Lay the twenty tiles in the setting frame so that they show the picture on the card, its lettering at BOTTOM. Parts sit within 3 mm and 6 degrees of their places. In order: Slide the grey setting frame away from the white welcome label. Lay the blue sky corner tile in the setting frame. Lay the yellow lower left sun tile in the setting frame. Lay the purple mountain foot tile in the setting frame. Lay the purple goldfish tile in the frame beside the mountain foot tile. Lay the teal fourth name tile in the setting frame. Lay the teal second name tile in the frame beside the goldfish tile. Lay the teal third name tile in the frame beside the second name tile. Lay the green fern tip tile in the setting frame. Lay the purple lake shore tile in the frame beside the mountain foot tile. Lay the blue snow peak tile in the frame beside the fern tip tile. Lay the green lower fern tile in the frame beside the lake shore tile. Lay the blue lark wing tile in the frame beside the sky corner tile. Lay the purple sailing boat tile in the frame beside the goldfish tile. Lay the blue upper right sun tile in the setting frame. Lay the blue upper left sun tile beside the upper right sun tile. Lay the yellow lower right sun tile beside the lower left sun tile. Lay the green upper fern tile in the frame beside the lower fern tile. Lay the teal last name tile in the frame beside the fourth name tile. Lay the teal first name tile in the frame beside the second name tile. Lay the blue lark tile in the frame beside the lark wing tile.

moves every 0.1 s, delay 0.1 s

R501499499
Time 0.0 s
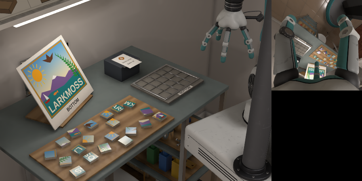C532 R581678616500600500416500446158t500410647i585472647m553573647r447573647l415472647e588564528

Ri502499499l498499499
Ri510497495l490497495
Ri519494489l481494489
Ri518494489l482494489
Ri516495489l484495489
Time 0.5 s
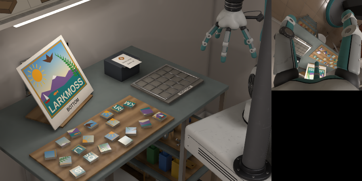C532 R581678616500600500416500446158t500410647i598468640m553573647r447573647l402468640e588564528

Ri512496491l488496491
hold
hold
hold
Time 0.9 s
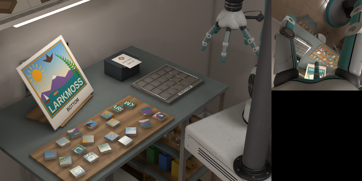C532 R581678616500600500416500446158t500410647i613463629m553573647r447573647l387463629e588564528

Rt500504500m498497500r502497500
R501498499t500507500m496494500r504494500
Rt500510500m494492500r506492500
Rt500510500m494492500r506492500
Rt500509500m494492500r506492500
Rt500507500m494492500r506492500
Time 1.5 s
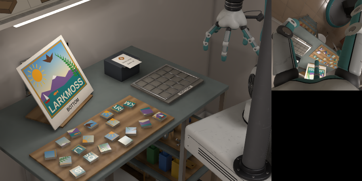C532 R581678615500600500416500446142t500421647i613463629m546564647r454564647l387463629e588564528

Rt500505500m494491500r506491500
Rt500505500m494491500r506491500
R501499499t500506500m494491500r506491500
R501498499t500507500m493491500r507491500
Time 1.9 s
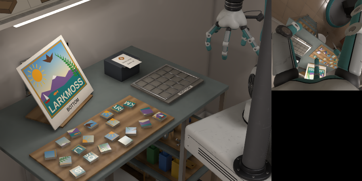C532 R581678616500600500416500446117t500430647i613463629m538552647r462552647l387463629e588564528

Rt500508500m493491500r507491500
Rt500508500m493491500r507491500
Rt500508500m493491500r507491500
Rt500508500m493491497r507491497
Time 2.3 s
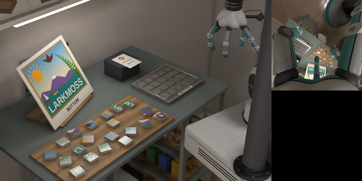C532 R581678615500600500416500446093t500440647i613463629m530542647r470542647l387463629e588564528

Rt500508500m493490493r507490493
Rt500509500m493490490r507490490
Rt500510499m497495494r503495494 B506497503
Rt500511495m498497494r502497494 B517491509
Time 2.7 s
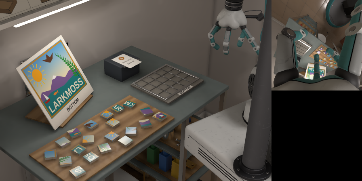C532 R581678615500600500416500446066t500450647i613463629m521529639r479529639l387463629e588564529

Rt500512491m498498495r502498495 B527484514
Rt500511489m498498496 B532481516
Rt500505495r501499498 B530483515
Rt500503496 B521488511
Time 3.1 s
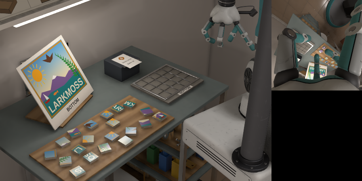C532 R576678627500600500418500443052t500464638i613463629m519527634r481527634l387463629e586564539

Rt500502498 B508495505
Rt500503500i499500501m498497498r502497498l501500501
Rt500499501i500500499m500499500r500499500l500500499
Rt500500499m500499500r500499500
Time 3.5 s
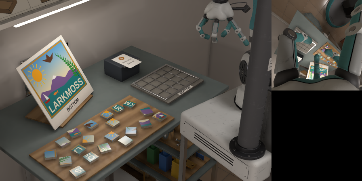C532 R574677632500600500419500441047t500468635i613463629m518525632r482525632l387463629e585564544

Rt500500498m501501501r499501501
hold
Ri502499498l498499498
hold
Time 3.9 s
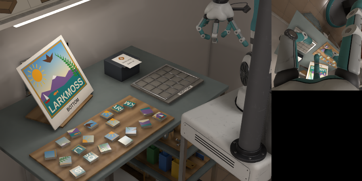C532 R573678632500600500419500441048t500467634i609464633m519526633r481526633l391464633e585564545

Ri502499498l498499498
Ri504499496l496499496
R500500500
R498502501
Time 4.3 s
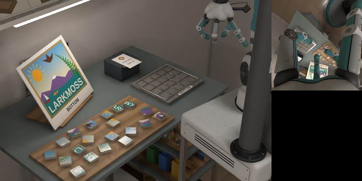C532 R573678632500600500419500441048t500467634i609464633m519526633r481526633l391464633e585564545

R495505503500499500500l497499498
R490510507499499499500
R484516511498498499500l497499497
R476524516498497498500
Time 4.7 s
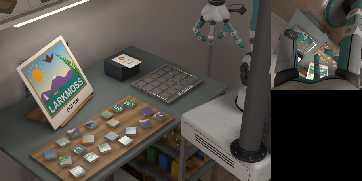C532 R568682636501600498421500439048t500467634i609464633m519526633r481526633l389464631e583566552

R472529519498497498500
R468533521497497498500
R467535522497496498500
R467536523498496498500
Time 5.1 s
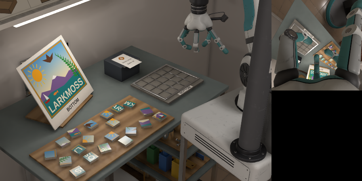C532 R554697645505600493424500435048t500467634i609464633m519526633r481526633l388463630e574576569

R467537522498496498500
R468538521498496498500
R469539521498496498500
R470540520498497498500
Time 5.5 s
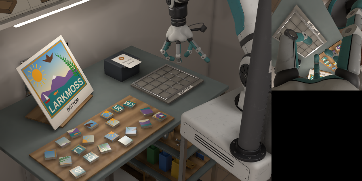C532 R541712654509599490428500431048t500467634i609464633m519526633r481526633l388463629e566588581

R472540519498497498500
R475537517498496498500
R479533514499497498500
R485526510499498499500
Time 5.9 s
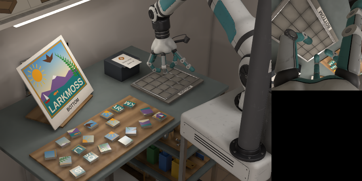C532 R529730662514598486431500427048t500467634i609464633m519526633r481526633l388463629e556608593

R490519507500498500500
R494512504500499500500
R497506502
hold
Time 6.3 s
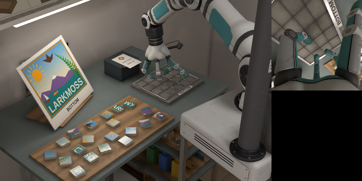C532 R524738665516598486433500426048t500467634i609464633m519526633r481526633l388463629e552620597

hold
R501499499
hold
R501501499500499500500
R501505498
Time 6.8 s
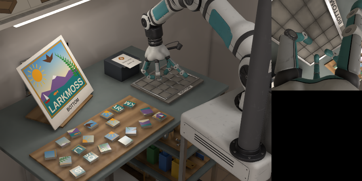C532 R524738665516598486433500426048t500467634i609464633m519526633r481526633l388463629e552621597

R501510498500500499500
R501512498
R501511499
R501506500
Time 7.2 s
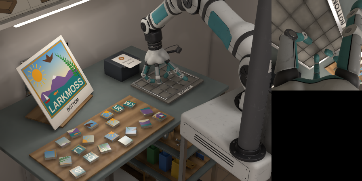C532 R524744665517598486433500426048t500467634i609464633m519526633r481526633l388463629e551624598

R502503499
R503501497
R505500495
R507499494
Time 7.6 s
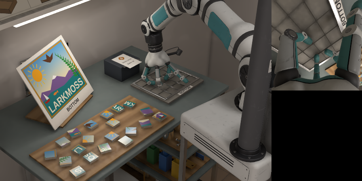C532 R525745664517598486433501426048t500467634i609464633m519526633r481526633l388463629e551625598

R509499492
R509499491
R510499490
R511500490
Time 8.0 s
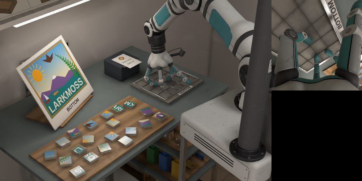C532 R528745661516598487433501425048t500467634i609464633m519526633r481526633l381462623e552621597

R511500490l506501506
R509501491l512502512
R508502492l514503513
Rl514503513
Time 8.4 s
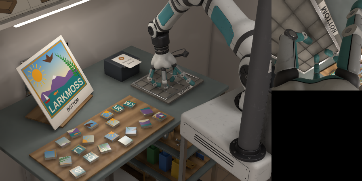C532 R531744659515598488433501425048t500467634i609464633m519526633r481526633l380461621e554616596

Rl514503513
Rl512504511
Rl510503509
R502502498l511504510
R502497497l511504510
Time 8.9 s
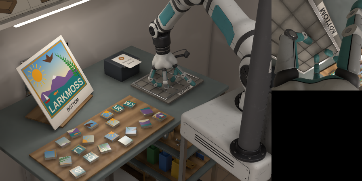C532 R531744658515598489433501426048t500467634i609464633m519526633r481526633l385462626e554615596

R502491497l512504511
R503489497498504500500l511504509
R504490497501509502500l501501501
R507494496504517503500l494498495
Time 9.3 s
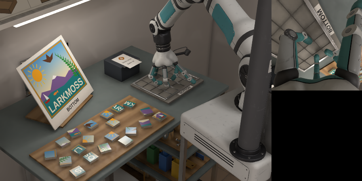C532 R532741657514598487430500429048t500467634i609464633m519526633r481526633l396466637e555613595

R510496495505525504500l491497493
R513499493506535504500
R515501491507543503500
R516501490507548502500
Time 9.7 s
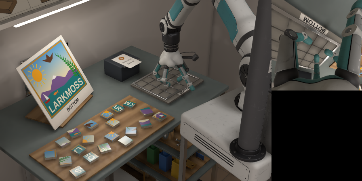C532 R536740655504600492406501467048t500467634i609464633m519526633r481526633l388463630e559606593

R516501489506551501500
R515502490504548500500
R513504491503542499500
R511506494502533499500
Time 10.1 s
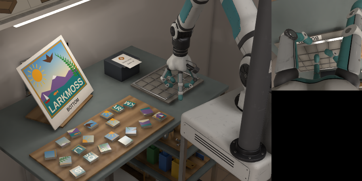C532 R542741651499600499408500539048t500467634i609464633m519526633r481526633l389464630e564600591

R508508495500524499500
R505507496500515500500
R503504498500508500500
R502501499
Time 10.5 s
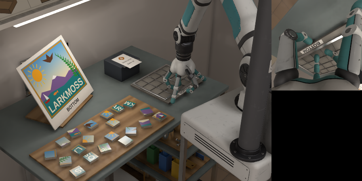C532 R545744650500600500425500567048t500467634i609464633m519526633r481526633l389464630e565600591

hold
hold
hold
R500502500
R499504501
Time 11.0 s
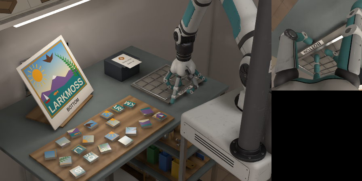C532 R546745650500600500426500568048t500467634i609464633m519526633r481526633l389464630e565600591

R499504501
R500504500
R501504498
R503502497
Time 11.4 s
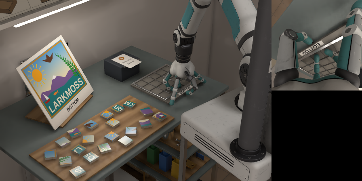C532 R545747650500600500426500568048t500467634i609464633m519526633r481526633l389464630e564602592

R504500496
R505499495
R505499495
R505500495
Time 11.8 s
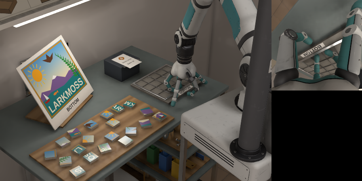C532 R546747649500600500426500567050t500467634i609464633m519527634r481527634l389464630e565602592

R506500494
R507500493
R508501492m500495499r499495499
R508501491m500493498r500493498
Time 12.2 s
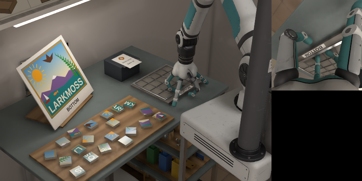C532 R548747648500600501426499567056t500468634i609464633m519532635r481532635l389464630e566600592

R508501491m500491498
R509502491m499490497r500490497
R509502490m499489497
R510502490m499488496r501488496
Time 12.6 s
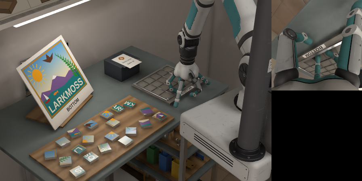C532 R549747647500600501426499567056t500468634i609464633m519533635r481533635l389464630e566599591

R510502489m499487496r501487496
R510502489m499486495r501486495
R509502489m499485495r501485495
Rm499485494r501484494
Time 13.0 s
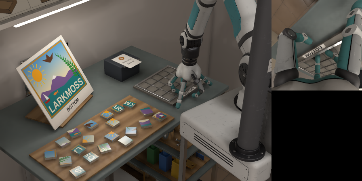C532 R551747645500600501426499567054t500467634i609464633m518530635r480531635l389464630e568598591

Rm500485494r501484494
Rr502485494
Rm501489495r502487494
R504500495
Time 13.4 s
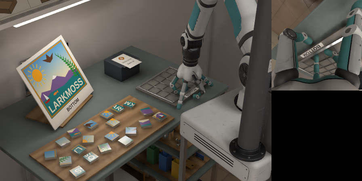C532 R552747644500600501426500567047t500467634i609464633m519524633r480525634l389464630e568598591

hold
Rm500494497r502491495
Rm500496498r502493495
R500499499r502494496
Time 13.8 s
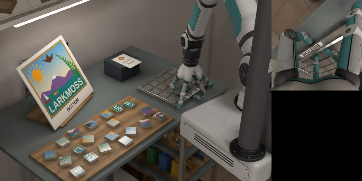C532 R552748644500600500426500567044t500467634i609464633m520520631r480522632l389464630e568598591

R496498502m501498499r502495496
R496494502m500502501r501497498
R498490501m499507503r501503501
R498485499m499507503r499508504
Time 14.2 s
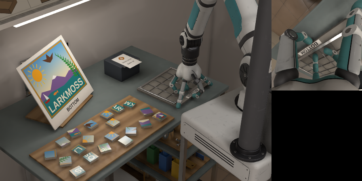C532 R551746644500600500426500568041t500467634i609464633m520519631r482517629l389464630e567598591

R495481495500499501500m500505502r499508504
R489481489500498501500m500503501
R482481483500497500500
R474479477500495500500
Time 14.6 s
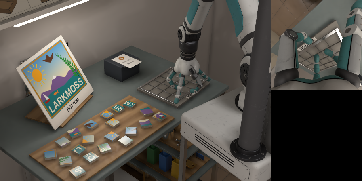C532 R547738641500600500425500566048t500467634i609464633m519526633r481525633l389464630e567593586

R467477471500493500500
R463475467500492500500
R460473465500492500500
R459473464499492500500
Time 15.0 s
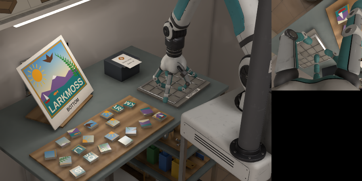C532 R532728628500600501418500557049t500467634i609464633m519526633r481526633l389464630e561585576

R459473464499492500500
R459473464499492501500
R459472464499492501500
R460472464500492500500
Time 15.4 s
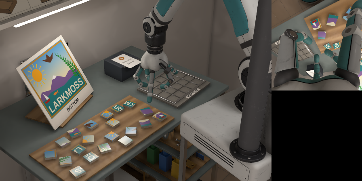C532 R513716612500600500412500547049t500467634i609464633m519526633r481526633l389464630e556577562

R460473465500492500500
R460473465499492501500
R459472465499492501500
R460472465499492500500
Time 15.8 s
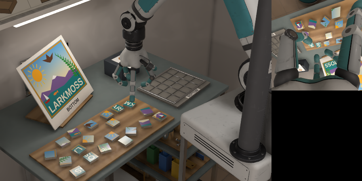C532 R494704596500600501407500536049t500467634i609464633m519526633r481526633l389464630e554573550

R460473465499492500500
R459473465499491501500
R460473465500492501500
R464474467500493501500
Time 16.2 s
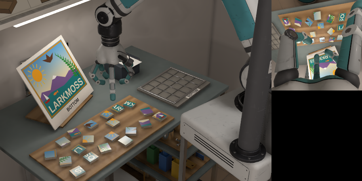C532 R473691578500600501402500522049t500467634i609464633m519526633r481526633l389464630e550571540

R468477471499493500500
R475482477499494500500
R482487483500496501500
R489491489500498501500
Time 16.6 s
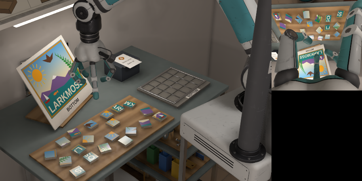C532 R462683568501600500401500514049t500467634i609464633m519526633r481526633l389464630e547572537

R495494494
R499497498499499500500
hold
hold
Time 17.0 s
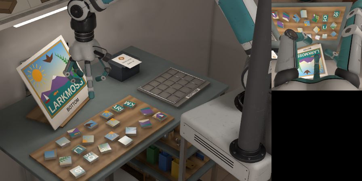C532 R459681565500600500401500512049t500467634i609464633m519526633r481526633l389464630e546573536

hold
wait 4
R501502499
R498506498500499500500
R493513496500498500500
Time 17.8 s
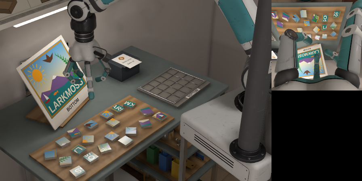C532 R459682565500600500401500512049t500467634i609464633m519526633r481526633l389464630e545573536

R489521495500497501500
R484530492500495501500
R480536490500494500500
R477542489500494500500
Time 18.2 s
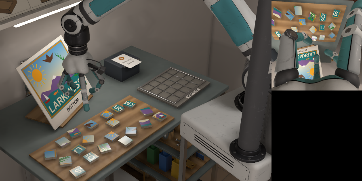C532 R452694562500600500400500505049t500467634i609464633m519526633r481526633l389464630e538578537

R475545489500493501500
R474546488501493501500
R475546488501493501500
R475546488500493501500
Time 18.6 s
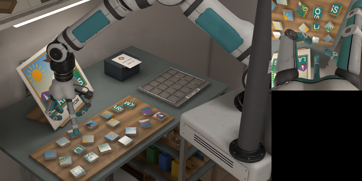C532 R440714557501600500400501495049t500467634i609464633m519526633r481526633l389464630e523591538

R475545489500493501500
R477541489500494501500
R480536490500495501500
R485528493500495501500
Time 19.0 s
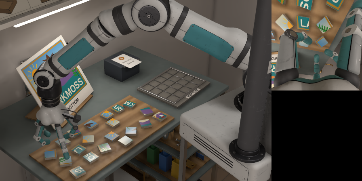C532 R429734552501600500401501485049t500467634i609464633m519526633r481526633l389464630e511608537

R489520495500496501500
R494512496
R498506498500499501500
R499502499
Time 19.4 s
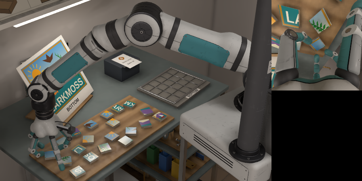C532 R424743550500600500402500480049t500467634i609464633m519526633r481526633l389464630e506619536

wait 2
R502498500
R502499500
R500503500500501500500
R499508500
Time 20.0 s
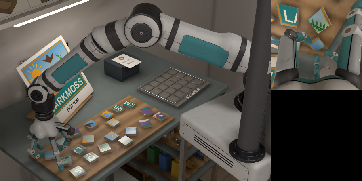C532 R424743550500600500402500480049t500467634i609464633m519526633r481526633l389464630e506620536

R500507500500501500500
R501504500
hold
hold
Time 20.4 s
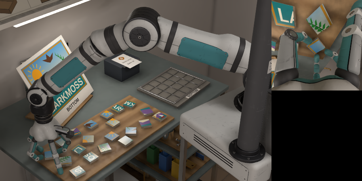C532 R423747550500600500402500482049t500467634i609464633m519526633r481526633l389464630e505623536

Rt500502499m499499499r501499500
Rt500506499m497496499r503496500
Rt500509499m495493499r505493500
Rt500509500m497496500r503496500
Rt500496500m500499500r501499499
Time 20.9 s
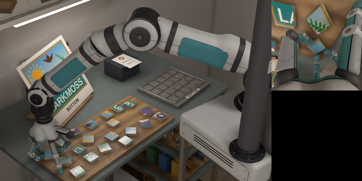C532 R423747550500600500402500482041t500472633i609464633m517524633r483524633l389464630e505623536

Rt500498498i502500498m500498498r501497497l501500500
Ri501500500l502501502
Rt500504499i499500500m497496499r503495499l502501502
Rt500504499i499500500l501501501
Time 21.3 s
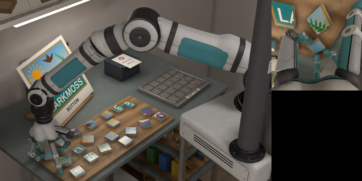C532 R423747550500600500402500482041t500470633i609465633m516522632r484522632l392465633e505623536

Ri497501502
Ri496502504r502496498l501500501
R502499500i496501503l501500501
R502495500i496501503m499496498
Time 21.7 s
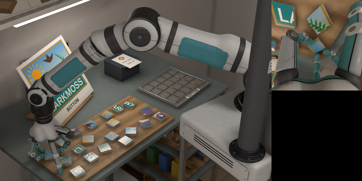C532 R423747550500600500402500482039t500470633i606466635m515522633r485522634l392465634e505623536

R502491500i499500501
R504485503i499500500r501496498
R508483506
R514485513i501500499
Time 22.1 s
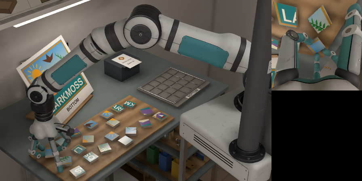C532 R424743551500600500402500482039t500470634i603466637m515521633r485521633l393465635e506620536

R520489519i501500500m500497499
R527493527
R533497534
R538499540500499499500i500500499
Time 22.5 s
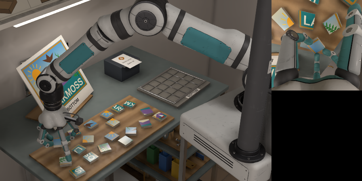C532 R432739559500600500402500481039t500470634i604466637m515521633r485521633l393465635e510612540

R541499542i502499498r500496498
R542498543500500500500i501500499
R541498543i499500501
R541499543
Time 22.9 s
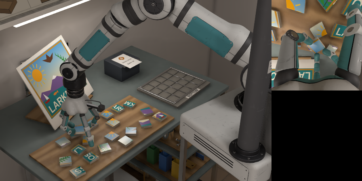C532 R449739578500600500402500481039t500470634i604466636m515521633r485521633l393465635e517605550

R541499543
R540498543
R541499543
R541499543
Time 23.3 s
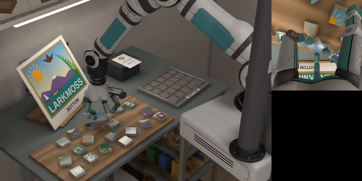C532 R466739598500600500402500481039t500470634i603466638m515521633r485521633l393465635e525601561

R540499544501499500500
R540499544500498500500
R540499543500498499500
R540499543501497499500
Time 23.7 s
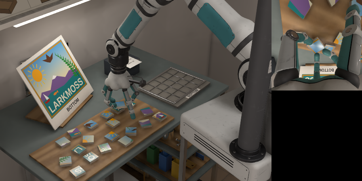C532 R484739618500600499402499479039t500470634i602466638m515521633r485521633l393465635e534600572

R540499544501496500500
R539498545500494500500
R538499545500493500500
R537499546501492500500
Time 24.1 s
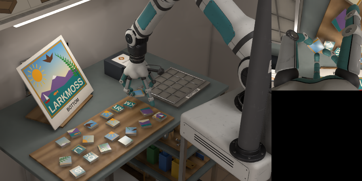C532 R501739638500600499404500473039t500470634i602466638m515521633r485521633l393465635e543602582

R537499547501490500500
R535499547500487500500
R534499547500485500500
R533499548501484499500
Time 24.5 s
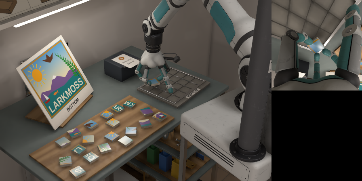C532 R517739659500600499409499458039t500470634i602466638m515521633r485521633l393465635e552608591

R531499548501483499500
R527501544501483500500
R524503539501484500500
R519504530501487500500
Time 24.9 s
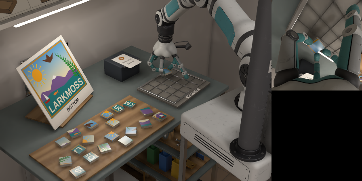C532 R530739680500600499423500436039t500470634i602466638m515521633r485521633l393465635e559621600

R513505522501490500500
R508504513500494500500
R505502507500497500500
R502500503501498500500
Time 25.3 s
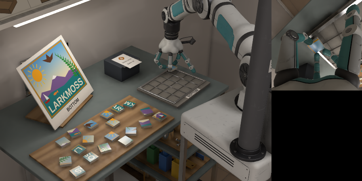C532 R536742691500600499435500424039t500470634i602466638m515521633r485521633l393465635e563632605

hold
hold
hold
hold
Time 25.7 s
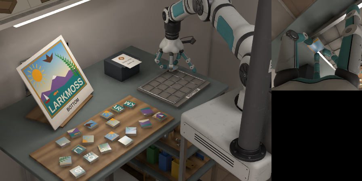C532 R537742692500600500436500423039t500470634i602466638m515521633r485521633l393465635e563634605

R500499498
R499499498
hold
hold
hold
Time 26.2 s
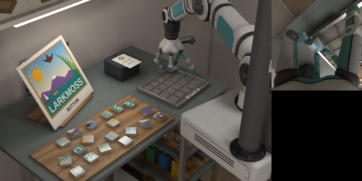C532 R536742692500600500436500423039t500470634i602466638m515521633r485521633l393465635e563633605

R503500495
R505501491
R505503493
R502505497
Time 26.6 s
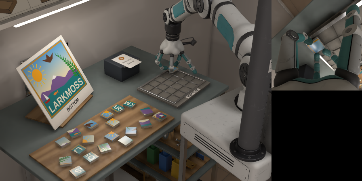C532 R537743690500600500436500423039t500470634i602466638m515521633r485521633l393465635e563631604

R500505498
R500502499
R501500499
hold
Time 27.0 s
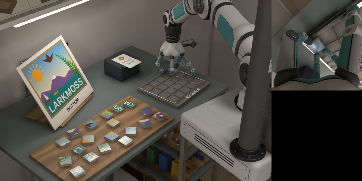C532 R538745690500600500436500423039t500470634i602466638m515521633r485521633l393465635e563632605

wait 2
R500499499t500502499m500499500r500498500
Rt500501500m500499500r500499500
Rt500499500m500501500r500501500
Rm501501500r499501500
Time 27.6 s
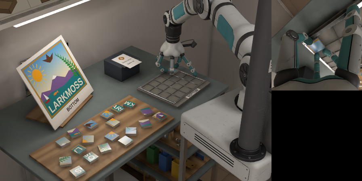C532 R537745690500600500436500423039t500470634i602466638m515521633r485521634l393465635e563632605

Rt500498500m501502500r499502500
Rt500497500i504499497m503504499r496504499l498499498
Rt500497501i507498494m504505500r496505500l496499496
Rt500499500i508498493
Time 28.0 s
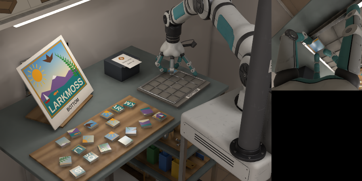C532 R537745690500600500436500423045t500467634i604466637m517524633r483524633l393465634e563632605

Rt500501499i507498494
Rm501500500l494498495
R501497499
R501493499
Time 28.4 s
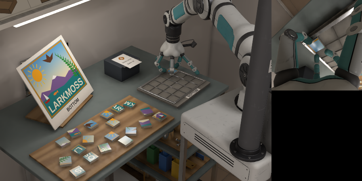C532 R537745690500600500436500423049t500468633i612464630m519527633r481527633l392465633e563632605

R500489497
R499487493l497499497
R496489486l498499498
R494491478500501501500
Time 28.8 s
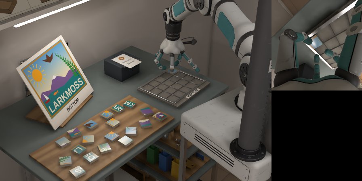C532 R537740688500600500436500423049t500468633i612464629m520526633r481527633l389464631e563628604

R491494468
R487497458500501500500
R482499451500502499500
R479499448
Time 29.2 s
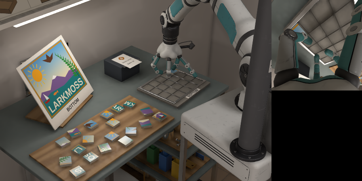C532 R532739673500600500434500424049t500468633i612464629m520526633r481527633l387463629e561615598

R476499447
R473499448
R469499450
R467499452
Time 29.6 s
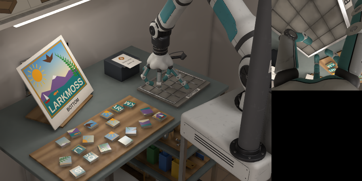C532 R521739649501600501434501425049t500468633i612464629m520526633r481527633l387463629e554602589

R465499454
R464499454
R464499455
R464499455
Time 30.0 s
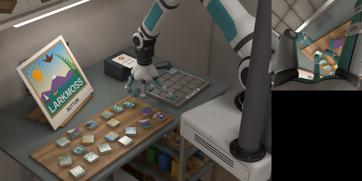C532 R502739626501600501434501425049t500468633i612464629m520526633r481527633l387463629e543596576

R463499455
R463499456
R465501458
R468503462
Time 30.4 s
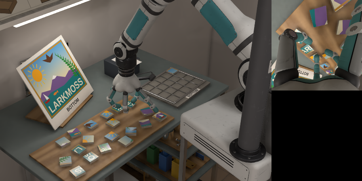C532 R488739608501600501434501425049t500468633i612464629m520526633r481527633l387463629e536595568

R474506469499499501500
R481508477
R487507484
R492505491
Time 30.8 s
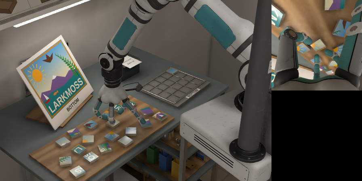C532 R476743595501600500434500425049t500468633i612464629m520526633r481527633l387463629e527598561

R497503496
hold
R501499499
hold
hold
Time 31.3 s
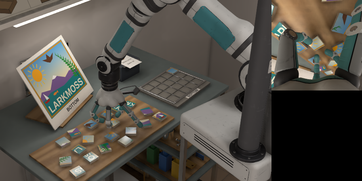C532 R475744594500600500434500424049t500468633i612464629m520526633r481527633l387463629e526599561

R502499500
hold
R503499501
hold
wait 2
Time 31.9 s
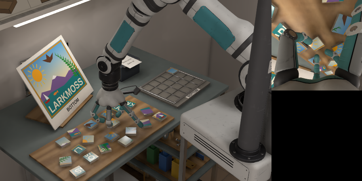C532 R475744594500600500434500424049t500468633i612464629m520526633r481527633l387463629e527599561

R502504500500499500500
R502508500
R502508500500499500500
R502504500
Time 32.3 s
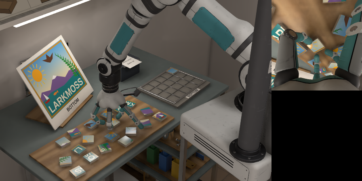C532 R475747594500600500435500424049t500468633i612464629m520526633r481527633l387463629e526601562

hold
hold
R501499499t500501499m499499499r501498499
Rt500505499m497496499r503495499
R501499500t500508499m495493499r505493499
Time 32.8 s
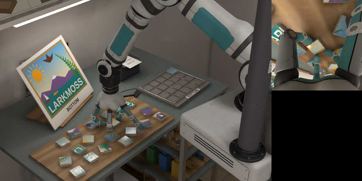C532 R475747594500600500436500424046t500469632i612464629m519525633r482525633l387463629e525601562

Rt500510500m494492500r503496500
Rt500498501m500500499r500499500
Rt500497499i497501502m500498497r501498497l502501502
Ri495502504l503501503
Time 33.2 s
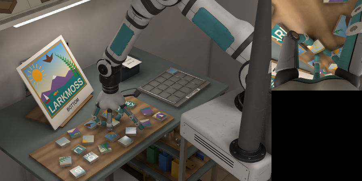C532 R475747594500600500436500424042t500471634i612464630m516524634r483524634l387463629e526601562

Rt500503498i494502505m498496499r502495498l504501504
Rr501496500l504501503
Ri497501503
Ri496501503l502501502
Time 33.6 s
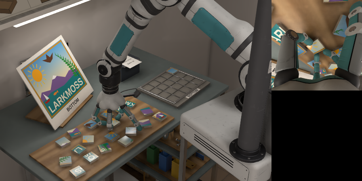C532 R475747594500600500436500423040t500470632i606466635m516522633r484522633l392465634e525601562

Rm499497499l505502503
R502495500l504502503
R502490500
R503485502m500497499l501500501
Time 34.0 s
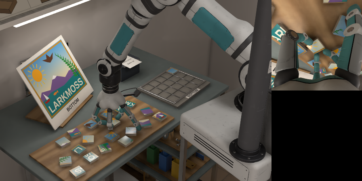C532 R475745594500600500436500423040t500470633i603467637m516522633r484522633l396467637e526600561

R506483506
R512485513
R517489520
R523494527
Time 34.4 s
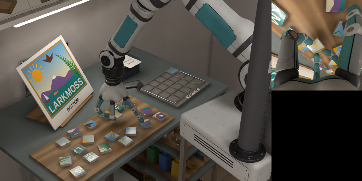C532 R480739600500600500436500424040t500470633i603467637m516522633r484522633l397467637e531596563

R527497534
R531499539
R533499541
R534499542
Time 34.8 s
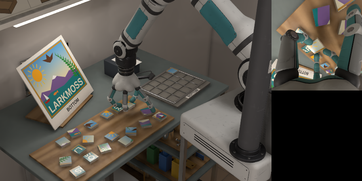C532 R491739614500600499436500424040t500470633i603467637m516522633r484522633l397467637e536596569

R535499542
R535499541
R534499541
R531501538
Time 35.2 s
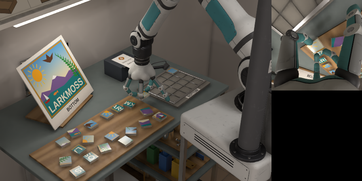C532 R505739633500600499436500423040t500470633i603467637m516522633r484522633l397467638e544598579

R527503533
R521505526
R516505519
R511504511
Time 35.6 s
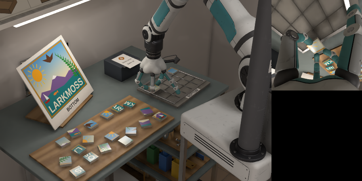C532 R516741647500600499436500423040t500470633i603467637m516522633r484522633l397467638e550603587

R507502506
R503500502501500500500
R501499500
hold
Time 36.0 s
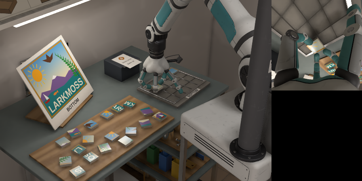C532 R518742650500600500436500424040t500470633i603467637m516522633r484522633l397467638e552605589

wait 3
R500499499
hold
R500499499
hold
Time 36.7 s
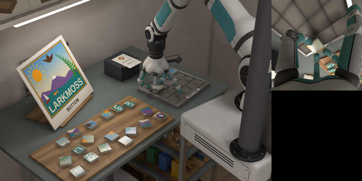C532 R518742650500600500436500424040t500470633i603467637m516522633r484522633l397467638e551605589

hold
R502504500
R502508500
R502507500
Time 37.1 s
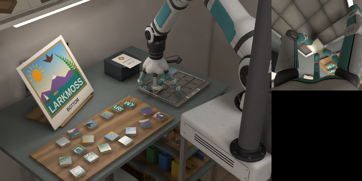C532 R518743650500600500436500424040t500470633i603467637m516522633r484522633l397467638e551605589

R501503500
R501501499
hold
hold
hold
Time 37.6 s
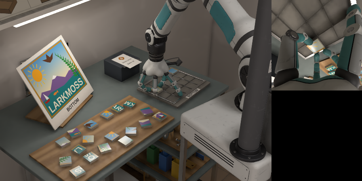C532 R518745650500600500436500424040t500470633i603467637m516522633r484522633l397467638e551607590

Rt500502499m500499499r500498499
Rt500499500m500499500r500499500
Rm500501500r500501500
Rt500499500m501501500r499501500
Rt500498500i502499498m502503500r498504500l498499498
Rt500497501i506498496m503504500r497505500l494498495
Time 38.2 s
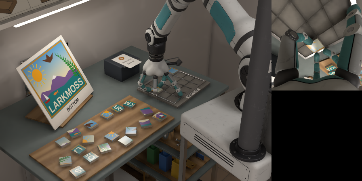C532 R518745650500600500436500424041t500469633i603467637m516522633r484522633l397467638e551607590

Rt500499500i508498494r497504500l492498494
Ri506498495l493498494
R501497500i503499497l496499496
R501493500i504499496l498499498
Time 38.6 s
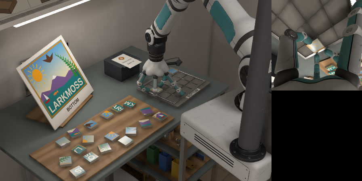C532 R518745650500600500436500424049t500467633i609465632m519526633r481526633l389464631e551607590

R501489497500501500500i503499498
R500487493500502500500
R497488486500504500500i503499497
R494491477500507500500
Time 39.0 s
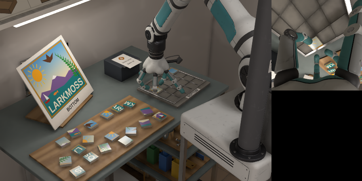C532 R518741649500600500434500425049t500468633i610464631m519526633r481527633l388464630e551604588

R491494466500511501500
R488497456500514501500
R486500451499516500500
R486504451499516500500
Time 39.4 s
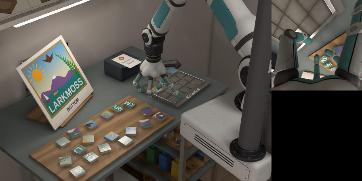C532 R514739634500600501423500436049t500468633i612464629m519526633r481527633l387463629e549596581

R489507458500514500500
R492508467500510500500
R495508478499507500500
R498506487499504500500
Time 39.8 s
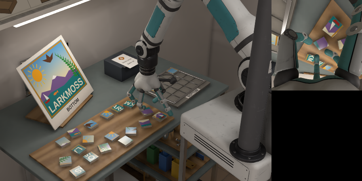C532 R508742616500600501412500453049t500468633i613464629m519526633r481527633l387463629e544593574

R500503494500502501500
R501500497
hold
hold
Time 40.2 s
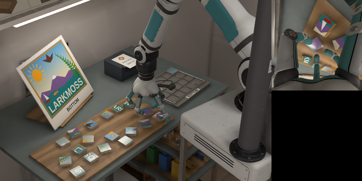C532 R507744612500600500410500457049t500468633i613464629m519526633r481527633l387463629e542593573

hold
R501500502500501500500
R500502503
R500505502
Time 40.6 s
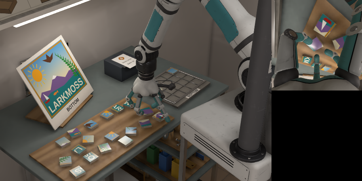C532 R507744613500600500409500458049t500468633i613464629m519526633r481527633l387463629e542594573

R501506501
R502506500
R502504500
R501501500
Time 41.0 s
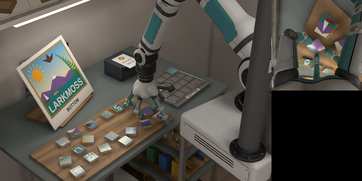C532 R507747613500600500409500458049t500468633i613464629m519526633r481527633l387463629e541596575

hold
Rt500501499m499499499r501498499
Rt500505499m497496499r503495499
Rt500508500m495493500r505493500
Rt500507500
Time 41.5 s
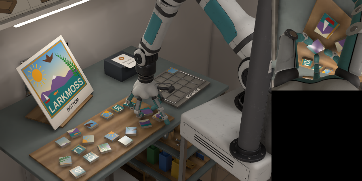C532 R507747613500600500409500458043t500471632i613464629m518524632r482524633l387463629e541596575

Rt500499500i498501502m500500499r500499499l501501501
Rt500498498i495501504l503501503
Ri494502505l504501503
Rt500504499i494502505m498496499r502496499l504501503
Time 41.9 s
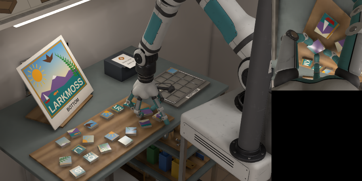C532 R507747613500600500409500458042t500470632i609465633m517523632r483523633l390464632e541596575

Rt500504499i495502504r503497499l503501503
Ri496501503l505502504
hold
Rr501497499l503501502
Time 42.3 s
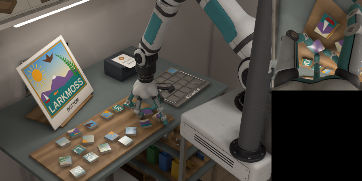C532 R507747613500600500409500458040t500471633i604466637m516523633r484523633l395466636e541596574

R502496500l502501501
R502491500500501500500
R502485501500503500500
R504483503500506500500
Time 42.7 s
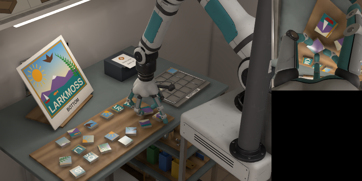C532 R507744613500600500409500459040t500471633i603466637m516522633r484522633l397467637e542595574

R507485507500512500500
R510489511499518500500
R513494516499525500500
R515497520500531500500
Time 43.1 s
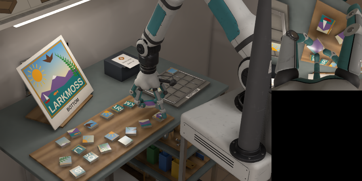C532 R510739617500600500402500481040t500471633i603466637m516522633r484522633l397467637e545591573

R517499522500535500500
R518499523500538500500
R519499524501539500500
R520500524501539500500t500503499i499501501m499497498r499497499
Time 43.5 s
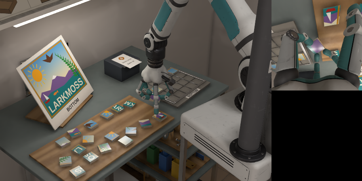C532 R518739629500600500409500542040t500471633i603466637m516522633r484522633l397467637e551593579

R519499524500540500500
R519499524500540500500
R519499524500539500500
R519499523500539500500
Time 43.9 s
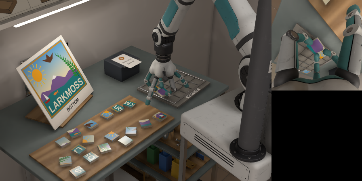C532 R526739640500600500451500587040t500470633i603467638m515522633r484522633l397467637e556596584

R518499523501539500500
R518499524501539500500
R519499523500539500500
R519499523500539500500
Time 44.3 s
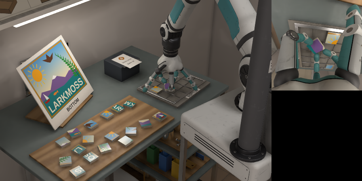C532 R533739649500600500502500600040t500470633i602467638m515522633r484522633l397467637e559598588

R517501521500536500500
R514503518500531500500t500504498m501497499
R511504515501525500500
R509505510501518500500
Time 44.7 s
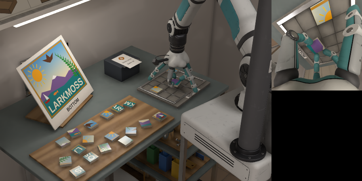C532 R540740659500600500551500586040t500470633i602467638m516522633r484522633l397467637e563602592

R506504506500511500500
R504503503500506500500
R502501501500503500500
hold
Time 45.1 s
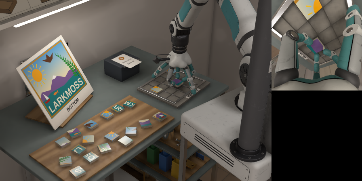C532 R542742661500600500564500577040t500470633i602467638m516522633r484522633l397467637e564605594

hold
R501503499
R501507499
R501506500
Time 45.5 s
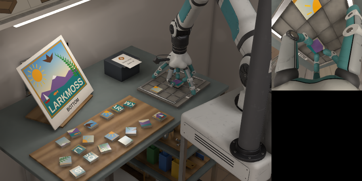C532 R542743661500600500565500576040t500470633i602467638m516522633r484522633l397467637e564606595

R501503500
R501501499
hold
hold
Rt500503498m500498500r500499500
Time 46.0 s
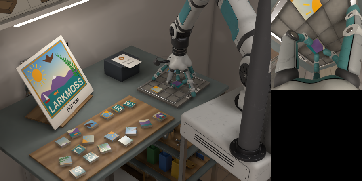C532 R542745661500600500564500576040t500470634i602467638m516522633r484522633l397467637e564607596

Rt500501499m500499500
Rt500499500m500501500r500501500
Rm501501500r499501500
Rt500498500
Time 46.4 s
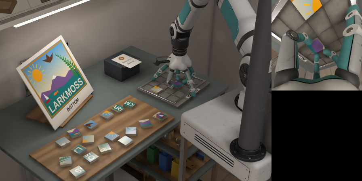C532 R542745661500600500564500576041t500470633i602467638m516522633r484522633l397467637e564607596

Rt500497501i505498497m503504500r497504500l495498497
Rt500498500i507497494l493497495
Ri508497494l493497494
Ri506498495l496499496
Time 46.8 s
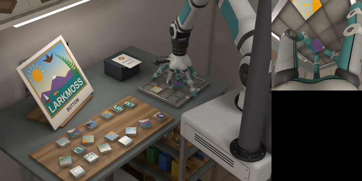C532 R542745661500600500564500576048t500467634i607465634m519525633r481525633l391465633e564607596

R500495499l496499496
R500490499i502499498l496499496
R498488497500499500500l494498494
R494489493500497500500l496499496
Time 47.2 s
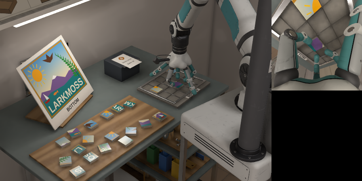C532 R542742661500600500564500577049t500467633i612464630m519526633r480526633l391465633e564606595

R486490488500495500500i502500498
R479493482500493500500
R471496476500489500500
R464498470500486500500i503499497
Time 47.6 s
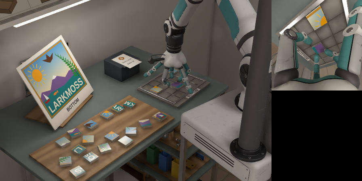C532 R532739654500600500554500584049t500467633i611464631m519526633r480526633l391465633e559601590

R458499466500485500500
R455499464500484500500
R455499463500483500500i502499498
R455499463500483501500
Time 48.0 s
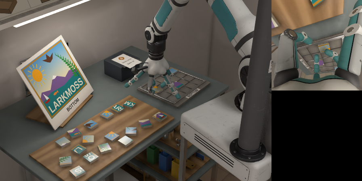C532 R515739640501600500535500594049t500467633i612464630m519526633r480526633l391465633e551599584

R455499463499483501500
R455499464499484500500i500500499
R455499464500484500500
R455499464500483501500
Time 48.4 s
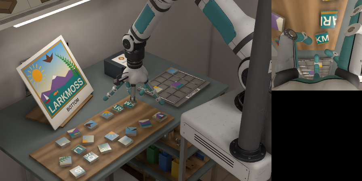C532 R492739621501600500507500600049t500467633i611464631m519526633r480526633l391465633e538598574

R455499463500483501500i502499498
R456499463499484501500i502499498
R456499464499484501500
R456499464500483500500i504499496
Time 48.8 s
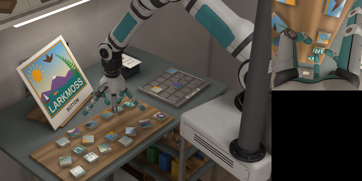C532 R474739607500600500484500599049t500467633i610464632m519526633r480526633l391465633e530600567

R455498464500483500500
R456499464500484501500
R460502467500485501500
R466505471499487501500
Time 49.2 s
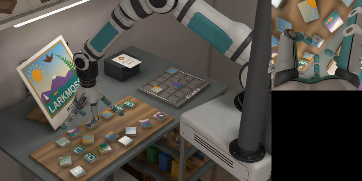C532 R454739591500600501459500591049t500467633i611464631m519526633r480526633l391465633e520605558

R473507477499490501500
R480507484500492501500
R488506490500495500500
R494504494500497500500
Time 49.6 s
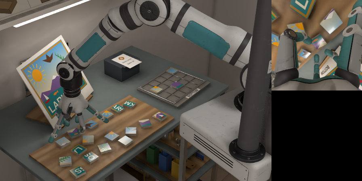C532 R442743581500600500446500584049t500467633i611464631m519526633r480526633l391465633e514612552

hold
R501499499
hold
hold
R501504500500502500500
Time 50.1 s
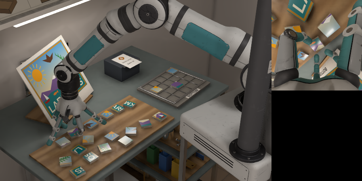C532 R441744580500600500445500583049t500467633i611464631m519526633r480526633l391465633e513614552

R502508501500503500500
R502507501
R501503501500501501500
hold
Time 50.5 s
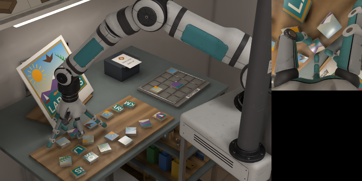C532 R441747581500600500447500585049t500467633i611464631m519526633r480526633l391465633e512616552

hold
Rt500502499i502499498m499499499r501499499
Rt500505499m497496499r504496499
Rt500508500m495493500r505493500
Rt500510500m494492500
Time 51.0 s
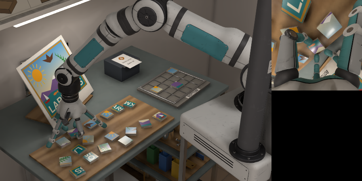C532 R441747581500600500448500585043t500470633i611464631m518524632r482524633l391465633e512616552

Rt500499499i500500499m500500499r500500499l497499497
Ri498501501m501500497r500500497l499499499
Ri498501502m501499497l500499500
Rt500503499i499500501m498496499r502496499l501500500
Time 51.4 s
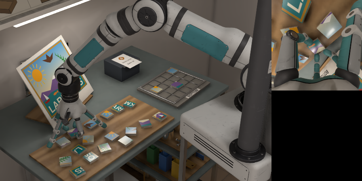C532 R441747581500600500448500585042t500471632i608465634m517523632r484523632l392465634e512616552

Rl501500500
Rl501501501
Ri499500500l504502503
R502499499
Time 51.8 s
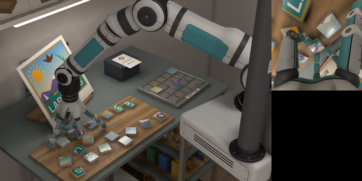C532 R441747581500600500448500585040t500471633i608465634m516523633r484523633l393465634e512616552

R502495499
R502491500i496502503
R504485502
R508483505
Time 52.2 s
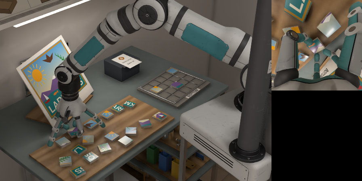C532 R441744581500600500448500585040t500471633i605466636m516522633r485522633l397467637e512615552

R516485511500499500500
R524489517500498500500
R532494524500497500500
R538498529500496500500
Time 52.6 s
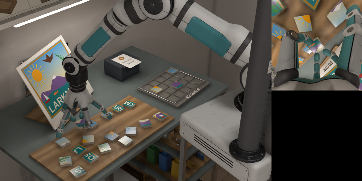C532 R451739589500600500445500584040t500471633i602467638m515522633r485522633l397467637e518606556

R544499533500495500500
R547498535500495500500
R548498535500496499500
R548499535500496499500
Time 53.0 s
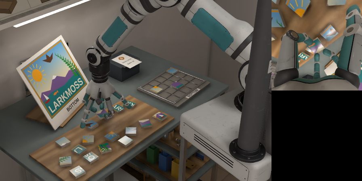C532 R471739604500600500439500579039t500471633i602467638m515522633r485522633l397467637e528601564

R548500536500496500500t500504498m500497499r500497499
R548499536500495500500
R549499536501495499500
R549499536501496499500
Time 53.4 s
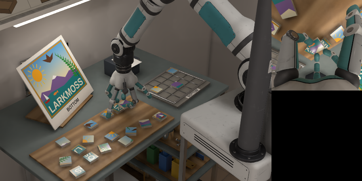C532 R489739618500600499434500575040t500471633i602467638m516522633r485522633l397467637e535599571

R548498536500496500500
R548498535500496500500
R548499535500495500500
R547500535501495500500
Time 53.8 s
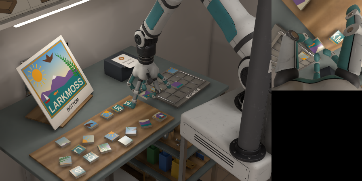C532 R513739637500600499428500570040t500471633i602467638m516522633r485522633l397467637e549598582

R543501533501496499500
R538502528500497499500
R530505521500498500500
R523506516501498500500
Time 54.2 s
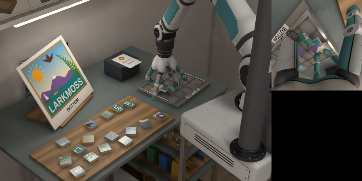C532 R528740649500600499425500566040t500471633i602467638m516522633r485522633l397467637e556600588

R515504510
R508502505
hold
hold
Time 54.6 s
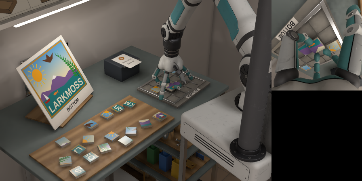C532 R533742653500600500424500565040t500471633i602467638m516522633r485522633l397467637e559603591

hold
R501503500500499500500
R500507500
R500507500500499500500
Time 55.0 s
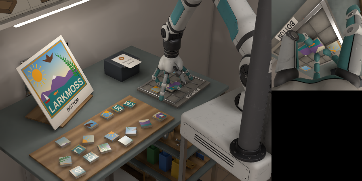C532 R533744653500600500423500564040t500471633i602467638m516522633r485522633l397467637e559604592

R501504499
R501501499
hold
hold
Rt500503498m500498499r500498499
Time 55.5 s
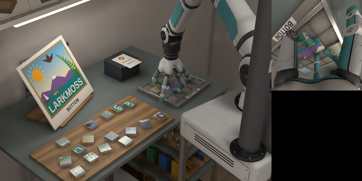C532 R533745653500600500423500564039t500470634i602467638m516522633r485522633l397467637e559605592

Rt500501500m500499500r500499500
Rt500499500m500501500r500501500
Rm501501500r499501500
Rt500499500
Rt500497500i504499497m503503500r497504500l496499497
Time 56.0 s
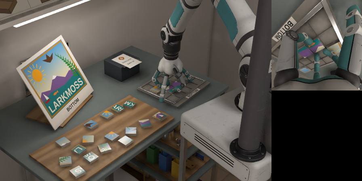C532 R533745653500600500423500564041t500470634i602467638m516523633r484522633l397467637e559605592

Ri507498494m503504500l493498495
Ri508497493l492497494
Ri507497495l494498495
R501495499r499501500
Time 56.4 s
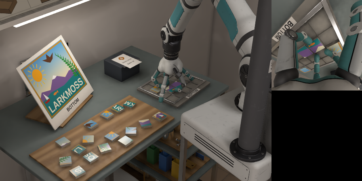C532 R533745653500600500423500564049t500467634i609465632m519526633r482526633l390464632e559605592

R501490499t500501500i503499498
R499488496500499500500l497499497
R496488492500497500500
R490490485500494500500
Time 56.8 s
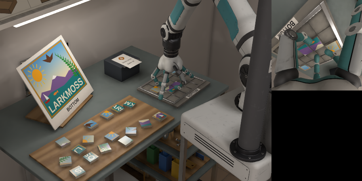C532 R532741652500600500422500562049t500468634i613463629m519527633r481527633l389464631e559601590

R484493477500491500500
R478496467500488500500
R473498460500485500500
R469499455500482500500
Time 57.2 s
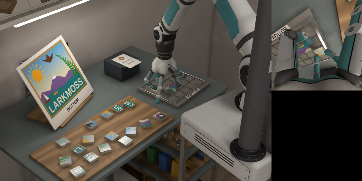C532 R524739640500600500413500550049t500468634i613463629m519527633r481527633l388464630e555597585

R467499452499481500500
R467499451499481500500
R467499451500481501500
R467499451500481501500
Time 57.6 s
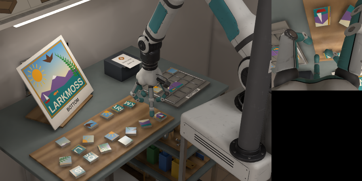C532 R507739616500600501402500519049t500468634i613463629m519527633r481527633l388464630e544592573

R467499451499481500500
R467499451499480500500
R468499451499480501500
R468499452499481501500
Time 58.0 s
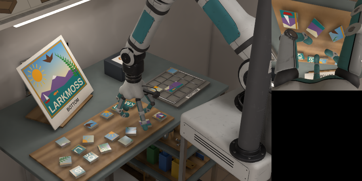C532 R494739597501600500400501492049t500468634i613463629m519527633r481527633l388464630e538590564

R467499452500481500500
R467499451500481500500
R467499451499481501500
R467499452499481501500
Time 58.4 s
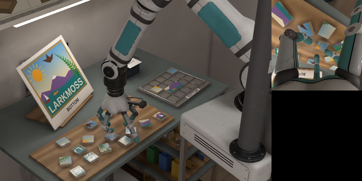C532 R479739575501600501407501463049t500468634i613463629m519527633r481527633l388464630e529590552

R468500453499481501500
R471502456499483500500
R475504461500485500500
R480507470500488501500
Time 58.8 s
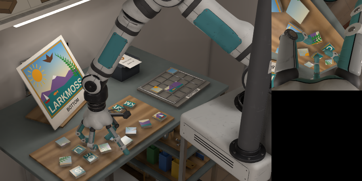C532 R465740555501600500421501439049t500468634i613463629m519527633r481527633l388464630e522593540

R485508478499491501500
R492507486499494501500
R496504492
R499501496500499500500
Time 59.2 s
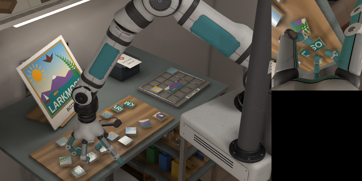C532 R459743546500600500429500430049t500468634i613463629m519527633r481527633l388464630e518597535

hold
hold
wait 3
R502499501
hold
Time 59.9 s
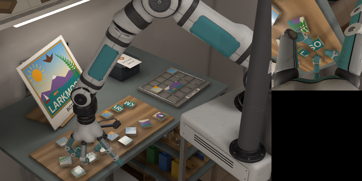C532 R458744545500600500429500429049t500468634i613463629m519527633r481527633l388464630e517598534

hold
hold
R502503500500501500500
R502507500
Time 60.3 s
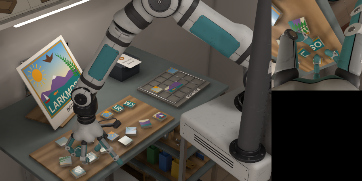C532 R459744545500600500429500430049t500468634i613463629m519527633r481527633l388464630e517598535

R501507500500501501500
R501504500
R502502500
hold
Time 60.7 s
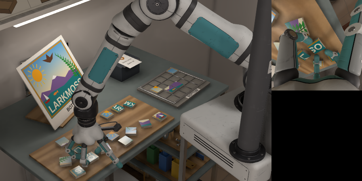C532 R459747546500600500428500431049t500468634i613463629m519527633r481527633l388464630e516600535

hold
Rt500501499m499498500r501498500l499499499
Rt500504499m497495499r503495499
Rt500508499m495493499r505493499
Rt500510500m497496500r503496500
Rt500497500m500499499r500500499
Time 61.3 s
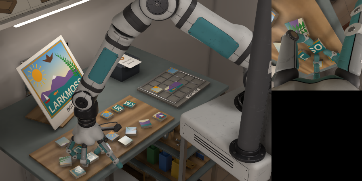C532 R459747546500600500428500431041t500472633i613463629m516523633r483523633l387463629e516600535

Rt500498499i498501502m499498498r501498498l502501501
R501500499i496501503l503501503
Rt500503498i496501504m497496499r503495499l504502504
Rt500504498i496501503l506502505
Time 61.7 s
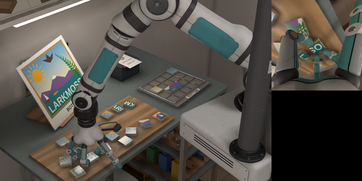C532 R459747545500600500428500430041t500470633i610464632m516522632r484523632l389464631e516600535

Ri495502504m499497499l503501503
Rt500503499m499497499r501497499
Ri496502503l502501501
Rm500496499l501500501
R502497500
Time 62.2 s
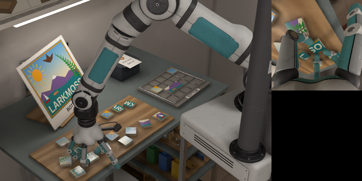C532 R459747545500600500428500430039t500470633i604466636m515522633r485522633l395466636e516600535

R502493500i499500501r501496499l502501501
R503488502l500500499
R505483504500502500500r500497498l500500499
R509483510500504500500r500497498l502501501
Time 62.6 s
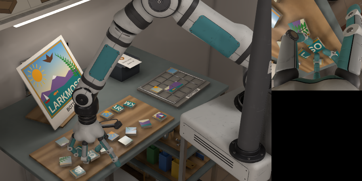C532 R459743546500600500428500431039t500470634i603467637m515521633r485521634l396466636e517598535

R516487518500506500500
R524492527500510500500
R531496535500513500500
R536498542500515500500
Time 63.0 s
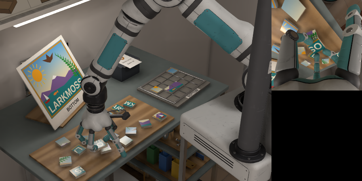C532 R467739556500600500420500440039t500470634i603467637m515521633r485521633l397467637e522592539

R540499546500516500500
R542499547500517500500
R542499547500518499500
R541499547501518499500
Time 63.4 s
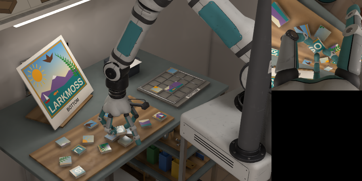C532 R484739577499600499407499463039t500470634i603467637m515521633r485521633l398467637e530589551

R541499547501517500500
R542499548501517500500
R542499548500517499500
R541499548500517499500
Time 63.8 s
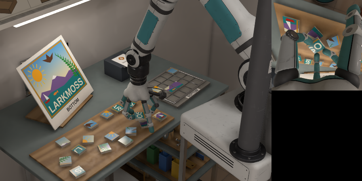C532 R502739598500600499401500489039t500470634i603467637m515521633r485521633l398467637e539588563

R541499547501517500500
R542499547501517500500
R542499548501518499500
R541499548501518499500
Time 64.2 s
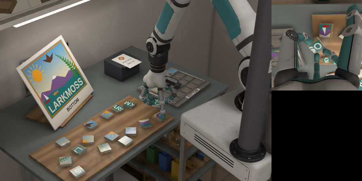C532 R520739620500600499401500516039t500470634i603467637m515521633r485521633l398467637e550589574

R541499547500517500500
R541499547500517500500
R541499548501517499500
R539501545501516499500
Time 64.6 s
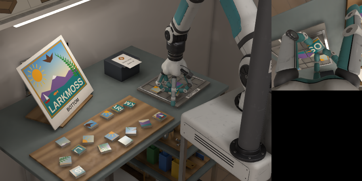C532 R540739644500600499411500545039t500470634i603467637m515521633r485521633l398467637e563595587

R536502540501515500500
R529503533501513500500
R522505525500510500500
R515505517500506499500
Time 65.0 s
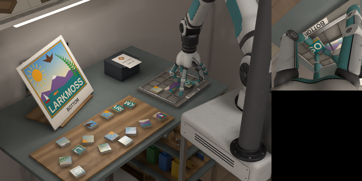C532 R552740659500600499420500561039t500470634i603467638m515521633r485521633l398467637e569600593

R509503510501503499500
R505501504501502500500
R502500500
hold
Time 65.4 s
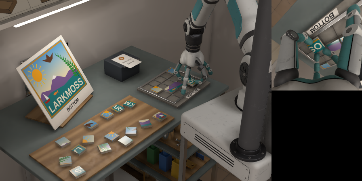C532 R556742663500600500424500565039t500470634i603467638m515521633r485521633l398467637e571604596

hold
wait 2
R499500498
hold
R500499499
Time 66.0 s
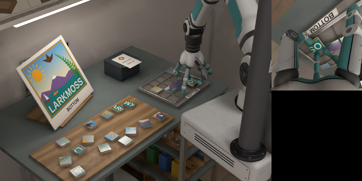C532 R556742663500600500424500565039t500470634i603467638m515521633r485521633l398467637e571604596

hold
hold
R500503500
R500507500500501500500
R500506500
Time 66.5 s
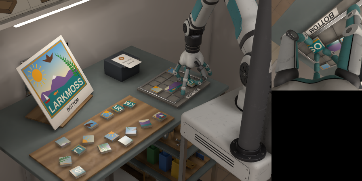C532 R555743663500600500424500565039t500470634i603467638m515521633r485521633l398467637e571605596

R500503500
hold
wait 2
R501500498
Rm500498499r500498500
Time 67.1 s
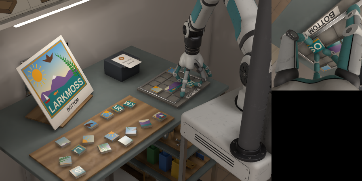C532 R555745663500600500424500565039t500469634i603467638m515521633r485521633l398467637e571606597

R501499499t500501499m500499500r500499500
Rt500499500m500501500r500501500
Rm501501500r499501500
Rt500498500
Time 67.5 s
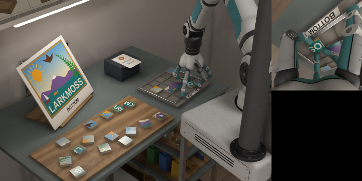C532 R556745663500600500424500565039t500469634i603467638m515521633r485521633l398467637e571606597

Rt500497501i504499497m503504500r497504500l495498497
Ri507498494m504505500r496505500l493498495
Rt500500499i508497493m503504500l492497494
Rt500501499i506498495l495498495
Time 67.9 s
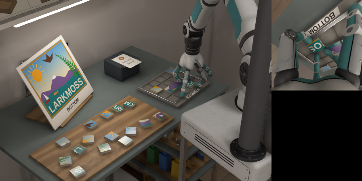C532 R556745663500600500424500565048t500466634i607465634m518525633r482525633l392465634e571606597

Ri504498497l496499497
Ri502499498
R501495499
R500490499i501500499
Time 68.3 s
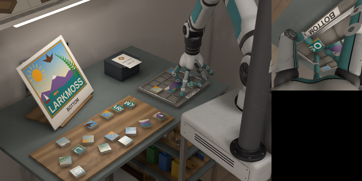C532 R556745663500600500424500565049t500468633i611464631m519526633r481527633l388464630e571606597

R497488497
R493488495
R485491490i503499497
R477493486
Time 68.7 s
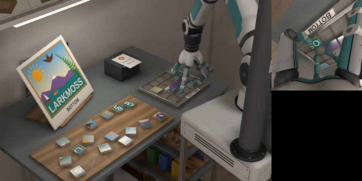C532 R554741662500600500424500565049t500468633i611464631m519526633r481527633l387464630e570603595

R468495481
R460498476
R454499473
R452499471
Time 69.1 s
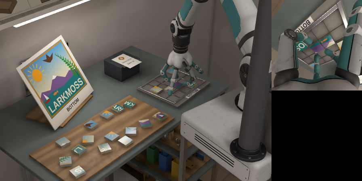C532 R537739653500600500424500565049t500468633i611464631m519526633r481527633l387464630e560599589

R451499471
R451499471
R450499471
R451499471
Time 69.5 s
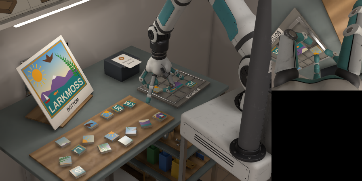C532 R518739641501600500424501565049t500468633i611464631m519526633r481527633l387464630e551598584

R451499471
R452500471
R456502474
R462505477
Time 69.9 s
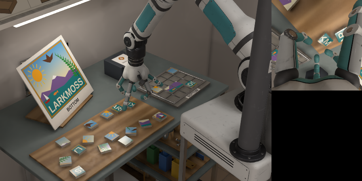C532 R495739628501600500424500565049t500468633i611464631m519526633r481527633l387464630e540600577

R470507483
R479508487
R487506492
R494504495
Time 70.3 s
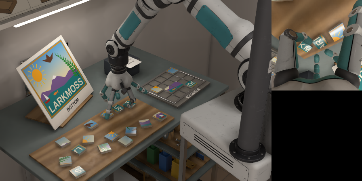C532 R480743619501600500424501565049t500468633i611464631m519526633r481527633l387464630e531605573

R498501498
hold
hold
hold
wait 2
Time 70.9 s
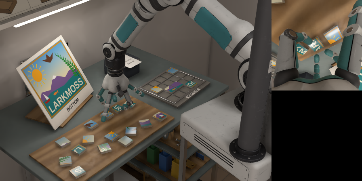C532 R479744619500600500424500565049t500468633i611464631m519526633r481527633l387464630e530606573

R503498501
hold
hold
hold
R501504500
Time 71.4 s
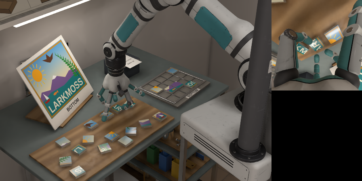C532 R479743619500600500424500565049t500468633i611464631m519526633r481527633l387464630e531605573

R501508500500501500500
R501508500
R501504500
R501501500
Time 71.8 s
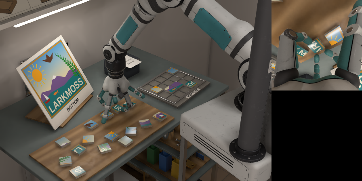C532 R479746619500600500425501566049t500468633i611464631m519526633r481527633l387464630e530608574

hold
Rt500503499i502499498m498497499r503497499
Rt500507499m496494499r505494499
Rt500510500m494492500r506491500
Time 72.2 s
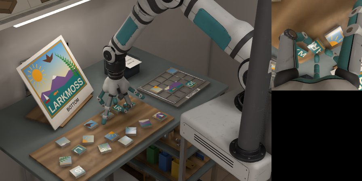C532 R479747619500600500425500566046t500469633i612464630m518525633r482525633l387464630e530608574

Rt500508500i501500499m497496500r503496500
Rt500497499m499499498r500499498
Rt500498498i498501502m500498497r500498497l503501503
Rt500498498i497501503l504501504
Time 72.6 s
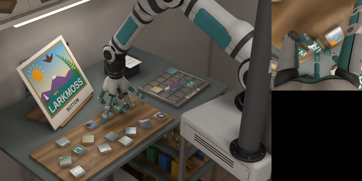C532 R479746619500600500425500566041t500472634i612464630m516524634r484524634l387464630e530608574

Rt500503498i497501503m498496499r502496499
Rl503501502
Rt500504499i498501502l502500502
Rt500503499l502501502
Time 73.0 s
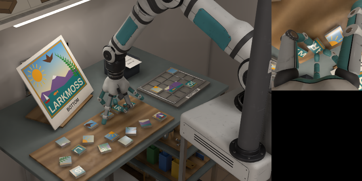C532 R479747619500600500425500566040t500470632i608465634m516522633r484522633l393465634e530608574

R502497500m499496499l504501503
R501493500l502501501
R503488501500499501500
R507484502500496500500r500497499l502500501
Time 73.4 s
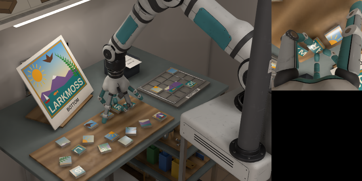C532 R479745619500600500425500566039t500470633i607465634m516521634r485522633l396466636e530607573

R515484505500491500500
R523487509500484500500
R534492512500477500500
R544496517500469500500
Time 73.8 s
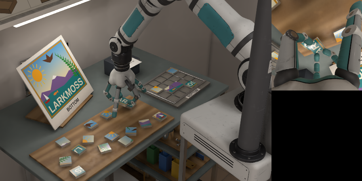C532 R487739622500600500413500550039t500470633i607465634m515521634r485522633l397466637e535602573

R550498519500464500500
R553499520500462500500
R554499521500462500500
R555499521500461500500
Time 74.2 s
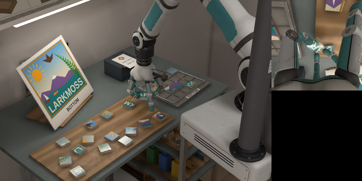C532 R512739632500600499400500490039t500470633i607465634m515521634r485522633l397466637e548596580

R554499520501461500500
R550501519501464499500
R545503517500467499500
R536505514500474500500
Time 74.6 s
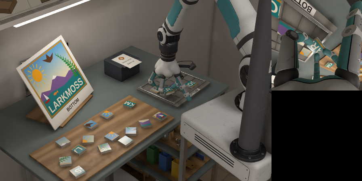C532 R531739640500600500417500444039t500470633i607465634m515521634r485522633l397466637e557595584

R527505510501481500500
R517504506501488499500
R509502502500493499500
hold
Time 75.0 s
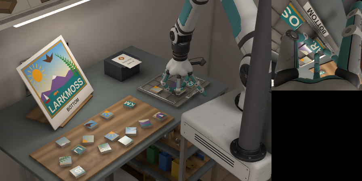C532 R542742645500600500434500425039t500470633i607465634m515521634r485522633l397466637e563597588

R501500499
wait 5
R500499499
hold
hold
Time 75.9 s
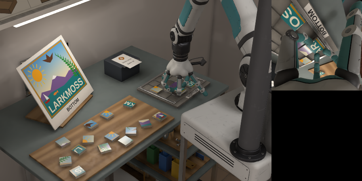C532 R542742645500600500435500424039t500470633i607465634m515521634r485522633l397466637e563597588

hold
R500504499
R499508499
R499507499
R500503499
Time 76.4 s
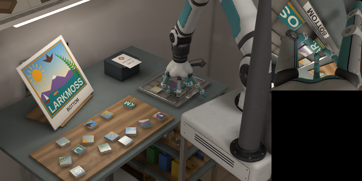C532 R541744644500600500435500424039t500470633i607465634m515521634r485522633l397466637e562598589

hold
hold
Rt500502500m500498499r500499500
Rt500501500m500501500r500501500
Rt500499500
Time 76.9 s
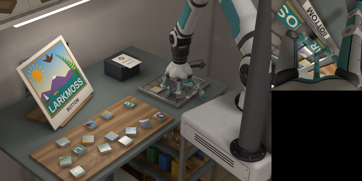C532 R541745644500600500435500424039t500470633i607465634m516521634r485521633l397466637e562599590

Rm501501500r499501500
Rt500498500i501500499m502502500r498502500l499500499
Rt500496501i503499497m504505500r496505500l495498496
Rt500498501i504498496r497504500l492498494
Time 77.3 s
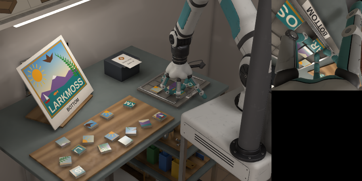C532 R541745644500600500435500424042t500469633i607466634m516522634r484522633l397466637e562599590

Rt500499500i504498497m502503500
Rt500501499l495499496
Ri504499496l497499497
R501497500i504499497
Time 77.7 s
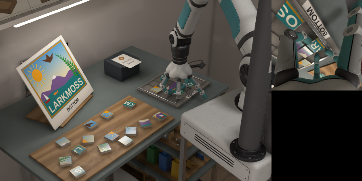C532 R541745644500600500435500424049t500467633i609464632m519527634r481526633l389464631e562599590

R501493499
R499490498
R495488497
R487488495500499500500l499500500
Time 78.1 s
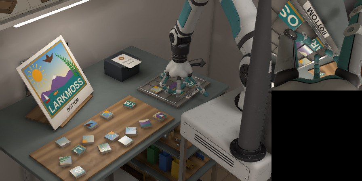C532 R541742644500600500435500424049t500467633i612464630m519527634r481526633l388464629e562597588

R478491491500497500500i502499498
R468494487500496500500
R458497484500496500500
R450498481500495501500
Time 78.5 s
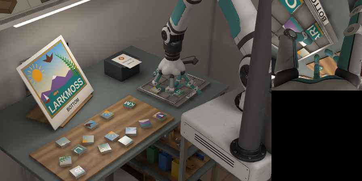C532 R529739640501600500439500421049t500467633i613463629m519527634r481526633l387463629e555595584

R445499478500494501500
R446501478500494500500
R450503481500494500500
R459506484500495501500
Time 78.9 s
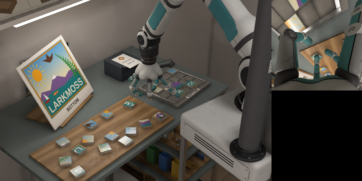C532 R507739631501600500445500416049t500467633i613463629m519527634r481526633l387464629e546597579

R470508488500497501500
R480508491500498501500
R488505495
R496502498
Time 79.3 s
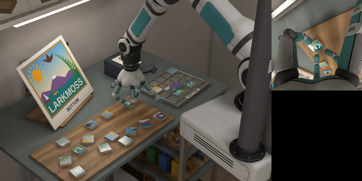C532 R492743625500600500450500413049t500467633i613463629m519527634r481526633l387464629e537603577

R499500499
hold
hold
hold
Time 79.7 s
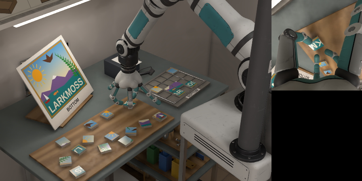C532 R491744625500600500450500413049t500467633i613463629m519527634r481526633l387464629e536603576

hold
R502499500
R503498501
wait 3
R501504500500499500500
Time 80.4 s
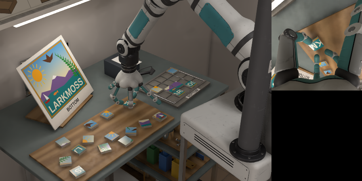C532 R491743625500600500450500413049t500467633i613463629m519527634r481526633l387464629e537603577

R501509501
R501508501
R501504500
hold
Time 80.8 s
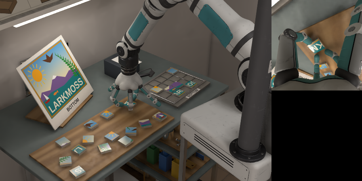C532 R491747626500600500451500413049t500467633i613463629m519527634r481526633l387464629e536605578

R502499499
Rt500501500m499499499r501498500
Rt500505500m497496499r503496500
Rt500508500m495493499r505493500
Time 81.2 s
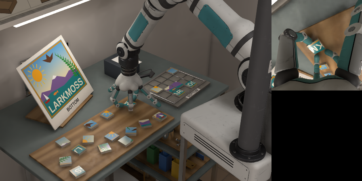C532 R491747625500600500451500413048t500468633i613463629m519526633r482526633l387464629e536605578

Rt500510500r503495500
Rt500501500m500499499r500499499
Rt500497498i498501502m499498497r501497497l502500502
Rt500497498i496501503l504501504
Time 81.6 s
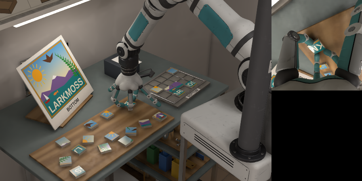C532 R491746626500600500451500413041t500472634i613463629m516524634r484524634l387464629e536605578

Rt500500498i496502504m498496498r503495498
Rt500503499i496502504r502497500l504501503
Ri495502504
Ri498501502m499497500l502501502
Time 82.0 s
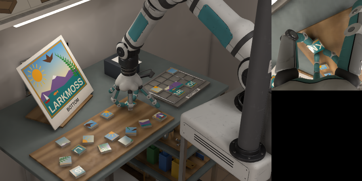C532 R491747625500600500451500413039t500470632i609465632m515522632r485521633l391465633e536605578

Ri499500500r500498499l504502503
R501495500i499500501
R502491500500501500500l502500501
R504486501500503500500i497501502l502500501
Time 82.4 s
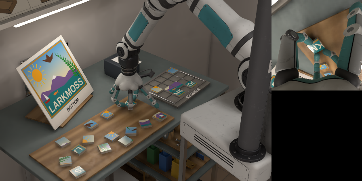C532 R491746626500600500451500413039t500470633i606466635m515521633r485521633l396466636e536605577

R508484503500506500500i501500499r500498499
R515485507500511500500
R522489510500517500500i499500501m500497498
R530494514500525500500
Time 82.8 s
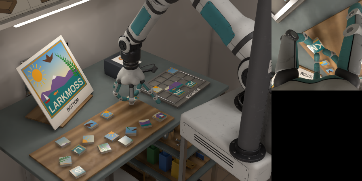C532 R494740627500600500442500418039t500470633i606466635m515521633r485521633l397466637e539600577

R537497517500531500500i498500501
R542499519500535500500i502499498
R544499521500538500500i502499498
R545499522500539500500i499501501
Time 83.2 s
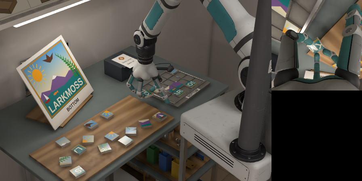C532 R509739635500600500412500452039t500470633i604466637m515521632r485521633l397466637e547598581

R545499521500538500500
R545499521500538500500
R545500521500538500500
R541502519500535499500
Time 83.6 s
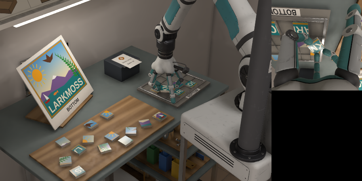C532 R529739645500600500401500511039t500470633i604467637m515521632r485521633l397466637e557597586

R536503516500531499500
R528504513501524500500
R520505509501517500500
R513504505500511499500
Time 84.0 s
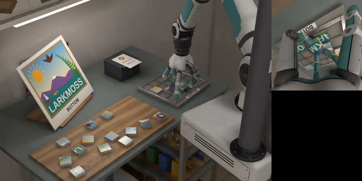C532 R546741653500600500418500558039t500470633i603467638m515521632r485521633l397466637e566600591

R508502503500506499500
R504501501500503500500
hold
hold
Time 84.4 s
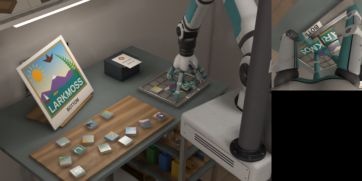C532 R549742654500600500424500565039t500470633i603467638m515521632r485521633l397466637e567601592

hold
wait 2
R499499498
hold
hold
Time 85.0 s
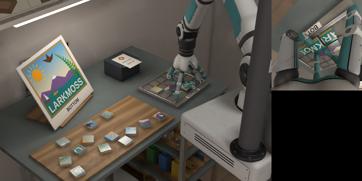C532 R548742654500600500424500565039t500470633i603467638m515521632r485521633l397466637e567601592

hold
R501503500
R500507501
R500507500
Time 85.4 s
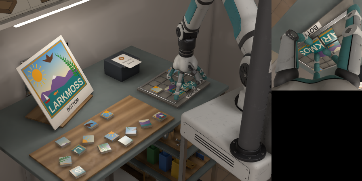C532 R548743654500600500424500565039t500470633i603467638m515521632r485521633l397466637e567601593

R500504499
hold
hold
Rt500502499
Rt500501500m500499500r500499500
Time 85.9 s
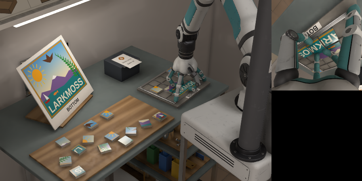C532 R548745654500600500424500565039t500469633i603467638m515521632r485521633l397466637e566603594

Rt500499500m500501500r500501500
Rm501501500
Rt500499500r499502500
Rt500498500m501502500
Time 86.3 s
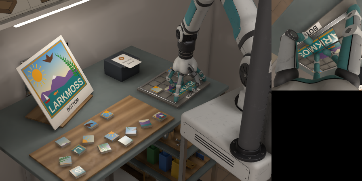C532 R548745654500600500424500565041t500468634i603467638m516522632r485522633l397466637e566603594

Rt500496501m502503500r497503500
Rt500497501m502503500r497503500
Rt500499500
hold
hold
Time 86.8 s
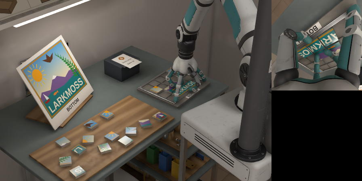C532 R548745654500600500424500565048t500465634i603467638m518525632r482525632l397466637e566603594

R501495500
R501490499
R499488496500498500500t500501500i504498497m501501501r499502501l495499497
R495488491500496500500i507498494l493498495
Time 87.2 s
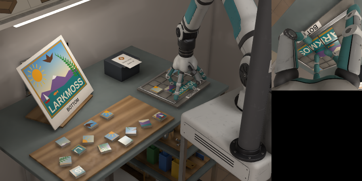C532 R548742654500600500423500564048t500466634i604466637m518525632r482525633l396466636e567600592

R490490484500493500500i507497494l493498494
R484493476500488500500l495498496
R478496467500484500500t500501499
R473498460500480500500i503499497
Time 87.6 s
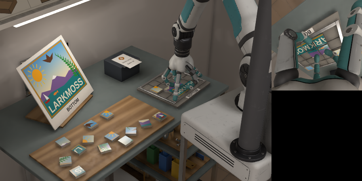C532 R541739644500600500413500549049t500467634i610464632m519526633r481527633l390464632e563595587

R468499454500477500500l498499498
R466499451500476500500i502500498
R466499450500476501500i503499497l499500499
R466499450499475501500
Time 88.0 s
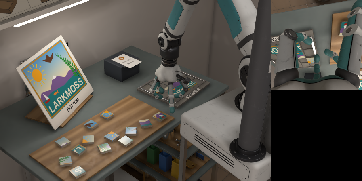C532 R528739626500600501402500520049t500468633i610464632m519526633r481527633l388463629e556590579

R466499450499475500500
R466500450499475500500i503499497
R466499450500475501500
R467499450500476501500
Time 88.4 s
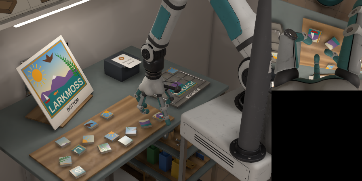C532 R512739603500600500402501481049t500468633i611464631m519526633r481527633l387463629e546587569

R467499451499476500500
R467500452499475500500
R470502456499477501500
R474505461499481501500
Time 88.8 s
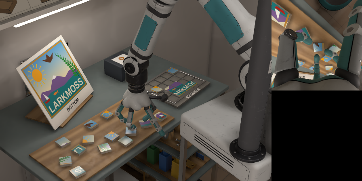C532 R496739579501600500419501442049t500468633i611464630m519526633r481527633l387463629e535586554

R479507469499485501500
R485508477500489500500
R492506486500493500500
R496504492499496501500
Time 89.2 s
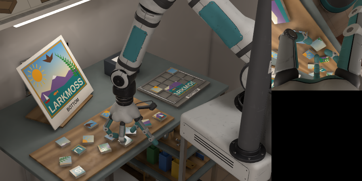C532 R488743568501600501430501429049t500468633i611464630m519526633r481527633l387463629e530588549

R499502497
hold
hold
hold
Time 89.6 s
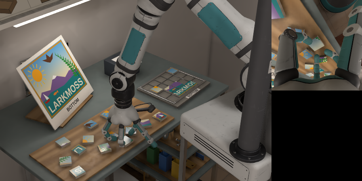C532 R487744567500600500431500427049t500468633i611464630m519526633r481527633l387463629e529589549

hold
hold
R502499501
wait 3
R502503499
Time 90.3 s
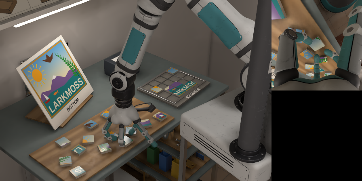C532 R488744567500600500431500427049t500468633i611464630m519526633r481527633l387463629e529589549

R502508500500499500500
R502507500
R502504500
hold
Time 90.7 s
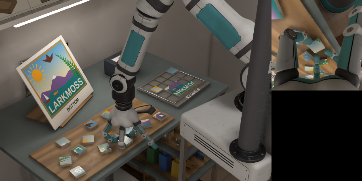C532 R488747567500600500432500427049t500468633i611464630m519526633r481527633l387463629e527591550

hold
Rt500501499i501500499m499499499r501498499
Rt500505499m497496499r503496499
Rt500508500m495494500r505493500
Rt500510500m497496500r503496500
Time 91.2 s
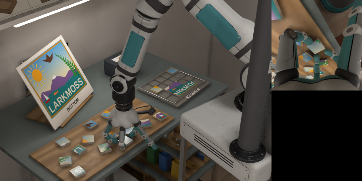C532 R488747567500600500432500427043t500470632i611464631m517524633r483524633l387463629e527592550

Rt500497501m500500499
Rt500498499i501500499m499497497r501497497l502501502
R501501499i499500500l505502504
Rt500502498i499500501m498496499r502496498l506502505
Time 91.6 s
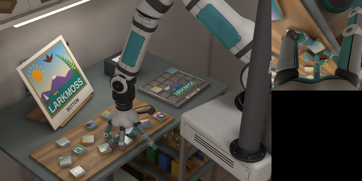C532 R488747567500600500432500427041t500471633i610464632m516523632r484523633l388464629e527591550

Rt500503499i499500501r501497500l505502504
Rl504501503
Rl503501503
R502499500
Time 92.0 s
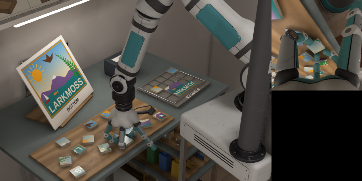C532 R488747567500600500432500427039t500470632i608465634m515522633r485522633l394466634e527591550

R502496500i499500500l503501502
R502491500
R502485502500503500500
R503483505500506500500i496501503m500497499r500497498
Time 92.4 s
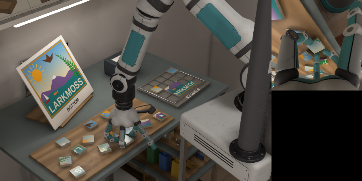C532 R488744567500600500431500427039t500470633i606465635m515522633r485522633l398467637e529589549

R506485510501512500500
R509490515500519500500
R512494521500526500500
R514498525500532500500
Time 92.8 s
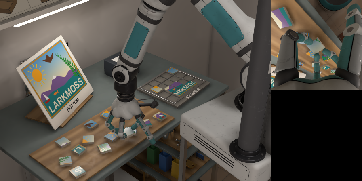C532 R491739573500600500416500445039t500470633i603466637m515521633r485521633l398467637e534586551

R516499529500537500500
R517499531500539500500
R518499532501540500500
R518499532501540500500
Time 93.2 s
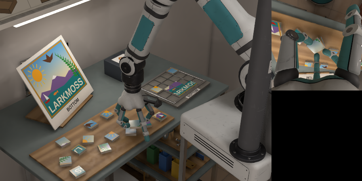C532 R496739584500600500400500492039t500470633i602466638m515521633r485521633l398467637e537586557

R517499532500540500500
R517499532500540500500
R517499532500540500500
R518499532500541500500
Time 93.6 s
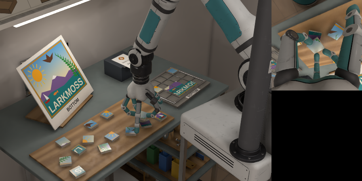C532 R503739599500600500414500552039t500470633i602466638m515521633r485521633l398467637e541588565

R518499532501541500500
R517499532501540500500
R517499532500540500500
R518499531500540500500
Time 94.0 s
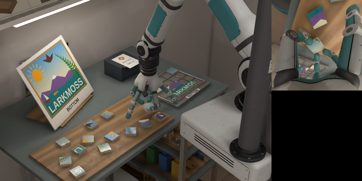C532 R511739616500600500469500595039t500470633i602466638m515521633r485521633l398467637e547591574

R518499532501540500500
R517499532501540500500
R517499532500541500500
R517499532500541500500
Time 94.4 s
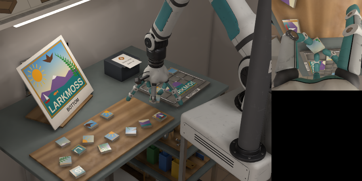C532 R518739628500600500523500597039t500470633i602466638m515521633r485521633l398467637e551593579

R517499532500540500500
R517499531500540500500
R517499531501540500500
R518499531501540500500
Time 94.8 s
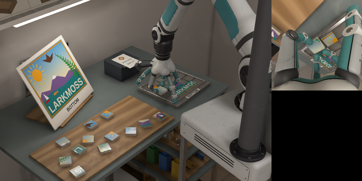C532 R526739645500600500581500559039t500470633i602466638m515521633r485521633l398467637e556599587

R517499532500540500500
R517499532500541500500
R517499532501541499500
R517499531501539500500
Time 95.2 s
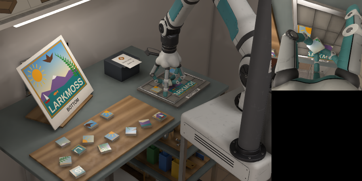C532 R532739657500600499600500508039t500470633i602466638m515521633r485521633l398467637e559603591

R515501528500536500500
R513503524500532500500
R510504519501526500500
R508505514501519500500
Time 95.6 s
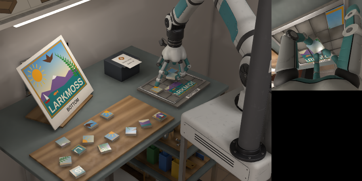C532 R538740670500600499589500454039t500470633i602466638m515521633r485521633l398467637e563611597

R505504508500512500500
R503502504501506500500
R502501501501502500500
hold
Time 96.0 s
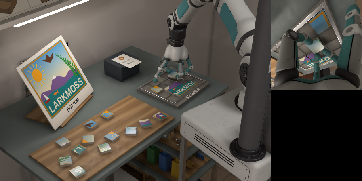C532 R541742675500600500577500436039t500470633i602466638m515521633r485521633l398467637e564615599

R501499499500500500500
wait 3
R500498499
R499498499
hold
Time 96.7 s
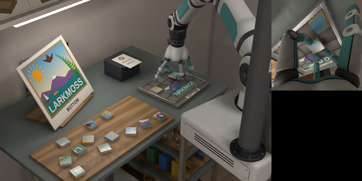C532 R541742675500600500577500436039t500470633i602466638m515521633r485521633l398467637e564615599

hold
R501499499
hold
R501501498
R502506498
R502507498
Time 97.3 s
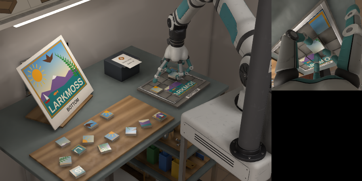C532 R541742675500600500577500436039t500470633i602466638m515521633r485521633l398467637e564615599

R501505499
hold
hold
hold
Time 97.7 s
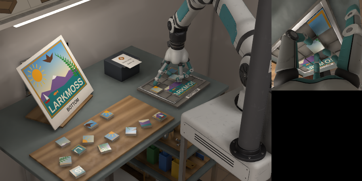C532 R541745675500600500577500436039t500470633i602466638m515521633r485521633l398467637e564616600

Rt500502499m500499500r500499500
Rt500500501m500499500r500499500
Rt500499500m500501500r500501500
Rm501501500r499501500
Rt500498499i501500499m502503500r498503500l499500499
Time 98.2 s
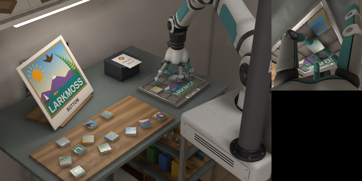C532 R541745675500600500577500436039t500469634i602466638m515521633r485521633l398467637e564616600

Rt500497501i506498496m504505501r496505501l494498496
Rt500498500i508498494r497504500l493498495
Ri508498494l493498495
Rt500501500i505499496m501501500l495498496
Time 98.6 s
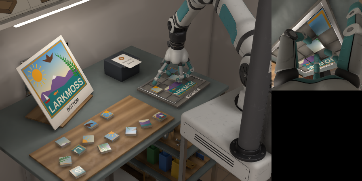C532 R541745675500600500577500436049t500467634i608465633m518526634r481526633l392465633e564616600

Rt500501500i503499497
R501497499
R501493499l499500499
R500489497
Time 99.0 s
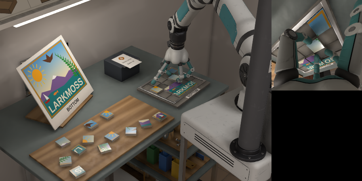C532 R541745675500600500577500436049t500468634i612464630m519526634r481526633l388464630e564616600

R498488494500499500500
R495489487500496500500
R492491479500493500500l498499498
R488494470500489500500
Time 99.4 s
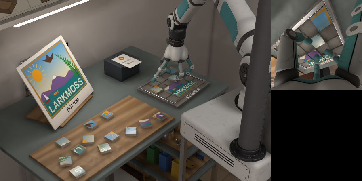C532 R540740672500600500578500438049t500468634i612463629m519526634r481526633l389464631e564611598

R484497461500486500500
R481498454500485500500
R478499449500483500500
R478499447499482500500
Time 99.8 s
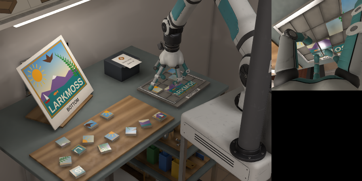C532 R533739656500600501589500455049t500468634i612463629m519526634r481526633l387463629e560602591

R478499446499482500500
R478499447499482500500
R478499447499482500500
R478499447500481501500
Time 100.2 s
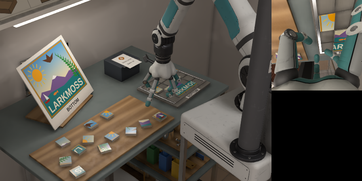C532 R522739629501600500599499485049t500468634i612463629m519526634r481526633l387463629e551592578

R479499447500481501500
R480501450499483500500
R482504455499485500500
R485507463499487500500
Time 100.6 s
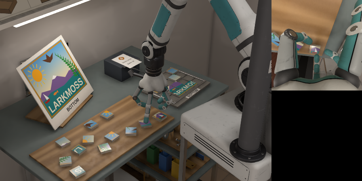C532 R512739606500600500599500513049t500468634i612463629m519526634r481526633l387463629e544588568

R489508472499490500500
R493507480500493501500
R497505488500496501500
R500503494
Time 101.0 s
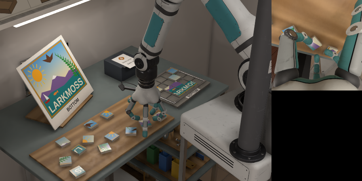C532 R507743595500600500597500526049t500468634i612463629m519526634r481526633l387463629e541588565

R501501498
hold
hold
hold
hold
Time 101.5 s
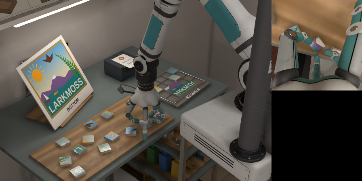C532 R507744594500600500596500527049t500468634i612463629m519526634r481526633l387463629e540589565

hold
R502499501
hold
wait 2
R502504500
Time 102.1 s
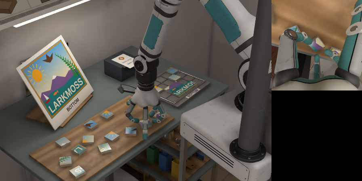C532 R507744594500600500596500527049t500468634i612463629m519526634r481526633l387463629e540589565

R504509501
R503508501500499500500
R502504500
hold
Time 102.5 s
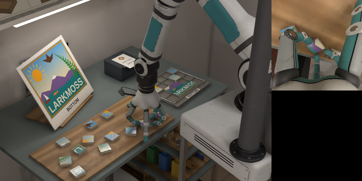C532 R508747594500600500596500528049t500468634i612463629m519526634r481526633l387463629e539591566

hold
R501499500
Rt500503499m498497499r502497499
Rt500506499m496495499r504494499
Rt500509499m494492499r506492499
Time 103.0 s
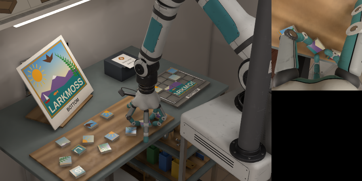C532 R508747594500600500596500528043t500470633i612463629m517524633r483524632l387463629e538591566

Rt500509500m497495500r503496500
Rt500497500m500498499r500499499l501500501
Rt500498498i496501504m500498497r500498497l503501503
Ri494502505l504501504
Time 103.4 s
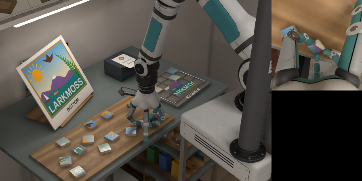C532 R508747594500600500596500528041t500470633i612464630m516523633r484523633l388463630e539591566

Rt500504498m498496498r502496499l504501504
Rm498496500l503501503
Rt500504499i496501503
Rt500503499l502501501
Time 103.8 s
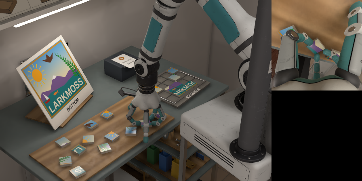C532 R508747594500600500596500528040t500470633i606465635m516522634r484522633l392465634e539591566

R501498500m499496498
R501494500i498501501r501496498l501500501
R502488501l504501503
R505483504500499500500
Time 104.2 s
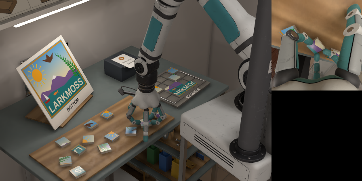C532 R507745595500600500596500528039t500470633i602467637m516521633r485522633l393465634e539590566

R508483510500498500500l501501501
R512487518500496500500r500497499l501501501
R516492528500494500500
R521497536500492500500l501500500
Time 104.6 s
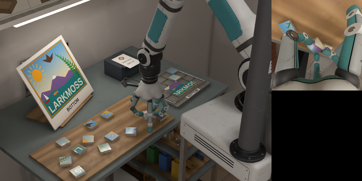C532 R511739601500600500595500532039t500470634i602467637m515521633r484521633l396467637e544586566

R525499542500490500500
R528499546500489500500m500497499l501500500
R529499548500489500500
R529499548500489500500
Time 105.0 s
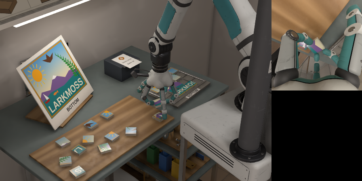C532 R522739620500600500588500547039t500470634i602467637m516521633r484521633l398467637e551589575

R528499549501489500500
R528499549501489500500
R529499548501489500500
R529499548501489499500
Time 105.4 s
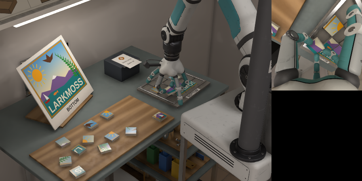C532 R534739643499600500579501561039t500470634i602467637m516521633r484521633l398467638e559594585

R527500546500490499500
R524502541500491500500
R520504533501492500500
R515505525501494500500
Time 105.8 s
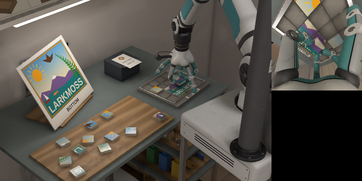C532 R546740664500600499568500573039t500470634i602467637m516521633r484521633l398467638e567605595

R510505517501496500500
R506503510501498500500
R504501505
hold
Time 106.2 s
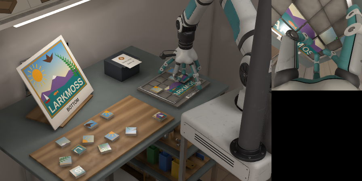C532 R549742670500600500565500576039t500470634i602467637m516521633r484521633l398467638e568609598

hold
hold
R500499499500499500500
R500500499
R501503499
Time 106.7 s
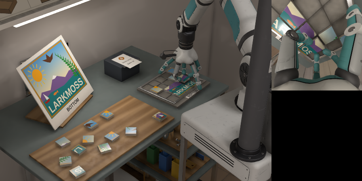C532 R549742670500600500564500577039t500470634i602467637m516521633r484521633l398467638e568609598

R501505500
R501505500
R500503499
hold
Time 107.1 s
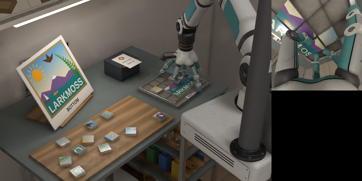C532 R549745670500600500564500577039t500470634i602467637m516521633r484521633l398467638e568611599

hold
R501499499
hold
Rt500503498m500498499r500498499
Rt500501500m500499500r500499500
Rt500499500m500501500r500501500
Rm501501500r499501500
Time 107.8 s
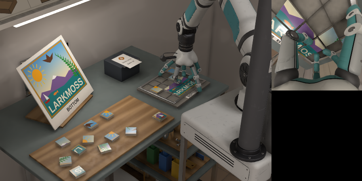C532 R549745670500600500564500577039t500470634i602467637m516521633r484521633l398467638e568611599

Rt500498500
Rt500498500i502499498m502503500r498503500l497499498
Rt500497501i506498496m503505500r497505500l493498495
Rt500499500i507498495m503504500r497504500l492497494
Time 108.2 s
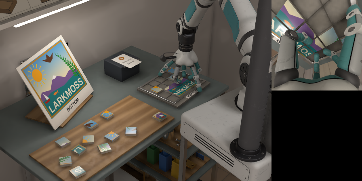C532 R549745670500600500564500577044t500468634i603466636m517523633r483523633l397467637e568611599

Ri506498496l493498494
Ri504499496
Ri503499497l497499498
R500495499
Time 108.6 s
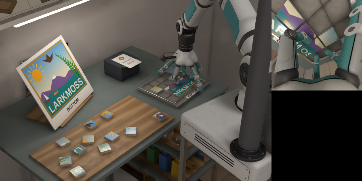C532 R549745670500600500564500577050t500467634i611464631m519527633r481526633l390464631e568611599

R500490499i502499498l499499499
R498488497i502499498
R494489493500498500500
R487491487500495500500i504499496
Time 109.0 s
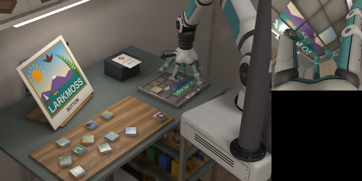C532 R549742670500600500564500577050t500467634i609465633m519527633r481527633l388463630e568609598

R480493482500492500500
R471496475500490500500i504499496
R465498468500488500500
R460499464500486500500
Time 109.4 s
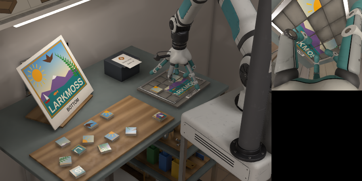C532 R538739660500600500553500585050t500467634i609465633m519527633r481527633l388463629e561603592

R457499462500484500500
R456499461500484500500
R456499461500484501500
R457499461499484501500
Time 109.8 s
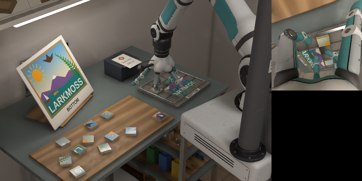C532 R521739645501600501534499594050t500467634i608465633m519527633r481527633l388463629e553599586

R457499461499485500500
R457499462500485500500
R457499462500484501500
R457499461499484501500
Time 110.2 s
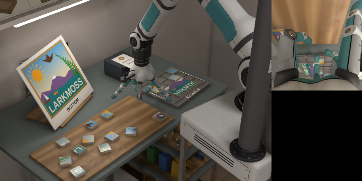C532 R499739626501600501507499600050t500467634i608465633m519527633r481527633l388463629e540597575

R457499461499484500500
R457499462500484500500
R457499462500484501500
R458499462499485501500
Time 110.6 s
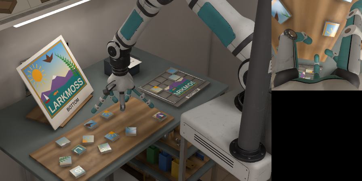C532 R481739610501600501485500599050t500467634i608465633m519527633r481527633l388463629e532599568

R458499462499485501500
R457499462500484501500
R457499462500484501500
R457499462499484500500
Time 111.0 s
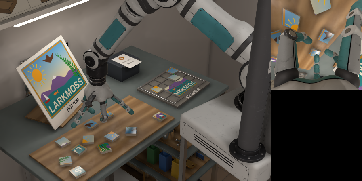C532 R461739593500600500462500592050t500467634i608465633m519527633r481527633l388463629e523602558

R458499463500485500500
R462502465500486501500
R466504469500487501500
R474506476499490501500
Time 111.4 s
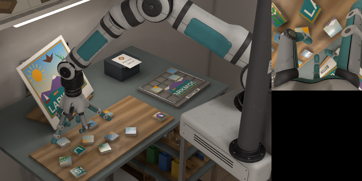C532 R441740575500600500439500579050t500467634i608465633m519527633r481527633l388463629e512611547

R481508483499493501500
R489507489500496500500
R495504494500498500500
R498501498500499501500
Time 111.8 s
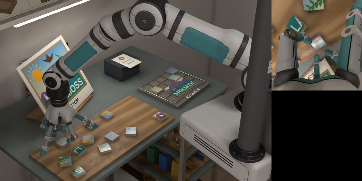C532 R433743568501600500432500573050t500467634i608465633m519527633r481527633l388463629e509616545

R501499499
hold
hold
R501504500
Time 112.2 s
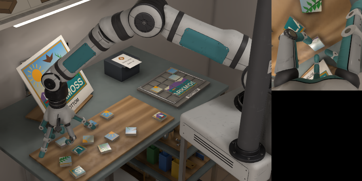C532 R432744567500600500431500573050t500467634i608465633m519527633r481527633l388463629e509617545

R501509500
R501508500
R501503500
hold
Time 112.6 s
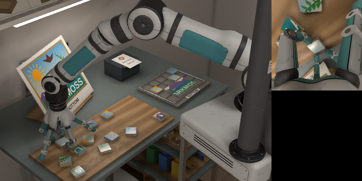C532 R432747567500600500431500573050t500467634i608465633m519527633r481527633l388463629e508619545

R502499500
Rt500502499m499498499r501498499
Rt500505499m497496499r503496499
Rt500508499m495493499r505493499
Rt500510500m497496500
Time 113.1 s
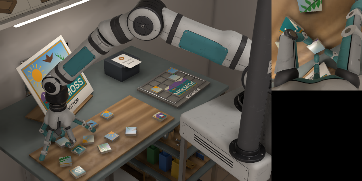C532 R432747567500600500431500573044t500470633i608465633m518524633r482524633l388463629e508619545

Rt500498500m500500499r500500499
Ri503499498m499498498r500499498l503501503
Ri501500499l505502504
Rt500503498i499500500m497495499r503495499l506502505
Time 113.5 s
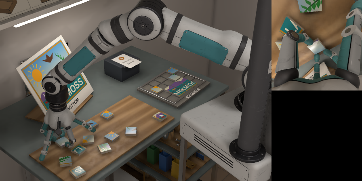C532 R432747567500600500431500573042t500470634i609465633m517523633r483523633l388463630e508619545

Rt500504498i497501502m498496500l506502505
Ri495502504r502497500
Rr502497499l504501503
Rt500503499i496501503
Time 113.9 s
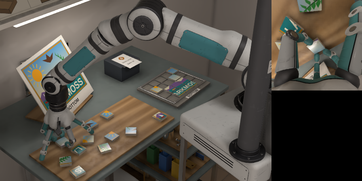C532 R432747568500600500431500573040t500470633i606466635m516522634r484522633l395466636e508619545

R502495500l502501501
R502490500
R504485502
R508483506m500497498r500496498
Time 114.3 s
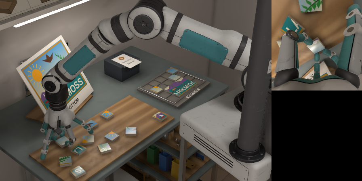C532 R432745568500600500431500573039t500470633i603466637m515521634r485522633l398467637e509616545

R514485513
R520488520500499500500
R528493527
R535497533500499500500
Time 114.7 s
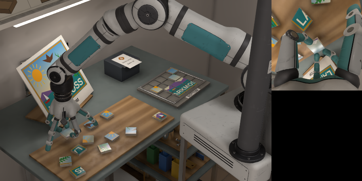C532 R438739573500600500431500572039t500470634i603466637m515521633r485521633l398467637e512611547

R539499537500499500500
R542499539500499500500
R543498540500498500500
R543498541
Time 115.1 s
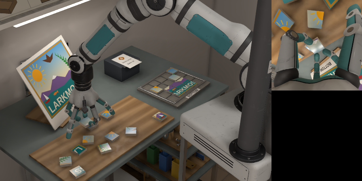C532 R454739589500600500430500571039t500470634i603466637m515521633r485521633l398467637e520605556

R543499541500499499500
R542499541501499499500
R543499541501499500500
R543499540500499500500
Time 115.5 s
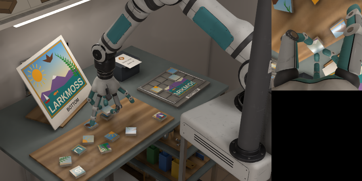C532 R472739608500600500428500570039t500470634i603466637m515521633r485521633l398467637e528602566

R543499541500498499500
R542499541
R542499541501499500500
R543499540501499500500
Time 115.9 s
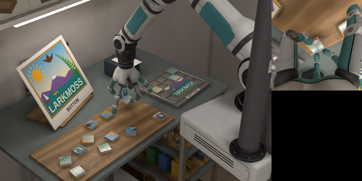C532 R491739627500600500427500568039t500470634i603466637m515521633r485521633l398467637e538601576

R543499540500499500500
R543499541500499500500
R543499541500499500500
R542499540501498500500
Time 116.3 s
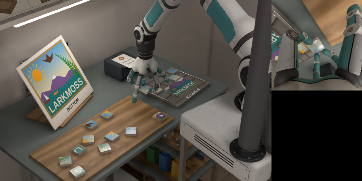C532 R512739648500600499425500566039t500470634i603466637m515521633r485521633l398467637e550604588

R538501536
R533503532
R527505525500499499500
R520505519
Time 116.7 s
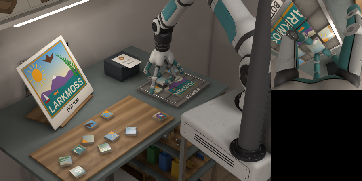C532 R528740664500600500424500565039t500470634i603466637m515521633r485521633l398467637e558610595

R513504511
R507502505
R503500502
R501499500
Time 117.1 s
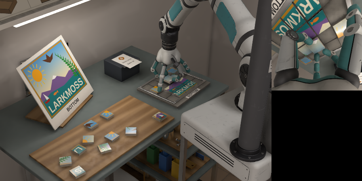C532 R532742668500600499423501564039t500470634i603466637m515521633r485521633l398467637e560612597

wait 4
R500499499
hold
hold
hold
R500502499
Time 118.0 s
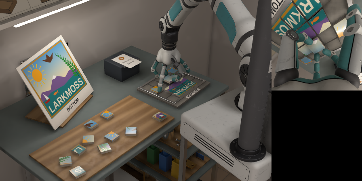C532 R532742668500600500424500565039t500470634i603466637m515521633r485521633l398467637e559612597

R500506499500499500500
R500505499
R500502499
hold
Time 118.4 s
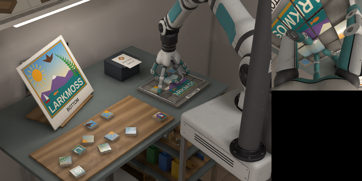C532 R532744668500600500423501564039t500470634i603466637m515521633r485521633l398467637e559614597

R501500499
hold
hold
Rt500503498m500498500r500498499
Rt500501500m500499500r500499500
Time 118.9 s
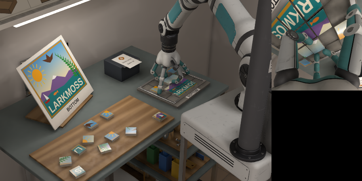C532 R532745668500600500423501564039t500470634i603466637m515521633r485521633l398467637e559614597

Rt500499500m500501500r500501500
Rm501501500r499501500
Rt500498500
Rt500497500i504499497m503504500r497504500l496499497
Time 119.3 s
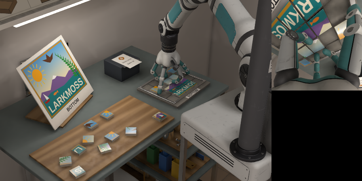C532 R532745668500600500423501564040t500469634i603466637m515522633r485522633l398467637e559614597

Rt500498501i507498495m504505501r497505501l493498495
Rt500499500i508498494m503504501l493498495
Rt500501499i506498495m502502500l494498496
Rt500501499l496498496
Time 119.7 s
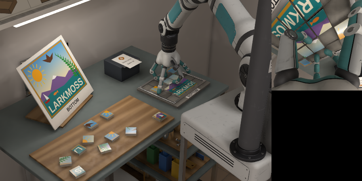C532 R532745668500600500423501564049t500466634i610465632m519526634r482526633l392465633e559614597

R501498500
R501495500l498499498
R500491499i501500499
R499489495500499501500
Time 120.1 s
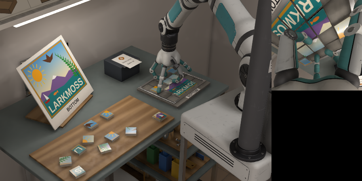C532 R532743669500600500423501564049t500468633i612464630m519526633r481527634l388463629e559614597

R496488491500498501500
R492490484500496500500i502499498
R487493476500493500500
R481497467500490500500i502499498
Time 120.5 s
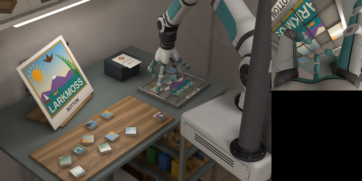C532 R529739663500600500420500560049t500468633i612464630m519526633r481527634l387463629e559608594

R477498460500489500500
R474499454500487500500
R473499450500486500500
R473499449500486500500
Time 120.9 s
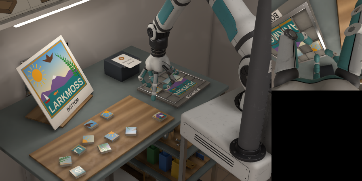C532 R517739642500600500409500542049t500468633i613463629m519526633r481527634l387463629e551599584

R472499449500486500500
R472499449499486500500
R472499450499486500500
R473499450500486501500
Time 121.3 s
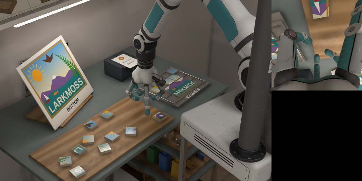C532 R504739619501600500402500521049t500468633i613463629m519526633r481527634l387463629e543594574

R473499450500486501500
R473499450499485500500
R472499450499485500500
R472499450499486501500
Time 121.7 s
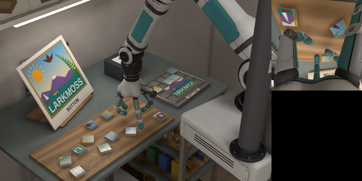C532 R493739599501600500400501501049t500468633i613463629m519526633r481527634l387463629e537591565

R473499450499486501500
R473499450500486500500
R473500451500486500500
R476502455499487500500
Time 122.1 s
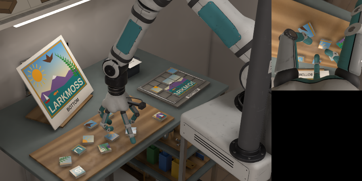C532 R480739577500600501402501479049t500468633i613463629m519526633r481527634l387463629e530590553

R479505461499489501500
R484507469499491501500
R488508477499493500500
R493506486500496500500
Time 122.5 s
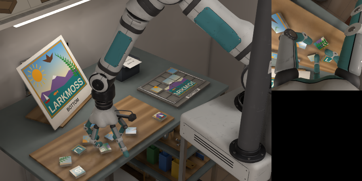C532 R470742560501600500407501463049t500468633i613463629m519526633r481527634l387463629e523593543

R497504492500498501500
R499501496
R501500499
hold
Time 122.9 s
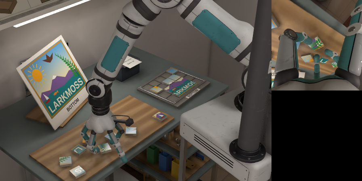C532 R469744557500600500408500461049t500468633i613463629m519526633r481527634l387463629e521594542

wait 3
R502499500
R503499501
hold
hold
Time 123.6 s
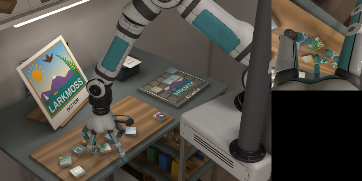C532 R469744558500600500408500461049t500468633i613463629m519526633r481527634l387463629e521594542

hold
R501503500
R501508500
R501507500
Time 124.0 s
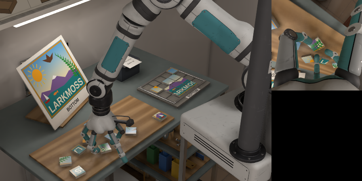C532 R469745558500600500408500461049t500468633i613463629m519526633r481527634l387463629e521595542

R501504500
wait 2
Rt500501499m499499499r500499499
Rt500505499m497496499r502496499
Rt500508499m495493499r504493499
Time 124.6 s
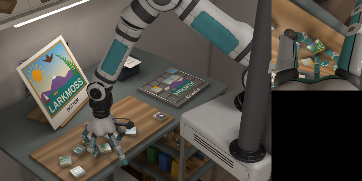C532 R469747558500600500408500461048t500468633i613463629m519526633r481526633l387463629e520597542

Rt500510500m494492500r503495500
Rt500498501m500500499r500499500
Rt500498499i498501502m500499498r501498498l503501503
Ri496501504l506502505
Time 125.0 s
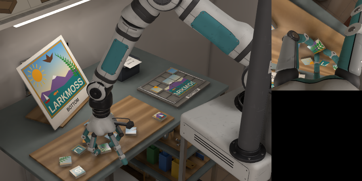C532 R469747558500600500408500461041t500472634i613463629m516524634r483524634l387463629e520596542

Rt500503498i495501504m498495499r503495498l506502505
Ri496501503l505502504
Ri498501502r502496499l505502504
hold
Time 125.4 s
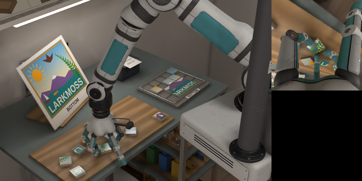C532 R469747558500600500408500461040t500471633i606465635m516522633r484522633l393465634e520597542

R502499500
R502495500i501500499
R502491500
R503486503500502500500
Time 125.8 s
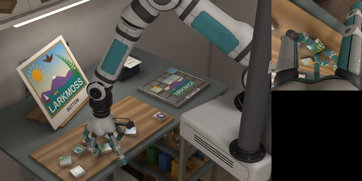C532 R469746558500600500408500461040t500470633i607465635m516522633r484522633l397466637e520596542

R506483507500504500500i499500501r500497499
R512485515500509500500i498501502
R518489523500515500500
R525494532500521500500i501500499l501500501
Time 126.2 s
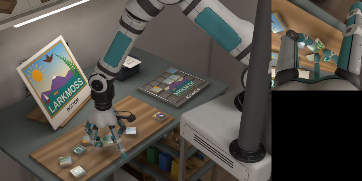C532 R472740561500600500405500468039t500470633i606466635m515522633r485522633l397466637e524592544

R530497539500525500500
R534499545500528500500
R537499548500531500500
R537499549501532500500
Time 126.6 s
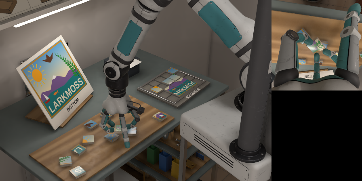C532 R486739581500600499401500511039t500470633i604467637m515522633r484522633l397466638e533589556

R537499549501532499500
R537499548500531499500
R537499549500531500500
R537499549501531500500
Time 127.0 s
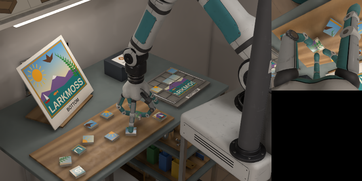C532 R502739603500600499418500557039t500470633i604467637m515522633r484522633l398466638e542590568

R538499549501531500500
R538499549501532500500
R537499549500532499500
R537499549500531499500
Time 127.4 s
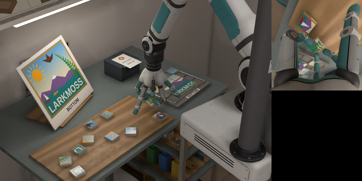C532 R516739623499600500450500586039t500470633i604467637m515522633r484522633l398466638e550592577

R537499548501531500500
R537499548501531500500
R537499548500531500500
R537499549501532500500
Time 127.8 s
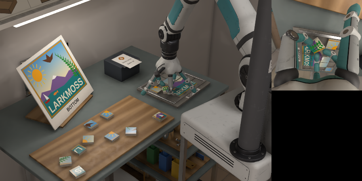C532 R532739645500600499496501600039t500470633i604467637m515522633r484522633l398466638e559597587

R536499548501531499500
R533501544500528499500
R529503538501525500500
R523505530501520500500
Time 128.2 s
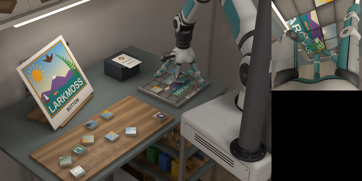C532 R549740669500600499547501588039t500470633i604467637m515522633r484522633l398466638e569609598

R517505522501514500500
R511504513501509500500
R506502506501505500500
R502500502
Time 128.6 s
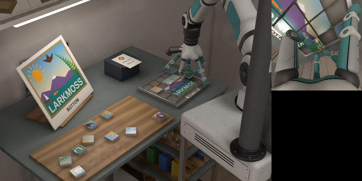C532 R556742678500600500563500577039t500470633i604467637m515522633r484522633l398466638e572614601

hold
hold
hold
hold
hold
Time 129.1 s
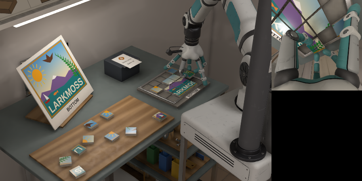C532 R556742679500600500564500577039t500470633i604467637m515522633r484522633l398466638e572614601

R500499498
R499499498
hold
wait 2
R501503498500501500500
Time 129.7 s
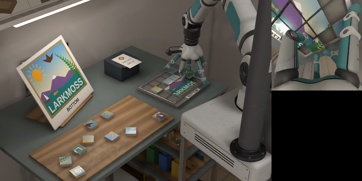C532 R556742678500600500564500577039t500470633i604467637m515522633r484522633l398466638e572614601

R501507498
R501506498
R500503499
hold
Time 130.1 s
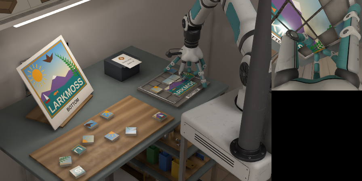C532 R556745678500600500564500576039t500470633i604467637m515522633r484522633l398466638e572616602

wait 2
Rt500502499i501499499m500498499r500499499
Rt500499500i501500500m500499500r500499500
Rm500501500r500501500
Rm501501500r499501500
Rt500498500i500500501m501502500
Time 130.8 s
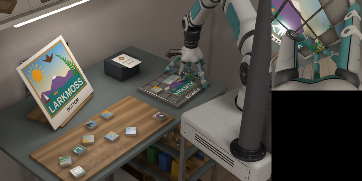C532 R556745678500600500564500576040t500470633i604467637m515522634r484522633l398466638e572616602

R501499499i500499500m501502500r499502500
Rt500494503i500500501m503504500r497504500
hold
Rt500494503m502502500
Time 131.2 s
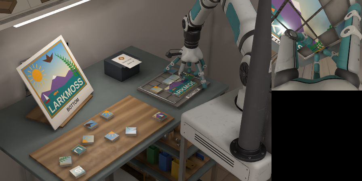C532 R556745678500600500564500576045t500468633i604466637m517524634r483524633l398466638e572616602

Rt500495502
R500498499
R500494498
R499490497t500498500
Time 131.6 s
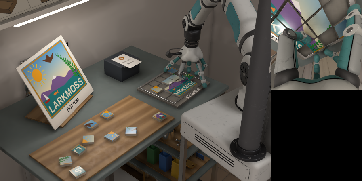C532 R556744678500600500564500576052t500463635i604467637m519526634r481526633l398466638e572615601

R497487495500499500500t500503499i504499497m501501500l496499497
R493489488500498500500t500505498i506498495l493498494
R488491480500496500500i507497494l492498493
R482494473500494500500t500503499i505498495l494498494
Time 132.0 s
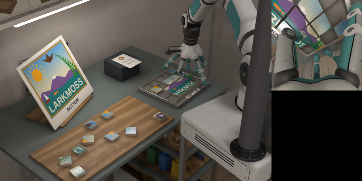C532 R554740675500600500563500577051t500464635i607466635m519527634r481526633l395466636e571611599

R477497465500493500500i504498497m500499500l496499496
R473499458500491500500l497499498
R470499454500490500500l499500500
R469499452500490500500l499500500
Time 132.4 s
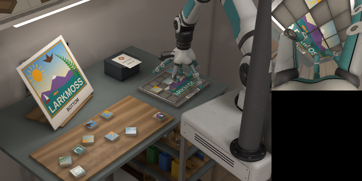C532 R544739661500600500554500584049t500467634i612463630m519527634r481526633l388464629e566602593

R468499451499490500500
R468499452499490500500
R469499452500491500500
R469499452500491500500
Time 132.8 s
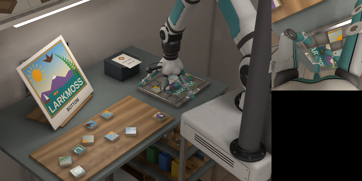C532 R530739639500600500540500591049t500467634i613463629m519526634r481526633l388464630e557595584

R469499452499490501500
R469499452499490501500
R470499453500490500500
R470499452499490500500
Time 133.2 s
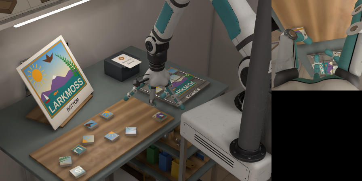C532 R516739618500600501526499596049t500467634i613463629m519526634r481526633l388464630e549590574

R469499452499490501500
R471501455499490501500
R474504460500491500500
R479506467500493500500
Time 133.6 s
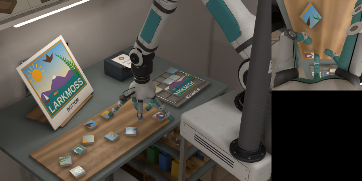C532 R502739596500600500511500599049t500467634i613463629m519526634r481526633l388464630e540588563

R484508474499495501500
R490508482499497501500
R495505490500498501500
R498502495
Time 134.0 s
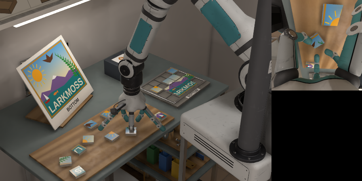C532 R494743584500600500503500600049t500467634i613463629m519526634r481526633l388464630e534590558

R500500498499499500500
hold
R501499500500500500500
hold
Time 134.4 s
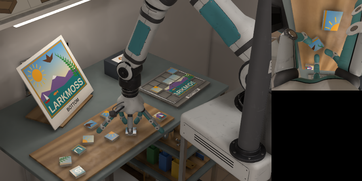C532 R493743583500600500501500600049t500467634i613463629m519526634r481526633l388464630e533590558

hold
R502504500
R502509501
R502508501
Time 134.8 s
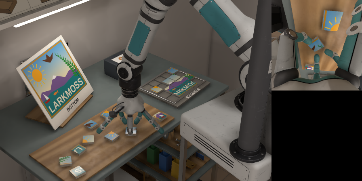C532 R493744583500600500501500600049t500467634i613463629m519526634r481526633l388464630e532591558

R501504500
hold
hold
Rt500501499m499499499r501499499
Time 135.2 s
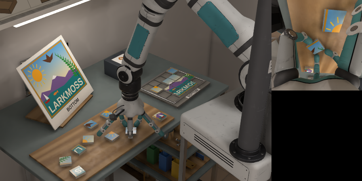C532 R493747583500600500501500600049t500467634i613463629m519526634r481526633l388464630e531593559

Rt500505499m497496499r503496499
Rt500508499m495493499r505493499
Rt500510500m497496500r503496500
Rt500498500m500499499r500499499
Ri498501502m499498498r500498498l501500500
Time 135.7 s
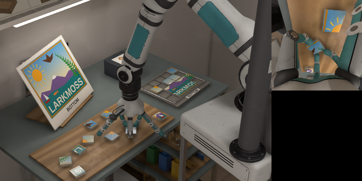C532 R493747583500600500501500600041t500472634i613463629m517524634r484524634l388464630e531593559

Ri495502505l502501502
R502500500t500503498i494502505m497496499r502496499l503501502
Rl502500501
Rl501500501
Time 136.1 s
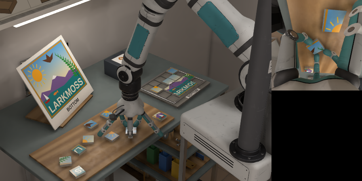C532 R493747583500600500501500600041t500470633i609465633m516522633r484522632l391465633e531593559

Ri496501503m499496499
R501499499
R501495499
R502491500500501500500
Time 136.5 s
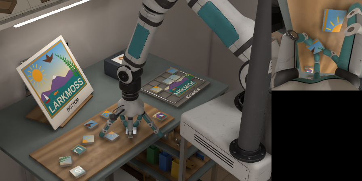C532 R493747583500600500501500600040t500470633i604466636m515522634r484522633l393465635e531593559

R503486504500503500500
R505483509500505500500
R508484517500511500500
R511488526500517500500
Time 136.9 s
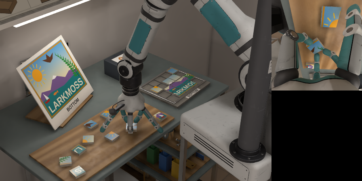C532 R494742585500600500506500600039t500470633i603466637m516522634r485522633l393465634e534589558

R516494536500524500500
R520498545500530500500m500497498r500497499
R522499551500534500500
R523499554501536500500
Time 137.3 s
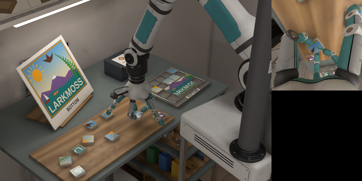C532 R500739601500600499540500591039t500470633i603466637m516522633r485522633l393465634e540589565

R524499556501536500500
R524499556501536500500
R524499556501537500500
R524499555501537500500
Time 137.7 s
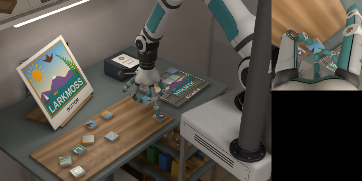C532 R510739626500600499583500556039t500470633i603466637m516522633r484522633l393465634e547594577

R524499555500537500500
R524499555500537500500
R524499556501536500500
R523500555501536499500
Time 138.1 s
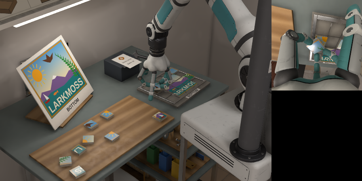C532 R520739651500600499600500501039t500470633i603466637m516522633r484522633l393465634e553603588

R521501550501533499500
R519503543501529500500
R515504534501523500500
R511505525501517500500
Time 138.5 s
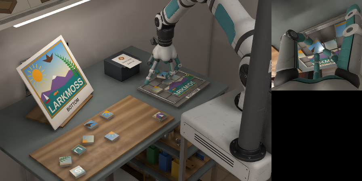C532 R529740674500600499588499452039t500470633i603466637m516522633r485522633l393465634e559616598

R507504515501511500500
R504502507501506500500
R502501503
hold
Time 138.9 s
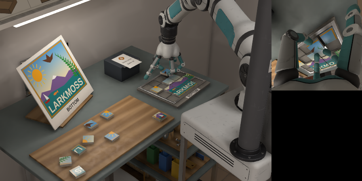C532 R532742682500600500577500436039t500470633i603466637m516522633r485522633l393465634e560623601

R500499499
hold
hold
R501502499
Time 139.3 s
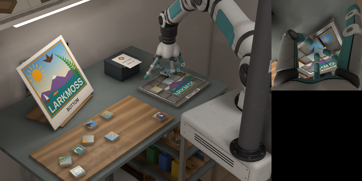C532 R532742682500600500577500436039t500470633i603466637m516522633r484522633l393465634e560623601

R502506498
R502506498
R501503499
hold
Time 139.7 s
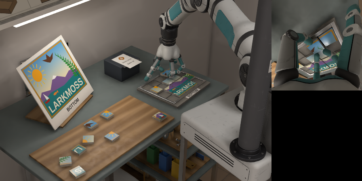C532 R533745682500600500577500436039t500470633i603466637m516522633r484522633l393465634e560625602

R501500499
hold
hold
Rt500502499m500498499
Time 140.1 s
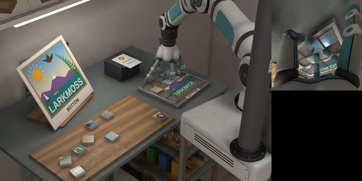C532 R533745682500600500577500436039t500470633i603466637m516522633r484522633l393465634e560625602

Rt500501500m500499500r500499500
Rt500499500m500501500r500501500
Rm501501500
Rt500499500r499502500
Rt500497501i504499497m503504500r497504500l498499498
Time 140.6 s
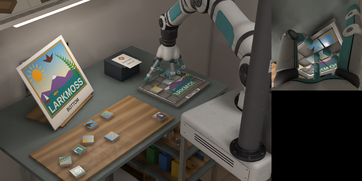C532 R533745682500600500577500436040t500469633i603466637m516522633r485522633l393465634e560625602

Ri507498495m503504500r496504500l496499497
Rt500499500i508498494l496499496
R501498499i506498495l496499496
R501494499i503499497r500501500l497499497
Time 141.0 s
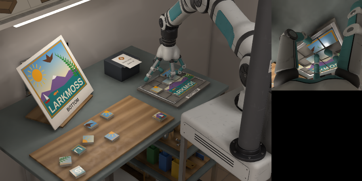C532 R533745682500600500577500436048t500467634i609465633m519526633r481526633l391464632e560625602

R500490498i502499498
R500489495500498500500
R499488491500495500500i502499498
R497490482500490500500
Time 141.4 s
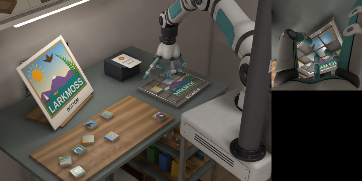C532 R533742681500600500578500437049t500467633i611464631m519526633r481527633l388464630e561622601

R496493472500485500500i501500499
R494496461500479500500
R493498452500473500500
R492499446499469500500
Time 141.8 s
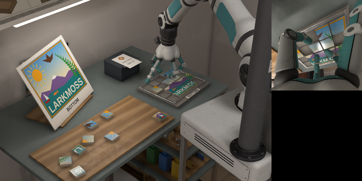C532 R530739667500600501592500461049t500467633i612464630m519526633r481527633l388464630e559607594

R491499442499467500500i502499498
R491499441500467500500
R491499441500467500500
R491499441499467500500
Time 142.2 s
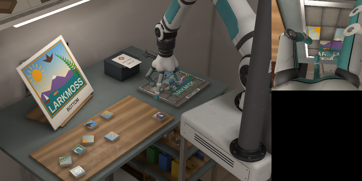C532 R526739641500600501599500511049t500467633i613463629m519526633r481527633l388464630e555595583

R492500442499467500500
R493502447499470500500
R494505454499474500500
R495507464499479500500
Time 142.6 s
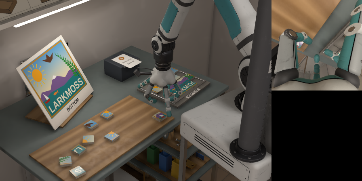C532 R523739619500600501585499552049t500467633i613463629m519526633r481527633l388464630e552589575

R497508473499485500500
R499507483500490501500
R500505490500495501500
R501502495499498500500
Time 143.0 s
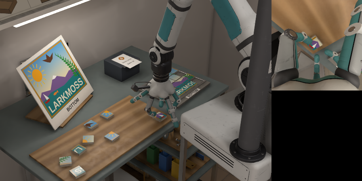C532 R521743606500600501569500573049t500467633i613463629m519526633r481527633l388464630e548588572

R501500499
hold
hold
hold
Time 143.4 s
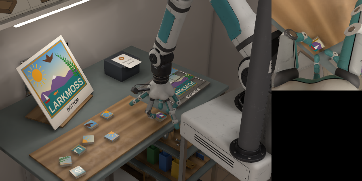C532 R521744605500600500568500573049t500467633i613463629m519526633r481527633l388464630e548589572

hold
hold
R502499501
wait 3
R502504500
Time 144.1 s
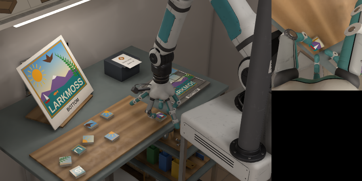C532 R521744606500600500568500573049t500467633i613463629m519526633r481527633l388464630e548589572

R503509500
R503508500
R502504500
hold
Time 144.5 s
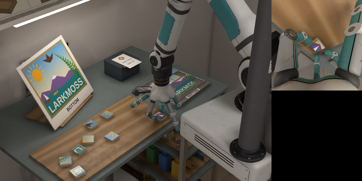C532 R521747606500600500568500573049t500467633i613463629m519526633r481527633l388464630e547591574

hold
Rm499499499r501498499
Rm497496499r503495499
Rm495493500r505493500
Rm497496500r502496500
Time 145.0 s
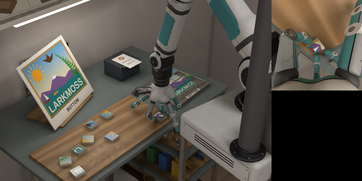C532 R521747606500600500568500573045t500467633i613463629m517524632r483524632l388464630e547591574

Rt500504498i498501502m500500499r500500499l502501502
Rt500505498i496501503m500500499r500500499l505502505
Ri496502504l506502505
Ri496502504
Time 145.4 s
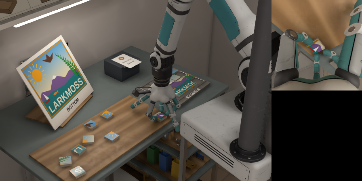C532 R521747606500600500568500573040t500470632i611464631m516522632r484522632l389464631e547591574

Ri495502504
Rt500501500i498501502l503501502
Ri499500501l503501502
R501499500i498500501
R501495500i499500500m499499499
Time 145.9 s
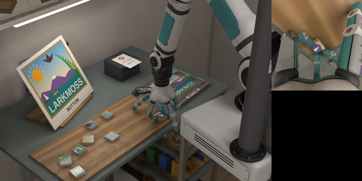C532 R521747606500600500568500573040t500470632i607465635m516522632r484522632l396467636e547591574

R501491500
R502486503t500502499i498501502m499498499r501498499l501500501
R503483509i497501502
R505485519500499500500
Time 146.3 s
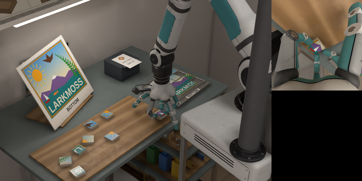C532 R521743607500600500568500573040t500470633i605466635m515522632r484522632l397467637e548589572

R506489529i499500500
R508494540500498500500i500500499
R510498548i501500500
R511502549500498500500
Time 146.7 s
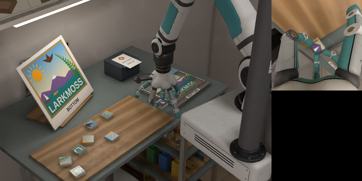C532 R524739622500600500566500575040t500470633i602467637m515522632r484522632l398467638e554590578

R510504546
R508505538501499500500
R506505528501499500500
R504503517
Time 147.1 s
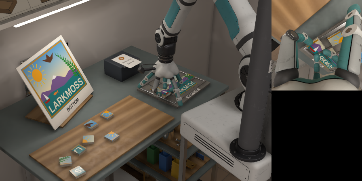C532 R527741641500600499565500576040t500470633i603467637m515522632r484522632l398467638e556598586

R503502509i501500499
hold
R501500500
Ri499500501m499499499
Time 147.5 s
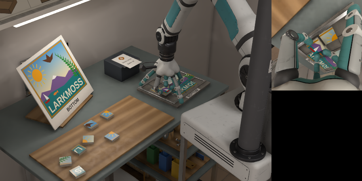C532 R528742645500600500565500576040t500470633i604467637m515522632r484522632l398467638e556600587

hold
hold
Ri501500499m499499500r501498499
R501501500500499500500
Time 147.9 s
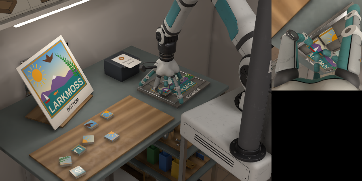C532 R528742645500600500565500576040t500470633i603467638m515522632r485522632l398467638e556600587

R501505500
R501507500i499500500
R501505500
R501502499
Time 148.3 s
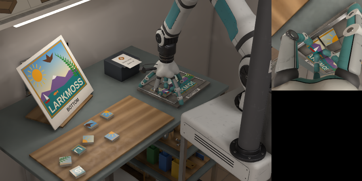C532 R528744645500600500564500577039t500470633i604467637m514522632r485522632l398467638e556601588

hold
hold
Rr501499499
Rt500501500r500499500
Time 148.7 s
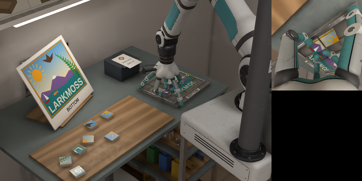C532 R528745645500600500564500577039t500470633i602467637m514522632r485522632l398467638e555602589

Rt500499500m500501500r499500500
Rm501501500r499501500
Rt500498500
Rt500497502i505498497m504504501r497504501l495498497
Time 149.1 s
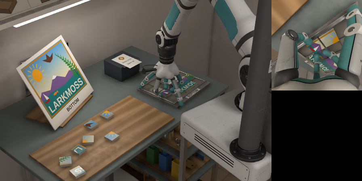C532 R528745645500600500564500577041t500469633i602467637m515523632r484522632l398467638e555602589

Rt500498501i507498495l493498494
Rt500499500i507498494m503503501l492498494
Rm502502501
R501495500
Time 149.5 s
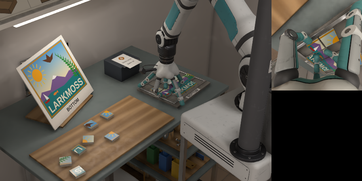C532 R528745645500600500564500577048t500467633i607465634m518526633r482526633l389464631e555602589

R501491499500499500500m502501501
R499488496500498500500m501500500l500499499
R496488493500496501500l499499499
R490490486500491500500l498499498
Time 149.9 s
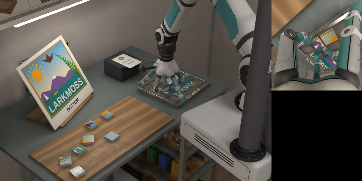C532 R527741643500600500561500579049t500467633i607466635m519526633r481526633l390464632e556598586

R484492479500486500500l496499496
R478495470500481500500l498499498
R473498463500477500500
R469499458500474500500
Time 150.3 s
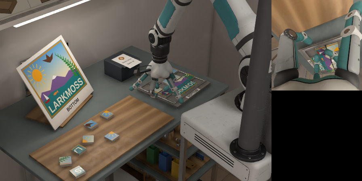C532 R519739633500600500541500591049t500467633i607466635m519526633r481526633l388464630e552595582

R467500455500472500500l499500499
R466499454500471500500
R466499454499470501500
R467499455499470501500
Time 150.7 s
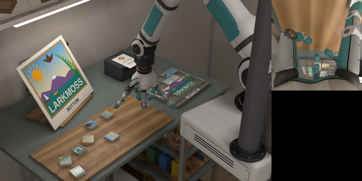C532 R504739613501600501498499600049t500467633i607466635m519526633r481526633l388464630e544592572

R467499455500471500500
R467499455500472500500l498499498
R468500455499472500500
R470502459499474501500
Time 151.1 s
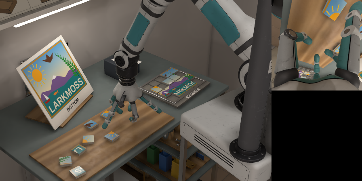C532 R489739593501600501455499589049t500467633i607466635m519526633r481526633l388464630e535591561

R474505464499477501500l499500499
R480507472499481500500
R485508479500486500500
R491507487500492501500
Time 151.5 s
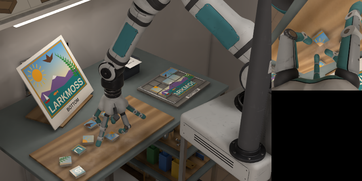C532 R478742578501600500428500569049t500467633i607466635m519526633r481526633l388464630e528593553

R496504493499496501500
R500501497
hold
R501499500l498499498
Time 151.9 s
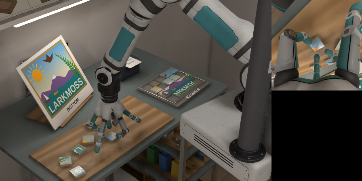C532 R476744575500600500424500565049t500467633i607466635m519526633r481526633l389464631e525595552

hold
R501500500
R502504500l499500499
R501507500500501500500
R501507500
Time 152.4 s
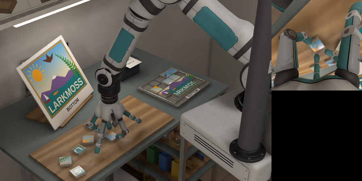C532 R475745575500600500424500565049t500467633i607466635m519526633r481526633l388463630e525595552

R501504500
hold
hold
Rt500502499i506498494m499499499r500499499
Rt500505499m497496499r503496499
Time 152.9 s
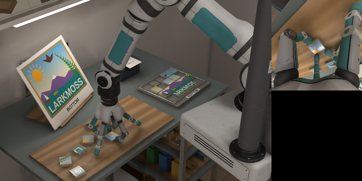C532 R475747575500600500425500566048t500468633i607466634m519526633r481526633l389464631e523597552

Rt500508500m495493500r505493500
Rt500507500m497496500r502497500
Rt500499499i503499497m500500499r500499499l500500499
Ri501499499l502500501
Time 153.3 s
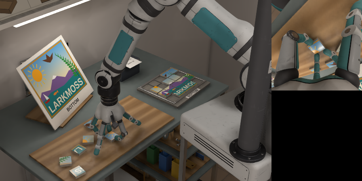C532 R475747575500600500425500566041t500472634i608465633m516523634r484524634l389464631e524597552

Rl502501502
Rt500503499i500499500m498496499r502496499l501500501
Ri500501500
hold
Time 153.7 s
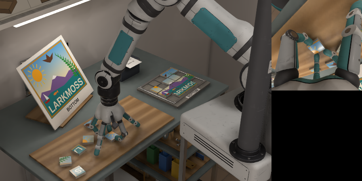C532 R475747575500600500425500566041t500471632i607465634m516523633r484522633l393465634e523597552

hold
R502496499i498500501
R502491500i497500502
R503485502501503500500i496501503
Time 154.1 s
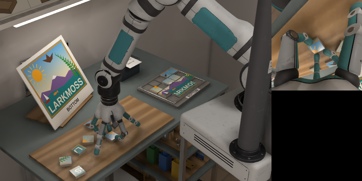C532 R475745575500600500425500566040t500470633i605466635m516522633r484522633l393465634e524596552

R505482506501506500500
R508485512500512500500
R511489519500519500500
R515494526500527500500
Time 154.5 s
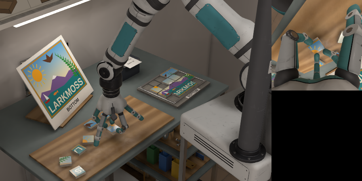C532 R478739581500600500438500579040t500470633i603467637m515522633r484522633l393465634e529592553

R519498531500533500500
R521499536500537501500
R522499538500539501500
R523499539500541500500
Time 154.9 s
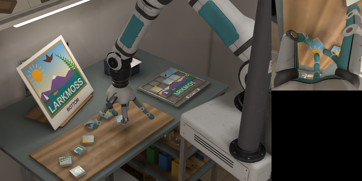C532 R487739596500600500489500599040t500470633i603467638m515522633r484522633l393465634e534592562

R523499539500541499500
R522499539501541500500
R522499540501541500500
R522499540500541500500
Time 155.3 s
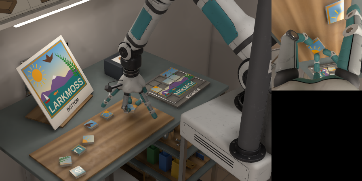C532 R495739612500600500544500590040t500470633i603467638m515522633r485522633l393465634e538594569

R522499540500540500500
R522499539501540500500
R522498540501541500500t500504498m500498499r500497499l501500500
R521499540500541500500
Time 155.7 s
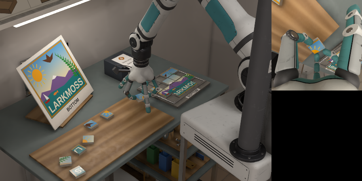C532 R504739630500600500589500546039t500470633i603467638m515522633r485522633l393465634e543597577

R520499541500541500500
R520499542501540499500m501497499l504502503
R519499542501540499500
R517501538500537500500
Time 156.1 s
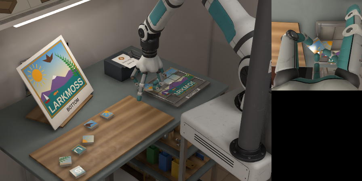C532 R512739649500600500599500485040t500470633i603467638m515522633r484522633l395466636e549603586

R514503533500532500500
R511505526501525500500
R508505519501519500500
R505503512501512500500
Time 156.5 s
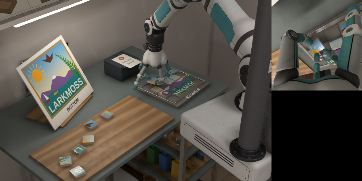C532 R518741663500600499582500443040t500470633i603467638m516522633r484522633l398467638e552611593

R504502506501506500500
R502501502
hold
R500499499500500500500
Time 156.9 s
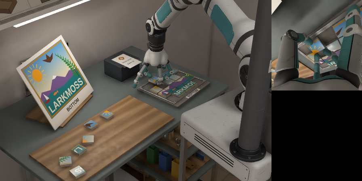C532 R519742666500600500577500436040t500470633i603467638m516522633r484522633l398467638e553614595

hold
R501500499
R501503499
R501506498
R500505498
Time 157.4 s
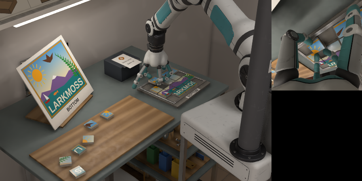C532 R519743665500600500577500436040t500470633i603467638m516522633r484522633l398467638e553615595

R500503499
hold
hold
hold
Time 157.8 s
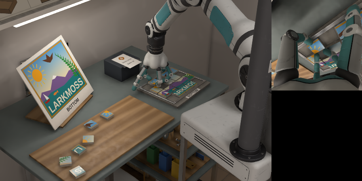C532 R518745665500600500577500436040t500470633i603467638m516522633r484522633l398467638e552616595

R502499499
Rt500503498m500498499r500498499
Rt500501500m500499500r500499500
R501499499t500499500m500501500r500501500
Rm501501500r499501500
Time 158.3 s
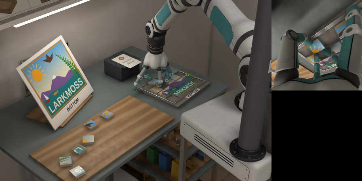C532 R519745665500600500577500436040t500470633i603467638m516522633r484522633l398467638e552616595

Rt500499500
R501499499t500498500i503499498m502503500r497503500l497499498
Rt500497501i506498495m503504501r497504501l493498495
Rt500498500i507497494m502503500r498503500l492497494
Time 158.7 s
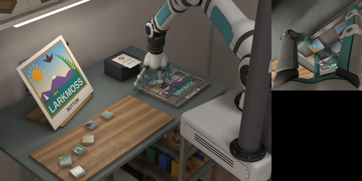C532 R519745665500600500577500436044t500468633i605466636m517524633r483524633l396466637e552616595

R501498499i506498494m501502500l493498494
R501495499r499501500
R501491499i503499498l498499498
R499488496500498500500l497499497
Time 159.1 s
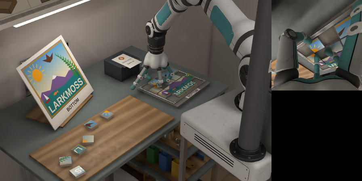C532 R519744665500600500577500436049t500467633i610464631m519526633r481526633l390464632e553615595

R497488492500495500500t500501500
R493490483500490500500
R488492475500485500500
R482496465500478500500
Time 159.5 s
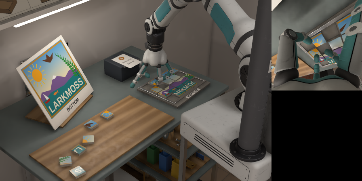C532 R517740661500600500582500443049t500468633i612463630m519526633r481526633l389464631e552610592

R477498458500473500500i500500499l497499497
R472499454500470500500
R468499453499467500500i501500499
R465499454499465500500
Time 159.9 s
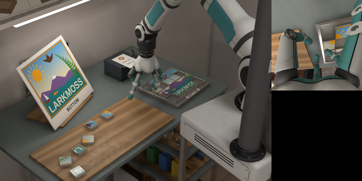C532 R507739644500600501598500479049t500468633i612464630m519526633r481526633l389464630e546603584

R462499457499465501500
R460499460500465501500
R460500463500465500500
R463502467499468500500
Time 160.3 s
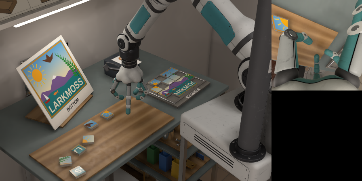C532 R489739624500600501594500533049t500468633i613463629m519526633r481526633l388464630e537600574

R467505472499472501500
R474507478500478501500
R481508483500484500500
R489506489500490500500
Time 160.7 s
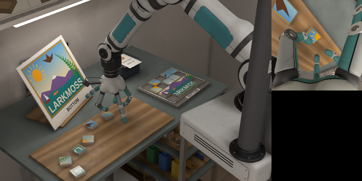C532 R474741611500600500572499570049t500468633i613464629m519526633r481526633l388464630e529603568

R495504494499494501500
hold
R501499500
hold
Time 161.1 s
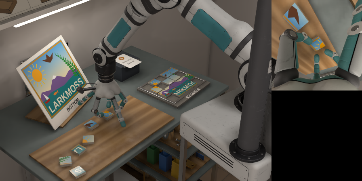C532 R471743608500600500563500577049t500468633i613464629m519526633r481526633l388464630e526605567

R501499499
hold
hold
R501503501
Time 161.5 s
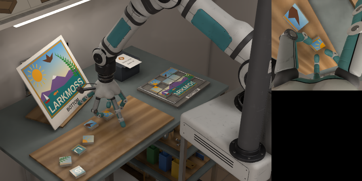C532 R470744608500600500564500577049t500468633i613464629m519526633r481526633l388464630e526605567

R500508502
R501508501500499500500
R502504500
R501500500
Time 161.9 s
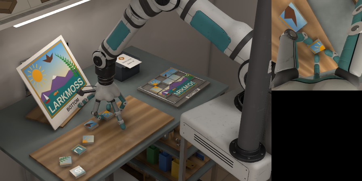C532 R470747608500600500563500578049t500468633i613464629m519526633r481526633l388464630e525608568

hold
Rt500503499m498497499r502497499l499500499
Rt500506499m496494499r504494499
Rt500509499m494492499r506492499
Rt500508500m497496500r503496500
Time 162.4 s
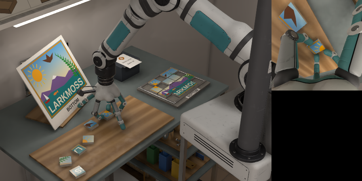C532 R470747608500600500563500578041t500472633i613464629m516523633r483523634l389464631e525608568

Rt500498499i499500501m500499498r501499498l499499499
Ri496501504m500498497r500498497l501500501
Ri495502505l502500502
Rt500503498i494502505m498496499r501496499l503501502
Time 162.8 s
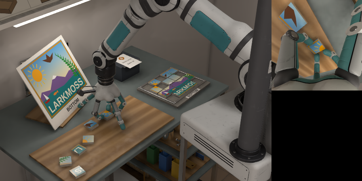C532 R470747608500600499563500578041t500470633i611464631m516523632r484523632l389464631e525608568

Rt500504499i497501503m499497500l503501502
Ri498501502l502501502
Rt500503499i497501502l505502504
R502497499i499500501m499497499
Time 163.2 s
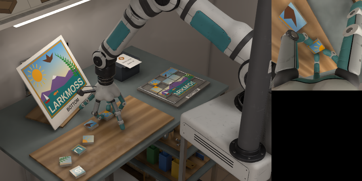C532 R470747608500600500563500578040t500470633i607465634m516522633r484522633l392465634e525608568

R502493499l502500501
R502488501501502500500i499500500l501500501
R505484503500504500500i500500499m499497499
R510484506500508500500
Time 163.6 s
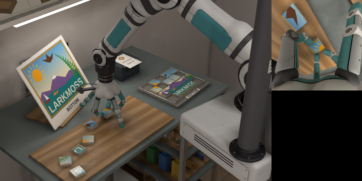C532 R470743609500600500565500576040t500470633i605466636m516522633r484522633l396466637e526606567

R515487512500513500500i498501502m500496499r500496499l499500499
R521492517500520500500
R527496522500526500500
R532499527500531500500i499500501l501500500
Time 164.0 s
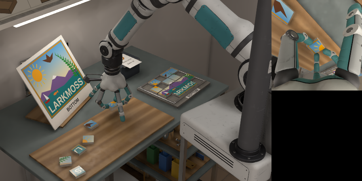C532 R479739616500600500585500553039t500470633i603467637m516521633r484521633l396466636e532601570

R536499530500534500500
R537499532500535500500i502499498r500497499l502501501
R535499534500535500500i503499498
R533499537500535500500
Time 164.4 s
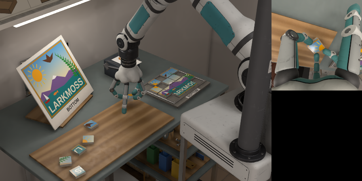C532 R494739631500600500600500502039t500470633i605466636m516521633r484521633l398467637e540601578

R532499539500535499500i499500500
R529500539501532499500i499500500
R524502537501528500500
R520504531500524500500i498501501
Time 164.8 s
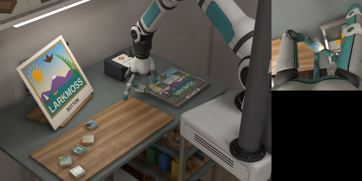C532 R505739646500600500591500459039t500470633i604466636m516521633r484521633l398467637e545604585

R515505524501518500500
R510504516501512500500
R506503509501507500500
R504501505501504500500
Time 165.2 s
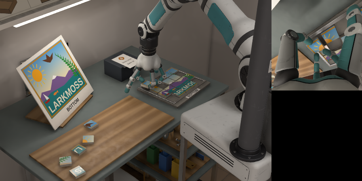C532 R511742656500600500578500437039t500470633i602467637m516521633r484521633l398467637e549610590

hold
R501499499500500500500
hold
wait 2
R501503500
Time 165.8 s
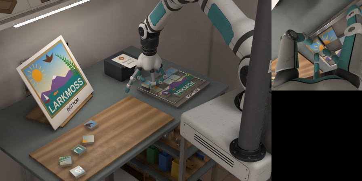C532 R511742657500600500576500436039t500470633i602467637m516521633r484521633l398467637e549611591

R502507500
R502507499
R502503499
R501500499
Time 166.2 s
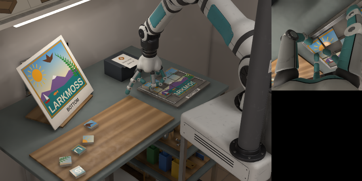C532 R512745657500600500576500436039t500470633i602467637m516521633r484521633l398467637e549612592

hold
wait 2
Rt500503499m500498499r500498499
Rt500501500m500499500r500499500
Rt500499500m500501500r500501500
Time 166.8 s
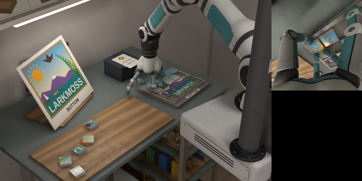C532 R512745657500600500576500436039t500469634i602467637m516521633r484521633l398467637e549613592

Rm501501500r499501500
Rt500498500
Rt500498500m501502500r499502500
Rt500497501m502503500r498503500
Rt500497501m503504500r497504500
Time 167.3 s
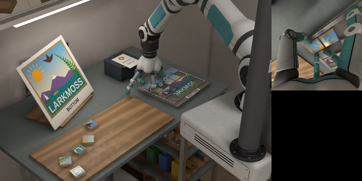C532 R512745657500600500576500436043t500467634i602467637m517522633r483522633l398467637e549613592

Rt500499500
hold
hold
R501495500
R501491499
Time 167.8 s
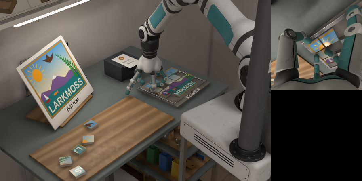C532 R512745657500600500576500436050t500466634i602467637m519526633r481526633l398467637e549612591

R499488496500497500500i505498497l495498497
R496488492500494500500t500501500i507498495l493497495
R491490485500489500500i508497494l492497494
R486493477500482500500i505498495l495498495
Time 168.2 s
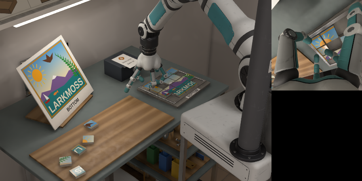C532 R510740655500600500581500441049t500466634i608465634m519526633r481526633l393465634e548608589

R480496468500475500500i504499497l496499496
R475498461500470500500
R471499455500465500500i504499497
R469499452499463500500i503499497
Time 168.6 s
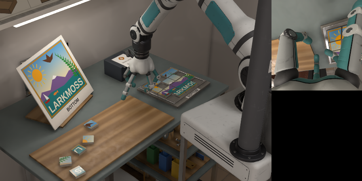C532 R500739639500600501598500478049t500467634i611464631m519526633r481526633l388464630e542602581

R468499451499462500500
R469499451499462500500
R469499452500462501500
R469499452500462501500
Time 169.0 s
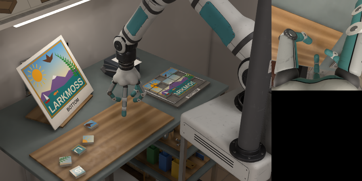C532 R487739620501600500595499530049t500467634i613463629m519526633r481526633l388463629e536600573

R469499451499462500500t500501500
R469499451499462500500
R469499452499462501500
R469499453499462501500
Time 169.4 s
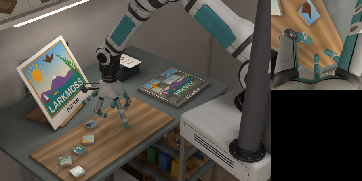C532 R471739595500600500556499583049t500468634i613463629m519526633r481526633l388463629e526598559

R472501456500465500500
R475505461500470500500
R481507470499476500500
R487508478499483501500
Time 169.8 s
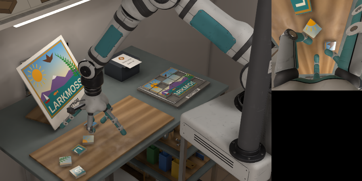C532 R459741577501600501509499600049t500468634i613463629m519526633r481526633l388463629e519601550

R492506486500489501500
R497504492500494500500
R499501497
hold
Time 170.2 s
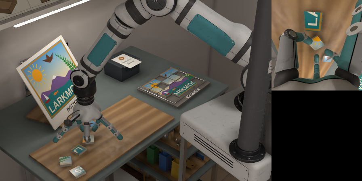C532 R455744571501600500493500600049t500468634i613463629m519526633r481526633l388463629e517603548

R501499500500500501500
hold
hold
R502503500
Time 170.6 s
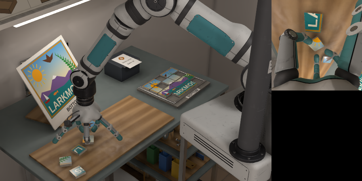C532 R455744571500600500493500600049t500468634i613463629m519526633r481526633l388463629e517603548

R502508500500501500500
R502507500
R502504500
hold
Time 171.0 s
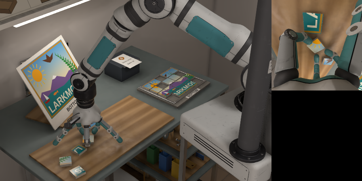C532 R455746571500600500494500600049t500468634i613463629m519526633r481526633l388463629e516605548

hold
R501499499t500501499m499499499r501499499
Rt500505499m497496499r503496499
Rt500508499m495493499r505493499
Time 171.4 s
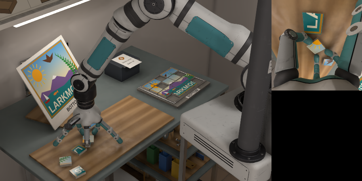C532 R455747571500600500494500600047t500468633i613463629m519526633r481526633l388463629e516605548

Rt500510500m497496500
Rt500497500i499500500m500500499r500500499
Rt500498498i496501503m499498498r500499498l503501503
Ri494502505l504501504
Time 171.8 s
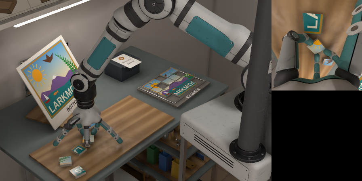C532 R455747571500600500494500600042t500471634i612464629m517524633r483524633l388463629e516605548

Rt500504498i497501503m497495499r503496499l505502504
Ri497501503l506502505
Ri496501503m498497500l505502504
Rt500503499i495502504r502496499l504501503
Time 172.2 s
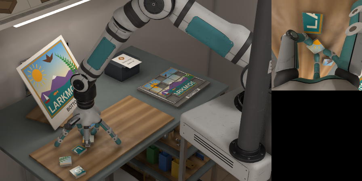C532 R455747571500600500494500600040t500471633i607465634m516522633r485522633l394466635e516605548

R502499500m499496498l503501502
R502495500i497501502r501496498
R502490500
R503485503500501500500
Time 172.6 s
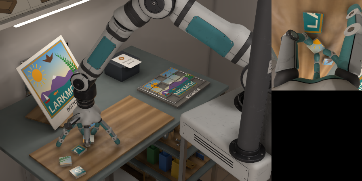C532 R455746571500600500494500600039t500470633i603467637m516522633r485522633l397467637e516605548

R507483507500502500500
R512485513500503500500
R518489520500505500500
R525494529500507500500
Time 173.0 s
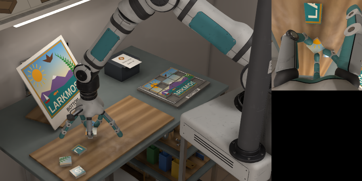C532 R459740576500600500498500600039t500470633i602467637m516522633r485522633l397467637e520600549

R531498535500509500500
R534499541500510500500
R537499543500511500500
R538499544500511500500
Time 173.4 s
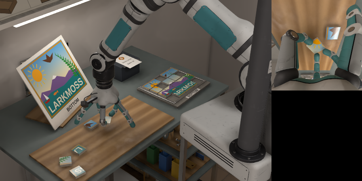C532 R472739592500600500512500599039t500470633i602467637m516522633r485522633l397467637e526597557

R538499544500511500500
R537499544501511500500
R537498544501511500500
R538498544500511499500
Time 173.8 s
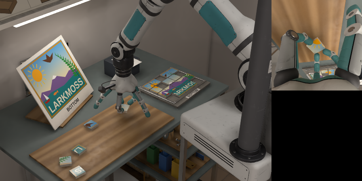C532 R488739612500600500529500596039t500470633i602467637m516522633r485522633l397467637e535596568

R538499544500511499500
R538500544501510500500
R537499544501510500500
R537499544500511500500
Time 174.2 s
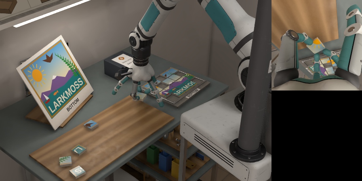C532 R505739633500600500545500590039t500470633i602467637m516522633r485522633l397467637e543598578

R537499543500511500500
R535501539501510500500
R530503534501509499500
R523505527500507499500
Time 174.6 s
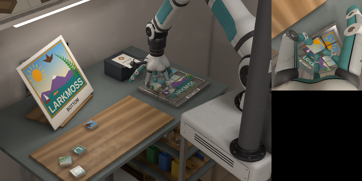C532 R520740651500600500558500581039t500470633i602467637m516522633r485522633l397467637e552603588

R517505520500505500500
R512504512501503500500
R507502506501502500500
R503500503
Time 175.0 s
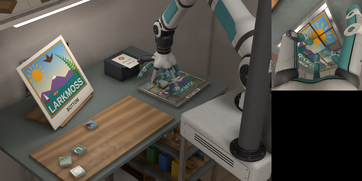C532 R526742659500600500564500577039t500470633i602467637m516522633r485522633l398467637e556608593

hold
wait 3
R500499499
R500499498
hold
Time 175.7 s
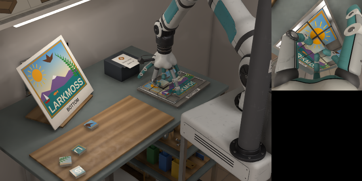C532 R527742660500600500564500576039t500470633i602467637m516522633r485522633l398467637e556608593

hold
hold
R501503500
R501507500
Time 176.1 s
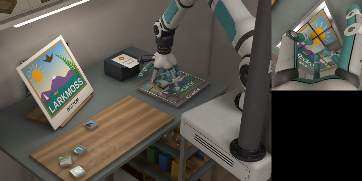C532 R526743660500600500564500576039t500470633i602467637m516522633r485522633l398467637e556608593

R501506500
R501503499
R501501499
hold
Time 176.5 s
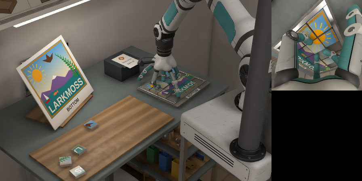C532 R527745660500600500564500576039t500470633i602467637m515522633r485522633l398467637e556610594

hold
Rt500502499m500498499r500498499
Rt500500499m500499500r500499500
Rt500499500m500501500r500501500
Rm501501500r499501500
Rt500498500m501502500r499502500
Rm502502500
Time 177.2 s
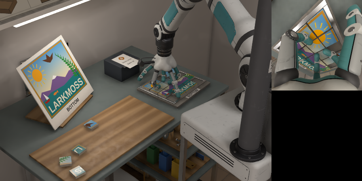C532 R527745660500600500564500576041t500469633i602467637m516522633r484522633l398467637e556610594

Rt500494502m503504500r497503500
Rt500496502
Rr498502500
Rt500497502
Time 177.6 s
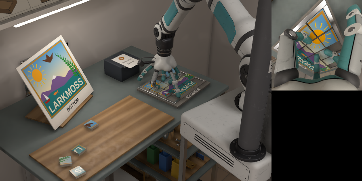C532 R527745660500600500564500576049t500466634i602467637m519526633r482525633l398467637e556610594

R501497499r500501500
R501493499t500497502
R500490498500499500500t500499501i501500499r500501500l499500499
R497488495t500503498i506498496r499501500l494498496
R492489489500498500500i507498495l493498494
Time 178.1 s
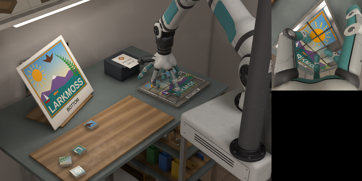C532 R526742660500600500564500577051t500463636i602467637m519526633r482526633l397467637e556608593

R487491481500496500500t500503498i507498495l493498494
R480494472500494500500i505498496l495498496
R473497464500492500500
R469499457500491500500i502499498
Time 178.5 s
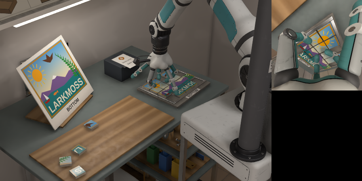C532 R520739652500600500559500580050t500467633i611464631m519526633r481527633l389464631e553603588

R466499454500490500500
R464499452500489501500
R464499451500489501500
R464499452500490500500l500500499
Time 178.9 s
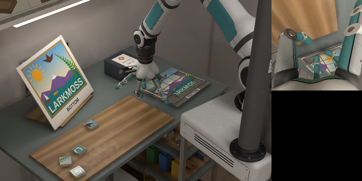C532 R505739632500600500546500589050t500467633i612463630m519526633r481527633l388463630e545598579

R465499452499490500500
R465499452499489500500l499500499
R465499452499489501500
R465499451499489501500
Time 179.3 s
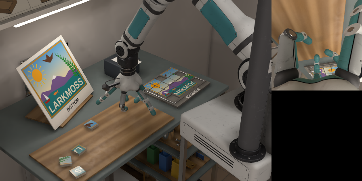C532 R489739610501600500531499595050t500467633i612463630m519526633r481527633l388463629e535595568

R465499452500489500500
R464499452500490500500
R464499452499490501500
R465499452499489501500
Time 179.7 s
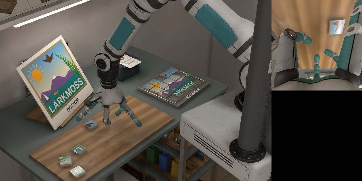C532 R470739585501600501513499599050t500467633i612463630m519526633r481527633l387463629e525596554

R465499452500489501500
R465499452500490500500
R465499452499490500500
R466500454499490501500
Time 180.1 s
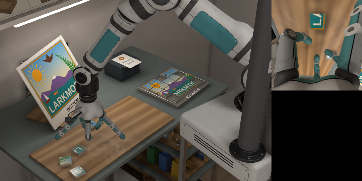C532 R456739566501600501499499600050t500467633i612463630m519526633r481527633l387463629e519599545

R470503459500491501500
R476506466500492501500
R482508474499494500500
R488507482499496500500
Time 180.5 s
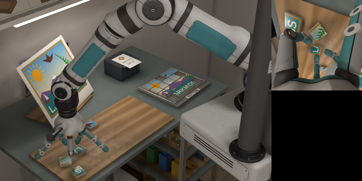C532 R442741548500600501484499599050t500467633i612463630m519526633r481527633l387463629e513605535

R493505490
R498502495500499501500
R500500498
hold
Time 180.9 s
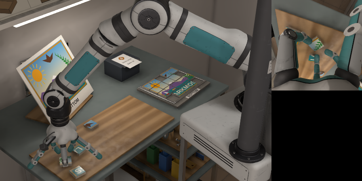C532 R438744542500600500480500598050t500467633i612463630m519526633r481527633l387463629e510609532

hold
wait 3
R503498501
hold
hold
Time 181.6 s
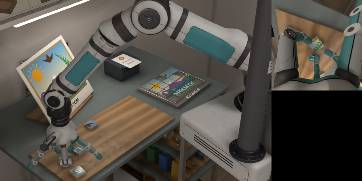C532 R438743542500600500480500598050t500467633i612463630m519526633r481527633l387463629e510608532

hold
R502504500
R502509500
R502508500
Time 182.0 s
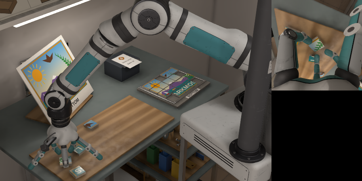C532 R439746542500600500480500598050t500467633i612463630m519526633r481527633l387463629e509610532

R502503500
R501500500
hold
hold
R502499500t500502499m499499499r501498499
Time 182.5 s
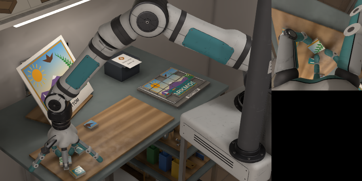C532 R438747542500600500480500598049t500467633i612463630m519526633r481527633l387463629e509611533

Rt500505499m497496499r503495499
Rt500508500m495493500r505492500
Rt500510500m494492500r506492500
Rt500499499i499500500m500500499r500500499l502501502
Ri497501502m501500497l505501504
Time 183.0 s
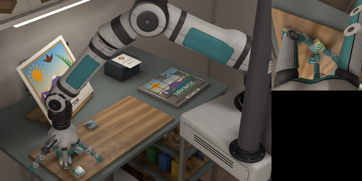C532 R439747543500600500480500598040t500472634i612463630m516523634r484523634l387463629e509610533

Ri497501503l506502505
Rt500504499i499501501m499496499r501496499l506502505
Rm498496500r502496500
Ri499500500l504501503
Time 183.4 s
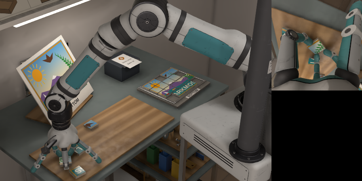C532 R439747543500600500480500598041t500471633i607465634m516523632r484523633l393465634e509610533

Ri498500501l503501503
Ri497501502r502497498l503501502
R501495500i496501503
R502491500
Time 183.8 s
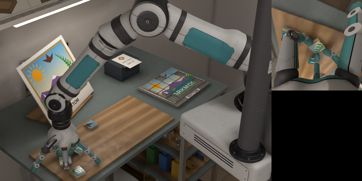C532 R439747543500600500480500598040t500471633i606466635m516523633r484523633l396466637e509610533

R504485503500499500500
R507482507500497500500
R513485514500493500500
R519489522500490500500
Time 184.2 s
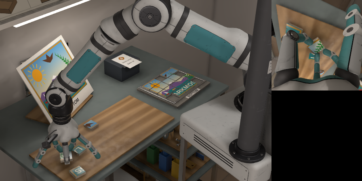C532 R440741544500600500478500598039t500471634i603466637m515522633r485522633l398467637e511606533

R526494532500486500500
R532497539500482500500
R536499544500479500500
R538499547500478500500
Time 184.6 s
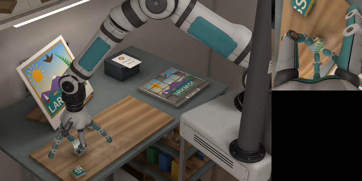C532 R450739558500600500458500591039t500471634i602466638m515522633r485522633l398467637e517600540

R539499548500478500500r500497499
R539498548501477500500
R539499548501477499500
R539499548500478499500
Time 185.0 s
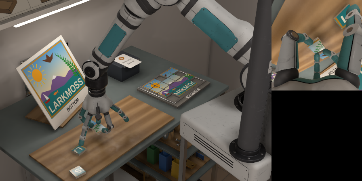C532 R467739579500600500429500571039t500471634i602466638m515522633r485522633l398467637e524596552

R539499548500478500500
R539499548501477500500
R539499548501477500500
R539499548501477500500
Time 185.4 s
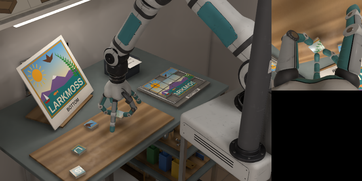C532 R483739601500600500410500543039t500471634i602466638m515522633r485522633l398467637e533595564

R539499548501477499500
R539499548500477499500
R539499548500478500500
R539499548501478500500m500496498r499497499
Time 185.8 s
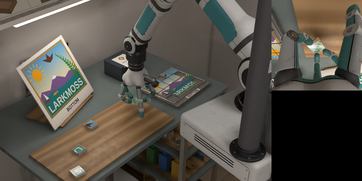C532 R500739623500600499400500508039t500471634i602466638m515522633r485522633l398467637e542596575

R539499548501477500500
R539498548501477500500
R539499548500478500500
R538499548500478500500
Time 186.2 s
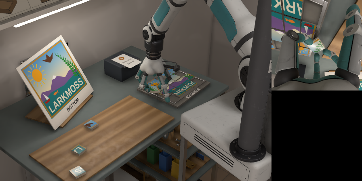C532 R517739645500600500403500474039t500471634i602466638m515522633r484522633l398467637e552600586

R539499548501477499500
R538499547501477499500
R535501543501480500500
R531503537501482500500
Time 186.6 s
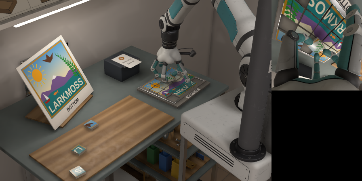C532 R536739670500600499421500439040t500471634i602466638m515522633r484522633l398467637e563611597

R524505529501486500500
R517505521501490500500
R511504513501493500500
R507502507500496500500
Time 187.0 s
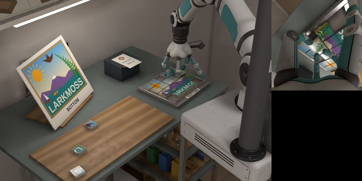C532 R545741681500600500433500426040t500471634i602466638m515522633r484522633l398467637e566618601

hold
R500499500501500500500
hold
hold
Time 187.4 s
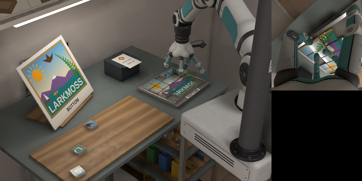C532 R546742683500600500436500423040t500471634i602466638m515522633r484522633l398467637e567620602

hold
hold
R500499498
R499499498
hold
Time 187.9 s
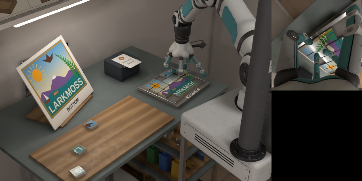C532 R546742683500600500436500423040t500470634i602466638m515522633r484522633l398467637e567620602

hold
hold
R500503499
R499507499
R499506499t500504497m501497499r500498500
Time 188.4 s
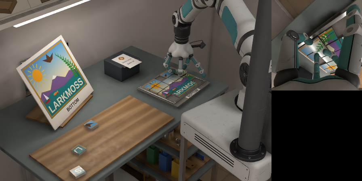C532 R546743683500600500436500423040t500470634i602466638m515522633r484522633l398467637e567621602

R500503499
hold
Rm500497499r501498499
hold
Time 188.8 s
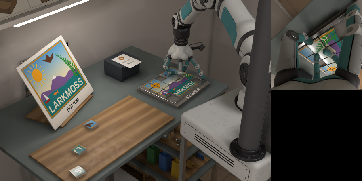C532 R546745683500600500436500423040t500470634i602466638m516522633r484522633l398467637e567622603

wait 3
R501499498t500503498m500498499r501499499
Rt500501500m500499500r500499500
R501499498t500499500m500501500r500501500
Rm501501500r499501500
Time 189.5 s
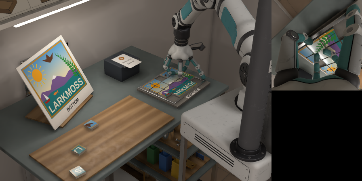C532 R546745683500600500436500423040t500470634i602466638m516522633r484522633l398467637e567622603

Rt500499500
Rt500499500m501502500r499502500
Rt500497500m502503500r498503500
Rt500498500i505499496m503504500r497504500l495498496
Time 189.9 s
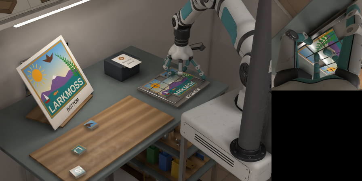C532 R546745683500600500436500423042t500469634i602466638m517523633r483523633l398467637e567622603

Ri508498494m502503501l493498494
Ri508498494l493498495
Ri505498495
R500495499i502499498l497499498
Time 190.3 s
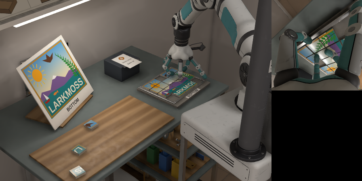C532 R546745683500600500436500423049t500467634i610465632m519526633r481527633l392465633e567622603

R500491498
R498488496500499500500l498499498
R496487491500498500500t500501500i501500499
R491490483500496500500
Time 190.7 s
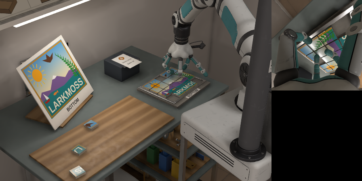C532 R545741682500600500437500423050t500467634i612464630m519526634r481527633l388464630e567618601

R485493474500494500500
R478496464500491500500
R473497456500489500500
R470499450500487500500
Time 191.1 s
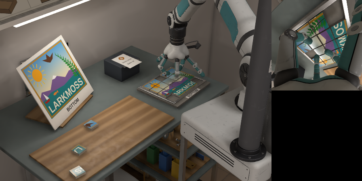C532 R537739669500600500446500416049t500468634i612464629m519526634r481527633l388463629e561607595

R468499446499486500500
R467499445499486500500
R467499446500487500500
R467499446500487500500
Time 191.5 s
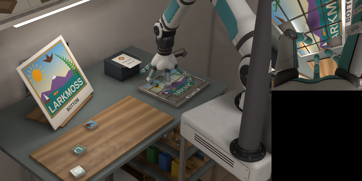C532 R523739645500600500465501406049t500468634i612464629m519526634r481527633l388463629e553598584

R467499446499486501500
R468499446499486501500
R468499446499486500500
R467499446499486500500
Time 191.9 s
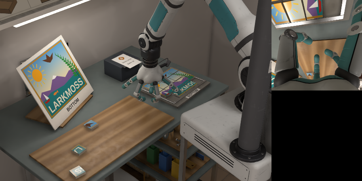C532 R508739621500600500485500401049t500468634i612464629m519526634r481527633l388463629e544592573

R467500446500486501500
R468499446500486501500
R468499447499486500500
R468499447499487500500
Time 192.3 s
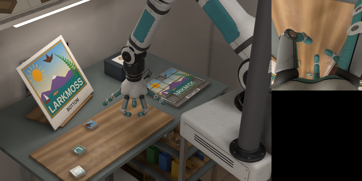C532 R495739599500600501505501400049t500468634i612464629m519526634r481527633l388463629e537590564

R468499446499487501500
R468499446499486501500
R468499446500486500500
R468499446500486500500
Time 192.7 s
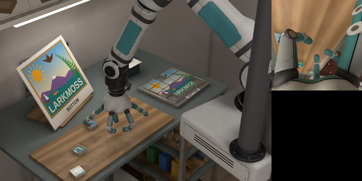C532 R478739572500600500528500404049t500468634i612464629m519526634r481527633l388463629e527590547

R468499447499486501500
R468499447499486501500
R468499447499487500500
R471502451499488500500
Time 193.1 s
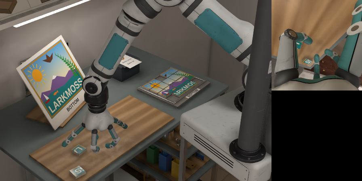C532 R465739551500600501546500411049t500468634i612464629m519526634r481527633l388463629e522592537

R475505458499489501500
R481507467499491501500
R486507475500494501500
R492506484500496501500
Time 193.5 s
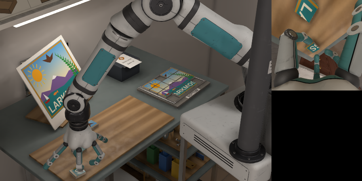C532 R453741532501600500560500420049t500468634i612464629m519526634r481527633l388463629e516598527

R496504492
R499502497499499500500
hold
hold
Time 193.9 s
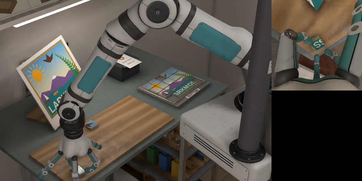C532 R450744527500600500564500423049t500468634i612464629m519526634r481527633l388463629e514601524

hold
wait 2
R502498501
R503498501
hold
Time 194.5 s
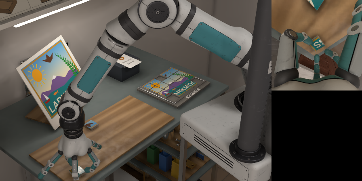C532 R450744527500600500564500423049t500468634i612464629m519526634r481527633l388463629e514601525

hold
hold
R501504500
R502508500
R502508499
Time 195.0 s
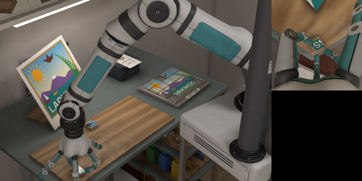C532 R451745527500600500564500423049t500468634i612464629m519526634r481527633l388463629e513602525

R502504499
R501501500
hold
Rt500503499m498497499r503496500
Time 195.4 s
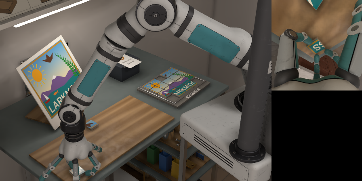C532 R451747527500600500564500423049t500468634i612464629m519526634r481527633l388463629e513603525

Rt500506499m496494499r505494500
Rt500509499m494492499r506491499
Rt500509499m497495499r503495499
Rt500498499i499500501m499498498r501498498l501500501
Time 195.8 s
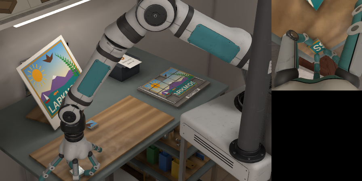C532 R451747527500600500564500423041t500472634i612464629m516523634r484523634l388463629e513603525

Ri496501504r501497497l504502504
Ri495501504l506502505
Rt500503498i494502505m499496499r502496499
Rl504501503
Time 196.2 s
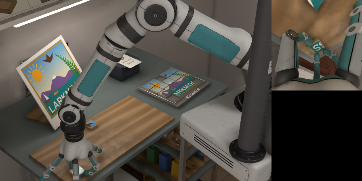C532 R451747527500600500564500423041t500469633i610464632m516522632r484522633l391465632e513603525

Ri496502503m499497500l504501503
Ri496501503r501497499
R502497500l503501502
R502493500
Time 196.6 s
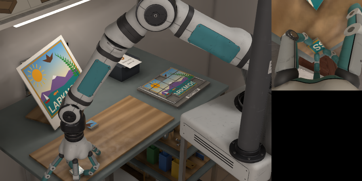C532 R451747527500600500564500423039t500470633i604466637m516521633r485522634l396466636e513603525

R503488501500501500500
R505483504500503500500
R510483511500507500500
R516487519500511500500
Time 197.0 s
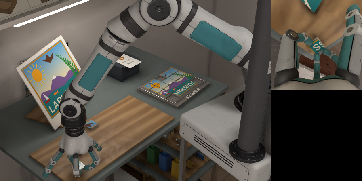C532 R453741530500600500559500419039t500470633i603466637m515521633r485521634l398467637e516598526

R523492528500516500500
R530496536500521500500
R535498542501525500500
R539499547501528500500
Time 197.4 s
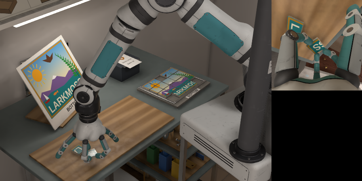C532 R463739543500600499537500407039t500470633i603466637m515521633r485521634l397467637e520593532

R541499549500530500500
R541499549500530500500
R540499549501529499500
R540499549501529499500
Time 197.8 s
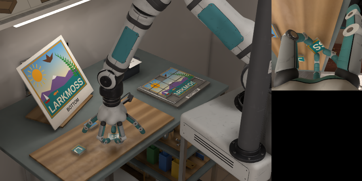C532 R480739565500600499491499400039t500470633i603466637m515521633r485521634l397467637e528589544

R540499549500529500500
R540499549500530500500
R541499549501530499500
R541499549501529499500
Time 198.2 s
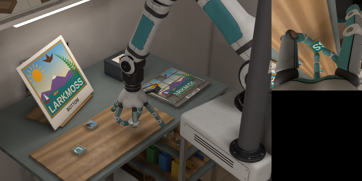C532 R497739587500600499448499415039t500470633i603466637m515521633r485521634l397467637e536587557

R540499549501529500500
R540499550501529500500
R540499550500529499500
R540499549500529499500
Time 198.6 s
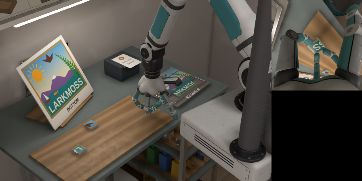C532 R515739610500600500415499447039t500470633i603466637m515521633r485521634l397467637e546587569

R540499549501530500500
R540499549501530500500
R540499549500529499500
R540499549500529499500
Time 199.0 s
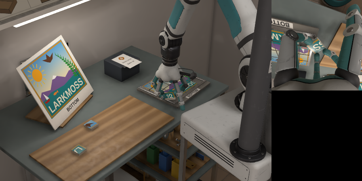C532 R532739632500600499400499490039t500470633i603466637m515521633r485521634l397467637e557591580

R540499550501529500500
R540499549501529500500
R538500546501528499500
R534502542501525499500
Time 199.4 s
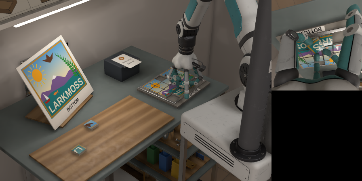C532 R552739657500600500408500540039t500470633i603466637m515521633r485521634l397467637e569599592

R528504534500521500500
R522505526500516500500
R515505517501511500500
R508503509501506500500
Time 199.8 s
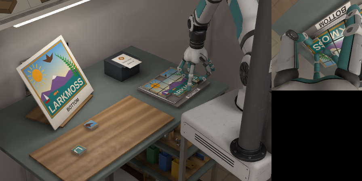C532 R561741670500600499422500562039t500470633i603466637m515521633r485521634l397467637e575607598

R504501504501503499500
hold
hold
R500499499
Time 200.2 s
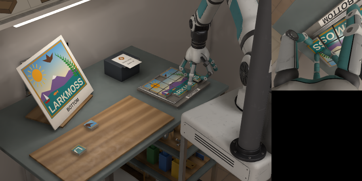C532 R562742671500600500423500564039t500470633i603466637m515521633r485521634l397467637e575608599

hold
R500501499
R500505499
R500506500
R500504500
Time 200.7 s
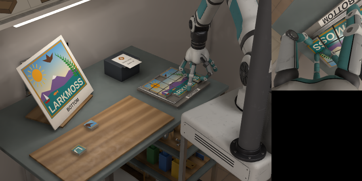C532 R562744671500600500423500564039t500470633i603466637m515521633r485521634l397467637e575610599

R500502499500500501500
hold
hold
R501499499
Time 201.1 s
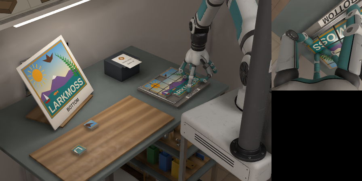C532 R562745671500600500423500564039t500470633i603466637m515521633r485521634l397467637e575610600

hold
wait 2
R499499498
hold
hold
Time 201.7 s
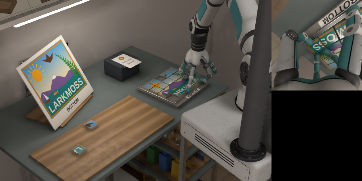C532 R562745671500600500423500564039t500470633i603466637m515521633r485521633l397467637e575610600

hold
Rt500501499m500498499r500498499
Rt500501500m500499500r500499500
Rt500499500m500501500r500501500
Rt500499500m501501500r499501500
Rt500498500m501502500r499502500
Ri501500500m502502500r498502500
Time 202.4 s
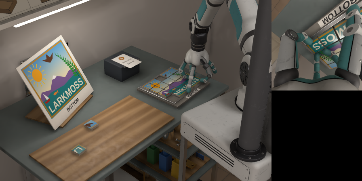C532 R562745671500600500423500564041t500469633i603466637m516522633r484522633l397467637e575610600

Rt500496502i505499497m504505500r496505500l495499497
Rt500498501i504499497
Rt500499500
Rt500501499i503499497
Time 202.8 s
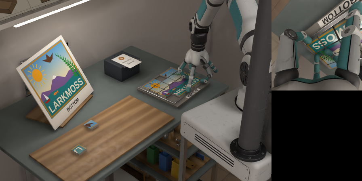C532 R562745671500600500423500564050t500466634i606466635m519526633r481526633l393465634e575610600

R501496499i503499497l500500499
R501492499i503499497l500499499
R499490497i506498494l498499498
R496489494500498500500l496498496
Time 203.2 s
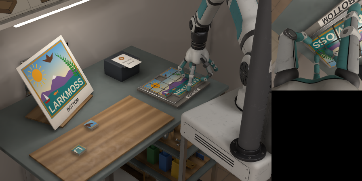C532 R562742671500600500423500564051t500467633i605466636m520527633r480527633l392465633e575608599

R490489490500496500500t500501500m500499500l496499496
R483491483500493500500i506498494r500499500l496499497
R476495474500490500500i507498494
R469497467500487500500
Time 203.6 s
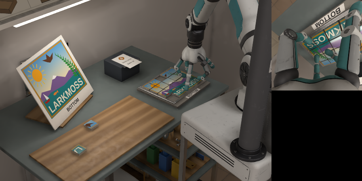C532 R555739663500600500417500556049t500468633i608465634m520526633r480526633l387463629e571602595

R462498462500485500500i506498494
R458499458500483500500i502499498
R457499456500482500500
R457499456500482500500i502499498
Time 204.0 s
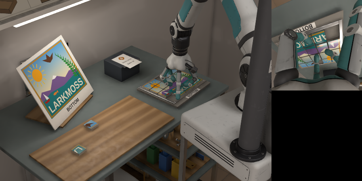C532 R539739648500600500407500536049t500468633i612464630m520526633r480526633l387463629e564597589

R458499456500483500500i501500499
R458500457499483500500
R457499457499482501500
R457499457499482501500
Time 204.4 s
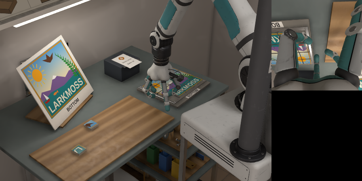C532 R517739626500600500400500506049t500468633i613464629m520526633r480526633l387463629e550592578

R458499456500482500500
R458499456500482501500
R458499456499483501500
R458499457499483500500
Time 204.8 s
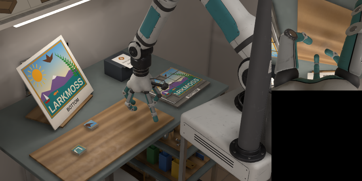C532 R500739608500600500402500482049t500468633i613464629m520526633r480526633l387463629e542591570

R458499457500482500500
R458499457500482501500
R458499457499482501500
R458499457499482501500
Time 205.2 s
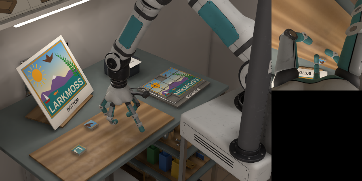C532 R481739589501600501411501455049t500468633i613464629m520526633r480526633l387463629e532592559

R458499457499483501500
R458499457500483500500
R461501459500483500500
R465504463499485501500
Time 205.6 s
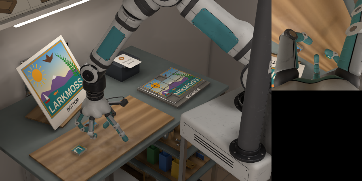C532 R462739570501600501426501433049t500468633i613464629m520526633r480526633l387463629e522596548

R471506470499488501500
R477507477500490501500
R485507484500493501500
R492505491499496501500
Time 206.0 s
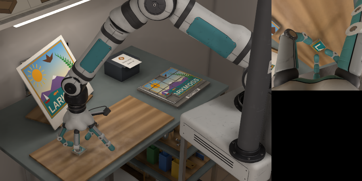C532 R449742557500600501439501421049t500468633i613464629m520526633r480526633l387463629e515602541

R497502495
R500500498500500500500
hold
hold
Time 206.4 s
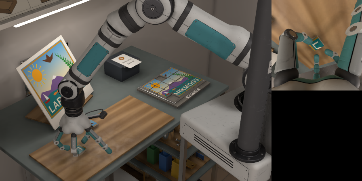C532 R447744555500600500441500419049t500468633i613464629m520526633r480526633l387463629e514605539

hold
hold
R502499501
R503499501
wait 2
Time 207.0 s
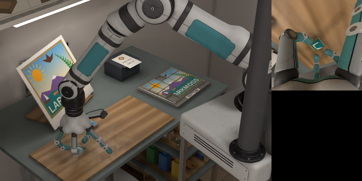C532 R448744556500600500441500419049t500468633i613464629m520526633r480526633l387463629e514604539

hold
R501504500
R500508500500501500500
R501507500
R501503500
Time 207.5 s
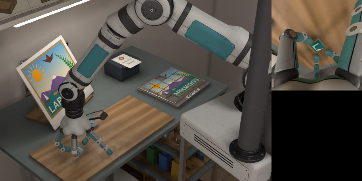C532 R447746556500600500440500420049t500468633i613464629m520526633r480526633l387463629e513606540

R502501500
hold
hold
Rt500501499m499499499r501499499
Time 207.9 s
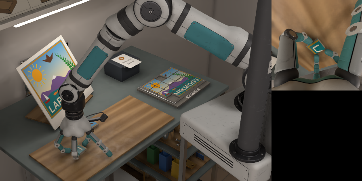C532 R448747556500600500440500420049t500468633i613464629m520526633r481526633l387463629e512607540

Rt500505499m496496499r503496499
Rt500508499m495493499r505493499
Rt500510500m497496500r503496500
R501499499t500497500m500499499r501500499
Rt500498499i497501503m499498498r501498498l502501502
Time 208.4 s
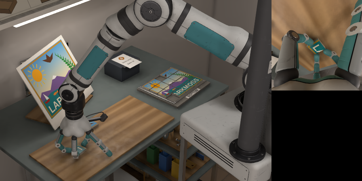C532 R448747556500600500440500420042t500472634i613464629m517524634r483524634l387463629e513607540

Ri495501504l504501503
Rt500503498i495501504m497496499r503496499l504501504
Rl504501503
Ri495502504m498497500r502497500l505502504
Rt500503499m499497499r501497499
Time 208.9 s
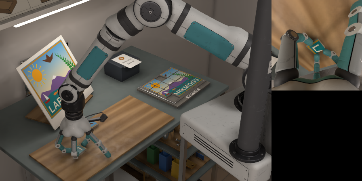C532 R447747555500600500440500420040t500470632i607465634m515522633r485522633l392465634e512607540

R502498500l504501503
R502495500i498501502
R502490501
R504485502500503501500
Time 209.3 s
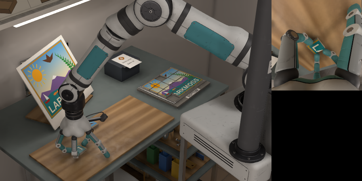C532 R448746556500600500440500420039t500470633i604467637m515522633r485522633l397466637e513605540

R507483505500506500500i501500499m500497499r500497499
R513485511500512500500
R520489517500519500500
R528494524500527500500i499500501
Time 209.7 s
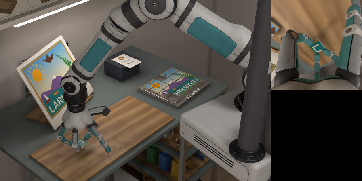C532 R450740558500600500432500427039t500470633i604467637m515522633r485522633l397466637e516601541

R534497530500533500500
R538499534500538500500
R541499536500541500500i501499499
R542498536500542500500
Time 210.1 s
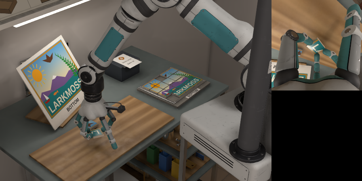C532 R464739571500600500405500468039t500470633i603467638m515522633r485522633l397466637e523596548

R542499536500542499500
R542499537500541499500
R542499537501541500500
R542499537501542500500
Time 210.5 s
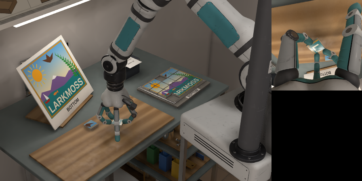C532 R482739588500600499405500532039t500470633i605466636m515522633r485522633l397466637e531592558

R542499536500542499500
R542499536500541499500
R541499537501541500500
R541499537501542500500
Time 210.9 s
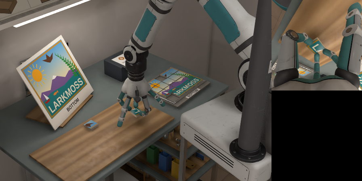C532 R500739605500600499444501583039t500470633i605466636m515522633r485522633l397466637e540590567

R542499536500542500500
R542499536500542500500
R541499536500541499500
R538501533500537499500
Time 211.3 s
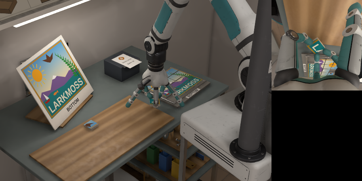C532 R521739624500600499514501599039t500470633i605466636m515522633r485522633l397466637e553591578

R533503529501533500500
R526505523501526500500
R520505516501519499500
R513504510500512499500
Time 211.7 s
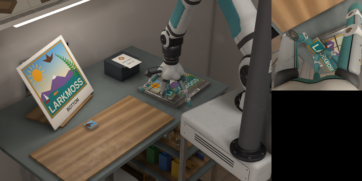C532 R533740635499600500554501584039t500470633i605466636m515522633r485522633l397466637e558593583

R506502505500507500500
R503501502
hold
hold
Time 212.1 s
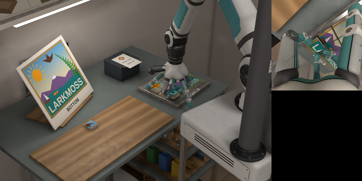C532 R536742638500600500564500577039t500470633i605466636m515522633r485522633l397466637e560595586

hold
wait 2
R500499499
R500499498
hold
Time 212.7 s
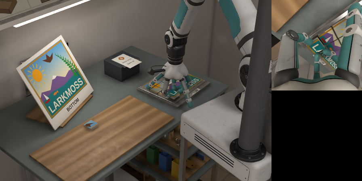C532 R536742638500600500564500577039t500470633i605466636m515522633r485522633l397466637e560595585

hold
hold
R501504500
R501508501
R501506500
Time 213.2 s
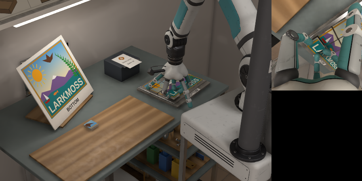C532 R536744638500600500564500577039t500470633i605466636m515522633r485522633l397466637e559597586

R501503500
R501501499
hold
hold
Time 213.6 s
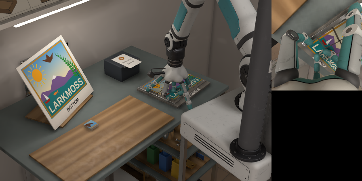C532 R536745638500600500564500577039t500470633i605466636m515522633r485522633l397466637e559597587

Rt500501499m500498499r500498499
Rt500500501m500500501r501500500
Rt500499500m500501500r500501500
Rt500499500m501501500r499501500
Rt500498499m501502500r498502500
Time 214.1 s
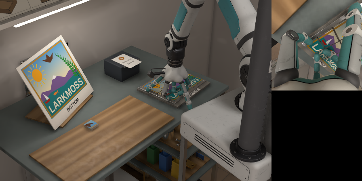C532 R536745638500600500564500577041t500469633i605466636m515522633r485522633l397466637e559597587

Rt500498500m502502500
Rt500496501m503504500r497504500
Rt500498501m503504500
hold
Rm501501500
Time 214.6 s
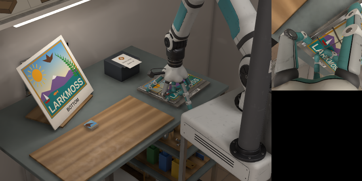C532 R536745638500600500564500577048t500466634i605466636m518525633r482525633l397466637e559597587

R501497499
R501493499
R499489499i503499497m501501501r499501501l496499497
R496488497500498500500t500501500i506498495l493498495
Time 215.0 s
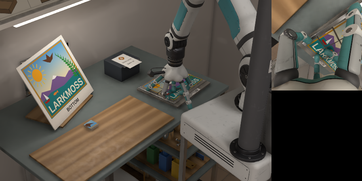C532 R536743638500600500564500577049t500466634i605466636m519526633r481526633l397466637e559595586

R489489493500493500500i506498495r499500500l492498494
R480491488500489500500i505499496l494498495
R470494483500484500500
R462497478500478500500t500501499i502500498
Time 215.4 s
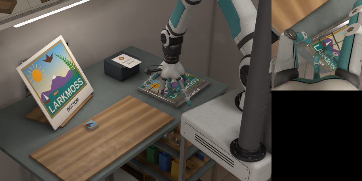C532 R531739635500600500556500583050t500467634i611464631m519527634r481527633l389464631e557593583

R455499474500475500500l499500499
R450499471500472501500m500499500
R448499470500471501500i503499497l499500499
R448499470500471500500l498499498
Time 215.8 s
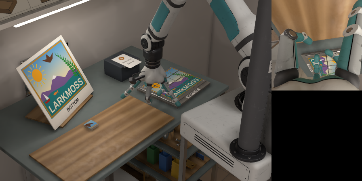C532 R511739624500600500521500598049t500468633i611464631m519527634r481526633l389464631e547593576

R448499470499471500500
R447499471499471501500i502499498
R448499470500471501500l499500499
R448499470500471501500
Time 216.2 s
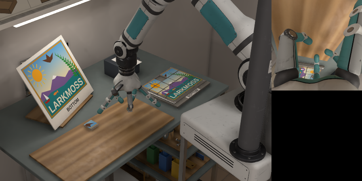C532 R487739610501600500476500597049t500468633i612464630m519526634r481526633l387463629e535596568

R451501472500472501500
R456503475500475501500
R464506479499479501500
R473508484499484500500i499500500
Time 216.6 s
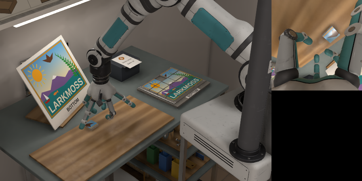C532 R464740598500600501438500578049t500468633i613463629m519526634r480526633l387463629e524602561

R482507489500489500500
R490504493500494501500i500500499
R496502497500497501500i502499498
R500500499i502499498
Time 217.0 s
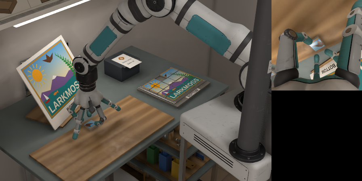C532 R455743592501600500424500566049t500468633i609464632m519526634r480526633l387463629e519608558

hold
Ri504499496
Ri504499496
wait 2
R502499501
hold
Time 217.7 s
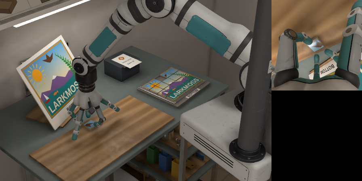C532 R455743592500600500424500565049t500468633i610464632m519526634r480526633l387463629e519608558

hold
hold
R502503501
R503507502
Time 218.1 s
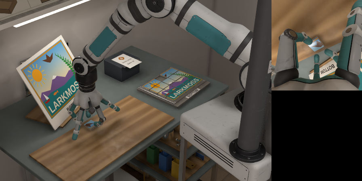C532 R455744592500600500424500565049t500468633i610464632m519526634r480526633l387463629e519608558

R503507501
R502504500
R501501500
hold
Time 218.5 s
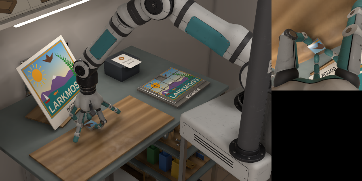C532 R455747593500600500424500565049t500468633i610464632m519526634r480526633l387463629e518611559

hold
Rt500501499i503499497m499499499r501498499
Rt500505499m497496499r504496499
Rt500508500m495494499r505493500
Rt500510500m497496499
Rt500498500m500499499r500499499
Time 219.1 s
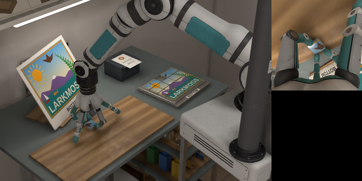C532 R455746593500600500424500565041t500472634i610464632m516524634r484524634l387463629e518610559

Ri501500499m500498498r500498497l503501503
Ri499500501l505501504
Rt500503499i498501501m498496500r502496499l505501504
Ri499501501l504501503
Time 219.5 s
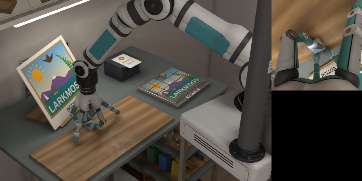C532 R455747593500600500424500565041t500470632i609464633m516522632r484522632l390464632e518611559

Ri499501501l505502504
Ri496501503l505502504
R502499499i497501502m499496498
R502495499
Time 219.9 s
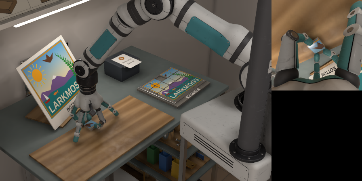C532 R455747593500600500424500565040t500471633i605466636m516522634r484522633l396466637e518610559

R502491500i497501502
R503485502500503501500
R507483504500507500500
R513485509500512500500
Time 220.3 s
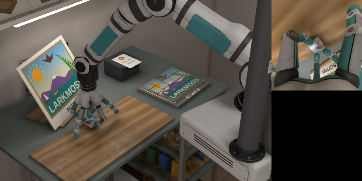C532 R456742593500600500426500567040t500470634i603467637m516522634r484522633l397467637e519608559

R520490514500519500500
R527494519500527500500
R533497523500533500500
R537499526500537500500r500497499
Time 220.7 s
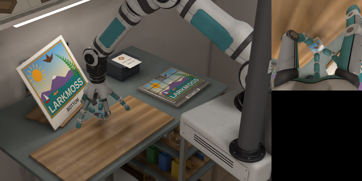C532 R465739600500600500453500588040t500470634i602467638m516522634r484522633l397467637e524603561

R540499528500540500500
R541499529500541500500
R540498529500541500500
R540499529500541500500
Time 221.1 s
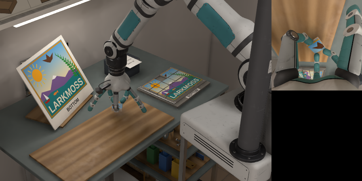C532 R482739613500600500513500599040t500470634i602467638m516522633r484522633l397467637e532599569

R539499530500541499500
R538499532500541499500
R537499533501542500500
R535499534501542500500
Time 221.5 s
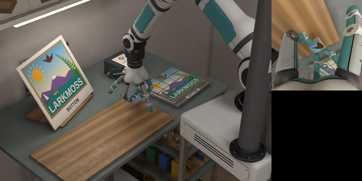C532 R501739629500600500576500565040t500470634i602467638m516522633r484522633l397467637e543598578

R533499536500541500500
R531499539500541500500
R529499541500541499500
R526499544501540499500
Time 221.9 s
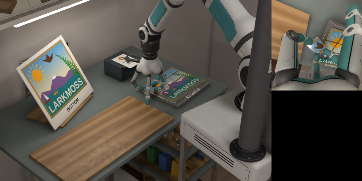C532 R513739645500600499599500515040t500470634i602467638m516522633r484522633l397467637e549601584

R523500545501539500500
R520501542501536500500
R516503538500532500500
R512504531500525500500
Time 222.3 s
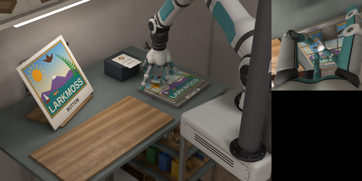C532 R522739664500600500591500458040t500470634i602467638m516522633r484522633l397467637e554609593

R509505522501518500500
R506504513501511500500
R504502507501506500500
R502500503
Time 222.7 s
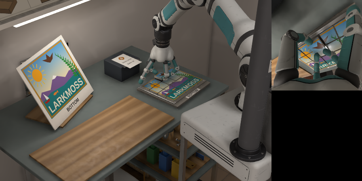C532 R525742673500600499578500437040t500470634i602467638m516522633r484522633l397467637e557617598

hold
hold
hold
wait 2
R500499498
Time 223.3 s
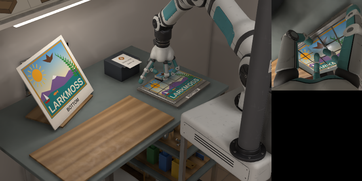C532 R526742674500600500577500436040t500470634i602467638m516522633r484522633l397467637e557618598

hold
R500499499
R500499500500501500500
hold
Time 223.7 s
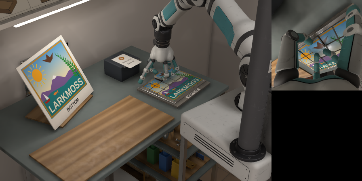C532 R525742674500600500577500436040t500470634i602467638m516522633r484522633l397467637e557618598

R501500499
R501503498
R501506498500499500500
R501505498
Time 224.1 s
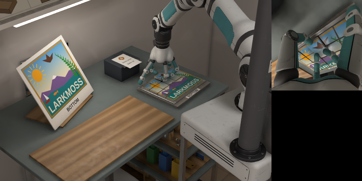C532 R525743674500600500577500436040t500470634i602467638m516522633r484522633l397467637e556618598

R501503499
hold
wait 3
R501499500t500503498m500498499r500498499
Rt500501500m500499500r500499500
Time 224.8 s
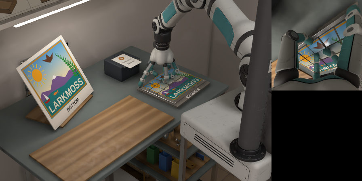C532 R525745674500600500577500436040t500470634i602467638m516522633r484522633l397467637e556620599

Rt500499500m500501500r500501500
Rm501501500r499501500
Rt500498500
Rt500497500i505498497m503504499r497504499l496499497
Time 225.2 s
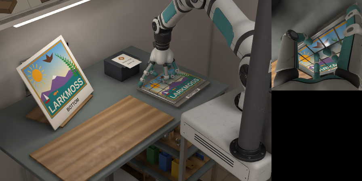C532 R525745674500600500577500436041t500469634i602467638m516522634r484522633l397467637e556620599

Ri507497494m503504500r497504500l493498495
Ri508497494l492497494
Ri506498495l494498495
R501495499t500501499
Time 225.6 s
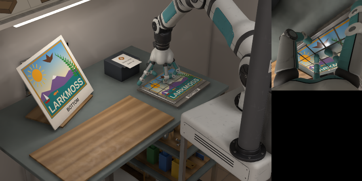C532 R525745674500600500577500436049t500467634i611464631m519526633r481526633l389464631e556620599

R501490499t500501500i502500498
R501486499
R501485499t500498502i501500499m501502502r499502502l499500499
R502489499500498500500t500495506i503499497m503504506r497504506
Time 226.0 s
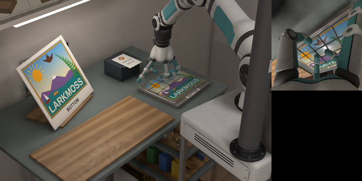C532 R525740674500600500577500436050t500467634i610464632m519527634r481527634l388464630e557616597

R503495497500495500500t500493509m504505508r495507510
R504497494500489500500t500491510m504506509r495507510
R506496492500483500500t500490507m506509508r494509508l498499498
R508495489500476500500t500490503m507510505r494509504
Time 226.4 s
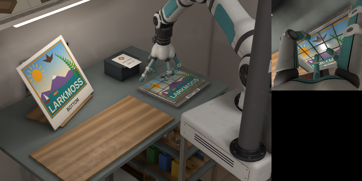C532 R527738672500600500586500450071t500457645i611464631m525535644r474536645l389464631e558613596

R510495486500470500500t500489501m507510502r493509501
R511494484500466500500t500489500m507510500r493509500
R511493482500464500500t500488500m507510500r493509500
R510492482500463500500t500488500m507510500r493510500
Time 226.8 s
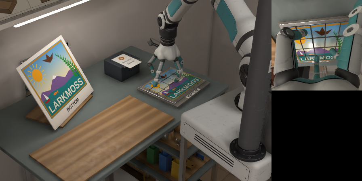C532 R531736665500600500600500498099t500443646i612464630m534547647r466546647l387463629e560606593

R509491482499463500500t500488500m507510500r493510500
R508490482499463500500t500488500m507509500r493510500
R507489483500463500500t500489500m507509500r493509500
R503487484500463500500t500488500m507509500r493509500
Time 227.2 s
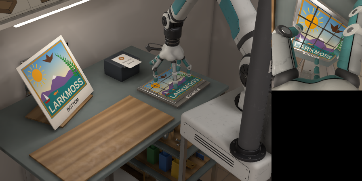C532 R535732658500600500588500547125t500429647i612464630m541557647r459557647l387463629e561600590

R499485486500463500500t500490500m507509500r493509500
R494486490500466500500t500488500m507509500r493509500
R491488495499471500500m506509500r494509500
R491491499499477500500m504506500
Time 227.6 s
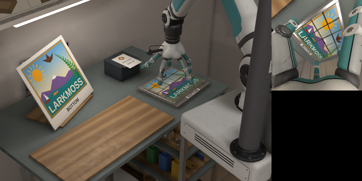C532 R532726653500600500547500588158t500413647i612464630m551570647r449570647l387463629e561593585

R493494500500483500500t500497500
R496496500500489500500
R498497500500494500500
hold
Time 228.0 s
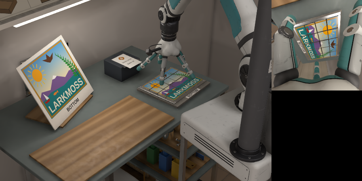C532 R530724653500600500529500596158t500410647i612464630m553573647r447573647l387463629e561593584

hold
hold
hold
hold
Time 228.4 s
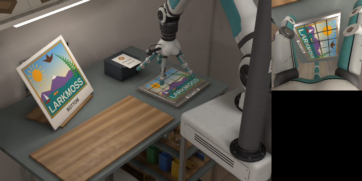C532 R530724653500600500529500596158t500410647i612464630m553573647r447573647l387463629e561593584

hold
hold
hold
hold
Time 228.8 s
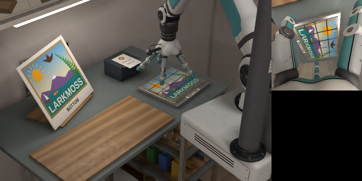C532 R530724653500600500529500596158t500410647i612464630m553573647r447573647l387463629e561593584

hold
hold
hold
hold
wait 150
done
